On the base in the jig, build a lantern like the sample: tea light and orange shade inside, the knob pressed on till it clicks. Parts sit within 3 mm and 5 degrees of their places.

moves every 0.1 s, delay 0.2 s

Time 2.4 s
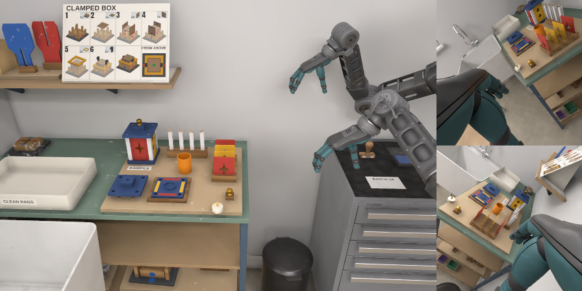C530 R576611550499600500400499504096t515488623i521606624m504606625r487607622e647634580 L580635461499600500600501496096t515512623i521394624m504394625r487393622e626612374

hold
Rm500498500
Ri498500500m500481499r500489501
Ri496500500m500456485r500458494
Ri495500500m502444462r502436467
Rm502458456r503448447
Ri498500500m502482468r502477457
Rm501496486r501496478
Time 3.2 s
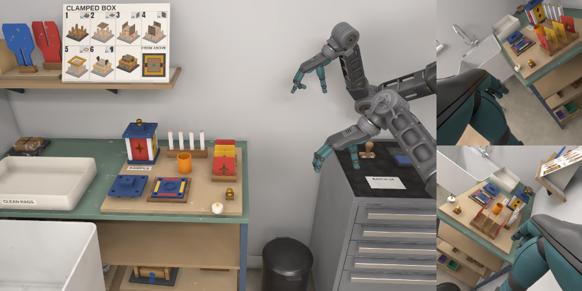C530 R576611550499600500400499504076t515488623i517605624m505553600r488551604e647634580 L580635461499600500600501496096t515512623i521394624m504394625r487393622e626612374

Rm500499494r500499493
Rm500500496r500500495
R500498500m500500497r500501496 L500498500
R500494500e500494500 L500494500e500494500
R500488500e500487500 L500487500e500487500
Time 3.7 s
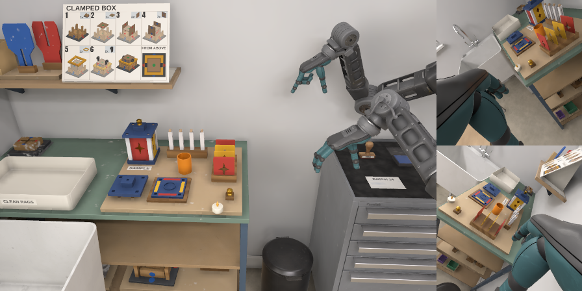C530 R576611550499600500400499504072t515488623i516605624m506544575r490540567e647634580 L580635461499600500600501496096t515512623i521394624m504394625r487393622e626612374

R500481500e501481500 L500481500e500481500
R500476500e499477500 L500477500e500478500
R500472500e497474500 L500473500e499476501
R500475500e498476500 L500475500e499477501
R500478500e500478500 L500477500e500478500
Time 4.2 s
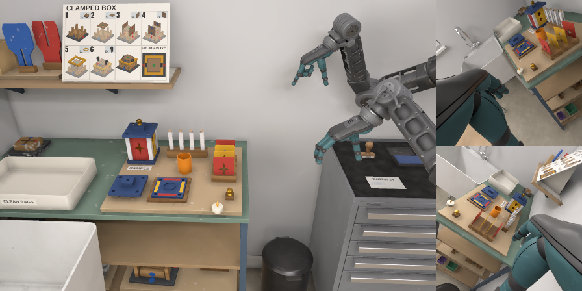C530 R577602550499600500400499504072t515488623i516605624m506544575r490540566e646627580 L580627461499600500600501496096t515512623i521394624m504394625r487393622e626605374

R500478500e500478499 L500477500e500477500
R500476500e500477500 L500476500e500476500
R500476500e500477500 L499476500e500477500
R500477500e500477500 L500477500e500477500
R500478500e500477500 L500478500e500477500
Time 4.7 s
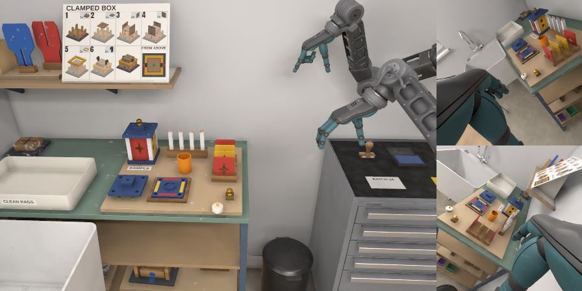C530 R576590550499600500400499504072t515488623i516605624m506544575r490540566e646615580 L580614461499600500600501496096t515512623i521394624m504394625r487393622e626593374

R500478500e500478500 L500478500e500477500
R500479500e501479500 L500479500e500478500
R500478500e500478500 L500478500e500478500
R500479500e500478500 L500479500e500478500
R500479500e500479500 L500479500e500479500
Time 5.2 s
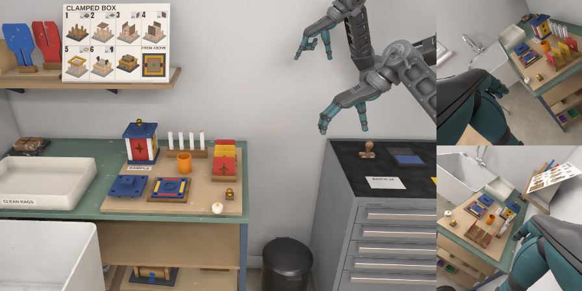C530 R576579550499600500400499504072t515488623i516605624m506544575r490540566e646604580 L580603461499600500600501496096t515512623i521394624m504394625r487393622e626582374

R500480500e501479500 L500480500e500479500
R500481500e502480500 L500481500e501480500
R500486500e504483501 L500486500e501482499
R500493500e503491501 L500493500
R500498500
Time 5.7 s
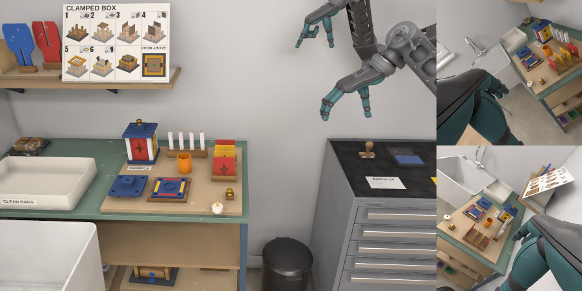C530 R576568550499600500400499504072t515488623i516605624m506544575r490540566e646593580 L580593461499600500600501496096t515512623i521394624m504394625r487393622e626571374

hold
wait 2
L500499500
B500500501
B502500505
B507500514
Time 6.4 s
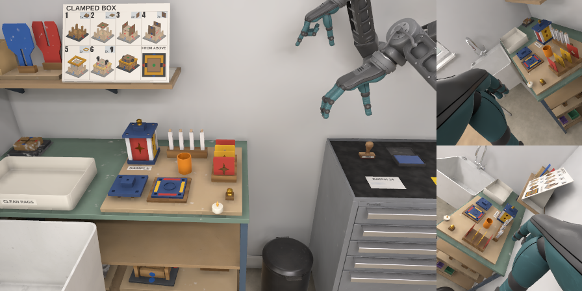C530 R576568550499600500400499504072t515488623i516605624m506544575r490540566e647591580 L580592461499600500600501496096t515512623i521394624m504394625r487393622e626568374

B512500524
B517500535
B521499544
B525498553
B529497560
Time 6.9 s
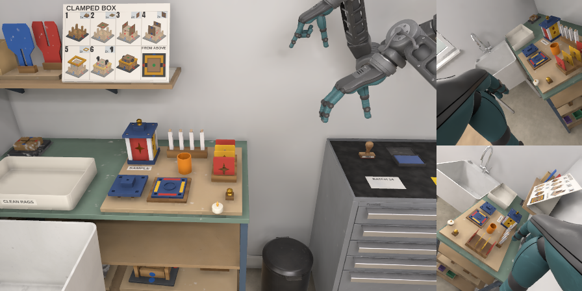C530 R568567542499600500400499498072t515488623i516605624m506544575r490540566e636591576 L577592454499600500600501502096t515512623i521394624m504394625r487393622e628568369

B534496567
B537493573
B540490579
B542488583
B543486586
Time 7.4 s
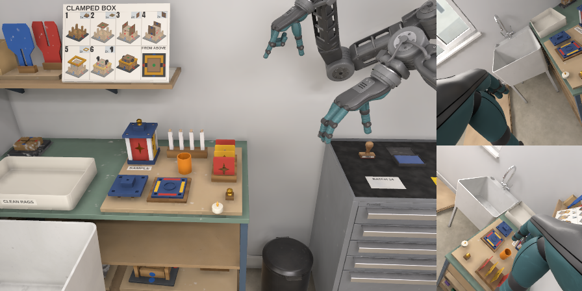C530 R541567513499600500403499477072t515488623i516605624m506544575r490540566e601591561 L569592428499600500597501523096t515512623i521394624m504394625r487393622e637568356

B543482587
B541479588
B540477587
B537476585
B534475582
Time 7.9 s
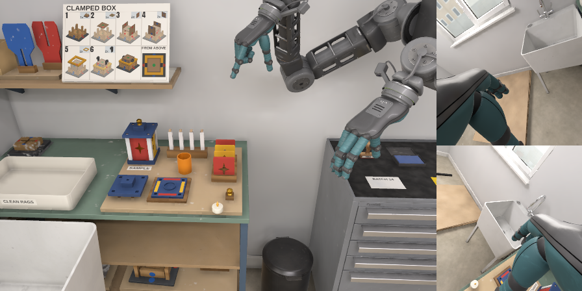C530 R514567469500600500414500449072t515488623i516605624m506544575r490540566e556591532 L565592396499600500586501551096t515512623i521394624m504394625r487393622e652568348

B531474578
B527475573
B523476566
B518478558
B515481550
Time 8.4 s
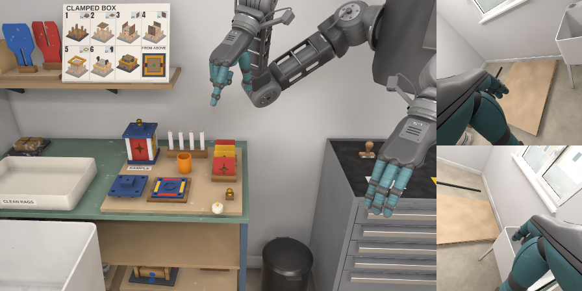C530 R501567428500600500432500427072t515488623i516605624m506544575r490540566e524591501 L571592372499600500568501573096t515512623i521394624m504394625r487393622e668568351

B512484542
B508487533
B505491523
B503496512
hold
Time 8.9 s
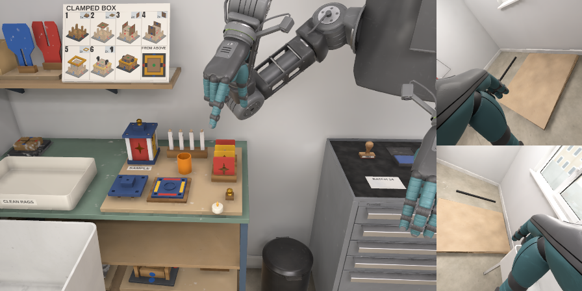C530 R500567405500600500445499416072t515488623i516605624m506544575r490540566e510591481 L578592362499600499555501583096t515512623i521394624m504394625r487393622e677568357

hold
hold
hold
R499507507500503500500t500505501i500495501e497502513
R498517514500506500500t500512501i500489501e493503529
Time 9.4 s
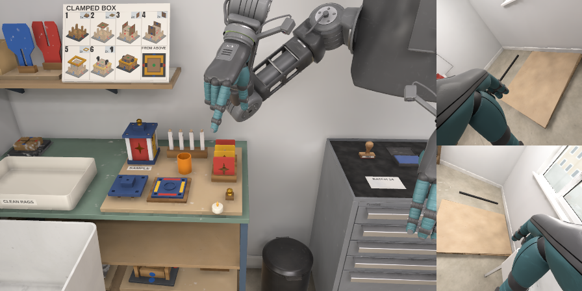C530 R500567403500600499447499415072t515488623i516605624m506544575r490540566e509591478 L579592361499600500553501585096t515512623i521394624m504394625r487393622e678568358

R497529523500509500500t500513501i500487501e489503550
R497538528500511500500t500513500i500487500e489499563
R497544532500513500500t500512500i500487500e491494571
R497547533500514500500t500513500i500488500e500498565
R497547532500513499500t500515500i500485500m500500498r500500499e510505555
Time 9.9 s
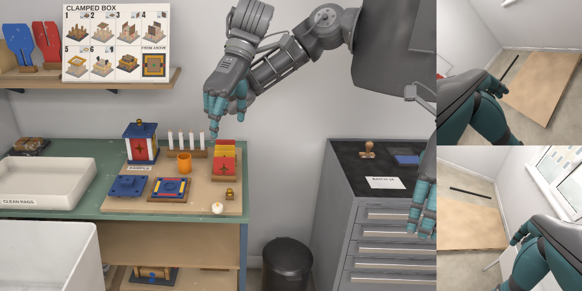C530 R499578410499600499438499422051t515502624i516591625m506544575r490540566e505592496 L579592361499600500553501585096t515512623i521394624m504394625r487393622e678568358

R497547532500513499500t500504500i500496500m500500499r500499500
R496547532500513500500t501513498i501486498r500500499
R497547532501513500500t500498500i500504500m500500501r500500501
R497547532501513500500i499505500
R497548532501513500500i499508501
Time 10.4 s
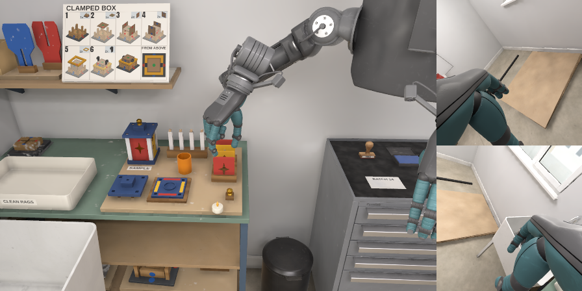C530 R497601427500600499421499438027t515517624i516575625m506544573r490540566e510593524 L579592361499600500553501585096t515512623i521394624m504394625r487393622e678568358

R497548532500513500500
R497548532500513500500e536514529
R497548532500513500500e537513526
R497549531501513500500e534509523
R497548531501513501500e530504521
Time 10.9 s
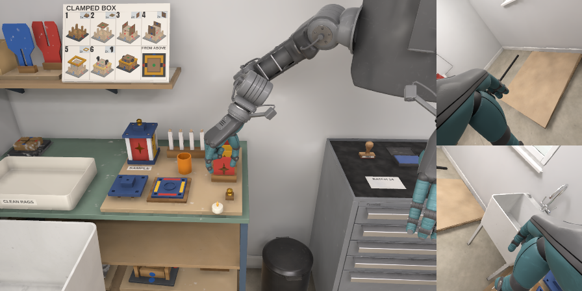C530 R495625442500600499409500458032t515515624i515579625m506544574r490540566e524598543 L579592361499600500553501585096t515512623i521394624m504394625r487393622e678568358

R497548531500513501500e529504518
R498548531500513500500e528505515
R497548531500513500500e527505511
R497547530500513500500
R497548530501512500500
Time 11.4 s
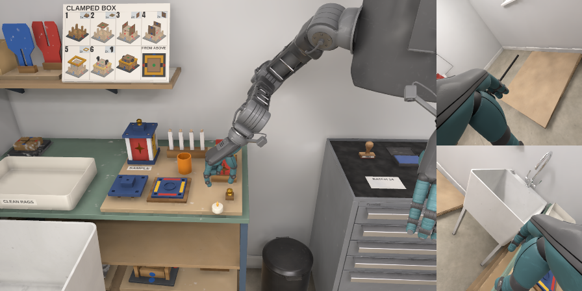C530 R494649458500600500402500479032t515515624i515579625m506544574r490540566e540601553 L579592361499600500553501585096t515512623i521394624m504394625r487393622e678568358

R497547529501512500500
R497544526500511500500e518507500
R498535520500508500500e513505500
R499525514500505501500e508504499
R499513506500503501500
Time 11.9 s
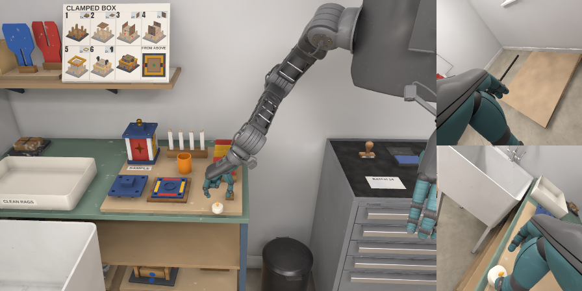C530 R492673473500600500400500500032t515515624i515579625m506544574r490540566e552605556 L579592361499600500553501585096t515512623i521394624m504394625r487393622e678568358

hold
hold
hold
hold
R499505499
R499510498500499500500
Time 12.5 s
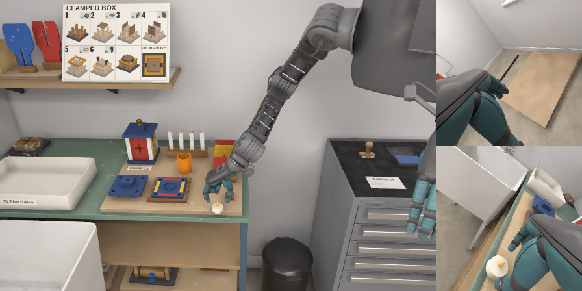C530 R491680476500600500400500506032t515515624i515579625m506544574r490540566e554606555 L579592361499600500553501585096t515512623i521394624m504394625r487393622e678568358

R499513499
R500512500t500506500i500494500
R500510500i500489500
R500507499i500495500
R499504500t500504500i500495500
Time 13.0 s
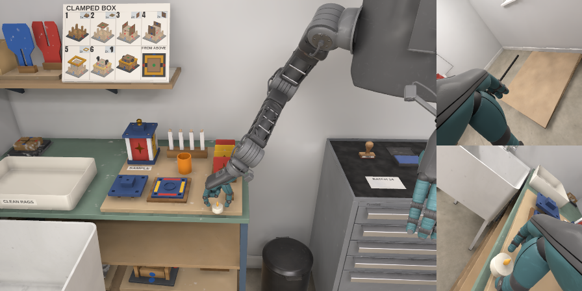C530 R491685476500600500400500505028t515517624i515576625m506544574r490540566e554607554 L579592361499600500553501585096t515512623i521394624m504394625r487393622e678568358

Rt500504500i500497500
R500500500t500504500
Rt500503499i500497499r500500499
Rt500507498i501493498m500500498r500500498
R500498500t500511497i501488497m500500497r500500497
R500494500m500500497r500500497
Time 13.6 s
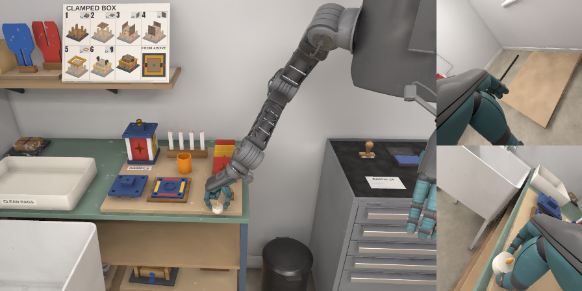C530 R491686476500600500400500505021t515521624i515570625m506544574r490540566e554608553 L579592361499600500553501585096t515512623i521394624m504394625r487393622e678568358

R493490504t501511498m500500497r500500497
R482487512m500500497r500500497
R469486520m500500497r500500497e483484511
R461486525500500499500
R456488528m500500497r500501497
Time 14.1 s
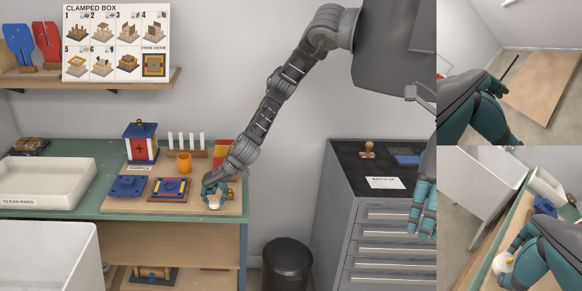C530 R486682479500600500400500505019t515522624i515569625m506544569r490540561e553606554 L579592361499600500553501585096t515512623i521394624m504394625r487393622e678568358

R455490529
R455492530501501500500e480484505
R455493529m500500497r500501498e479484504
R455494528e479485502
R458497527e481488499
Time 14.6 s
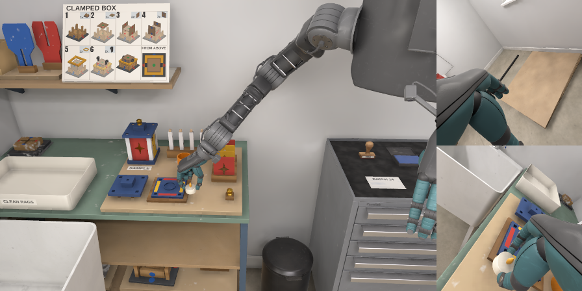C530 R464677493501600501400501505019t515522624i515569625m506544566r490541558e543598559 L579592361499600500553501585096t515512623i521394624m504394625r487393622e678568358

R464500523m500501498r500501499e484491497
R474503517e488495496
R485505510
R494503505
hold
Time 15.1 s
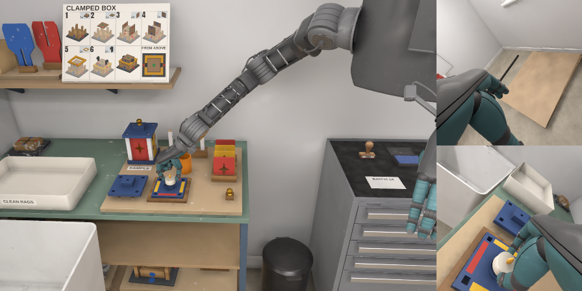C530 R446677504501600501400501505020t515522624i515569625m506545562r490543556e534592558 L579592361499600499553501585096t515512623i521394624m504394625r487393622e678568358

hold
hold
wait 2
R501505499
R501510499
R501511499499500500500
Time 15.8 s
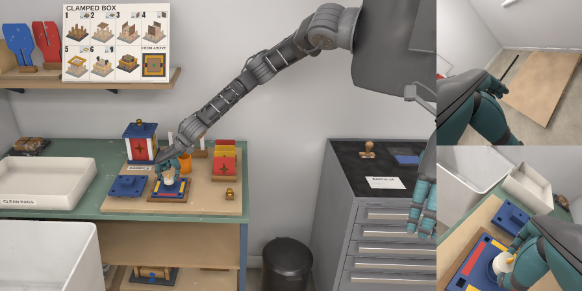C530 R446677504501600501400501505020t515522624i515569625m506545562r490543556e533592558 L579592361499600500553501585096t515512623i521394624m504394625r487393622e678568358

R500508500
R500506500
R500506500
R500504500
hold
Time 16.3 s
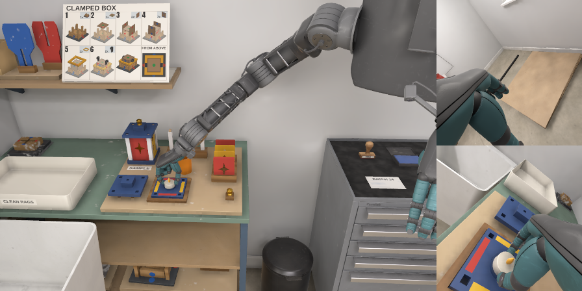C530 R446682504501600500400501505020t515522624i515569625m506545562r490543556e534594556 L579592361499600499553501585096t515512623i521394624m504394625r487393622e678568358

hold
Rt500508499i501492499
R501500500t500503500i500497500
Rt500499500i500501500
R500499500t500497500i500503500
R500493500t500495500i500505500
R501485503t500499500i500502500m500499503r500499502
R505478516t500493500i500508500m500499505r500498505
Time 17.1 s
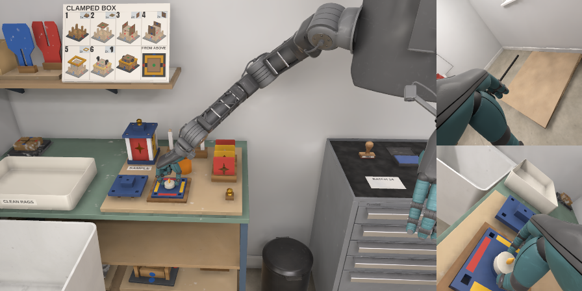C530 R446682504501600500400501505023t515520624i514572625m506545562r490543556e534595556 L579592361499600500553501585096t515512623i521394624m504394625r487393622e678568358

R511475532t500488500i500514500m500499506r500499505
R516477545m500500506r500499506
R518480549m500500506r500499505e536485527
R518484550500499500500m500500505r500499504e545498519
R517489549i501501500e548508511
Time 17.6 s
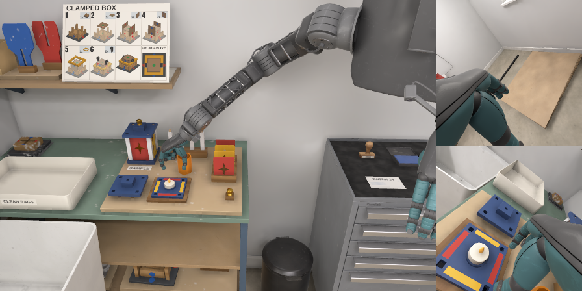C530 R451671517501600500400501505042t515508624i514587625m506544570r490541562e540587565 L579592361499600500553501585096t515512623i521394624m504394625r487393622e678568358

R514496539m500500502r500500501e539511504
R510502527r500500501e526511499
R504503513e513507498
hold
hold
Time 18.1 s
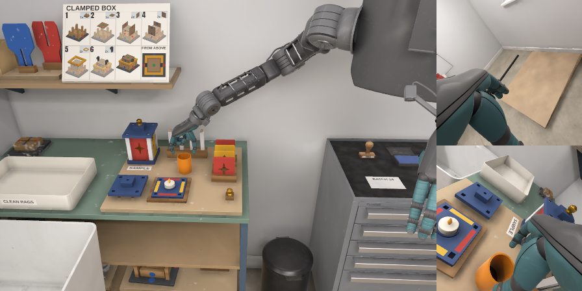C530 R457668537501600500400501505045t515506624i515588625m506544574r490540566e559589571 L579592361499600500553501585096t515512623i521394624m504394625r487393622e678568358

hold
hold
R500507499499500500500e504510494
R499514499e506518488
R500518499e505518488
R500516500t500506500i500494500e501511492
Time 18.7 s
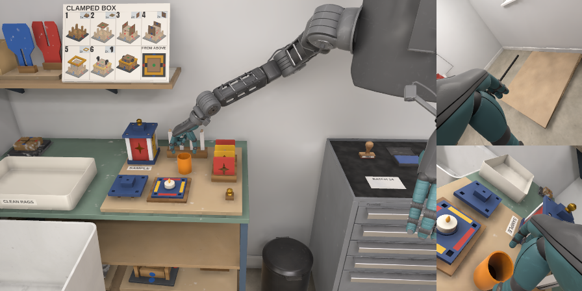C530 R457669537500600500400500504045t515506624i515588625m506544574r490540566e561591570 L579592361499600500553501585096t515512623i521394624m504394625r487393622e678568358

R500512501t500502500i500498500e500506496
R500508500500500501500t500506500i500494500m500500499r500500499e500503497
R500504500t500504500i500495500m499500500r500500501
Rt500504500m500500501r500500501
Rt500503500i500495500m500500501
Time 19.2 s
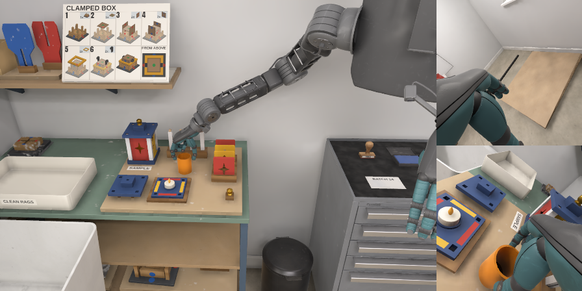C530 R457676537500600499400500505040t515509624i515584625m506544574r490540566e562597566 L579592361499600499553501585096t515512623i521394624m504394625r487393622e678568358

Rt500501500i500498500
Rt500505500i500494500m500500498r500500498
R500498500t501510499i501490499m500500497r500500497
R500494500t501511499i501489499m500500497
R499486496t501513499i501488499m500500497r500500497
R496477489m500500497r500500497
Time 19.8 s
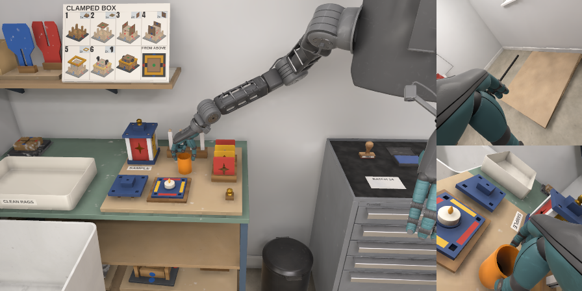C530 R457676537500600499400500505034t515513624i515580626m506544573r490540565e562596566 L579592361499600500553501585096t515512623i521394624m504394625r487393622e678568358

R492470478m500500497
R488469467i501488498m500500497r500500497
R485472459
R485477455m500500497r500501497e474506489
R484483454e471506487
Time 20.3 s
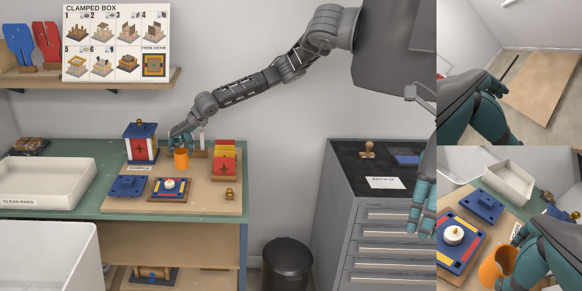C530 R454665529499600499400499505033t515514624i515579626m506544568r490540561e560596566 L579592361499600500553501585096t515512623i521394624m504394625r487393622e678568358

R484490455m500500497r500501497
R487499463
R492507475
R496510487m500501498r500501499
hold
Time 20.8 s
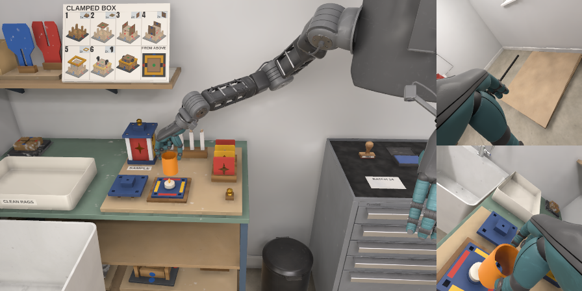C530 R447657507500600499400500505033t515514625i515579625m506544564r490541557e547600559 L579592361499600499553501585096t515512623i521394624m504394625r487393622e678568358

hold
hold
hold
R500506501499500500500
R500511502498500499500
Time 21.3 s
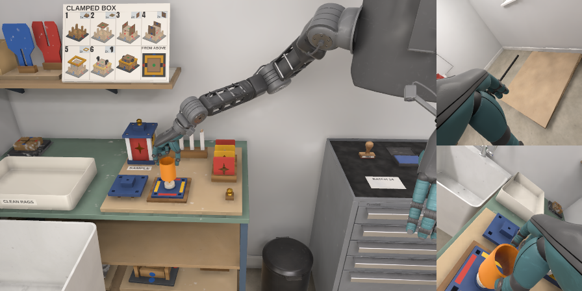C530 R446660504500600499400500505033t515514625i515579625m506545563r490542556e545601556 L579592361499600499553501585096t515512623i521394624m504394625r487393622e678568358

R500515503498500499500
R499515503498500500500
R500515502
R501515501
R500514500
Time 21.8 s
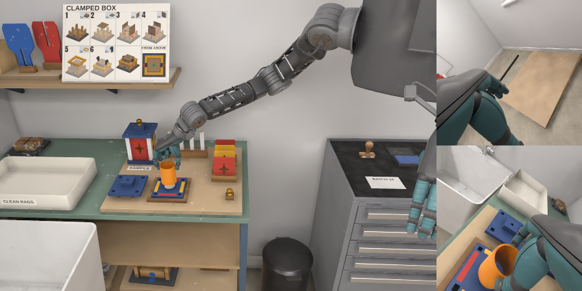C530 R446666505500600496400500505033t515514625i515579625m506545563r490542556e546602555 L579592361499600500553501585096t515512623i521394624m504394625r487393622e678568358

R499512500
R500507500
hold
hold
R500500500
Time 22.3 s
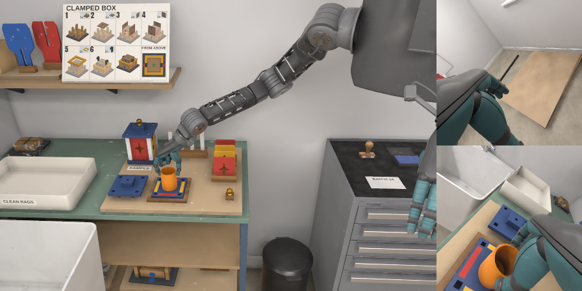C530 R446671505500600496400500505033t515514625i515579625m506545563r490542556e546604554 L579592361499600499553501585096t515512623i521394624m504394625r487393622e678568358

hold
Rt500506500i500494500
Rt500501500i500500501
R500499500t500498500i500502500
Rt500496500i500504500
R500494500t500492500i500507500m500499503r500499502e497495504
R500484500t500494500i500507500m500499507r500499505
R502476509500506499500t500511500i500490500m500499511r500498510
R507476524500518499500t500511500i500491500
R511480538501529499500t500510500i500490500
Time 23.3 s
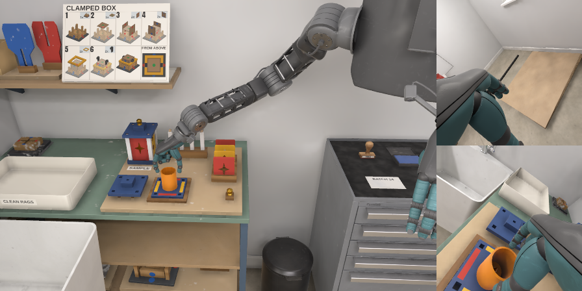C530 R446667505500600496400500505044t515506625i515587626m506544567r490541559e546603555 L579592361499600500553501585096t515512623i521394624m504394625r487393622e678568358

R514482545502535499500t500510499i500494499
R514484548502537499500t500509500i500493500e515509496
R514485549502538499500i500494500e511508495
R514487550502538499500i500495500e507508493
R514488549502538499500t500502499i500495499e503508491
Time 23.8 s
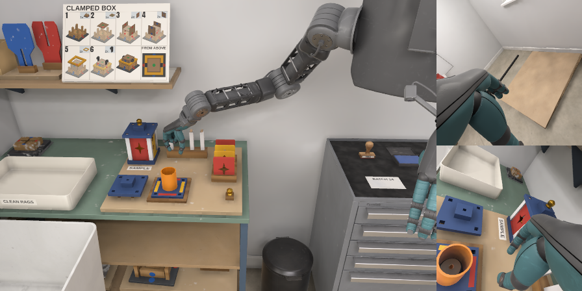C530 R452658525500600497416502555019t515524625i515572626m506543574r490540566e554606555 L579592361499600500553501585096t515512623i521394624m504394625r487393622e678568358

R514490550502538499500t501507498i501491498m500500498r500500498e500507491
R514491550502538500500t500501500i500499500m500500501r501500500e497506491
R514494549502537500500m500500501r500500501e494505492
R514498547502536500500t500497501r500500501e491504492
R512503539502531500500e490503492
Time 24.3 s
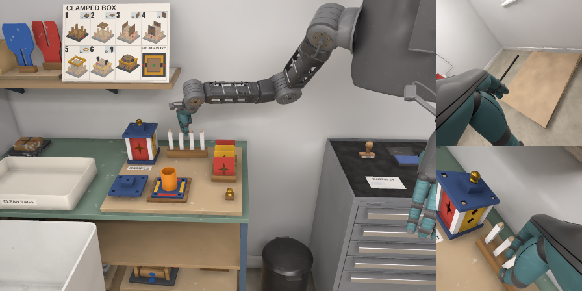C530 R458652551500600499467501595011t515529624i516565625m506543573r490540565e556609551 L579592361499600500553501585096t515512623i521394624m504394625r487393622e678568358

R508508528501522500500
R505509516501513500500
R502506507
hold
hold
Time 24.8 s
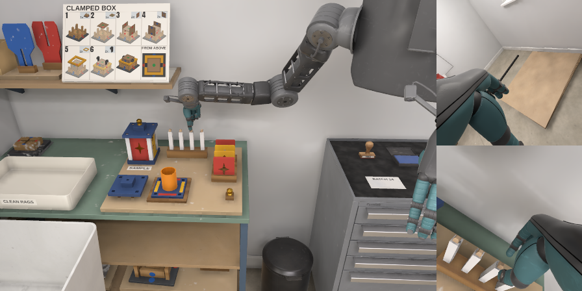C530 R463654566500600501508499600014t515527625i515568625m506543574r490540566e553611548 L579592361499600500553501585096t515512623i521394624m504394625r487393622e678568358

hold
R500507500500500499500
R499515500
R500519500
R500517500t500506500i500495500
R500513500
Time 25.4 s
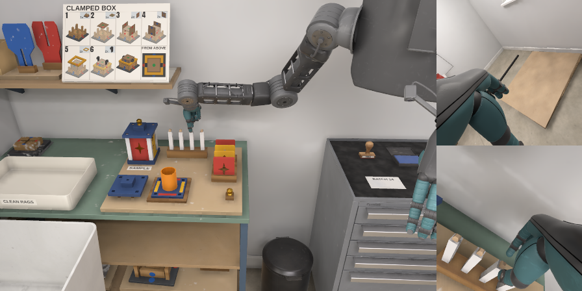C530 R463657566501600501508499600014t515527625i515568625m506543574r490540566e552611547 L579592361499600500553501585096t515512623i521394624m504394625r487393622e678568358

R500509500t500506500i500495500
Rt500505500i500494500
Rt500501500i500498500
Rt500506498i501493498m500500499r500500499
Rt501512496i502489496m500500497r500500497
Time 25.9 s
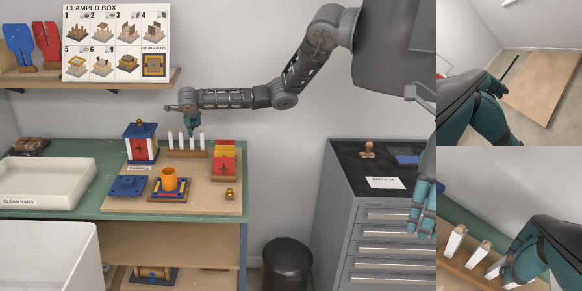C530 R463663566501600501508499600005t515533625i515562626m506543574r490540566e552612546 L579592361499600500553501585096t515512623i521394624m504394625r487393622e678568358

Rt501515495i502487495
R500495500m500500497r500500497
R500486500i502487495m500500497r500500497
R499477500i502487496m500500497
R499473500m500500497r500500497e498494508
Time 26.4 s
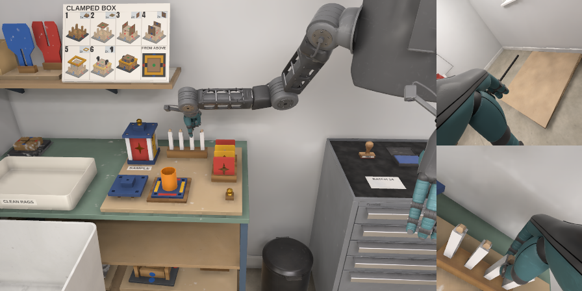C530 R463663566500600501508499600002t515534624i516560625m506544571r490540563e552612546 L579592361499600500553501585096t515512623i521394624m504394625r487393622e678568358

R501476490500494500500
R504483474500484500500m500500497r500501497
R507491456500474499500
R508496445500467499500
R505498441499463500500m500500497r500501498e520495512
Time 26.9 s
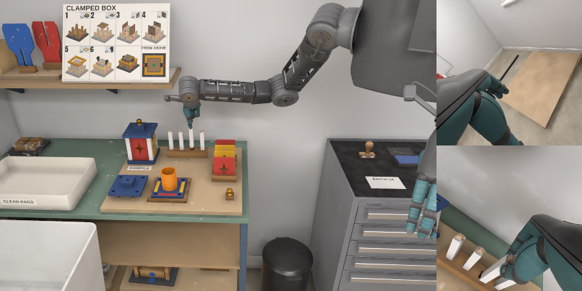C530 R463651562500600501498499600002t515534624i516560625m507544567r490541559e554611549 L579592361499600500553501585096t515512623i521394624m504394625r487393622e678568358

R503500440499462500500e513493513
R499501440499462499500e505491512
R495502439499462499500t502514495m500501498r500501499e497491509
R491502439499462500500e490491508
R488503441499462500500e483491507
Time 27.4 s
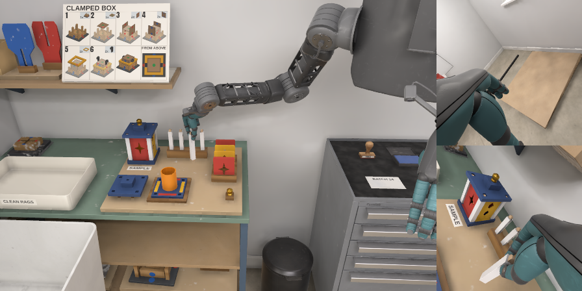C530 R466651533500600502440499580002t515534624i516560625m507544564r490542556e562609554 L579592361499600500553501585096t515512623i521394624m504394625r487393622e678568358

R484504443499463500500e476491505
R482506445499464500500e471490502
R483508452499469500500e473491499
R486508464499477500500
R491507479499486500500
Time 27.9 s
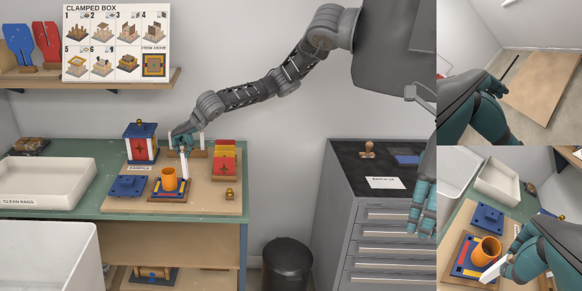C530 R460653503500600502404499528003t515535624i516560625m507545562r490543556e553604557 L579592361499600499553501585096t515512623i521394624m504394625r487393622e678568358

R496504492
R498501499
hold
hold
R500502500500501501500
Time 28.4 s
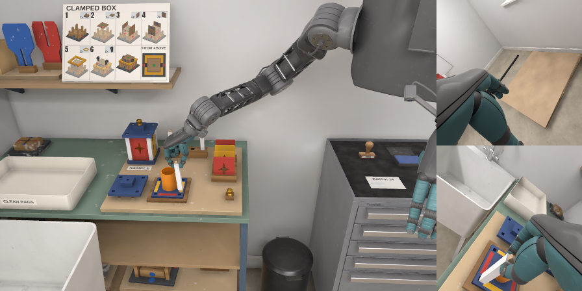C530 R457655493500600501400500505003t515535624i516560625m507545562r490543556e546602556 L579592361499600500553501585096t515512623i521394624m504394625r487393622e678568358

R501505500500501503500
R501507500500501504500
R501506500500502503500
R500503500
R500501500
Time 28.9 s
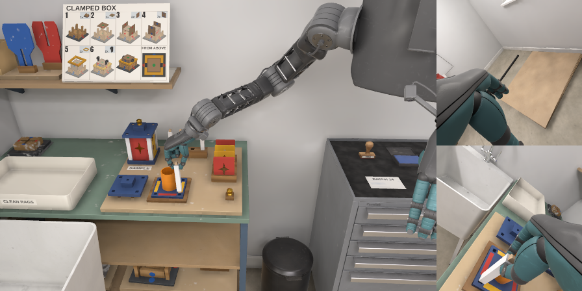C530 R456657493496600501400496506003t515535624i516560625m507545562r490543556e548603555 L579592361499600500553501585096t515512623i521394624m504394625r487393622e678568358

hold
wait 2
R500501500501499501500
R501502500
R501505500
R501507500
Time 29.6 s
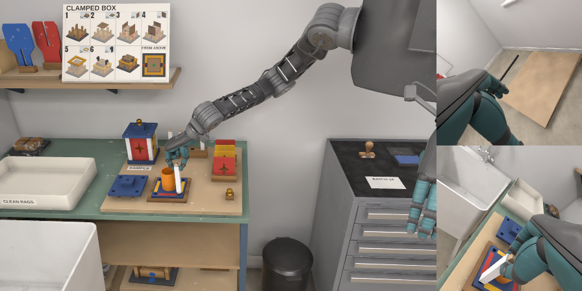C530 R456658493495600501400495507003t515535624i516560625m507545562r490543556e549604555 L579592361499600500553501585096t515512623i521394624m504394625r487393622e678568358

R500508500
R500507500
R500505500
hold
hold
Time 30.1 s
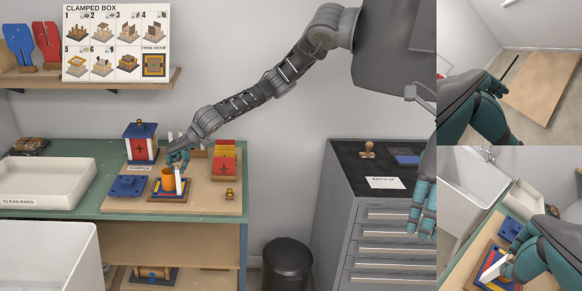C530 R457661493494600502400494506003t515535624i516560625m507545562r490543556e549605554 L579592361499600500553501585096t515512623i521394624m504394625r487393622e678568358

Rt501510497i502489496
R500500500t500503499i500496499
Rt500499500i500501500
R500499500t500497500i500503500
R500495500t500495500i499505500
R500491500t500493500i499506500m500499505r500498504
R500486500i500504500m500499504r500499505
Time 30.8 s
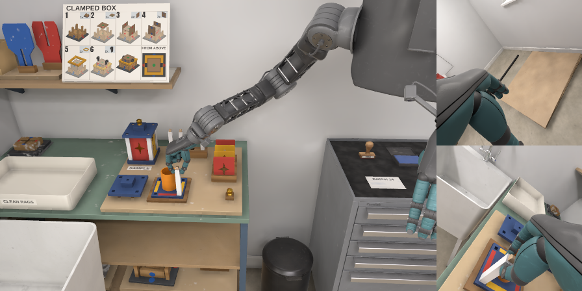C530 R457661493494600502400494506006t515532624i515563625m507545562r490543556e550605554 L579592361499600500553501585096t515512623i521394624m504394625r487393622e678568358

R500483503501500500500m500499508r500500507
R498484519504500500500m500500504r500499506e498488512
R497487537508500499500r500499505
R497491551510500498500m500500502
R496494555511501498500
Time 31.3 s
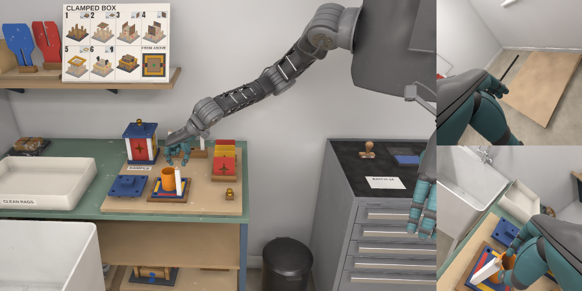C530 R456654497494600505400494506014t515526624i515568625m507544570r490541564e549603557 L579592361499600499553501585096t515512623i521394624m504394625r487393622e678568358

R496497557512501499500m499500502
R496498558512500499500m499500502e508481517
R496499558512500498500m500500502e511488512
R496499557512500498500m500500502e513496506
R497501556511501499500m500500502e516504501
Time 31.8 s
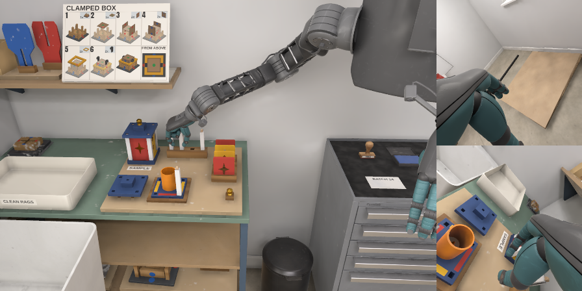C530 R454652526497597524400495506014t515526624i515568625m506543572r490541565e553594566 L579592361499600500553501585096t515512623i521394624m504394625r487393622e678568358

R497503557511501499500r500499501e514504501
R496504556511500499500e509501501
R496505552511500499500e508505498
R497506541509500499500e506506496
R499508528506500499500
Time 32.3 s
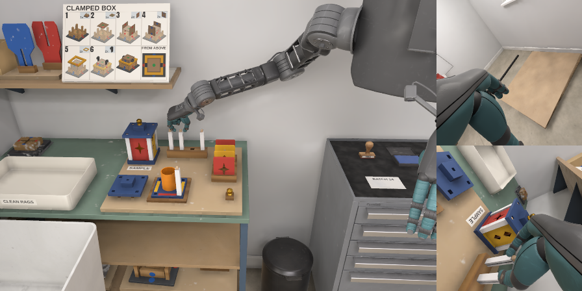C530 R452652555499590543400497506014t515526624i515568625m506543574r490540566e559593568 L579592361499600500553501585096t515512623i521394624m504394625r487393622e678568358

R499505514503500500500
hold
hold
hold
hold
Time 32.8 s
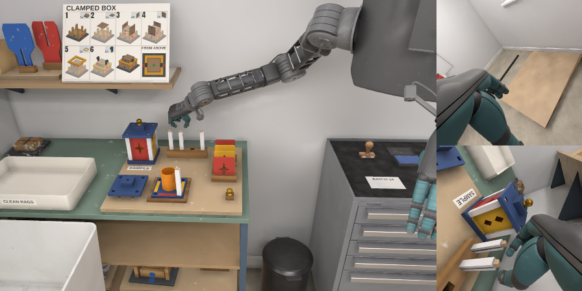C530 R451655566500587549400497506014t515526624i515568625m506543574r490540566e561595567 L579592361499600500553501585096t515512623i521394624m504394625r487393622e678568358

R500508500501500500500
R500515500
R500519499
R500517500t500505501i500495500
R500513500t500510501
R500508500t500507500i500495500
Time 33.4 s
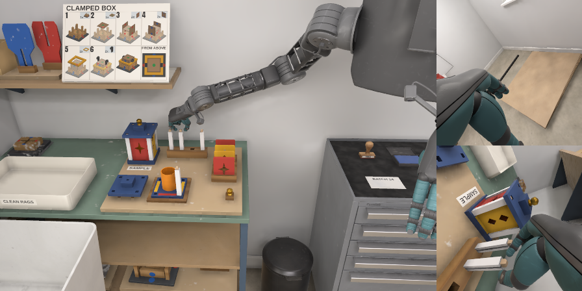C530 R451659566500586550400497506014t515526624i515568625m506543574r490540566e560596566 L579592361499600499553501585096t515512623i521394624m504394625r487393622e678568358

R500504499t500506500i500494500
Rt500501500i500496500
Rt501506498i501494498m500500499r500500499
Rt502512496i502491496m500500497r500500497
Rt502516494i502488495
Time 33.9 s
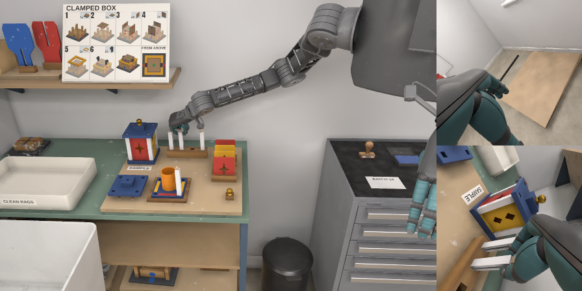C530 R451663566500587550400497506004t515533625i515562626m506543574r490540566e560598564 L579592361499600499553501585096t515512623i521394624m504394625r487393622e678568358

R500495500m500500497r500500497
R500486500i502487496m500500497r500500497
R499477500t501513496m500500497r500500497
R499472501m500500497r500500497
R494475494e493491506
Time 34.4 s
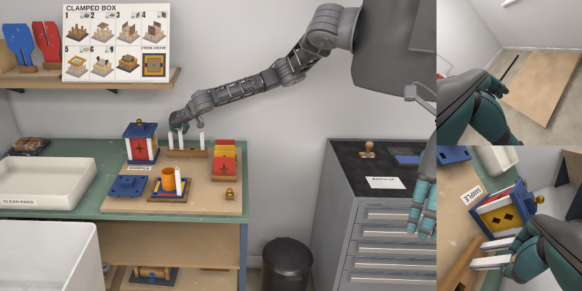C530 R451661566500587550400497506001t515536624i516561625m506544570r490540562e561597565 L579592361499600500553501585096t515512623i521394624m504394625r487393622e678568358

R484483481m500500497r500501497
R474491468
R468495460500501500500
R468498456m500500497r500501498
R469499452e459504478
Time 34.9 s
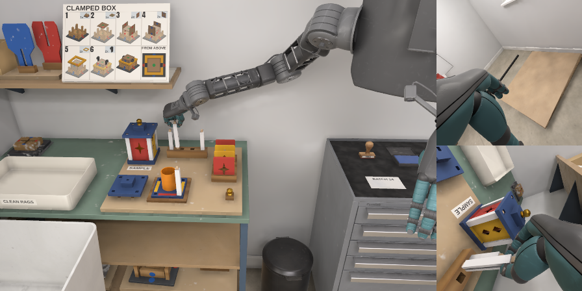C530 R446651559500587550400497506002t515536624i516561625m506544566r490541558e555595565 L579592361499600500553501585096t515512623i521394624m504394625r487393622e678568358

R474500450
R479501448m500501499r500502499
R486502446
R491502445
R497503445
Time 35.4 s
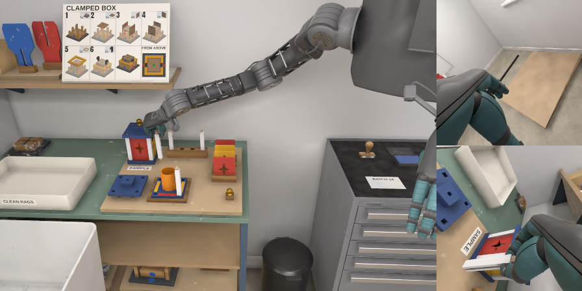C530 R432651535501586550400497507002t515536624i516561625m506544563r490542556e536598553 L579592361499600499553501585096t515512623i521394624m504394625r487393622e678568358

R502504444e483507473
R507505445499501500500e486508473
R509506448
R509508456
R508508468
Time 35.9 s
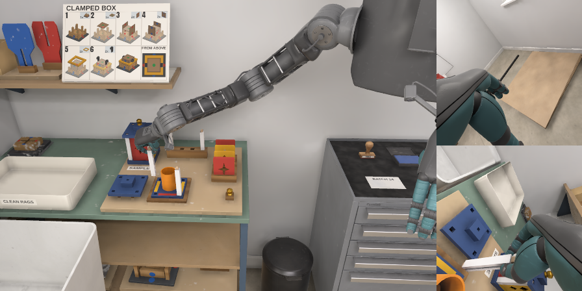C530 R431652507501587550400497507002t515536624i516561625m506545563r490543555e526602539 L579592361499600499553501585096t515512623i521394624m504394625r487393622e678568358

R505507481
hold
hold
hold
hold
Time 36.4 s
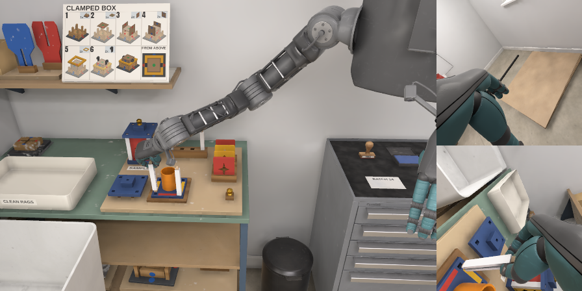C530 R435656493501587550400497508002t515536624i516561625m506545563r490543555e524606530 L579592361499600499553501585096t515512623i521394624m504394625r487393622e678568358

R501503501500501502500
R501507502501503503500
R502510502
R501510500
R500510500500500501500
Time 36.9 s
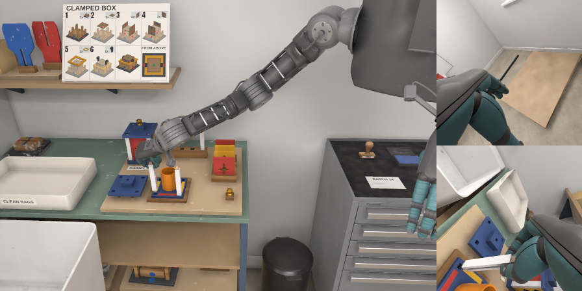C530 R435657493500587550401495509002t515536624i516561625m506545563r490543555e525606530 L579592361499600500553501585096t515512623i521394624m504394625r487393622e678568358

R500510500
R500507500
Rt502513496
hold
hold
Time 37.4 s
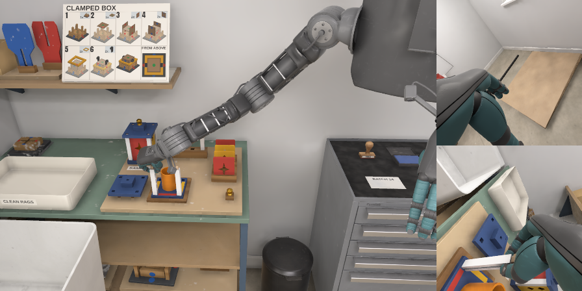C530 R435661493500586550401493510002t515536624i516561625m506545563r490543555e526608529 L579592361499600500553501585096t515512623i521394624m504394625r487393622e678568358

R500500500t501507498i500493498
Rt499500500i500499500
R500499500t500498500i500502500
R500498501t500496500i500504500
R500495501t501492500i500506500m500500502r500499502
R500491500m500499506r500499505
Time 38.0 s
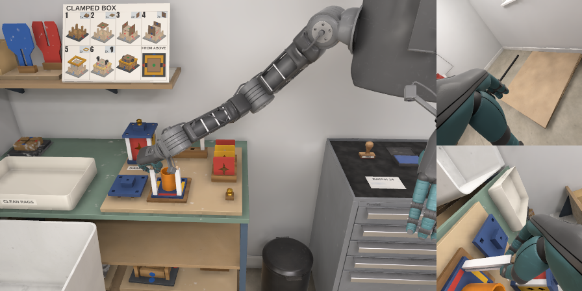C530 R435661493500587550401494510005t514534624i516563625m506545563r490543555e526608529 L579592361499600500553501585096t515512623i521394624m504394625r487393622e678568358

R500486499i499502500r500499505
R501484503499500500500t500498500m500500506r500499505
R506486518493500500500m500500506r500499505
R511490536486500500500i500499500r500499504
R515494548482499500500m500500502r500499504
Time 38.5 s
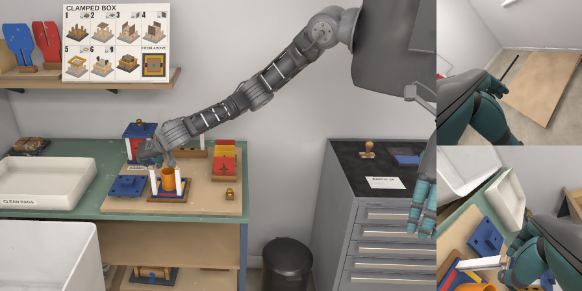C530 R435655494499587549401493510014t515527624i515568625m507544570r490542561e525607531 L579592361499600499553501585096t515512623i521394624m504394625r487393622e678568358

R515496552480499500500m500500502
R514498553479499500500e545494539
R512500554479499501500e544493533
R509500554479499501500e539492527
R507501554479499501500e533491522
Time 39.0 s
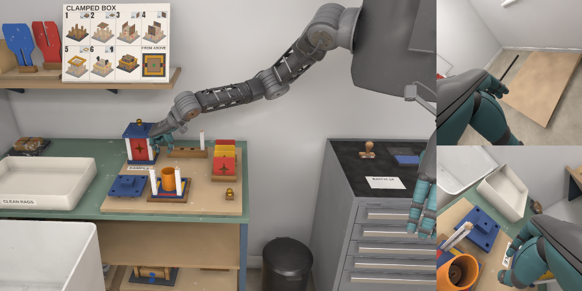C530 R442653517499598518401497510014t515526624i515568626m507543574r490541566e543605551 L579592361499600500553501585096t515512623i521394624m504394625r487393622e678568358

R503501554479499501500
R501502554479499501500
R498502554479499501500
R496502554479499501500
R494502552480499502500
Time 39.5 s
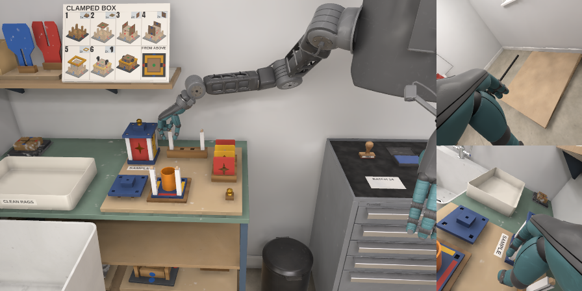C530 R444654543498598482400500509014t515526624i515568626m507543574r490541566e558600563 L579592361499600500553501585096t515512623i521394624m504394625r487393622e678568358

R493503548481499502500
R494502538485499501500
R496501526489500501500
R498501513494500501500
R500502504498500500500
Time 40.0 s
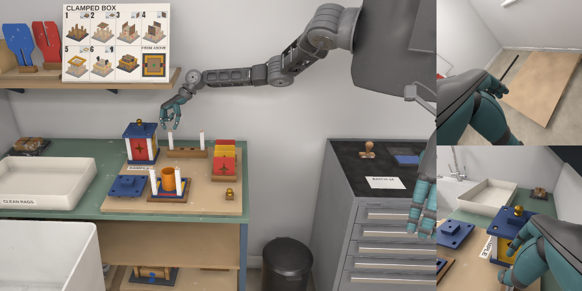C530 R440654566497588452400500507014t515526624i515568626m507543574r490541566e551597563 L579592361499600500553501585096t515512623i521394624m504394625r487393622e678568358

hold
R500500500
hold
R500504500
R500511501501500500500
R500517501502500500500
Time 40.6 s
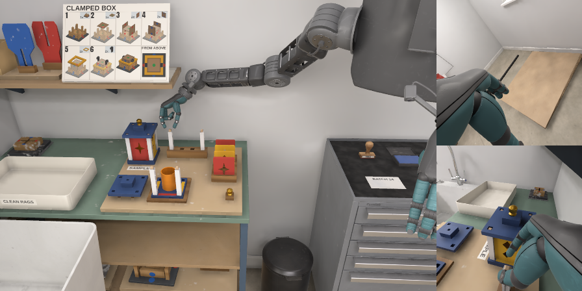C530 R440655568497586450400500507014t515526624i515568626m507543574r490541566e548597562 L579592361499600500553501585096t515512623i521394624m504394625r487393622e678568358

R500519501
R500516500t500505500i500495500
R500511500
R500506500t500505500i500494500
Rt500504500i501494500
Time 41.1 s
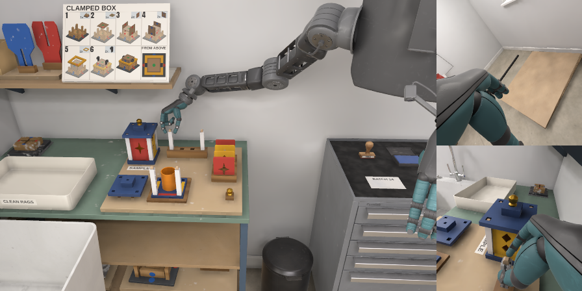C530 R440662568497587451400500507013t515527624i515567626m507543574r490541566e546599559 L579592361499600499553501585096t515512623i521394624m504394625r487393622e678568358

Rt500504500
Rt500502500i500498500
Rt500505498i500494498m500500499r500500499
R500498500t501510497i502489496m500500497r500500497
R500490500t501514495i502485494
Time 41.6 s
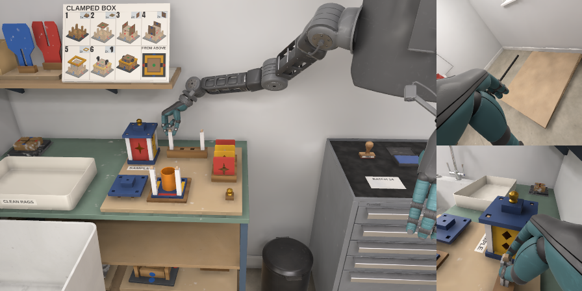C530 R440664568497587451400500507005t515532625i516561626m507543575r490541566e546599559 L579592361499600500553501585096t515512623i521394624m504394625r487393622e678568358

R500481501i502487495m500500497r500500497
R500475501t501515495i502487495m500500497r500500497
R501474498500502499500m500500497r500500497
R504481487503510498500m500500497r500500497
R508490475506520496500e537509504
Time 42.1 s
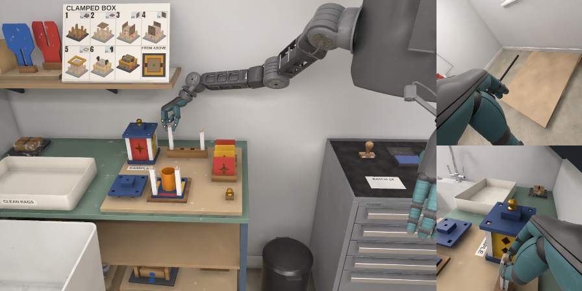C530 R440657568497587451400500507003t515533624i516559625m507544571r490541562e548598561 L579592361499600500553501585096t515512623i521394624m504394625r487393622e678568358

R510498466507526496500m500500497r500501497e537515496
R508500463506528497500e528520487
R506500463505529498500m500500497r500501498
R505502462505531499500
R503503460505534500500t502514496m500500497r499501498
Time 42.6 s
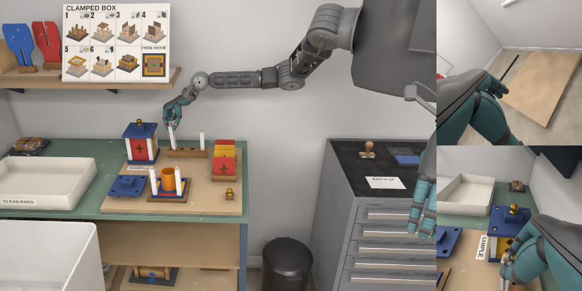C530 R443652557487592462408503539003t515533624i516559625m507544567r490541558e563602562 L579592361499600499553501585096t515512623i521394624m504394625r487393622e678568358

R499503458504536502500
R496503456502538503500
R492505456501538504500m500501499r500501500
R489505456500538505500e471518440
R486506458499536507500e467509448
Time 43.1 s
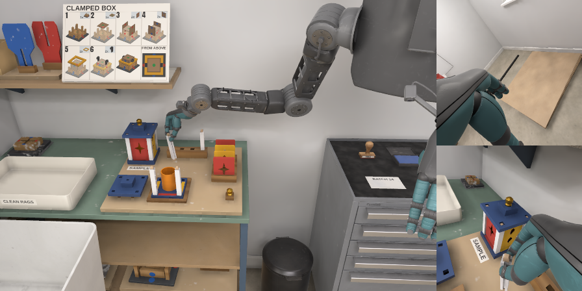C530 R444653537469593480445499583003t515533624i516559625m507544563r489543556e564619538 L579592361499600499553501585096t515512623i521394624m504394625r487393622e678568358

R486505462498533508500e468503452
R488504470498525507500
R492503479498517505500
R496502491499509503500
hold
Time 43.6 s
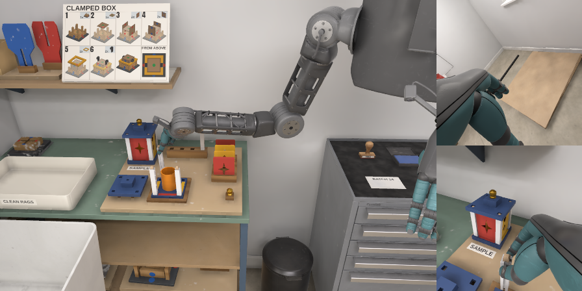C530 R437655518452588500500499600003t515533624i516559625m507545562r490543556e550624512 L579592361499600499553501585096t515512623i521394624m504394625r487393622e678568358

hold
hold
hold
R500503501
R500507502499499499500
R500510502
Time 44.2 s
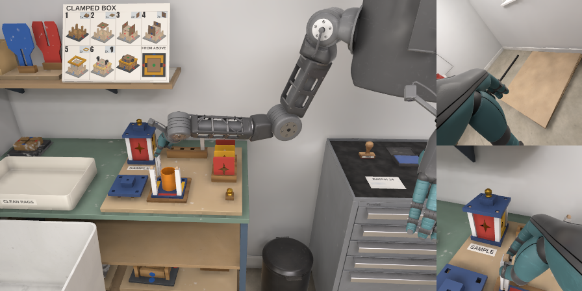C530 R436656516450587503507500600003t515533624i516559625m507545562r490543556e547624508 L579592361499600500553501585096t515512623i521394624m504394625r487393622e678568358

R500510501
R500511500
R500510499
R500506500
R500502500
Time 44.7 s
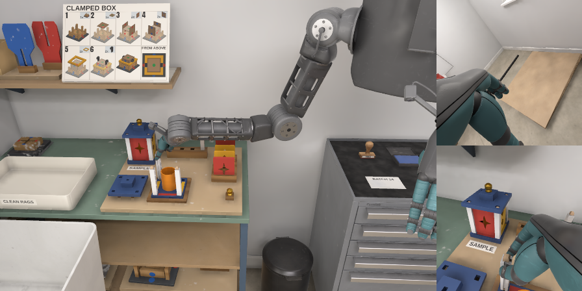C530 R436660516451587502507501600003t515533624i516559625m507545562r490543556e548624508 L579592361499600500553501585096t515512623i521394624m504394625r487393622e678568358

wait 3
Rt501511497i502490497
Rt500504499i500497499
R500500500t500499500i500501500
R500499500t500497500i499503500
R500495500t500495500i500505500
R500491500t500494500i500507500m500499505r500498504
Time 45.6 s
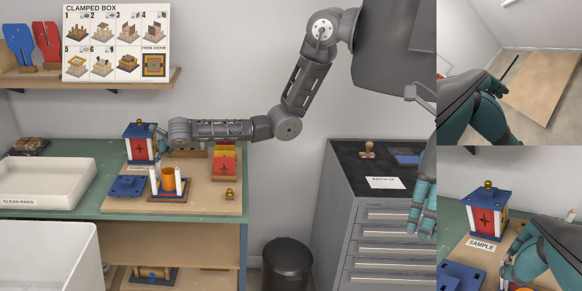C530 R436662516451587502507501600006t516532624i516560625m507545562r490543556e548624508 L579592361499600500553501585096t515512623i521394624m504394625r487393622e678568358

R500486500i500505500m500499504r500497506
R501482501t500498500m499499508r500497507
R508478511500500496500m499500506r500499506
R516476523500500491500m499500506e501499514
R524480534500501486500m500500502r500500503e502498519
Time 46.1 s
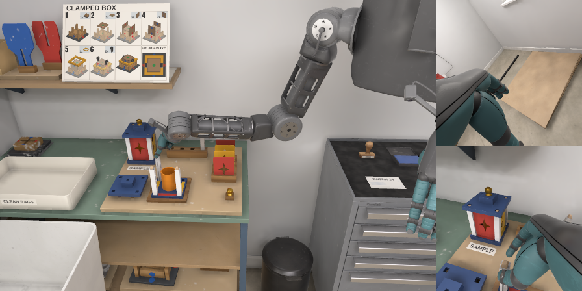C530 R437655516451587502506501600014t515526624i515567625m506543569r490540562e548624508 L579592361499600500553501585096t515512623i521394624m504394625r487393622e678568358

R527486539499501484500m500500502e503498521
R530491541499500483500m500500502
R530494542499500483500
R530497542499500482500
R530499541499501482500
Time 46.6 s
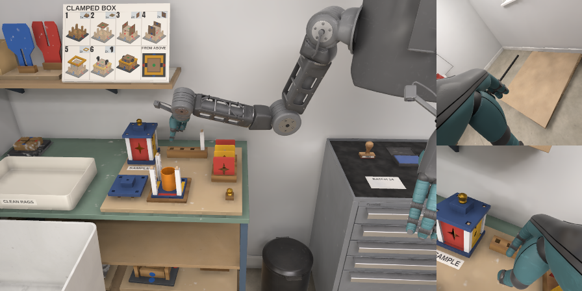C530 R450648534474597502507500600014t515526624i515567625m506543574r490540566e549623516 L579592361499600500553501585096t515512623i521394624m504394625r487393622e678568358

R530502542500500483500e505495524
R530505541500500483500e506494525
R529509540500500484500e506494523
R525511536499501485500
R519514526499501489500
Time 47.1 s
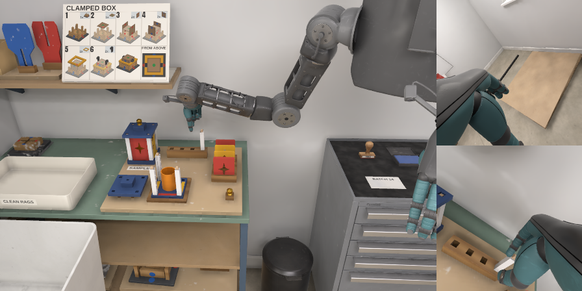C530 R466649556504600501507499600014t515526624i515567625m506543574r490540566e552621527 L579592361499600500553501585096t515512623i521394624m504394625r487393622e678568358

R511514516500500493500
R505510506
hold
hold
R500500500
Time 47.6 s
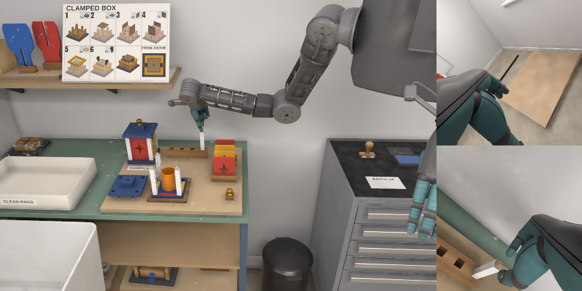C530 R474655565518598501507498600014t515526624i515567625m506543574r490540566e554620533 L579592361499600500553501585096t515512623i521394624m504394625r487393622e678568358

hold
R500504500500501500500
R500511501
R500517501500501501500
R501518501
R500515500t499505500i500490500
R500510500
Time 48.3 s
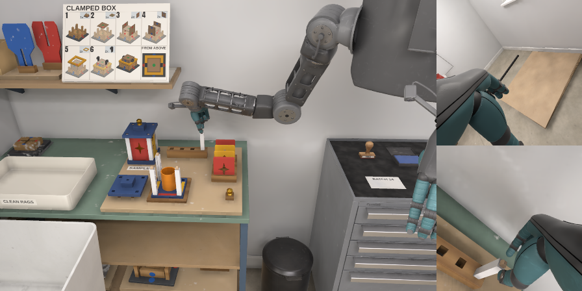C530 R474658566517598500509498600014t515526624i515567625m506543574r490540566e554620532 L579592361499600500553501585096t515512623i521394624m504394625r487393622e678568358

R500506499t500505500i500495500
Rt500504500i500497500
R500501500t501502499i501496499
Rt501506498i502490497m500500498r500500498
Rt501511496i502485494m500500497r500500497
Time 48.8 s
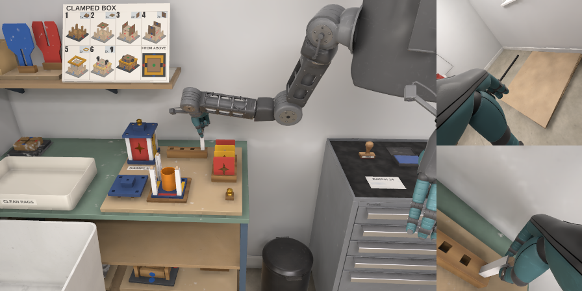C530 R474663566517599500509498600006t515531624i515560626m506543574r490540566e555621531 L579592361499600500553501585096t515512623i521394624m504394625r487393622e678568358

R500498500t501514496i502486495m500500497
R500490500m500500497r500500497
R499481500m500500497r500500497
R499474500m500500497
R499473499500498500500m500500497r500501497e498496508
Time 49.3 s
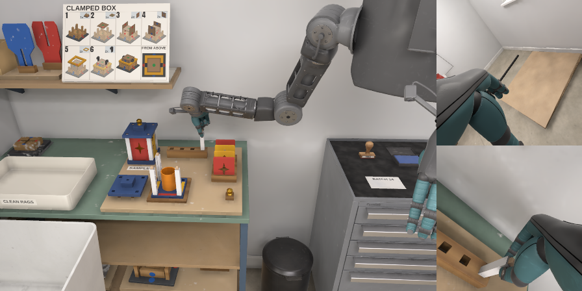C530 R474662566517599500509498600004t515531624i516557625m506544571r490540563e555621531 L579592361499600500553501585096t515512623i521394624m504394625r487393622e678568358

R498479493498488501500e508498510
R496488486496476502500m500500497r500501497e520500511
R495496481495466503500e528500511
R494498479494462504500m500500497r500501498e532498513
R493499478495460504500e532496515
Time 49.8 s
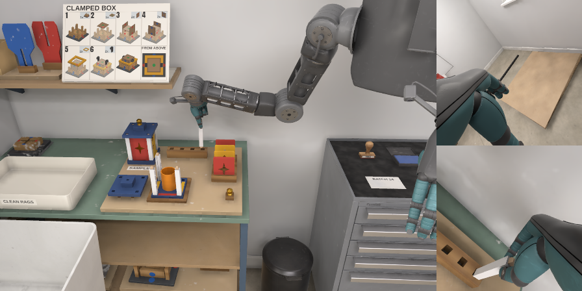C530 R473651563515599501493500600004t515531624i516557625m506544567r490541559e558620535 L579592361499600500553501585096t515512623i521394624m504394625r487393622e678568358

R493499477495460504500m500501497r500501499e530494517
R493500477496459504500
R493499477496459505500
R494500477497459505500
R493501478497459504500
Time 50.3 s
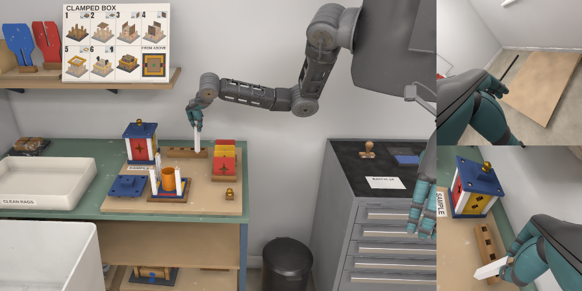C530 R469650552508600501431505572005t515531624i516557625m506545563r490542557e572617543 L579592361499600500553501585096t515512623i521394624m504394625r487393622e678568358

R493501478498459504500e509479528
R492501478498460504500
R493501478499460504500
R493502478500459504500
R492502478501459504500
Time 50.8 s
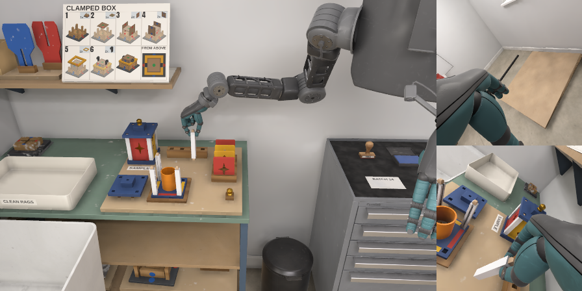C530 R466651540501600501400500509005t515531624i516557625m506545563r490542556e579609555 L579592361499600500553501585096t515512623i521394624m504394625r487393622e678568358

R492502478501459504500
R492502478501459504500e475482515
R493503478502459504500e474496503
R493503477503459504500e470500498
R492503476504459504500
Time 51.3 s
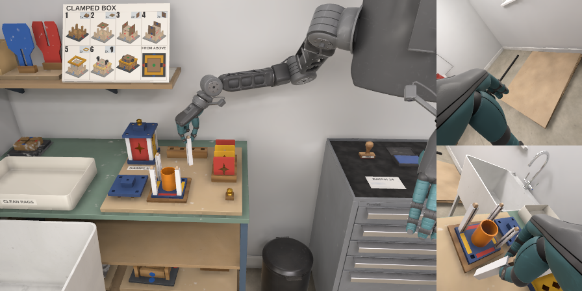C530 R462652529493600502419495442005t515531624i516557625m506545563r490542556e570596567 L579592361499600500553501585096t515512623i521394624m504394625r487393622e678568358

R492504479505460504500
R493505479505463504500
R495507483504470503500
R496507488503478502500
R498505495502488501500
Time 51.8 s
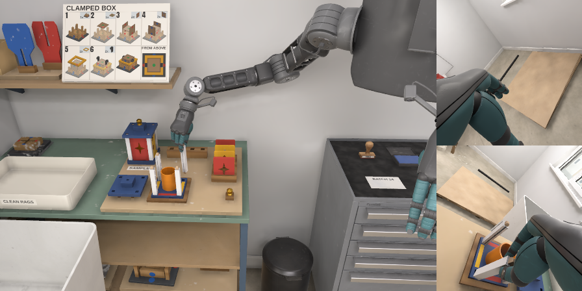C530 R458654517485599501475497403005t515531624i516557625m506545563r490542556e553595566 L579592361499600499553501585096t515512623i521394624m504394625r487393622e678568358

hold
R501500500
hold
hold
R500502500500501500500
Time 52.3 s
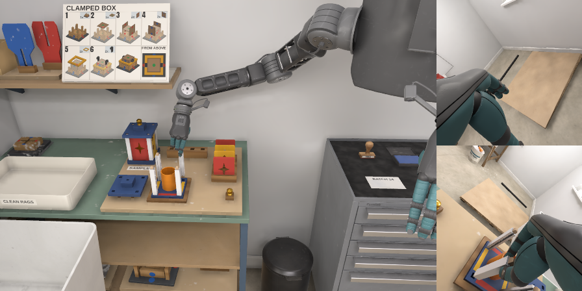C530 R457656514483598501495500400005t515531624i516557625m506545563r490542556e547594564 L579592361499600500553501585096t515512623i521394624m504394625r487393622e678568358

R500505500500502500500
R501508500
R501510500
R500511500
R499510500
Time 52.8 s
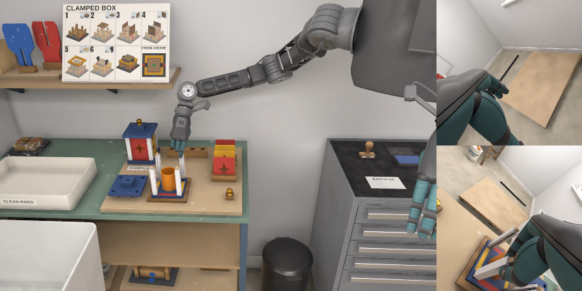C530 R458658514483598501493500400005t515531624i516557625m506545563r490542556e548595564 L579592361499600500553501585096t515512623i521394624m504394625r487393622e678568358

R500506500
hold
hold
R500500500
hold
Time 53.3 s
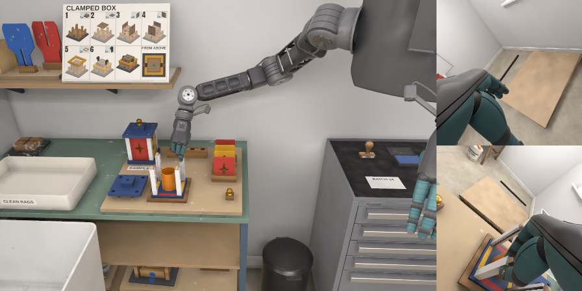C530 R458661514483598501493500400005t515531624i516557625m506545563r490542556e548596562 L579592361499600500553501585096t515512623i521394624m504394625r487393622e678568358

Rt501507498i501494498
R500499500t501500500i500499500
Rt500498500i500502500
R500499500t500496500i500504500
R500497500t499494500i499509500m500500502r500499502
R500493500t500495500i499509500m500497504r500499505
R500488500t500499500i499506500m500500505r500499505
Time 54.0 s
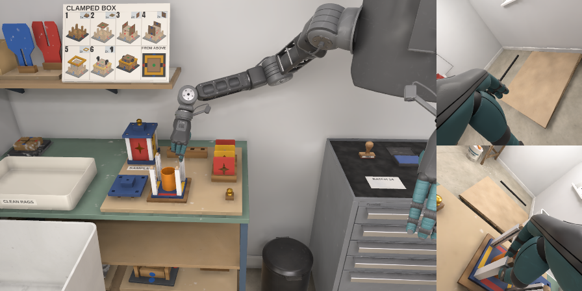C530 R458661514483598501493500400009t515528624i516560625m506545563r490542556e548596563 L579592361499600500553501585096t515512623i521394624m504394625r487393622e678568358

R499484500m500498506r500499506
R506481504499501501500t500506500i500495500m500500508r500499506
R518480512498501504500i500495500
R532485521498501507500t500505500i500495500m500501504
R539493526497502510500i500497499r501500500e561507505
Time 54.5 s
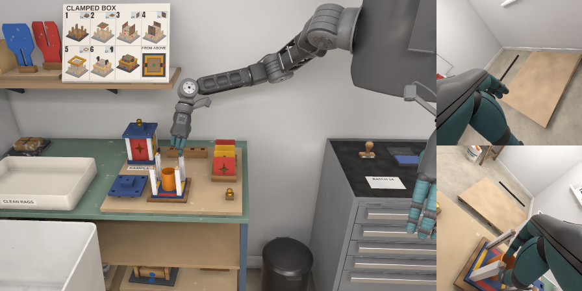C530 R459653515481598501493499400011t515528624i515566626m506542572r490540565e549594564 L579592361499600500553501585096t515512623i521394624m504394625r487393622e678568358

R543500527496502510500t501507498i501493498m500501498r500500498e568514494
R544505528496502510500t500501500i500497500m499500500r500500499
R544508528496501511500t501505499i501494499m500500499r500500499
R543510529497501511500t501508497i502491497m500500497r500500497
R542512527497502510500t500498501i500503501m500500501r500500501
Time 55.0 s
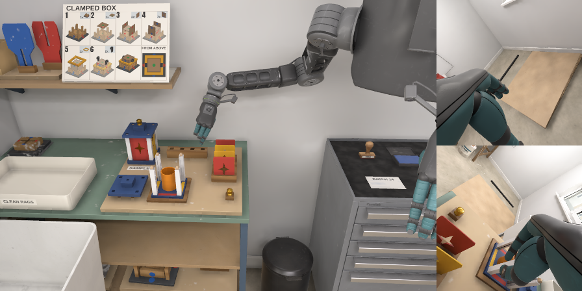C530 R478651528465594496490492401002t515534624i516559625m506543573r490540565e579598565 L579592361499600500553501585096t515512623i521394624m504394625r487393622e678568358

R539514525496502509500i499507502e545494487
R532514521497501508500m500500502e532488495
R522513516498500505500m500500501e519486502
R511509508499500503500e508490503
R504505503e503495503
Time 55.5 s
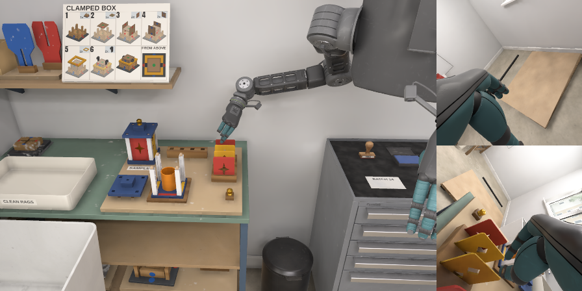C530 R497657541450586492490485402005t515532624i516561625m506543574r490540566e604596559 L579592361499600500553501585096t515512623i521394624m504394625r487393622e678568358

hold
hold
R500500500
R500501500
R500506500500501500500e499499501
R500511500e497499502
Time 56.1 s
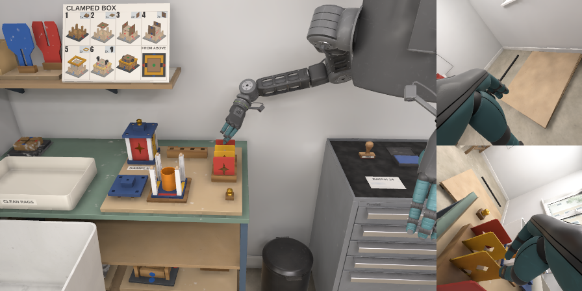C530 R498659542449585491490484402005t515532625i516561626m506543574r490540566e606593560 L579592361499600500553501585096t515512623i521394624m504394625r487393622e678568358

R500514500e496498503
R500514500t499506500i500495500e496499503
R500510500e497500502
R500508501t500506500i501494500
Rt500506500i500494500
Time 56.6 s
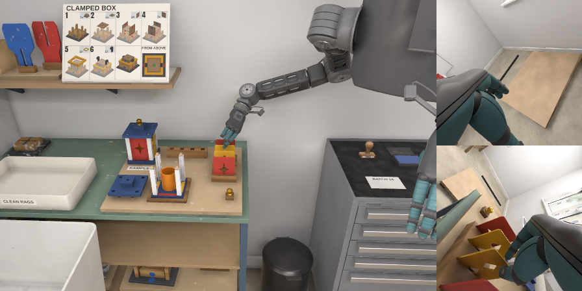C530 R498664542449585492489484402004t515533625i516561626m506543574r490540566e604593561 L579592361499600499553501585096t515512623i521394624m504394625r487393622e678568358

Rt500505500i500494500
Rt500504499
Rt501508497i502491497m500500498r500500499
Rt502513495i502488495m500500497r500500497
R500496500t502515494i502488495m500500497
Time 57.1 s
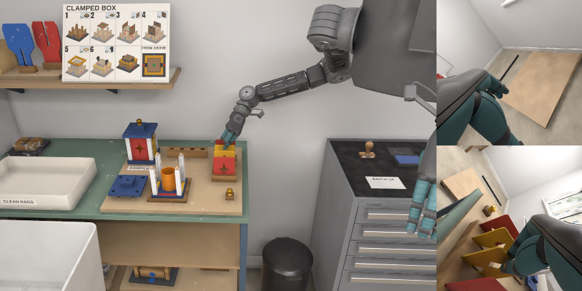C530 R498666542449585492489484402000t515539625i516554626m506543574r490540566e604593561 L579592361499600500553501585096t515512623i521394624m504394625r487393622e678568358

R500488500t502516494i502490496m500500497r500500497
R500480500t502515494i502491496m500500497r500500497e505487507
R500476500i502492496m500500497e505482510
R499471498500501500500i501492496m500500497r500500497e505481511
R495465497499503499500
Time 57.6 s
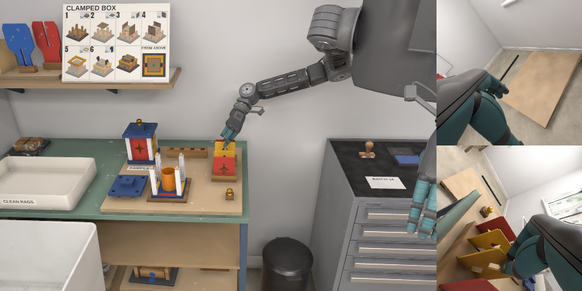C530 R498662542449585492489484402000t515538625i517551625m506544570r490540562e605591562 L579592361499600500553501585096t515512623i521394624m504394625r487393622e678568358

R489460493499507497500i501492496m500500497r500501497e503489506
R481456489499512496500e500498500
R473458483498518495500i501492496m500500497r500501498e495507498
R466464479498523494500e486519495
R460471475498527493500i501492496m500501498r500501499e476535488
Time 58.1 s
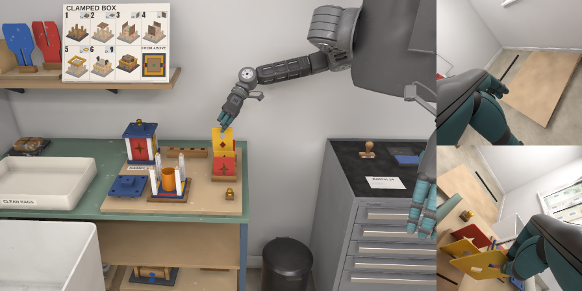C530 R495644540451587496480484403000t515538625i517550625m506544566r490541558e606584566 L579592361499600500553501585096t515512623i521394624m504394625r487393622e678568358

R456476472499530494500e466543482
R454481472500532495500e456541483
R453486472501533496500e447536483
R452489471502534498500
R452493470503535499500
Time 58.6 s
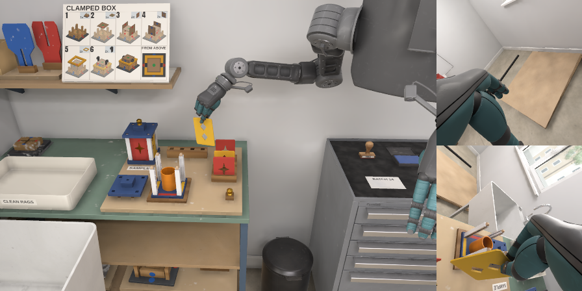C530 R475630528463592514437486423000t515538625i517550625m506545563r490542557e593600561 L579592361499600499553501585096t515512623i521394624m504394625r487393622e678568358

R452497470504535501500
R451500471506534502500
R452503471507533503500e435519444
R454505471508532504500e441511442
R462508475508526505500t503516495i501493497r500501499
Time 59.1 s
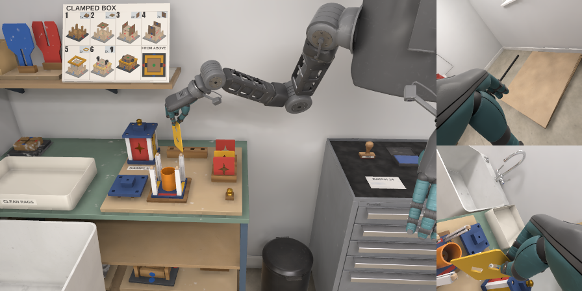C530 R452626514479591535405489471000t515538625i517550625m506545563r490542556e561616542 L579592361499600499553501585096t515512623i521394624m504394625r487393622e678568358

R473510482507519504500
R485510490504511502500
R494506495
hold
R500501500
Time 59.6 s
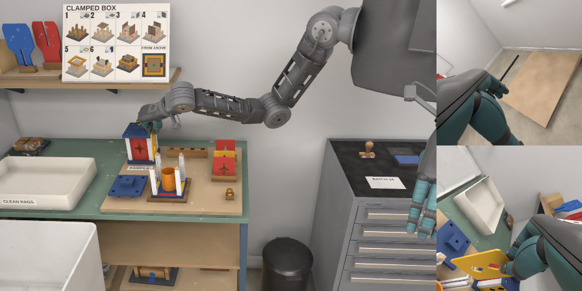C530 R436629504490586551402483509000t515538625i517550625m506545563r490543556e540619521 L579592361499600499553501585096t515512623i521394624m504394625r487393622e678568358

hold
hold
R499502500500501499500
R499503501500503498500
R498503501500504497500
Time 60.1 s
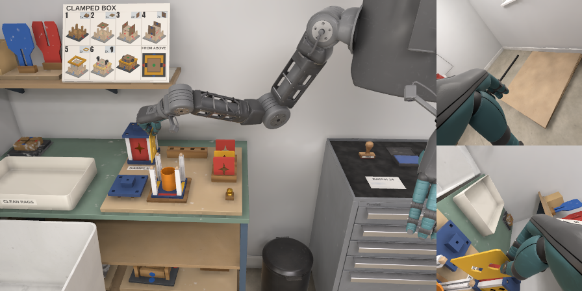C530 R435629504490585551402483510000t515538625i517550625m506545563r490543556e539618520 L579592361499600500553501585096t515512623i521394624m504394625r487393622e678568358

R498503501500504497500
R498506500
R500508500
R501507500
hold
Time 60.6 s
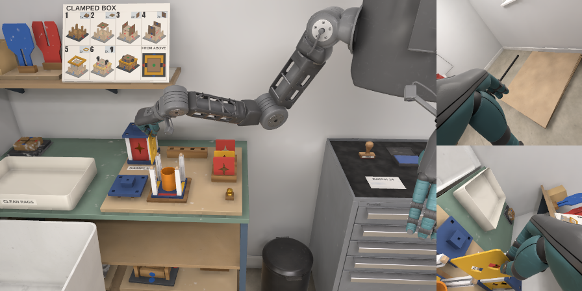C530 R434632504497586551402487515000t515538625i517550625m506545563r490543556e537618518 L579592361499600499553501585096t515512623i521394624m504394625r487393622e678568358

Rt504517494i501493497
hold
hold
R499500500
R499501500499501500500
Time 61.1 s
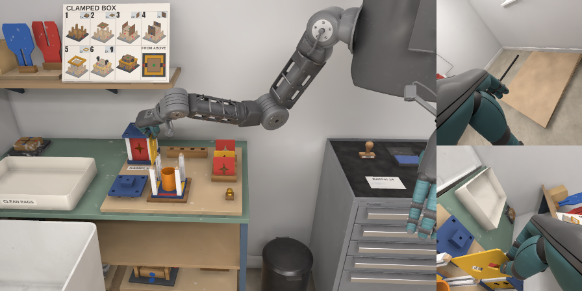C530 R435633504496586551402487515000t515538625i517551625m506545563r490543556e538618518 L579592361499600500553501585096t515512623i521394624m504394625r487393622e678568358

R499503500
R500505500
R500504500
R500502500
hold
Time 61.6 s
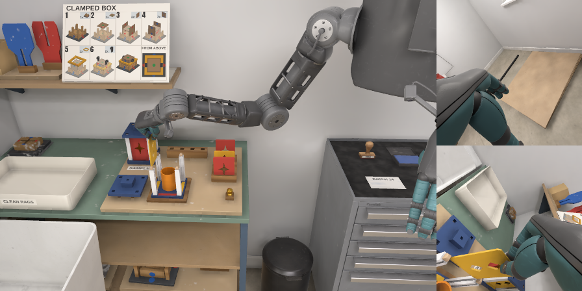C530 R434634504497586551402487516000t515538625i517551625m506545563r490543556e538618517 L579592361499600500553501585096t515512623i521394624m504394625r487393622e678568358

hold
R500495500
R500489500
R500485500
R500487500
R500492500
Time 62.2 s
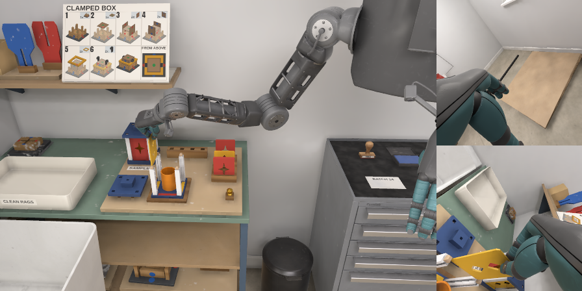C530 R434633504497586551402487516000t515538625i517551625m506545563r490543556e537618517 L579592361499600500553501585096t515512623i521394624m504394625r487393622e678568358

hold
hold
Ri501494497
hold
hold
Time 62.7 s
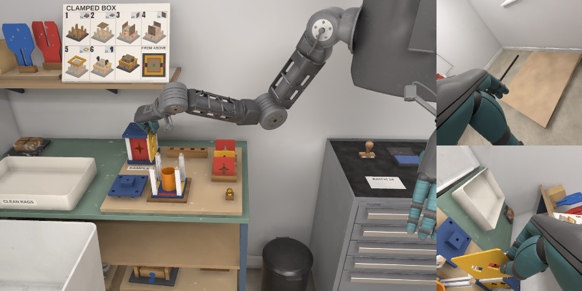C530 R434629504497586551402487516000t515538625i517551625m506545563r490543556e536618517 L579592361499600500553501585096t515512623i521394624m504394625r487393622e678568358

hold
hold
hold
hold
R500502500501499499500
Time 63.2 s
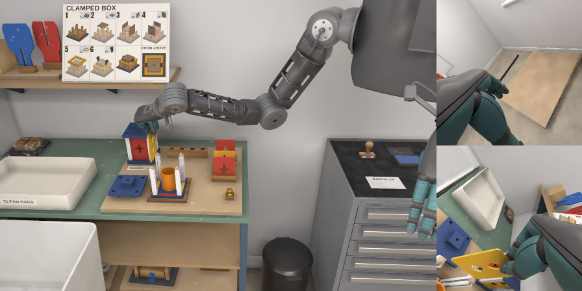C530 R434629504497586551402487516000t515538625i517551625m506545563r490543556e536618517 L579592361499600500553501585096t515512623i521394624m504394625r487393622e678568358

R500505501501498498500
R500507501
R500507500
R500507499
R500507500
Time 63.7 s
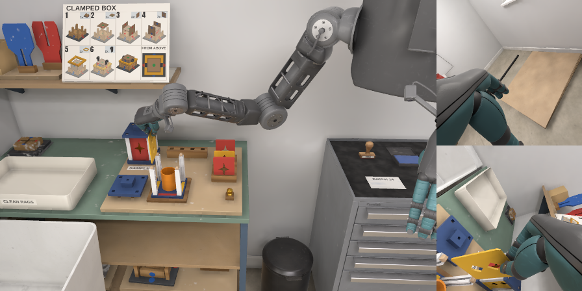C530 R434631505498586552402489514000t515538625i517551625m506545563r490543556e536618517 L579592361499600500553501585096t515512623i521394624m504394625r487393622e678568358

R500507500
R500507500
hold
hold
hold
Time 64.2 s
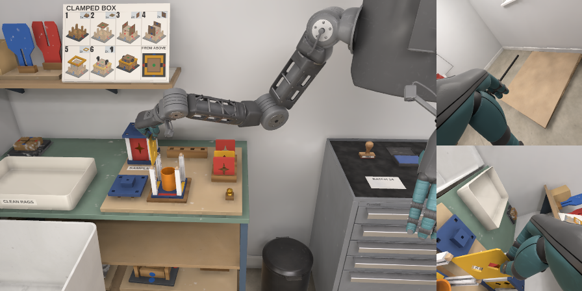C530 R434634504498586551402489514000t515538625i517551625m506545563r490543556e537618517 L579592361499600500553501585096t515512623i521394624m504394625r487393622e678568358

R500508500
R500518500
R501531500
R501538500
R501543500
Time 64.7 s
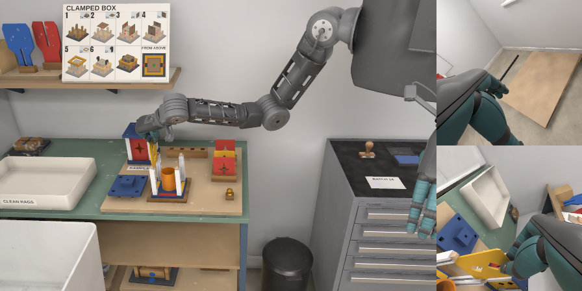C530 R434639504498586551402489514000t515538625i517551625m506545563r490543556e538619517 L579592361499600500553501585096t515512623i521394624m504394625r487393622e678568358

R500542500e506502501
R500536500
R500527500
R500515500
hold
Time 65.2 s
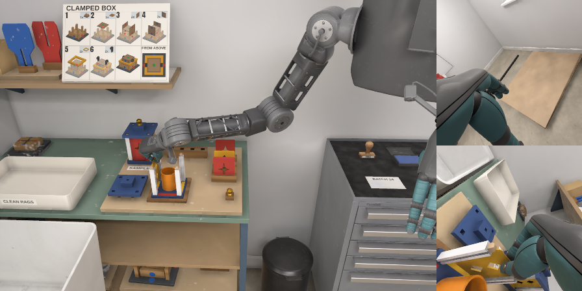C530 R434659504498586552402489514000t515538625i517551625m506545563r490543556e541620517 L579592361499600500553501585096t515512623i521394624m504394625r487393622e678568358

hold
R500500500
hold
Rt502509497i501497499
R500499500t500499500i500501500
Rt500498500i500502501
R500499500t500496500i499504501
R500495500t500492499i498514501m500499503r500499502
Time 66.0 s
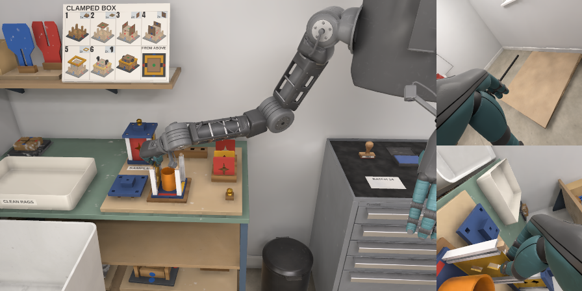C530 R434661504498586551402489514000t515537625i517551625m506545563r490543556e542620516 L579592361499600500553501585096t515512623i521394624m504394625r487393622e678568358

R500487500t500490499i498515499m500500506r500499505
R508480503497495497500t500496499i499509499m500499507r500499506
R522477507493486492500t500502500i500502499m500500503r500499505
R538480511489476488500m500500502r500499505
R547486513487469486500m500500502r500498504
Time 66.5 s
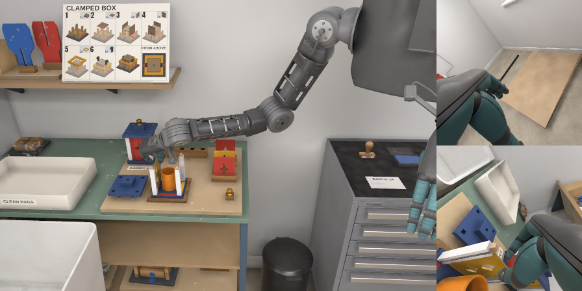C530 R435657504497586550401490512011t515527624i515564625m506544569r490542560e543620518 L579592361499600499553501585096t515512623i521394624m504394625r487393622e678568358

R551492514485466485500r500499503
R553496515485464487500m500500502
R553499515485463489500m500500502
R553501514485463491500m500500502
R552503514484463492500m500500502
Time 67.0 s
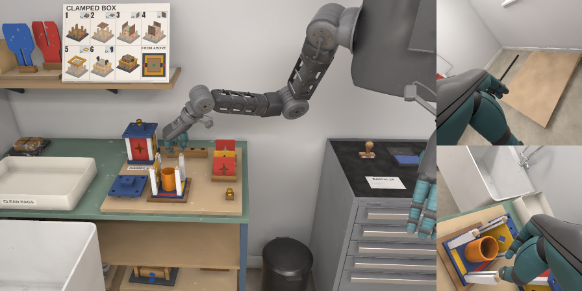C530 R458650510497596529408509461007t515531624i516563625m506543572r490540566e562617541 L579592361499600500553501585096t515512623i521394624m504394625r487393622e678568358

R552505515484462494500
R552510516484463496500e530479521
R550513515485465499500e526486511
R541516511487471500500
R528517507491479500500
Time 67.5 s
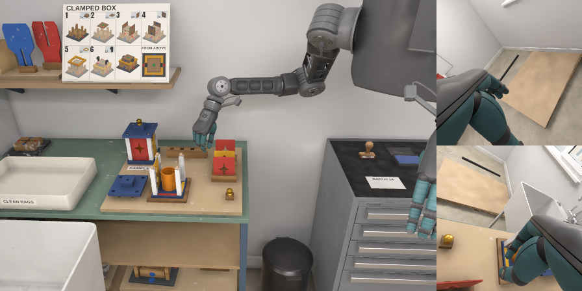C530 R484652517498600503452502412007t515531624i516562625m506543574r490540566e580605559 L579592361499600500553501585096t515512623i521394624m504394625r487393622e678568358

R515514504495488500500
hold
R502503501
hold
hold
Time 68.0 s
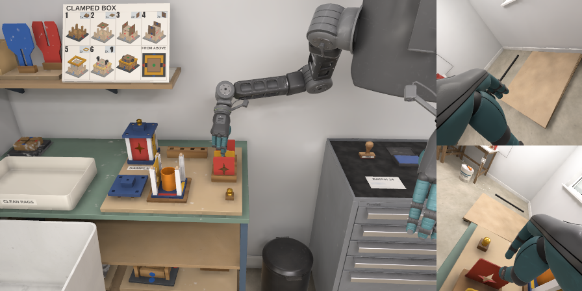C530 R497659520498599489482489402007t515531624i516562625m506543574r490540566e585603560 L579592361499600500553501585096t515512623i521394624m504394625r487393622e678568358

R500506500
R499512500
R500515500
R500513500t500505500i500496500
R500510500
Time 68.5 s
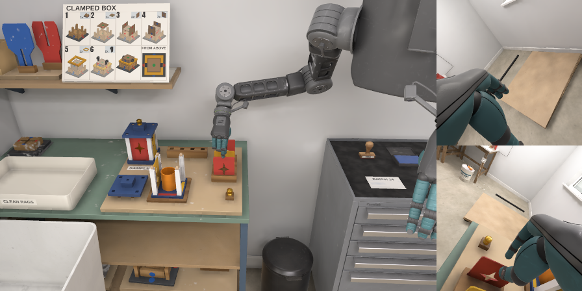C530 R496661520499599489482489402007t515531624i516562625m506543574r490540566e585603559 L579592361499600500553501585096t515512623i521394624m504394625r487393622e678568358

R500507499t500505500i500496500
R500504500t500505500i501496500
Rt500505500i501496500
Rt500505500i501496500
Rt500505500i500496500
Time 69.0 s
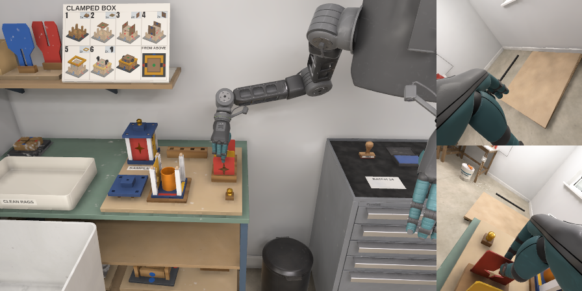C530 R496666520499599489482489402000t515537625i516558625m506543574r490540566e585605558 L579592361499600499553501585096t515512623i521394624m504394625r487393622e678568358

Rt500503499i500498499
R500496500t501507497i501493497m500500499r500500499
R500488500t501512495i502489495m500500497r500500497
R499480500t501513495i502488495
R499476500m500500497r500500497
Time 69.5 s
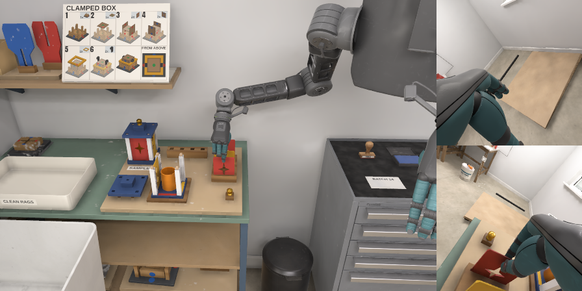C530 R496666520498599489482489402000t515541625i516555625m506543574r490540566e585605558 L579592361499600500553501585096t515512623i521394624m504394625r487393622e678568358

R494474497m500500497r500500497
R484473492m500500497
R472472486m500500497r500500497
R464472482
R460472481m500500497r500501497
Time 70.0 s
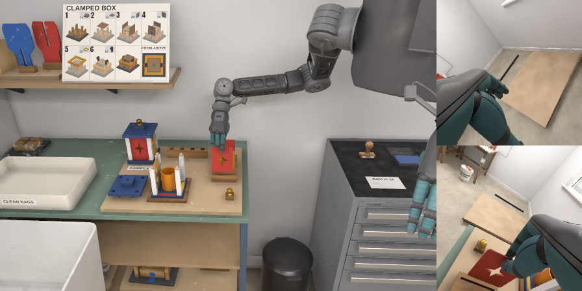C530 R494654518499599489482489402000t515541624i517554625m506544569r490541561e583602561 L579592361499600500553501585096t515512623i521394624m504394625r487393622e678568358

R458472480499500500500
R457473480
R457474479499501500500m500500497r500501498
R457476479
R457477478
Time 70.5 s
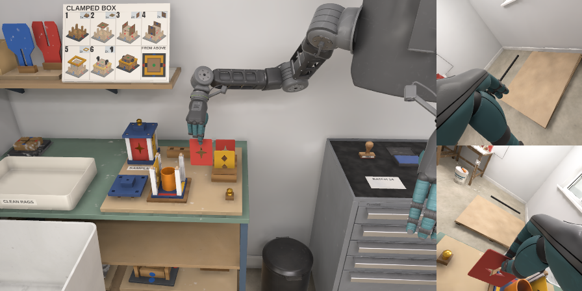C530 R474640509499599488482488402000t515541624i517554625m507544566r490541557e561602561 L579592361499600499553501585096t515512623i521394624m504394625r487393622e678568358

R457479479m500501499r500501500
R458483479
R464490482
R474499487
R485504493
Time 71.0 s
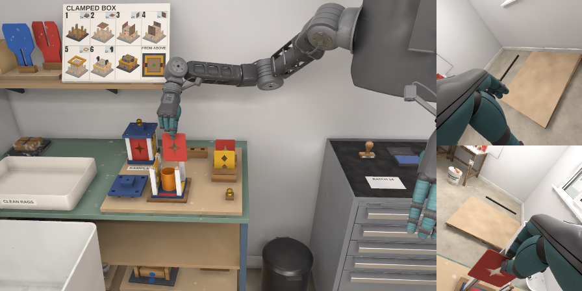C530 R453629498499599488482488402000t515541624i517554625m507545563r490543556e538597556 L579592361499600499553501585096t515512623i521394624m504394625r487393622e678568358

R494504497
hold
hold
R500504501500501500500
R500508500501501500500
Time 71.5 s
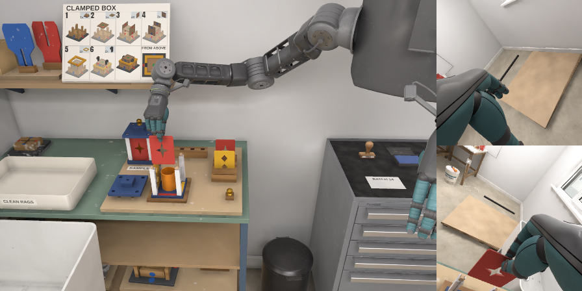C530 R445629494499599488482488402000t515542624i517554625m507545563r490543556e530596552 L579592361499600499553501585096t515512623i521394624m504394625r487393622e678568358

R500510500
R500508500
R500507500
R500507500
R500507500
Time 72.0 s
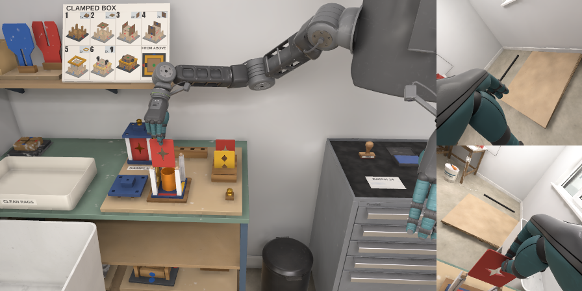C530 R445633494499599489481489403000t515542624i517554625m507545563r490543556e531596552 L579592361499600500553501585096t515512623i521394624m504394625r487393622e678568358

R500506500
hold
R500501500
hold
hold
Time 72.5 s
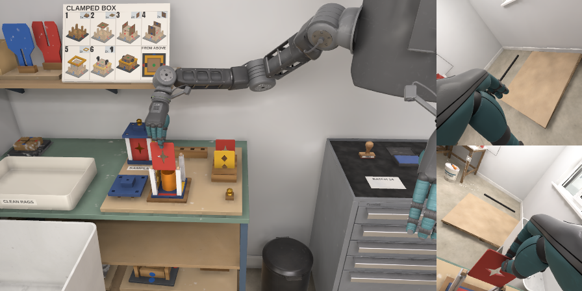C530 R445636494499599489481489403000t515542624i517554625m507545563r490543556e531597551 L579592361499600500553501585096t515512623i521394624m504394625r487393622e678568358

R500509500501499499500
R500519501
R500530500
R500538500e502507494
R500542500
R500541501
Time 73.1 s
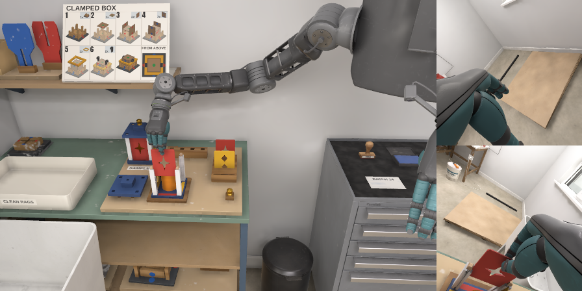C530 R445644494500599490482490402000t515542624i517554625m507545563r490543556e531598550 L579592361499600500553501585096t515512623i521394624m504394625r487393622e678568358

R501535500
R500526500
R500514500
R500505500
hold
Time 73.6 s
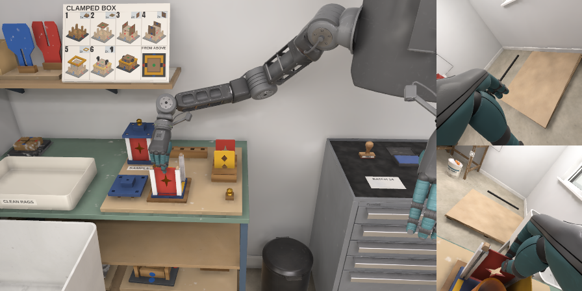C530 R445661494500599490481490402000t515542624i517554625m507545563r490543556e531602545 L579592361499600499553501585096t515512623i521394624m504394625r487393622e678568358

hold
Rt502509497i501492497
R500499500t500503499i500497499
Rt500499500i500501500
R500498500t500497500i500503500
R500491500t500495500i500505500
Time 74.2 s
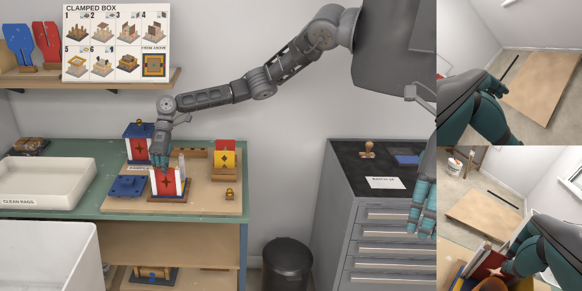C530 R445662494500599490481490402000t515541624i516555625m507545563r490543556e532603545 L579592361499600500553501585096t515512623i521394624m504394625r487393622e678568358

R501482502t500491500i499507500m500499505r500498504
R509474511500500503500t500493500i499504500m500499504r500499505
R520472521500500505500m500499508r500499505
R532479532500499508500m500500504r500499506
R537487538500499510500m500501504
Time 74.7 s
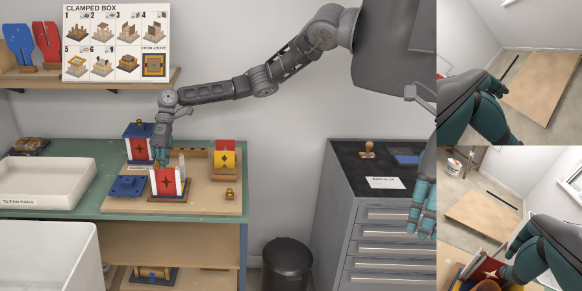C530 R447654497497599490482489402006t515532624i516562625m507544567r490542560e534602548 L579592361499600500553501585096t515512623i521394624m504394625r487393622e678568358

R540495542500500511500m500500502r500499504
R541500543501500511500m499500502
R541503542501500511500m499500502
R541505542501500511500m500500502
R541507542500500510500m500500502
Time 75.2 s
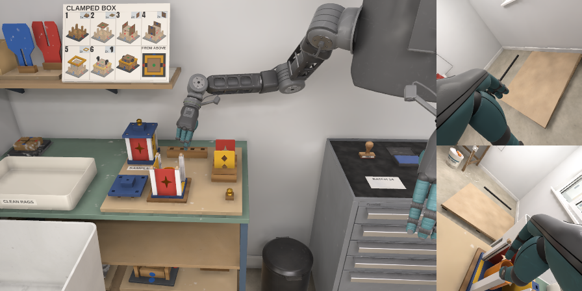C530 R466649517479597491484487402006t515532624i515562625m506544572r490540566e560603560 L579592361499600500553501585096t515512623i521394624m504394625r487393622e678568358

R540509542500500510500
R540510542501500511500
R540511541501500511500
R539513540501499510500e540493491
R535515537500499509500e533485499
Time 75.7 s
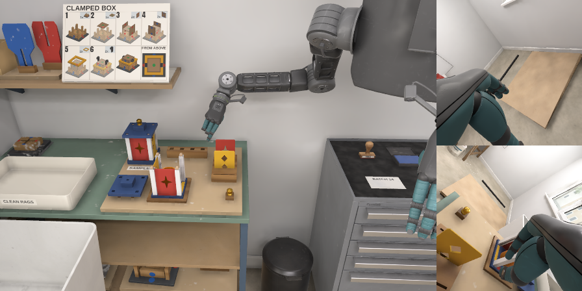C530 R485653538461592492487485402006t515532624i515562625m506544574r490540566e589602560 L579592361499600500553501585096t515512623i521394624m504394625r487393622e678568358

R527514529501500508500e523482505
R518513520501500505500e514485506
R509508509e506492504
R503503503500500501500e501497502
R500500500
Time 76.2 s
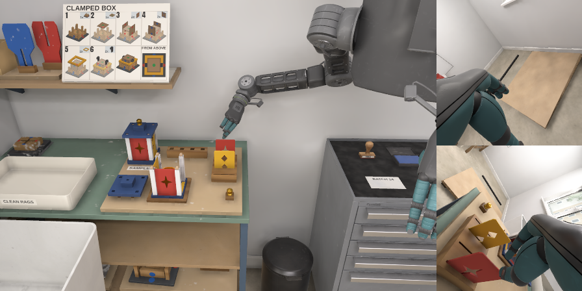C530 R499659553449586492489485402006t515532624i515562625m506544574r490540566e604596559 L579592361499600500553501585096t515512623i521394624m504394625r487393622e678568358

hold
hold
R500506500
R501511501499499500500e495499503
R501515501e494500503
R500513501t500504500i500497500
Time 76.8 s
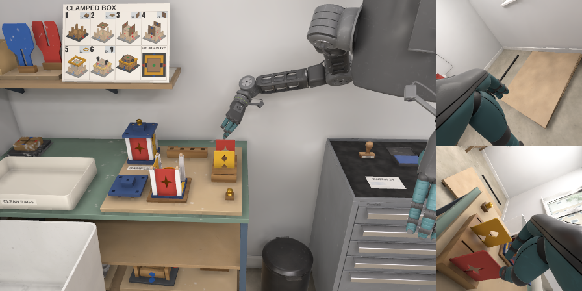C530 R499660553449585492489485402006t515532624i515562625m506544574r490540566e604596559 L579592361499600500553501585096t515512623i521394624m504394625r487393622e678568358

R500511499
R500507500t500504500i500497500
R500504501t500504500i500496500
Rt500504500
Rt500504500i500496500
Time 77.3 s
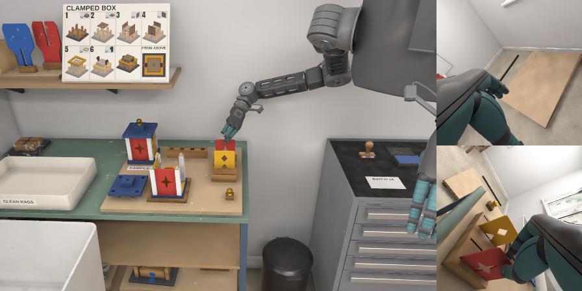C530 R499666553449585491490483402001t515535624i516559625m506544574r490540566e602597559 L579592361499600500553501585096t515512623i521394624m504394625r487393622e678568358

Rt500504500i500496500
Rt500504500i501496500
R500495500t500501499i500498499
R500487500t501506498i501494498m500500499r500500499
R500480501t501511496i502490496m500500497r500500497e505489508
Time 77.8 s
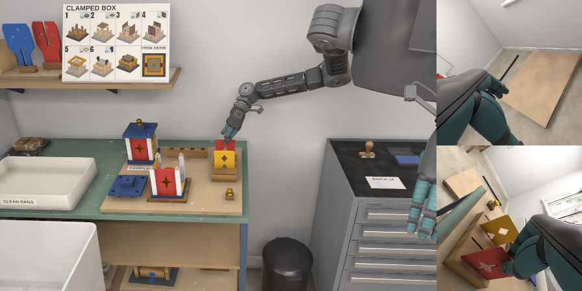C530 R499666553449585491490484402000t515540625i516555626m506544574r490540566e602597559 L579592361499600500553501585096t515512623i521394624m504394625r487393622e678568358

R500476501t501513495i502488495e505484511
R494474495m500500497r500500497e501490507
R483473487m500500497r500500497e494497505
R471473478m500500497e485502507
R463472475m500500497r500500497
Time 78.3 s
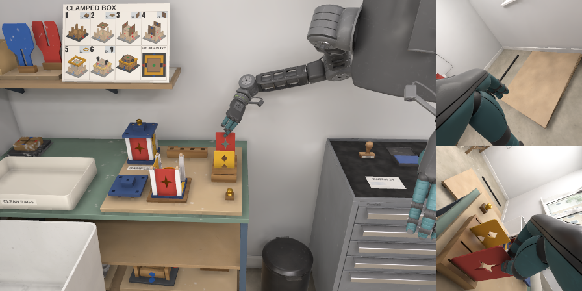C530 R498657553449585491490484402000t515541624i516554625m506544571r490540563e604592562 L579592361499600500553501585096t515512623i521394624m504394625r487393622e678568358

R459471472
R458472470t502512496m500500497r500501497
R457474470
R457475470e461512501
R457476469m500500497r500501498e459523489
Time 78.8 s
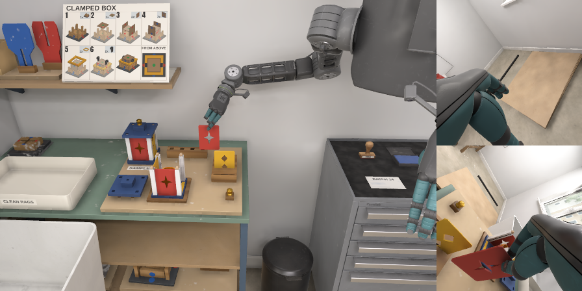C530 R481643540449585491490484402000t515541624i516554625m506544567r490541559e593592567 L579592361499600499553501585096t515512623i521394624m504394625r487393622e678568358

R457477468e457520489
R457480469e454507496
R457483470e454499500
R463490474
R473499480
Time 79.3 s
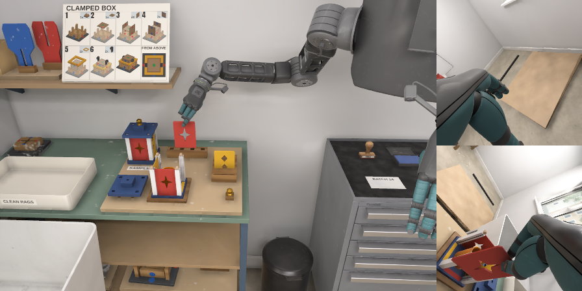C530 R459631525449585491490483402000t515541624i516554625m506544563r490542556e571598565 L579592361499600499553501585096t515512623i521394624m504394625r487393622e678568358

R485505489
R493504495
R498501499
hold
hold
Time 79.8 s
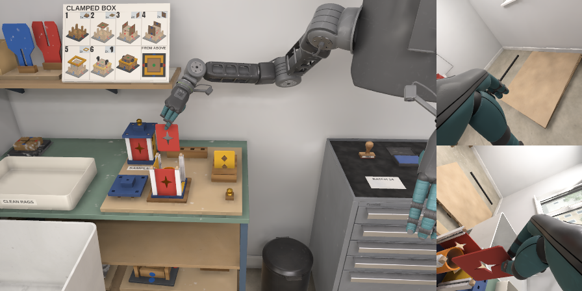C530 R447630516449585491490483402000t515541624i516554625m506544563r490542556e558598564 L579592361499600499553501585096t515512623i521394624m504394625r487393622e678568358

hold
R501503500
R501506500500500501500
R501507500
R500507500
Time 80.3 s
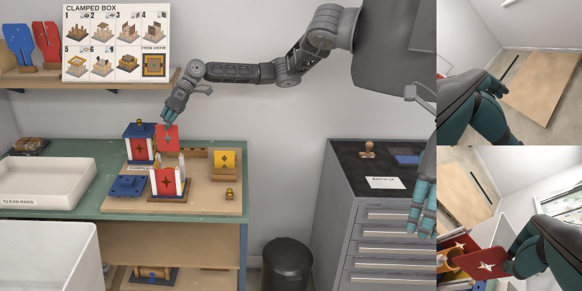C530 R447630516448585491490483402000t515541624i516554625m506544563r490542556e558598564 L579592361499600500553501585096t515512623i521394624m504394625r487393622e678568358

R500506500
R500507500
R500507500
R500506500
R500504500
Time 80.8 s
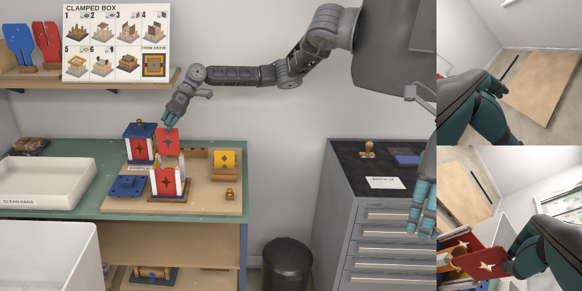C530 R447634516448585491490483402000t515541624i516554625m506544563r490542556e559600563 L579592361499600500553501585096t515512623i521394624m504394625r487393622e678568358

hold
hold
hold
R499508499501500499500
R499518499502501499500
R499530499
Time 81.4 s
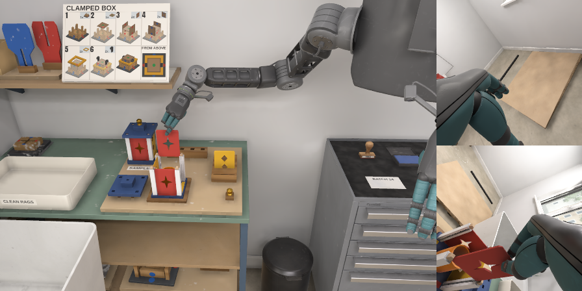C530 R447635516448585491490483402000t515541624i516554625m506544563r490542556e559600562 L579592361499600500553501585096t515512623i521394624m504394625r487393622e678568358

R500538500
R500543499
R500542499
R500535500
R500527500
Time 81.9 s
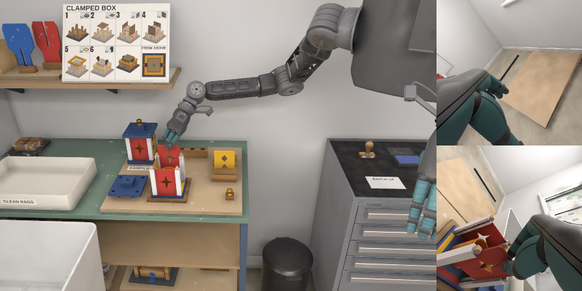C530 R447653515449585493489485402000t515541624i516554625m506544563r490542556e559604558 L579592361499600499553501585096t515512623i521394624m504394625r487393622e678568358

R501515500
hold
R500500501
hold
hold
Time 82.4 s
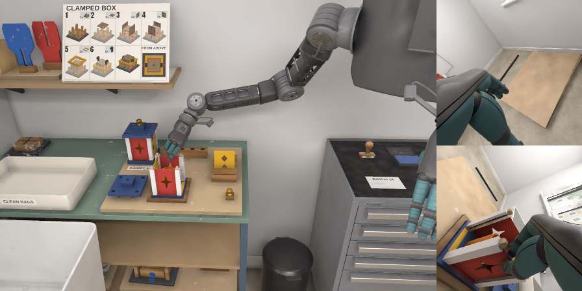C530 R447662515448585493489485402000t515541624i516554625m506544563r490542556e558608554 L579592361499600499553501585096t515512623i521394624m504394625r487393622e678568358

Rt501507498i501494498m500501500r500501500
R500499500t500501500i500499500m500501500r500501500
Rt500498500i500502500m500499500r500499500
R500497500t500496500i500504500m500499500r500499500
R500491500t500493500i499506500m500500502r500499502
R501483501t500493500i499506500m500498504r500499505e502492509
R511475504t500495500m500499507r500499505
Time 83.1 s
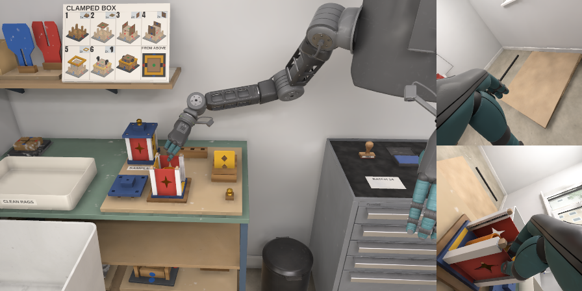C530 R447661515449585493489485402000t515539624i516556625m506544563r490542556e558608554 L579592361499600500553501585096t515512623i521394624m504394625r487393622e678568358

R524472507m500500504r500499506
R539481511m500500503r500499505
R548492513m500500502r500500504
R552502515499500500500m500500502
R553507515m500500502r500500501
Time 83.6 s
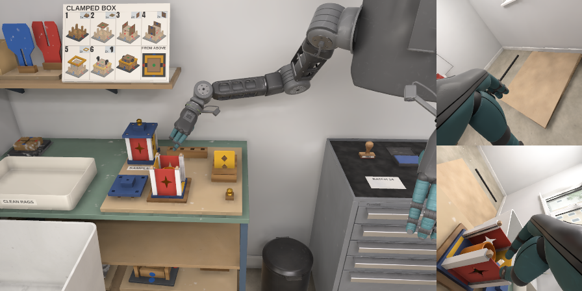C530 R455651518448585493489485402006t515532624i515562625m507543569r490540563e567603560 L579592361499600500553501585096t515512623i521394624m504394625r487393622e678568358

R552511515m500500502
R551513515499499499500m500500502
R549515515
R546514513m500501502e539487495
R536512510e529482502
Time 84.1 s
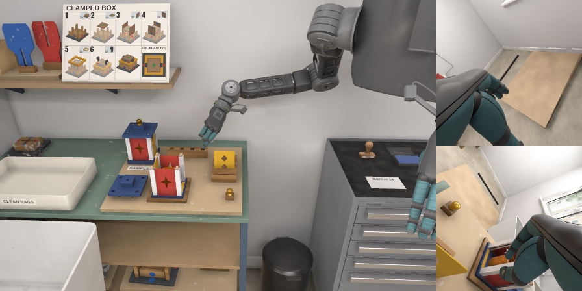C530 R482654526448585492489485402005t515532624i515562625m507543573r490540566e593600560 L579592361499600500553501585096t515512623i521394624m504394625r487393622e678568358

R525509508e517481507
R512505504499500500500e507488506
hold
hold
hold
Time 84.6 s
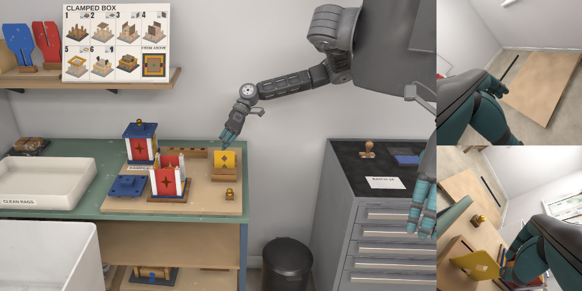C530 R498659531449585491490484402006t515532624i515562625m507544574r490540566e606593560 L579592361499600500553501585096t515512623i521394624m504394625r487393622e678568358

hold
R500505500e498499502
R500511500e495499503
R500514501501499500500e494499504
R500513500t500504500i500496500e494499504
R500510500500500500500e496500502
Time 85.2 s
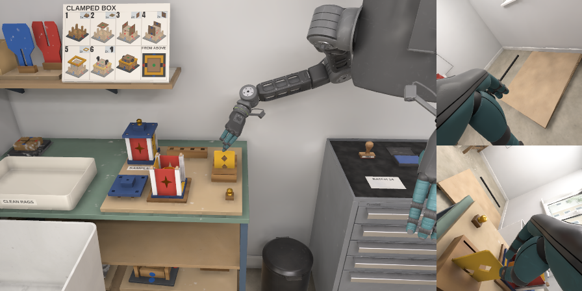C530 R498661531449585491490483402006t515532624i515562625m507544574r490540566e605593561 L579592361499600500553501585096t515512623i521394624m504394625r487393622e678568358

R500507500t500504500i500496500
R500504500t500504500i500495500
Rt500504500i501496500
Rt500504500i501495500
Rt500504500i501495500
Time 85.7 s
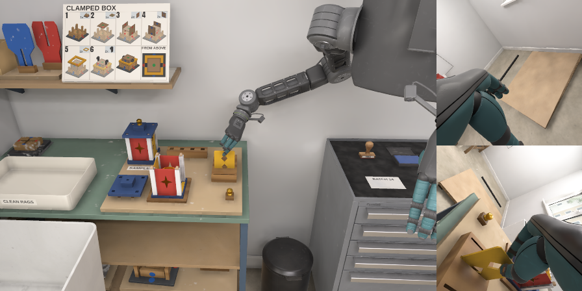C530 R498666531449585491490484402000t515536624i516557625m507544574r490540566e604593561 L579592361499600499553501585096t515512623i521394624m504394625r487393622e678568358

Rt500500499i500498500
R500495500t501505498i501495497m500500499
R500488500t501509496i501490495m500500497r500500497
R500480500t502514495i502489494
R500476500t501512496i502490496m500500497r500500497
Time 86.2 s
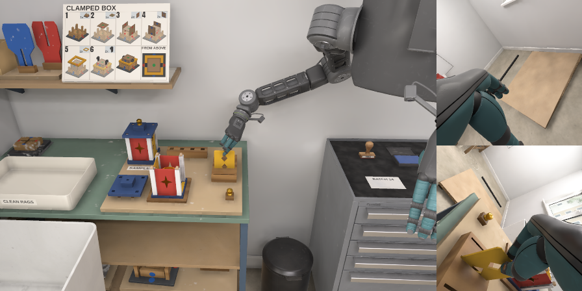C530 R498666531449586491490484402000t515538624i517553626m507544574r490540566e604593562 L579592361499600500553501585096t515512623i521394624m504394625r487393622e678568358

R495472497500504498500i502489496m500500497r500500497
R487469491499513495500m500500497e502493504
R479469485498521493500m500500497r500500497e500503498
R475472481498527493500e497514492
R472475480498529493500m500500497r500501497e493527483
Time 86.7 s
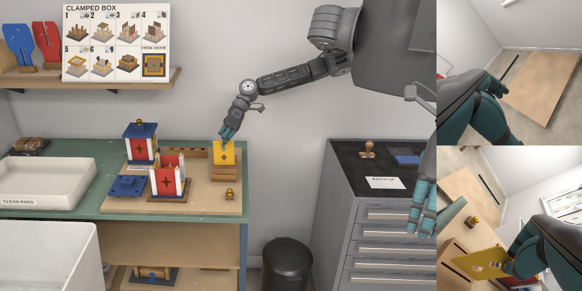C530 R496653530451587495482484403000t515541623i517553625m507544569r490540561e605588565 L579592361499600500553501585096t515512623i521394624m504394625r487393622e678568358

R471477479499531494500e488534478
R471480479500531495500m500500497r500501498e481538474
R470481480501532497500e474542468
R468482480502534498500m500501497r500501499e464546461
R467482477504536499500e452540465
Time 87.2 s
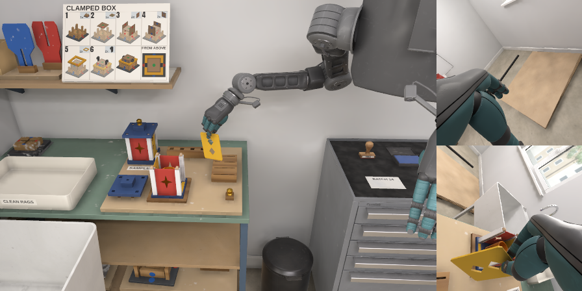C530 R483641520464592514437487423000t515540623i517553625m507544566r490541557e600601556 L579592361499600499553501585096t515512623i521394624m504394625r487393622e678568358

R466483476505538501500e439529473
R464483477507538503500e431521475
R465486477508537505500e431519463
R469489479508533505500e440516456
R477495483507525505500
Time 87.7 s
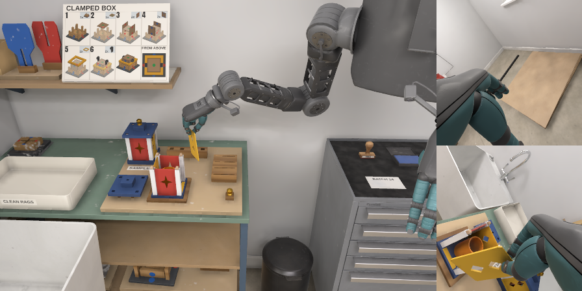C530 R467632510480591537404489473000t515540623i517553625m507545563r490542556e575618540 L579592361499600499553501585096t515512623i521394624m504394625r487393622e678568358

R485500490506516504500
R493502496504508502500
hold
R500500500
hold
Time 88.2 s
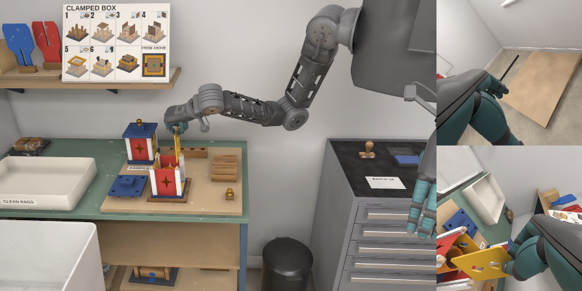C530 R457629503490585551402483510000t515540623i517553625m507545563r490542556e556623525 L579592361499600499553501585096t515512623i521394624m504394625r487393622e678568358

hold
R500503500
R501506500
R501508500
R501508500t503510496r500501499
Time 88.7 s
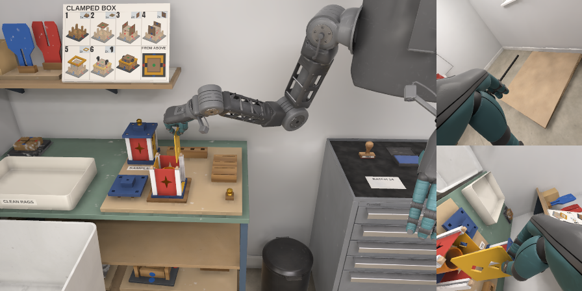C530 R457630503491585552402483510000t515540623i517553625m507545563r490542556e556623525 L579592361499600500553501585096t515512623i521394624m504394625r487393622e678568358

R500507500
R500507500
R500507501
R500507501
R500505500
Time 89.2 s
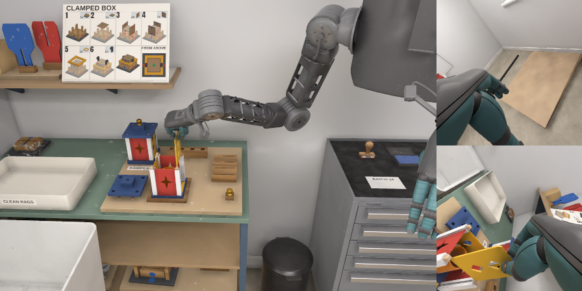C530 R457634503491585552402483510000t516540623i517553625m507545563r490543556e557623525 L579592361499600500553501585096t515512623i521394624m504394625r487393622e678568358

hold
hold
hold
R500494500
R500489500
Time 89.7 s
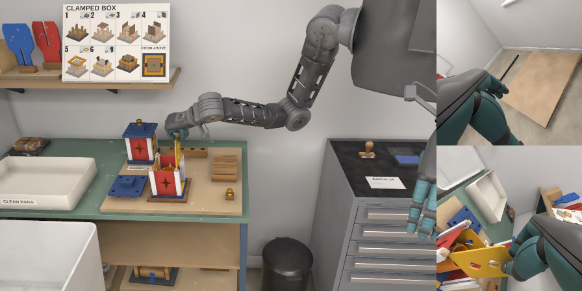C530 R457635503491585552402483510000t516540623i517553625m507545563r490543556e558623525 L579592361499600500553501585096t515512623i521394624m504394625r487393622e678568358

R500485500
R500487500
R500491500
hold
hold
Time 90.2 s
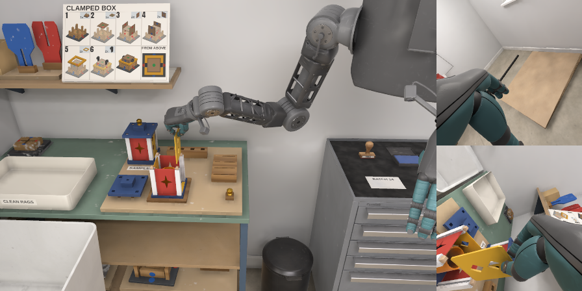C530 R457630503491585552402483510000t516540623i517553625m507545563r490543555e557623524 L579592361499600500553501585096t515512623i521394624m504394625r487393622e678568358

hold
R500503500500499499500
R500505501501498499500t501510497
R500507501
R500507500
R500507500
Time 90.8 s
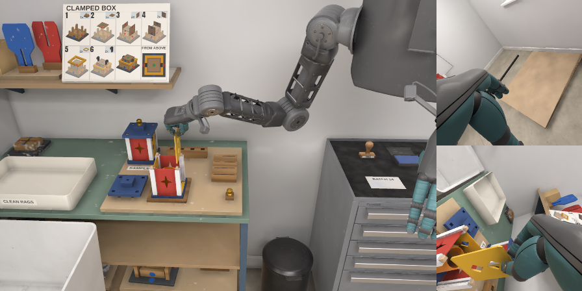C530 R457630503491585552402484509000t516540623i517553625m507545563r490543555e557623525 L579592361499600500553501585096t515512623i521394624m504394625r487393622e678568358

R500507500
R500507500
R500506500
R500504500
hold
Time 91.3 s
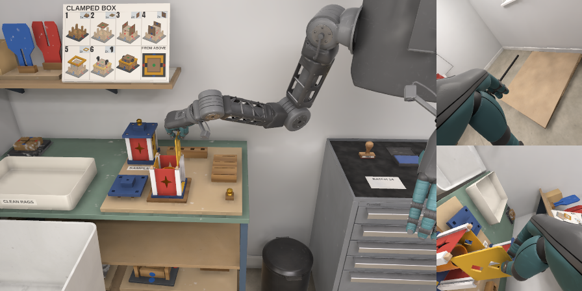C530 R457634503490585552402484508000t515540624i517553625m507545563r490543555e558623525 L579592361499600500553501585096t515512623i521394624m504394625r487393622e678568358

hold
hold
R499508500500501500500e499499501
R499518500500502499500e501500500
R500530500e505501499
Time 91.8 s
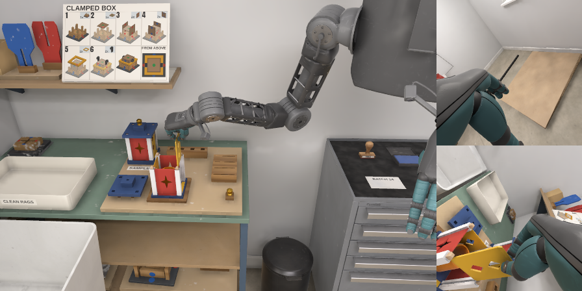C530 R457635503490585552402484509000t515540624i517553625m507545563r490543555e558623525 L579592361499600500553501585096t515512623i521394624m504394625r487393622e678568358

R500538499e509502499
R500543500e509501500
R500542501
R500536500
R501528500e500499505
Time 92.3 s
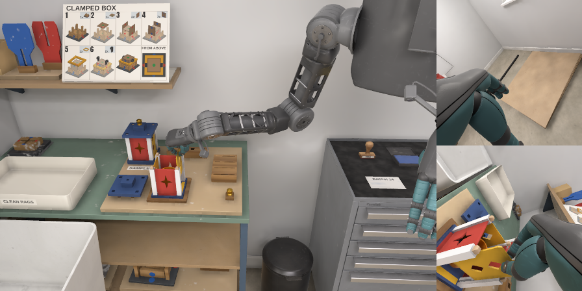C530 R457652503492585553402485510000t515540624i517553625m507545563r490543555e561624525 L579592361499600499553501585096t515512623i521394624m504394625r487393622e678568358

R500515500e497498507
hold
hold
hold
hold
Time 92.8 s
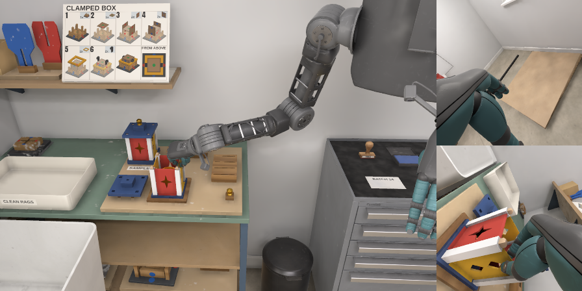C530 R457662503492585552402485510000t515540624i517553625m507545563r490543555e561623526 L579592361499600500553501585096t515512623i521394624m504394625r487393622e678568358

Rt501505499i501494498
R500499500t499500500i500499500
Rt500498500i500502500
R500498500t500496500i499504500
R500491500t500494500i499507500m500500502r500499502
R498482500t500498500i499503500r500498504
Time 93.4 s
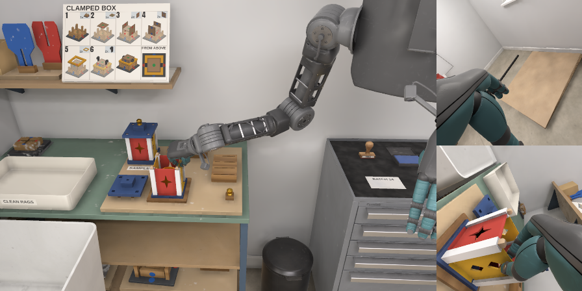C530 R457661503492585552402485510000t515538624i517555625m507545563r490543555e561623526 L579592361499600500553501585096t515512623i521394624m504394625r487393622e678568358

R489473501497500500500t500488500i499512500m500499507r500497506
R478468502493499499500t500477500i499522500m500499504r500498506
R463473504488498497500t500479500m500498505r500499506
R453484505485498496500m499499504
R447496506483498496500m499500505r500500503e460490493
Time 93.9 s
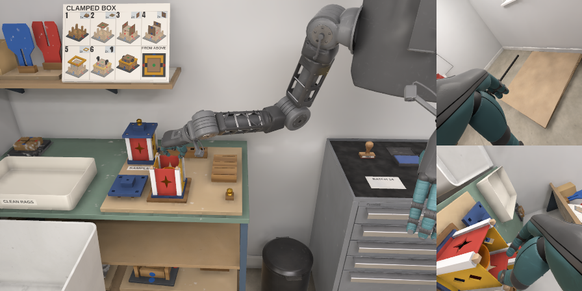C530 R451650504492588547401486510023t515521624i515573626m507544568r490540562e558623526 L579592361499600499553501585096t515512623i521394624m504394625r487393622e678568358

R446505506483497497500e461487494
R448513506483497497500i500501500e463486493
R451520505484497498500m500500501e464485491
R454528505485497498500
R459534505487498499500
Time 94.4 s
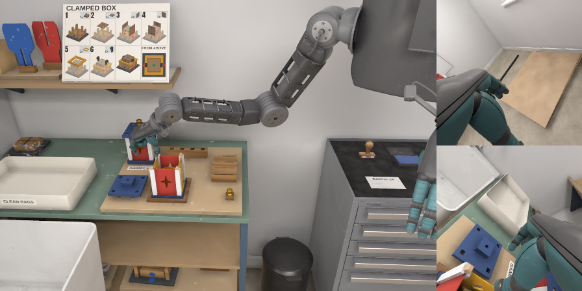C530 R425652505498598520400496508035t515512624i515581625m506543574r490540566e538618522 L579592361499600499553501585096t515512623i521394624m504394625r487393622e678568358

R468540504489498499500
R477543502492498500500
R487537502496499500500
R494527501498500500500
R499515500
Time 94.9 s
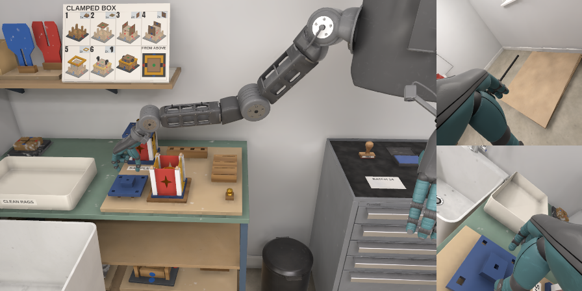C530 R408669506500600501400500505035t515512624i515582625m506543574r490540566e522609516 L579592361499600499553501585096t515512623i521394624m504394625r487393622e678568358

hold
R500501500
hold
hold
R500505501
R499510501500499501500
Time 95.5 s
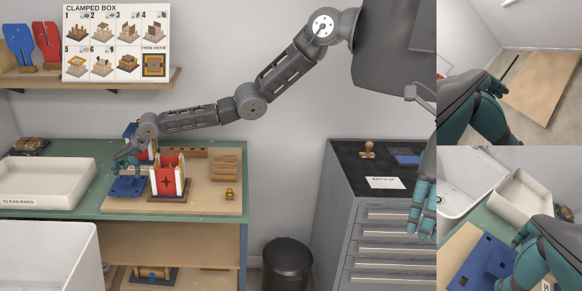C530 R407675506500600500400500505035t515512624i515582625m506543574r490540566e519607514 L579592361499600500553501585096t515512623i521394624m504394625r487393622e678568358

R499513501
R499512500t500505500i500494500
R500510500i500490500
R500507500t500505500i500495500
R500504500t500504500i500494500
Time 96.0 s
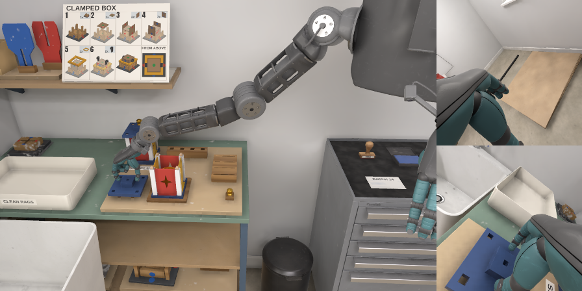C530 R407679507500600500400500504034t515513624i515581625m506543574r490540566e518606513 L579592361499600500553501585096t515512623i521394624m504394625r487393622e678568358

Rt500504500i500499500
Rt500499500
Rt501507499i501491498m500500499r500500499
Rt501515497i502483496m500500497r500500497
R501498500t502521495i503478494
R500493500m500500497r500500497
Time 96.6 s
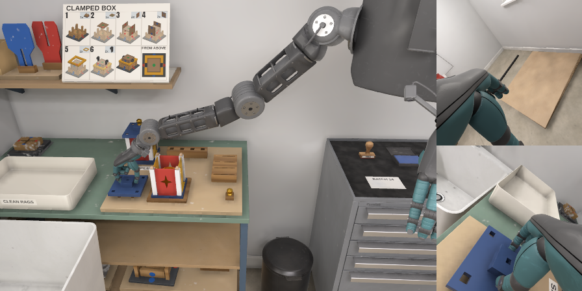C530 R407681507499600500400499504026t515518624i515574625m506543574r490540566e517605513 L579592361499600500553501585096t515512623i521394624m504394625r487393622e678568358

R500482500t502521496i503479495m500500497r500500497
R499469500m500500497
R500458500m500500497r500500497
R501451500
R505448500m500500497r500501497
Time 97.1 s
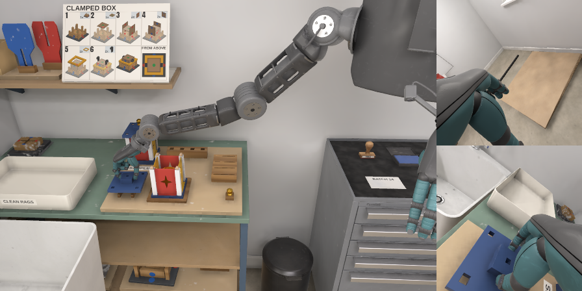C530 R407675506499600500400499504024t515519624i516572625m506543569r490540561e520607515 L579592361499600500553501585096t515512623i521394624m504394625r487393622e678568358

R512448499
R523453498t502521495i501479494m501500497r500501498
R534461497
R544474498m500501498r500501499
R551487497
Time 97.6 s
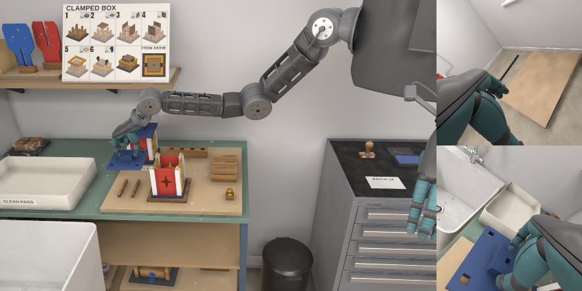C530 R412650506499600500400499504024t515519624i516572625m506543565r490541558e526610521 L579592361499600500553501585096t515512623i521394624m504394625r487393622e678568358

R553499497
R552507497500500499500m500501499r500501499
R544511498
R533510498
R519507499
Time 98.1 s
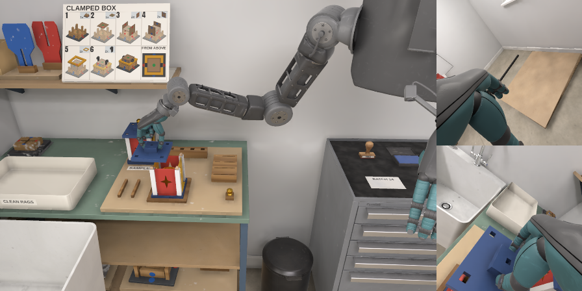C530 R436644505499600500400499504024t515519624i514572625m506544563r490542556e546619526 L579592361499600500553501585096t515512623i521394624m504394625r487393622e678568358

hold
R501501500
hold
hold
R499503500499498499500
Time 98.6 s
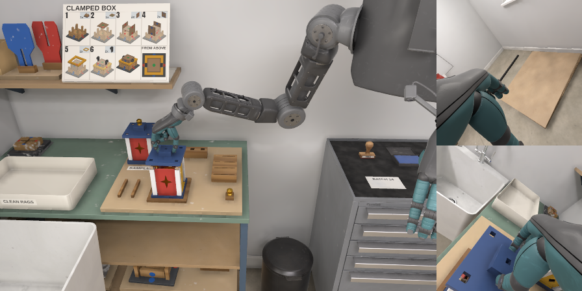C530 R446647505500600500400500504025t515519624i514572625m506545562r490543556e555622527 L579592361499600500553501585096t515512623i521394624m504394625r487393622e678568358

R499507500499497499500
R499509501
R500510500t500521495
R500510500
R500508500
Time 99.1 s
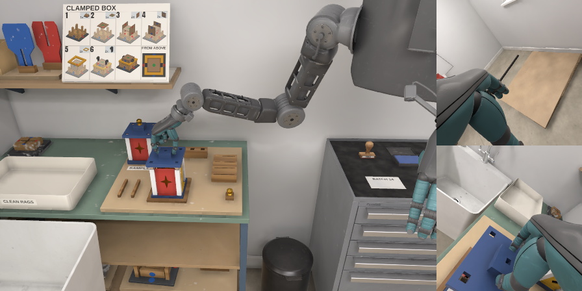C530 R445649505501600499400501502025t515519624i514572625m506545562r490543556e555622527 L579592361499600500553501585096t515512623i521394624m504394625r487393622e678568358

R500505500
hold
hold
R500500500t501516497i503484497
Rt500505499i501494499
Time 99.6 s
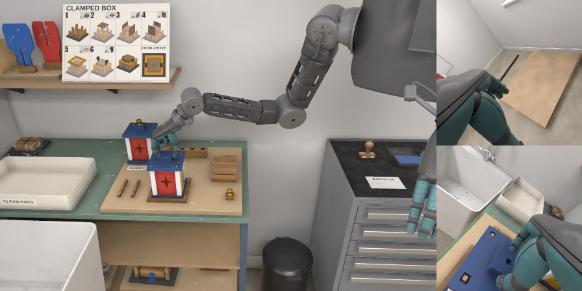C530 R445652505500600499400501502025t514519624i514572625m506545562r490543556e556622527 L579592361499600500553501585096t515512623i521394624m504394625r487393622e678568358

R500499500t500499500i500501500
R500498500t500497500i499503500
R500492500t500495500i500505500
R502485499t501504500i501497500m500498512r500497510
R514478497t501514498i502487498m500498510r500498508
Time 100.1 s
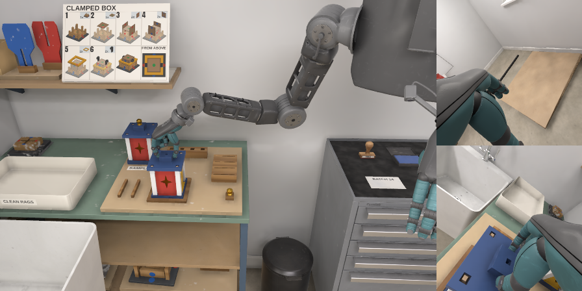C530 R446652505501600499400501502028t514517624i514574625m506545562r490543556e556622527 L579592361499600500553501585096t515512623i521394624m504394625r487393622e678568358

R528478494t502523496i503479495m500500505r500499504
R543489491500501500500t500501500i500499500m500501503r500500503e532498520
R551503489t500503500i500498500m500500501r500500501e539490537
R555514489t499491502i498510503m500500502r500500503e541483545
R554520488500501500500m500500502e537478543
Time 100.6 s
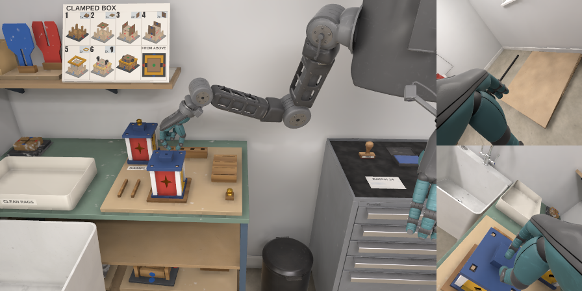C530 R455644502500600499400500502005t516532622i517561622m506544571r490541563e562622530 L579592361499600499553501585096t515512623i521394624m504394625r487393622e678568358

R551525488e532475541
R550528490i500502500e525472538
R548532490500501499500e518472533
R545534490e512475526
R540538491e507481519
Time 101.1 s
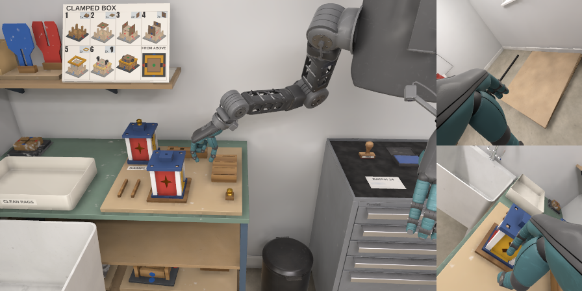C530 R482654497500600499400500503019t515523624i515570625m507543574r490541566e580611552 L579592361499600500553501585096t515512623i521394624m504394625r487393622e678568358

R534539493500500500500e506489510
R523535495e506498501
R513526497e506503496
R504515499e503503496
R501505500
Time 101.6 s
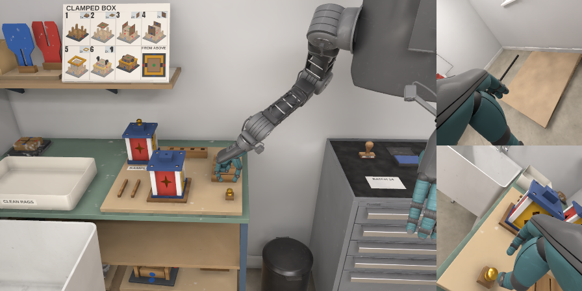C530 R501672493500600500400500504019t515523624i515570625m507543574r490541566e585603560 L579592361499600500553501585096t515512623i521394624m504394625r487393622e678568358

hold
hold
hold
R499505501
R499510501
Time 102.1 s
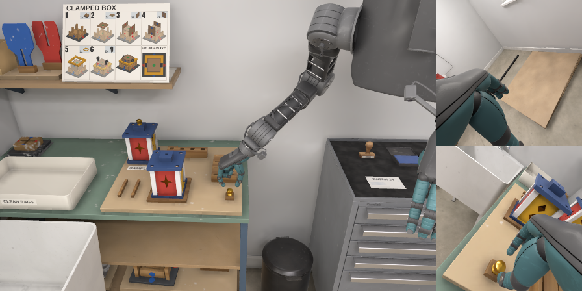C530 R502676493500600500400500504019t515523624i515570625m507543574r490541566e586604559 L579592361499600500553501585096t515512623i521394624m504394625r487393622e678568358

R500513500e496503499
R500512500t500505500i500495500e493501501
R499510500t500501500i500498500e494501501
R500507500t501507499i501494499m500500499r500500499e497501499
Rt500503500i500496500m499500500r500499500e499501499
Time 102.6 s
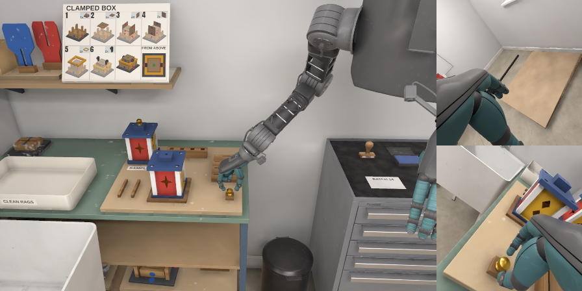C530 R502681493500600500400500504016t515525624i515568625m507543574r490541566e584605558 L579592361499600500553501585096t515512623i521394624m504394625r487393622e678568358

R500501500
Rt499502501i499498501r500500501
Ri500496500
Rt500504500i500496500
R500495500t500502499i500496499
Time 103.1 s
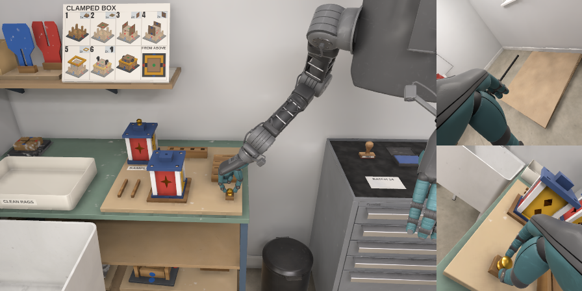C530 R502682493500600499400500504010t515529624i515564626m506543574r490540566e583605558 L579592361499600499553501585096t515512623i521394624m504394625r487393622e678568358

R500487500t501509497i501491497m501500498r500500498
R495476502t502515496i503485495m501500497r500500497
R486468503t502517495i503484494
R474464506i503484494m500500497r500500497e479492510
R465462507501500500500i502483494m500500497r500500497e471493509
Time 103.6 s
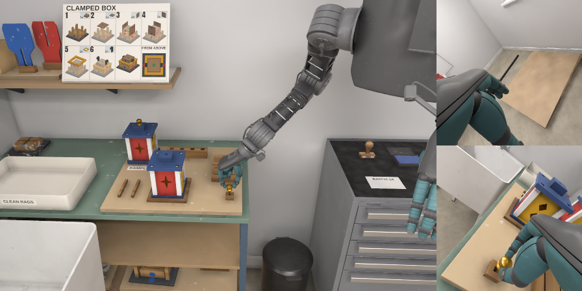C530 R501676493500600499400500504007t515531624i516562625m507544572r490540564e583604559 L579592361499600500553501585096t515512623i521394624m504394625r487393622e678568358

R458462509m500500497e467494508
R456464509t502517495m500500497r500500497e465495505
R454466510e465494504
R453467510m500500497r500501497e464494501
R452469510e464493499
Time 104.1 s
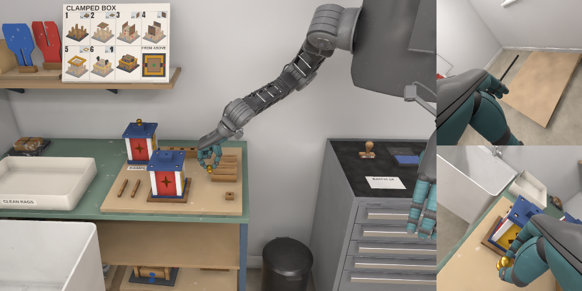C530 R482657497500600500400500504007t515531624i516561625m507544568r490540560e570600564 L579592361499600500553501585096t515512623i521394624m504394625r487393622e678568358

R451471510501501501500m500500497r500501498e463493498
R451473510e463492496
R451477510
R458485510m500501498r500501499
R468496507
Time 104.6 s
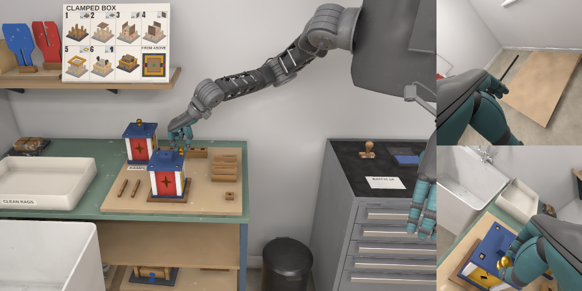C530 R457643502500600501400500505007t515531624i516561625m507544564r490542557e551597563 L579592361499600500553501585096t515512623i521394624m504394625r487393622e678568358

R482503504
R492503502
hold
R500500500
hold
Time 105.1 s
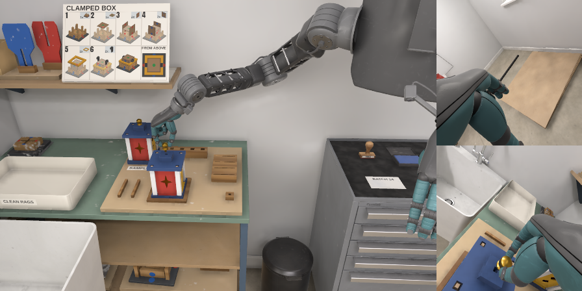C530 R446641505500600501400500505007t515531624i516561625m507545562r490543556e542595560 L579592361499600499553501585096t515512623i521394624m504394625r487393622e678568358

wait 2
R501504499
R502507499501499501500
R502509499
R501508500
R500508500
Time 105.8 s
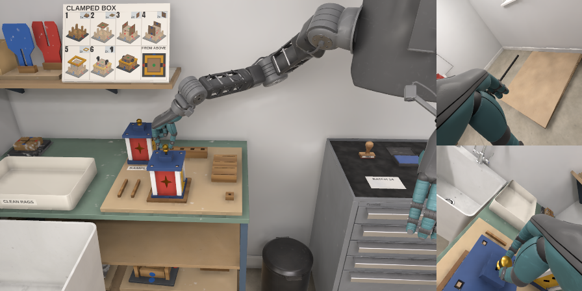C530 R446643504499600502400499504007t515531624i516561625m507545562r490543556e542596560 L579592361499600499553501585096t515512623i521394624m504394625r487393622e678568358

R500508500
R500505500
hold
hold
Rt502515495i502486495
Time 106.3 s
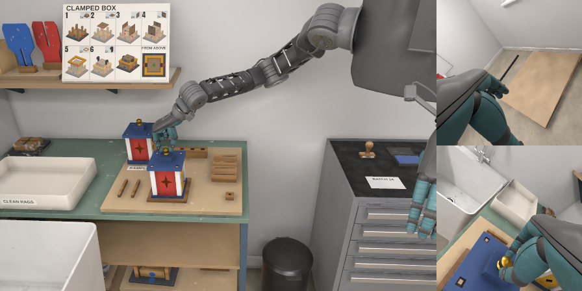C530 R446646504499600502400499504007t515531624i516561625m507545562r490543556e543597560 L579592361499600500553501585096t515512623i521394624m504394625r487393622e678568358

Rt501507498i501493498
Rt500499500i500501500
Rt500497500i500502500
Rt500495500i500504500
Rt500494500i500506500m500500502r500499503
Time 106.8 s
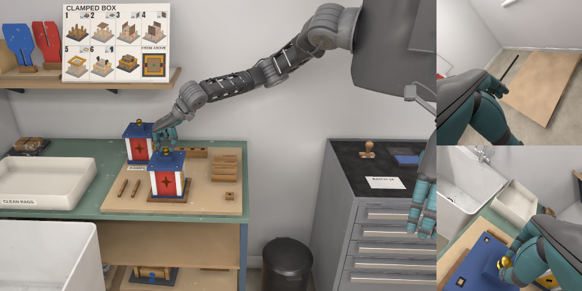C530 R446646504499600502400499504009t515530624i515563625m507545562r490543556e543597560 L579592361499600500553501585096t515512623i521394624m504394625r487393622e678568358

Rt500496500m500498507r500498506
R500500500m500499509r500498507
Rm500499507r500499506
R500497500499501500500m499501505r500500504
R500493500499501499500m499500502e498496503
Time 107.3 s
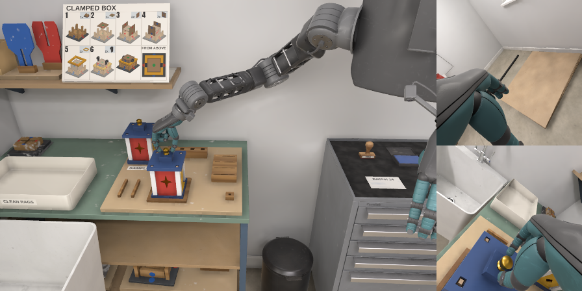C530 R446646504499600502400499504017t514524624i515569625m507543570r490540562e543597560 L579592361499600500553501585096t515512623i521394624m504394625r487393622e678568358

R500490500498500499500m500500502
R499490500r500500501
R500494500499500499500
R500497500
hold
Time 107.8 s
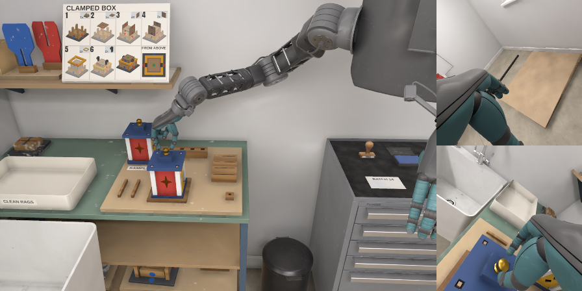C530 R446643504500600500400500505018t514524624i515570625m507543573r490541566e543596560 L579592361499600500553501585096t515512623i521394624m504394625r487393622e678568358

Rt501502500i500498500
Rt500511500i500488500
hold
Rt500501500i500498499
Rt501506499i501493498m500500499r500500499
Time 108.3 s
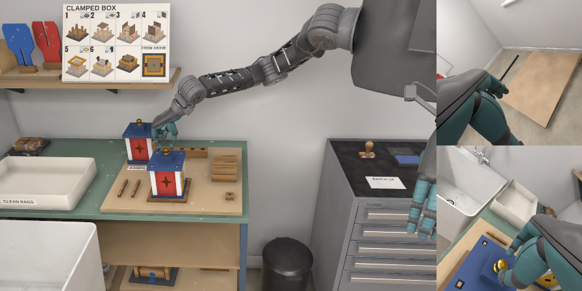C530 R446642504500600500400500505009t515529624i515564626m507543574r490540566e542595560 L579592361499600500553501585096t515512623i521394624m504394625r487393622e678568358

Rt500503500i500498500m500500501r500499500
Rt501505499i501494499m499500500r500500499
Rt501509497i502490497m500500497r500500497
Rt500499500i500501500m500501500r500500501
Rt500503499i500498499m500501500r500500501
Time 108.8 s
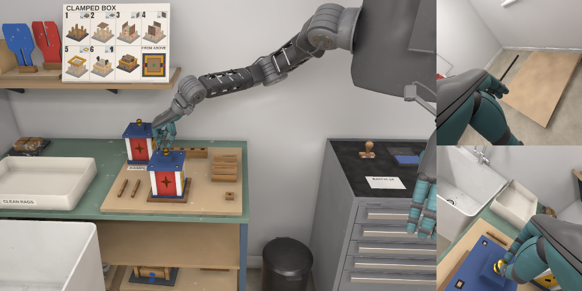C530 R446642504500600500400500505000t515536624i516556624m506543574r490540565e542595560 L579592361499600500553501585096t515512623i521394624m504394625r487393622e678568358

Rt501508498i501494498m500500498r500501498
Rt501513495i502488495r500500497
Rt501510497i502491497m500500497r500500497
Rt499495502i498506502m500500503r500499503
R501501500t500497501i499504501m500500502r500500502
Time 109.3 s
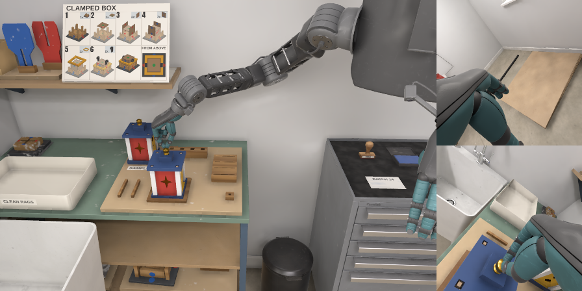C530 R446642504500600500400500505000t516541622i517551623m506544570r490541563e542595560 L579592361499600500553501585096t515512623i521394624m504394625r487393622e678568358

R502505500t499495502i498506502m500500504r500500503
R503509500
R504511500
R506513501500500500500
R507517501
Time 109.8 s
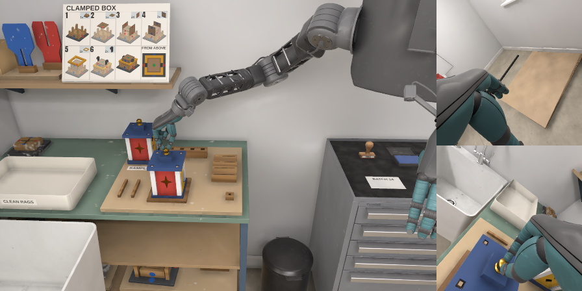C530 R446643504499600500400499505000t515536624i516557625m506544574r490540566e543596560 L579592361499600500553501585096t515512623i521394624m504394625r487393622e678568358

R509520501t501499500
R510523501
R511526501i500501501
Rt502498501i500502501
R511523502t502505499i501495499m500500499
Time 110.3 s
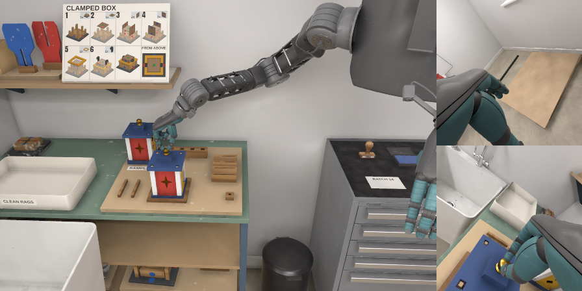C530 R446644504497600499400497504000t514536624i516558625m506544574r490540566e545597560 L578592361499600500553501585096t515512623i521394624m504394625r487393622e678568358

R508517502t502506499i501494498m500500497r500500498
R505510502t501504499i501496499m500500498
R501503502t500501500i500499500m500500501r500500499
R499498501t500498500i500502500r500500501e494495501
R499496501t499495500i499504500
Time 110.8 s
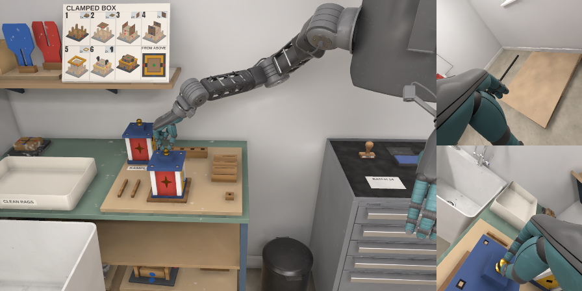C530 R446644504498600499400498505000t514536624i516557625m506544572r490540564e544597560 L579592361499600500553501585096t515512623i521394624m504394625r487393622e678568358

Rt500492500i499508500
R500498500t500491500i499510500r500500501
hold
Rt501496500
Rt501498501
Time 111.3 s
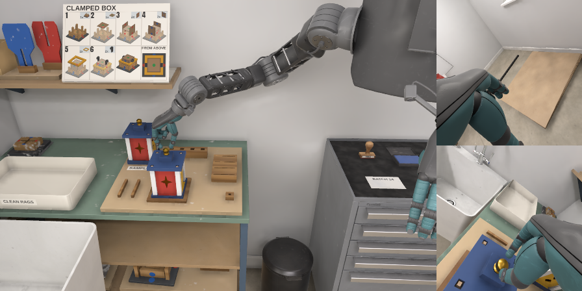C530 R446643504500600500400500505012t514528624i515566625m506544574r490540566e543596561 L579592361499600499553501585096t515512623i521394624m504394625r487393622e678568358

hold
R500504500
R499509500t500503500i500499500
R499511501t500506500i500492501
R500508500t500506500i500496501
R500505500t500505500i500495500
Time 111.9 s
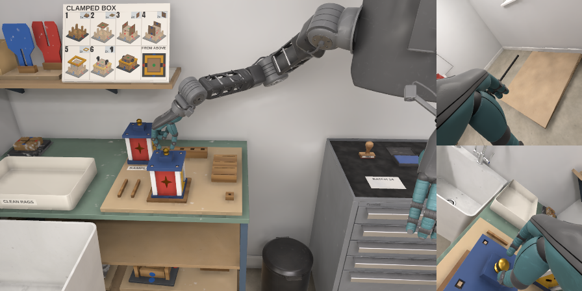C530 R446644504500600500400500505016t515525625i515569625m506544574r490540566e543596560 L579592361499600500553501585096t515512623i521394624m504394625r487393622e678568358

Rt500502499i500497499
Rt501506498i501492498m500500498r500500499
R500500500t501510497i502489497m500500497r500500497
R500499500m500500497
R500497500t501511497i502490497m500500497r500500497
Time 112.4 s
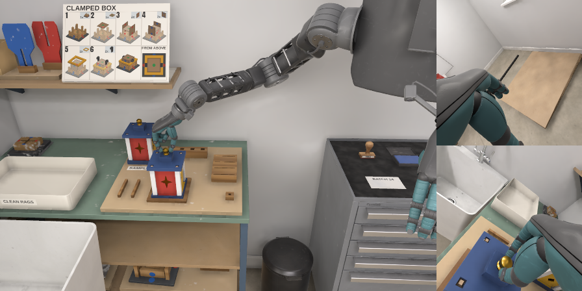C530 R446646504500600500400500505008t515530624i515562625m507544573r490540566e543596560 L579592361499600500553501585096t515512623i521394624m504394625r487393622e678568358

R500496500t501512497i501490497m500500497r500500497
Ri501489497m500500497
Rm500500497r500500497
Rm500500497r500501497
Ri502488496m500500497
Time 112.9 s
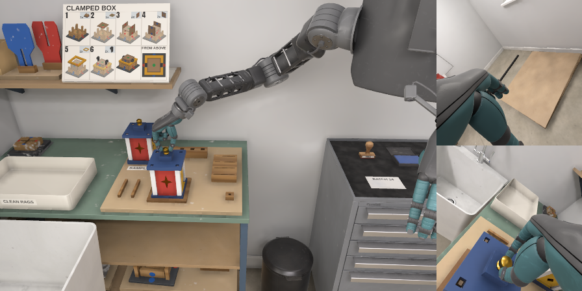C530 R446645504500600500400500505007t515531624i515562626m507544569r490540561e543596560 L579592361499600500553501585096t515512623i521394624m504394625r487393622e678568358

R500500500t501512497m500500497r500501497
R500502500t501513496i502487496m500500497r500501498
R500503500t501509498i501492498m500500499
Rt500502500i500498500m500500501r500500501
R499499500t500498500i500502500m500500502r500499502
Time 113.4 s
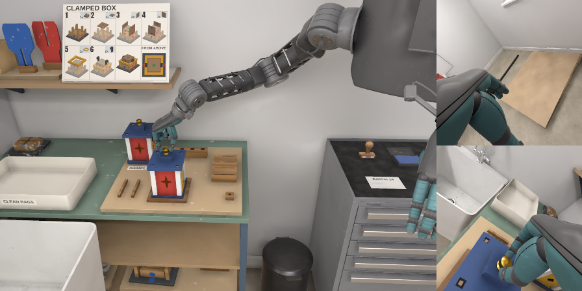C530 R446646504500600500400500505008t515530624i515562625m507544564r490542557e543596560 L579592361499600500553501585096t515512623i521394624m504394625r487393622e678568358

R500499500t500496500i500503500
R500496500t500500499i500500499
R500489500t500499500i499501500
R502479500t500493500i499508500m500499503r500500503
R508470499t500481500i500520500m500498504r500499505e500492507
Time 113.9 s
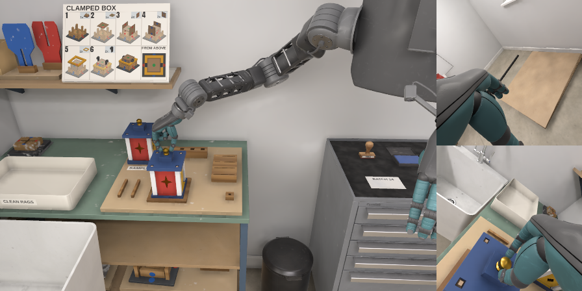C530 R446645504500600500400500505011t515528624i515564625m507544566r490541558e543596560 L579592361499600500553501585096t515512623i521394624m504394625r487393622e678568358

R518468499t500493500i500507500m500499504r500499506
R533475498t500487500i500513500m499500505
R545485498t500481500i500519500r500500503
R549490497t500472499i500528498
R545492498m500501502e531498509
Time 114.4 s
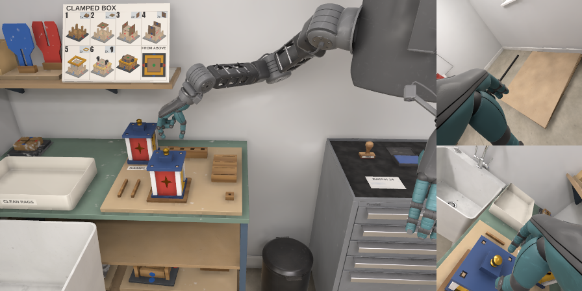C530 R455632504499600500400499505034t515513625i515580626m506543572r490540565e546594563 L579592361499600500553501585096t515512623i521394624m504394625r487393622e678568358

R534494498i501510498
R523496499m500500501
R511498499
hold
hold
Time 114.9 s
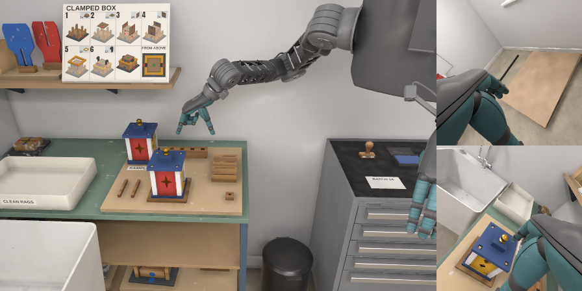C530 R473629503499600500400499505071t515488623i515605624m506544575r490540566e561594568 L579592361499600500553501585096t515512623i521394624m504394625r487393622e678568358

hold
hold
hold
hold
hold
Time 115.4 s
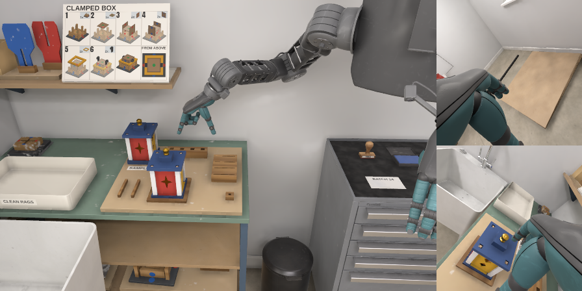C530 R473629503500600500400500505071t515488623i515605624m506543575r490540566e561594568 L579592361499600500553501585096t515512623i521394624m504394625r487393622e678568358

hold
hold
hold
hold
hold
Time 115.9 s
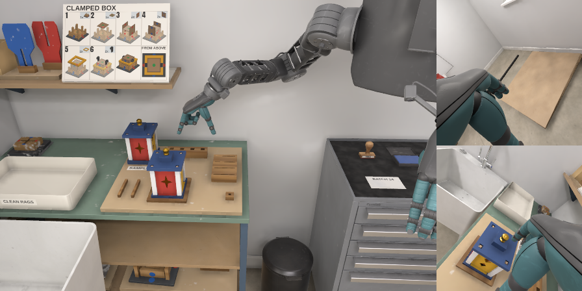C530 R473629503500600500400500505071t515488623i515605624m506543575r490540566e561594568 L579592361499600500553501585096t515512623i521394624m504394625r487393622e678568358

done
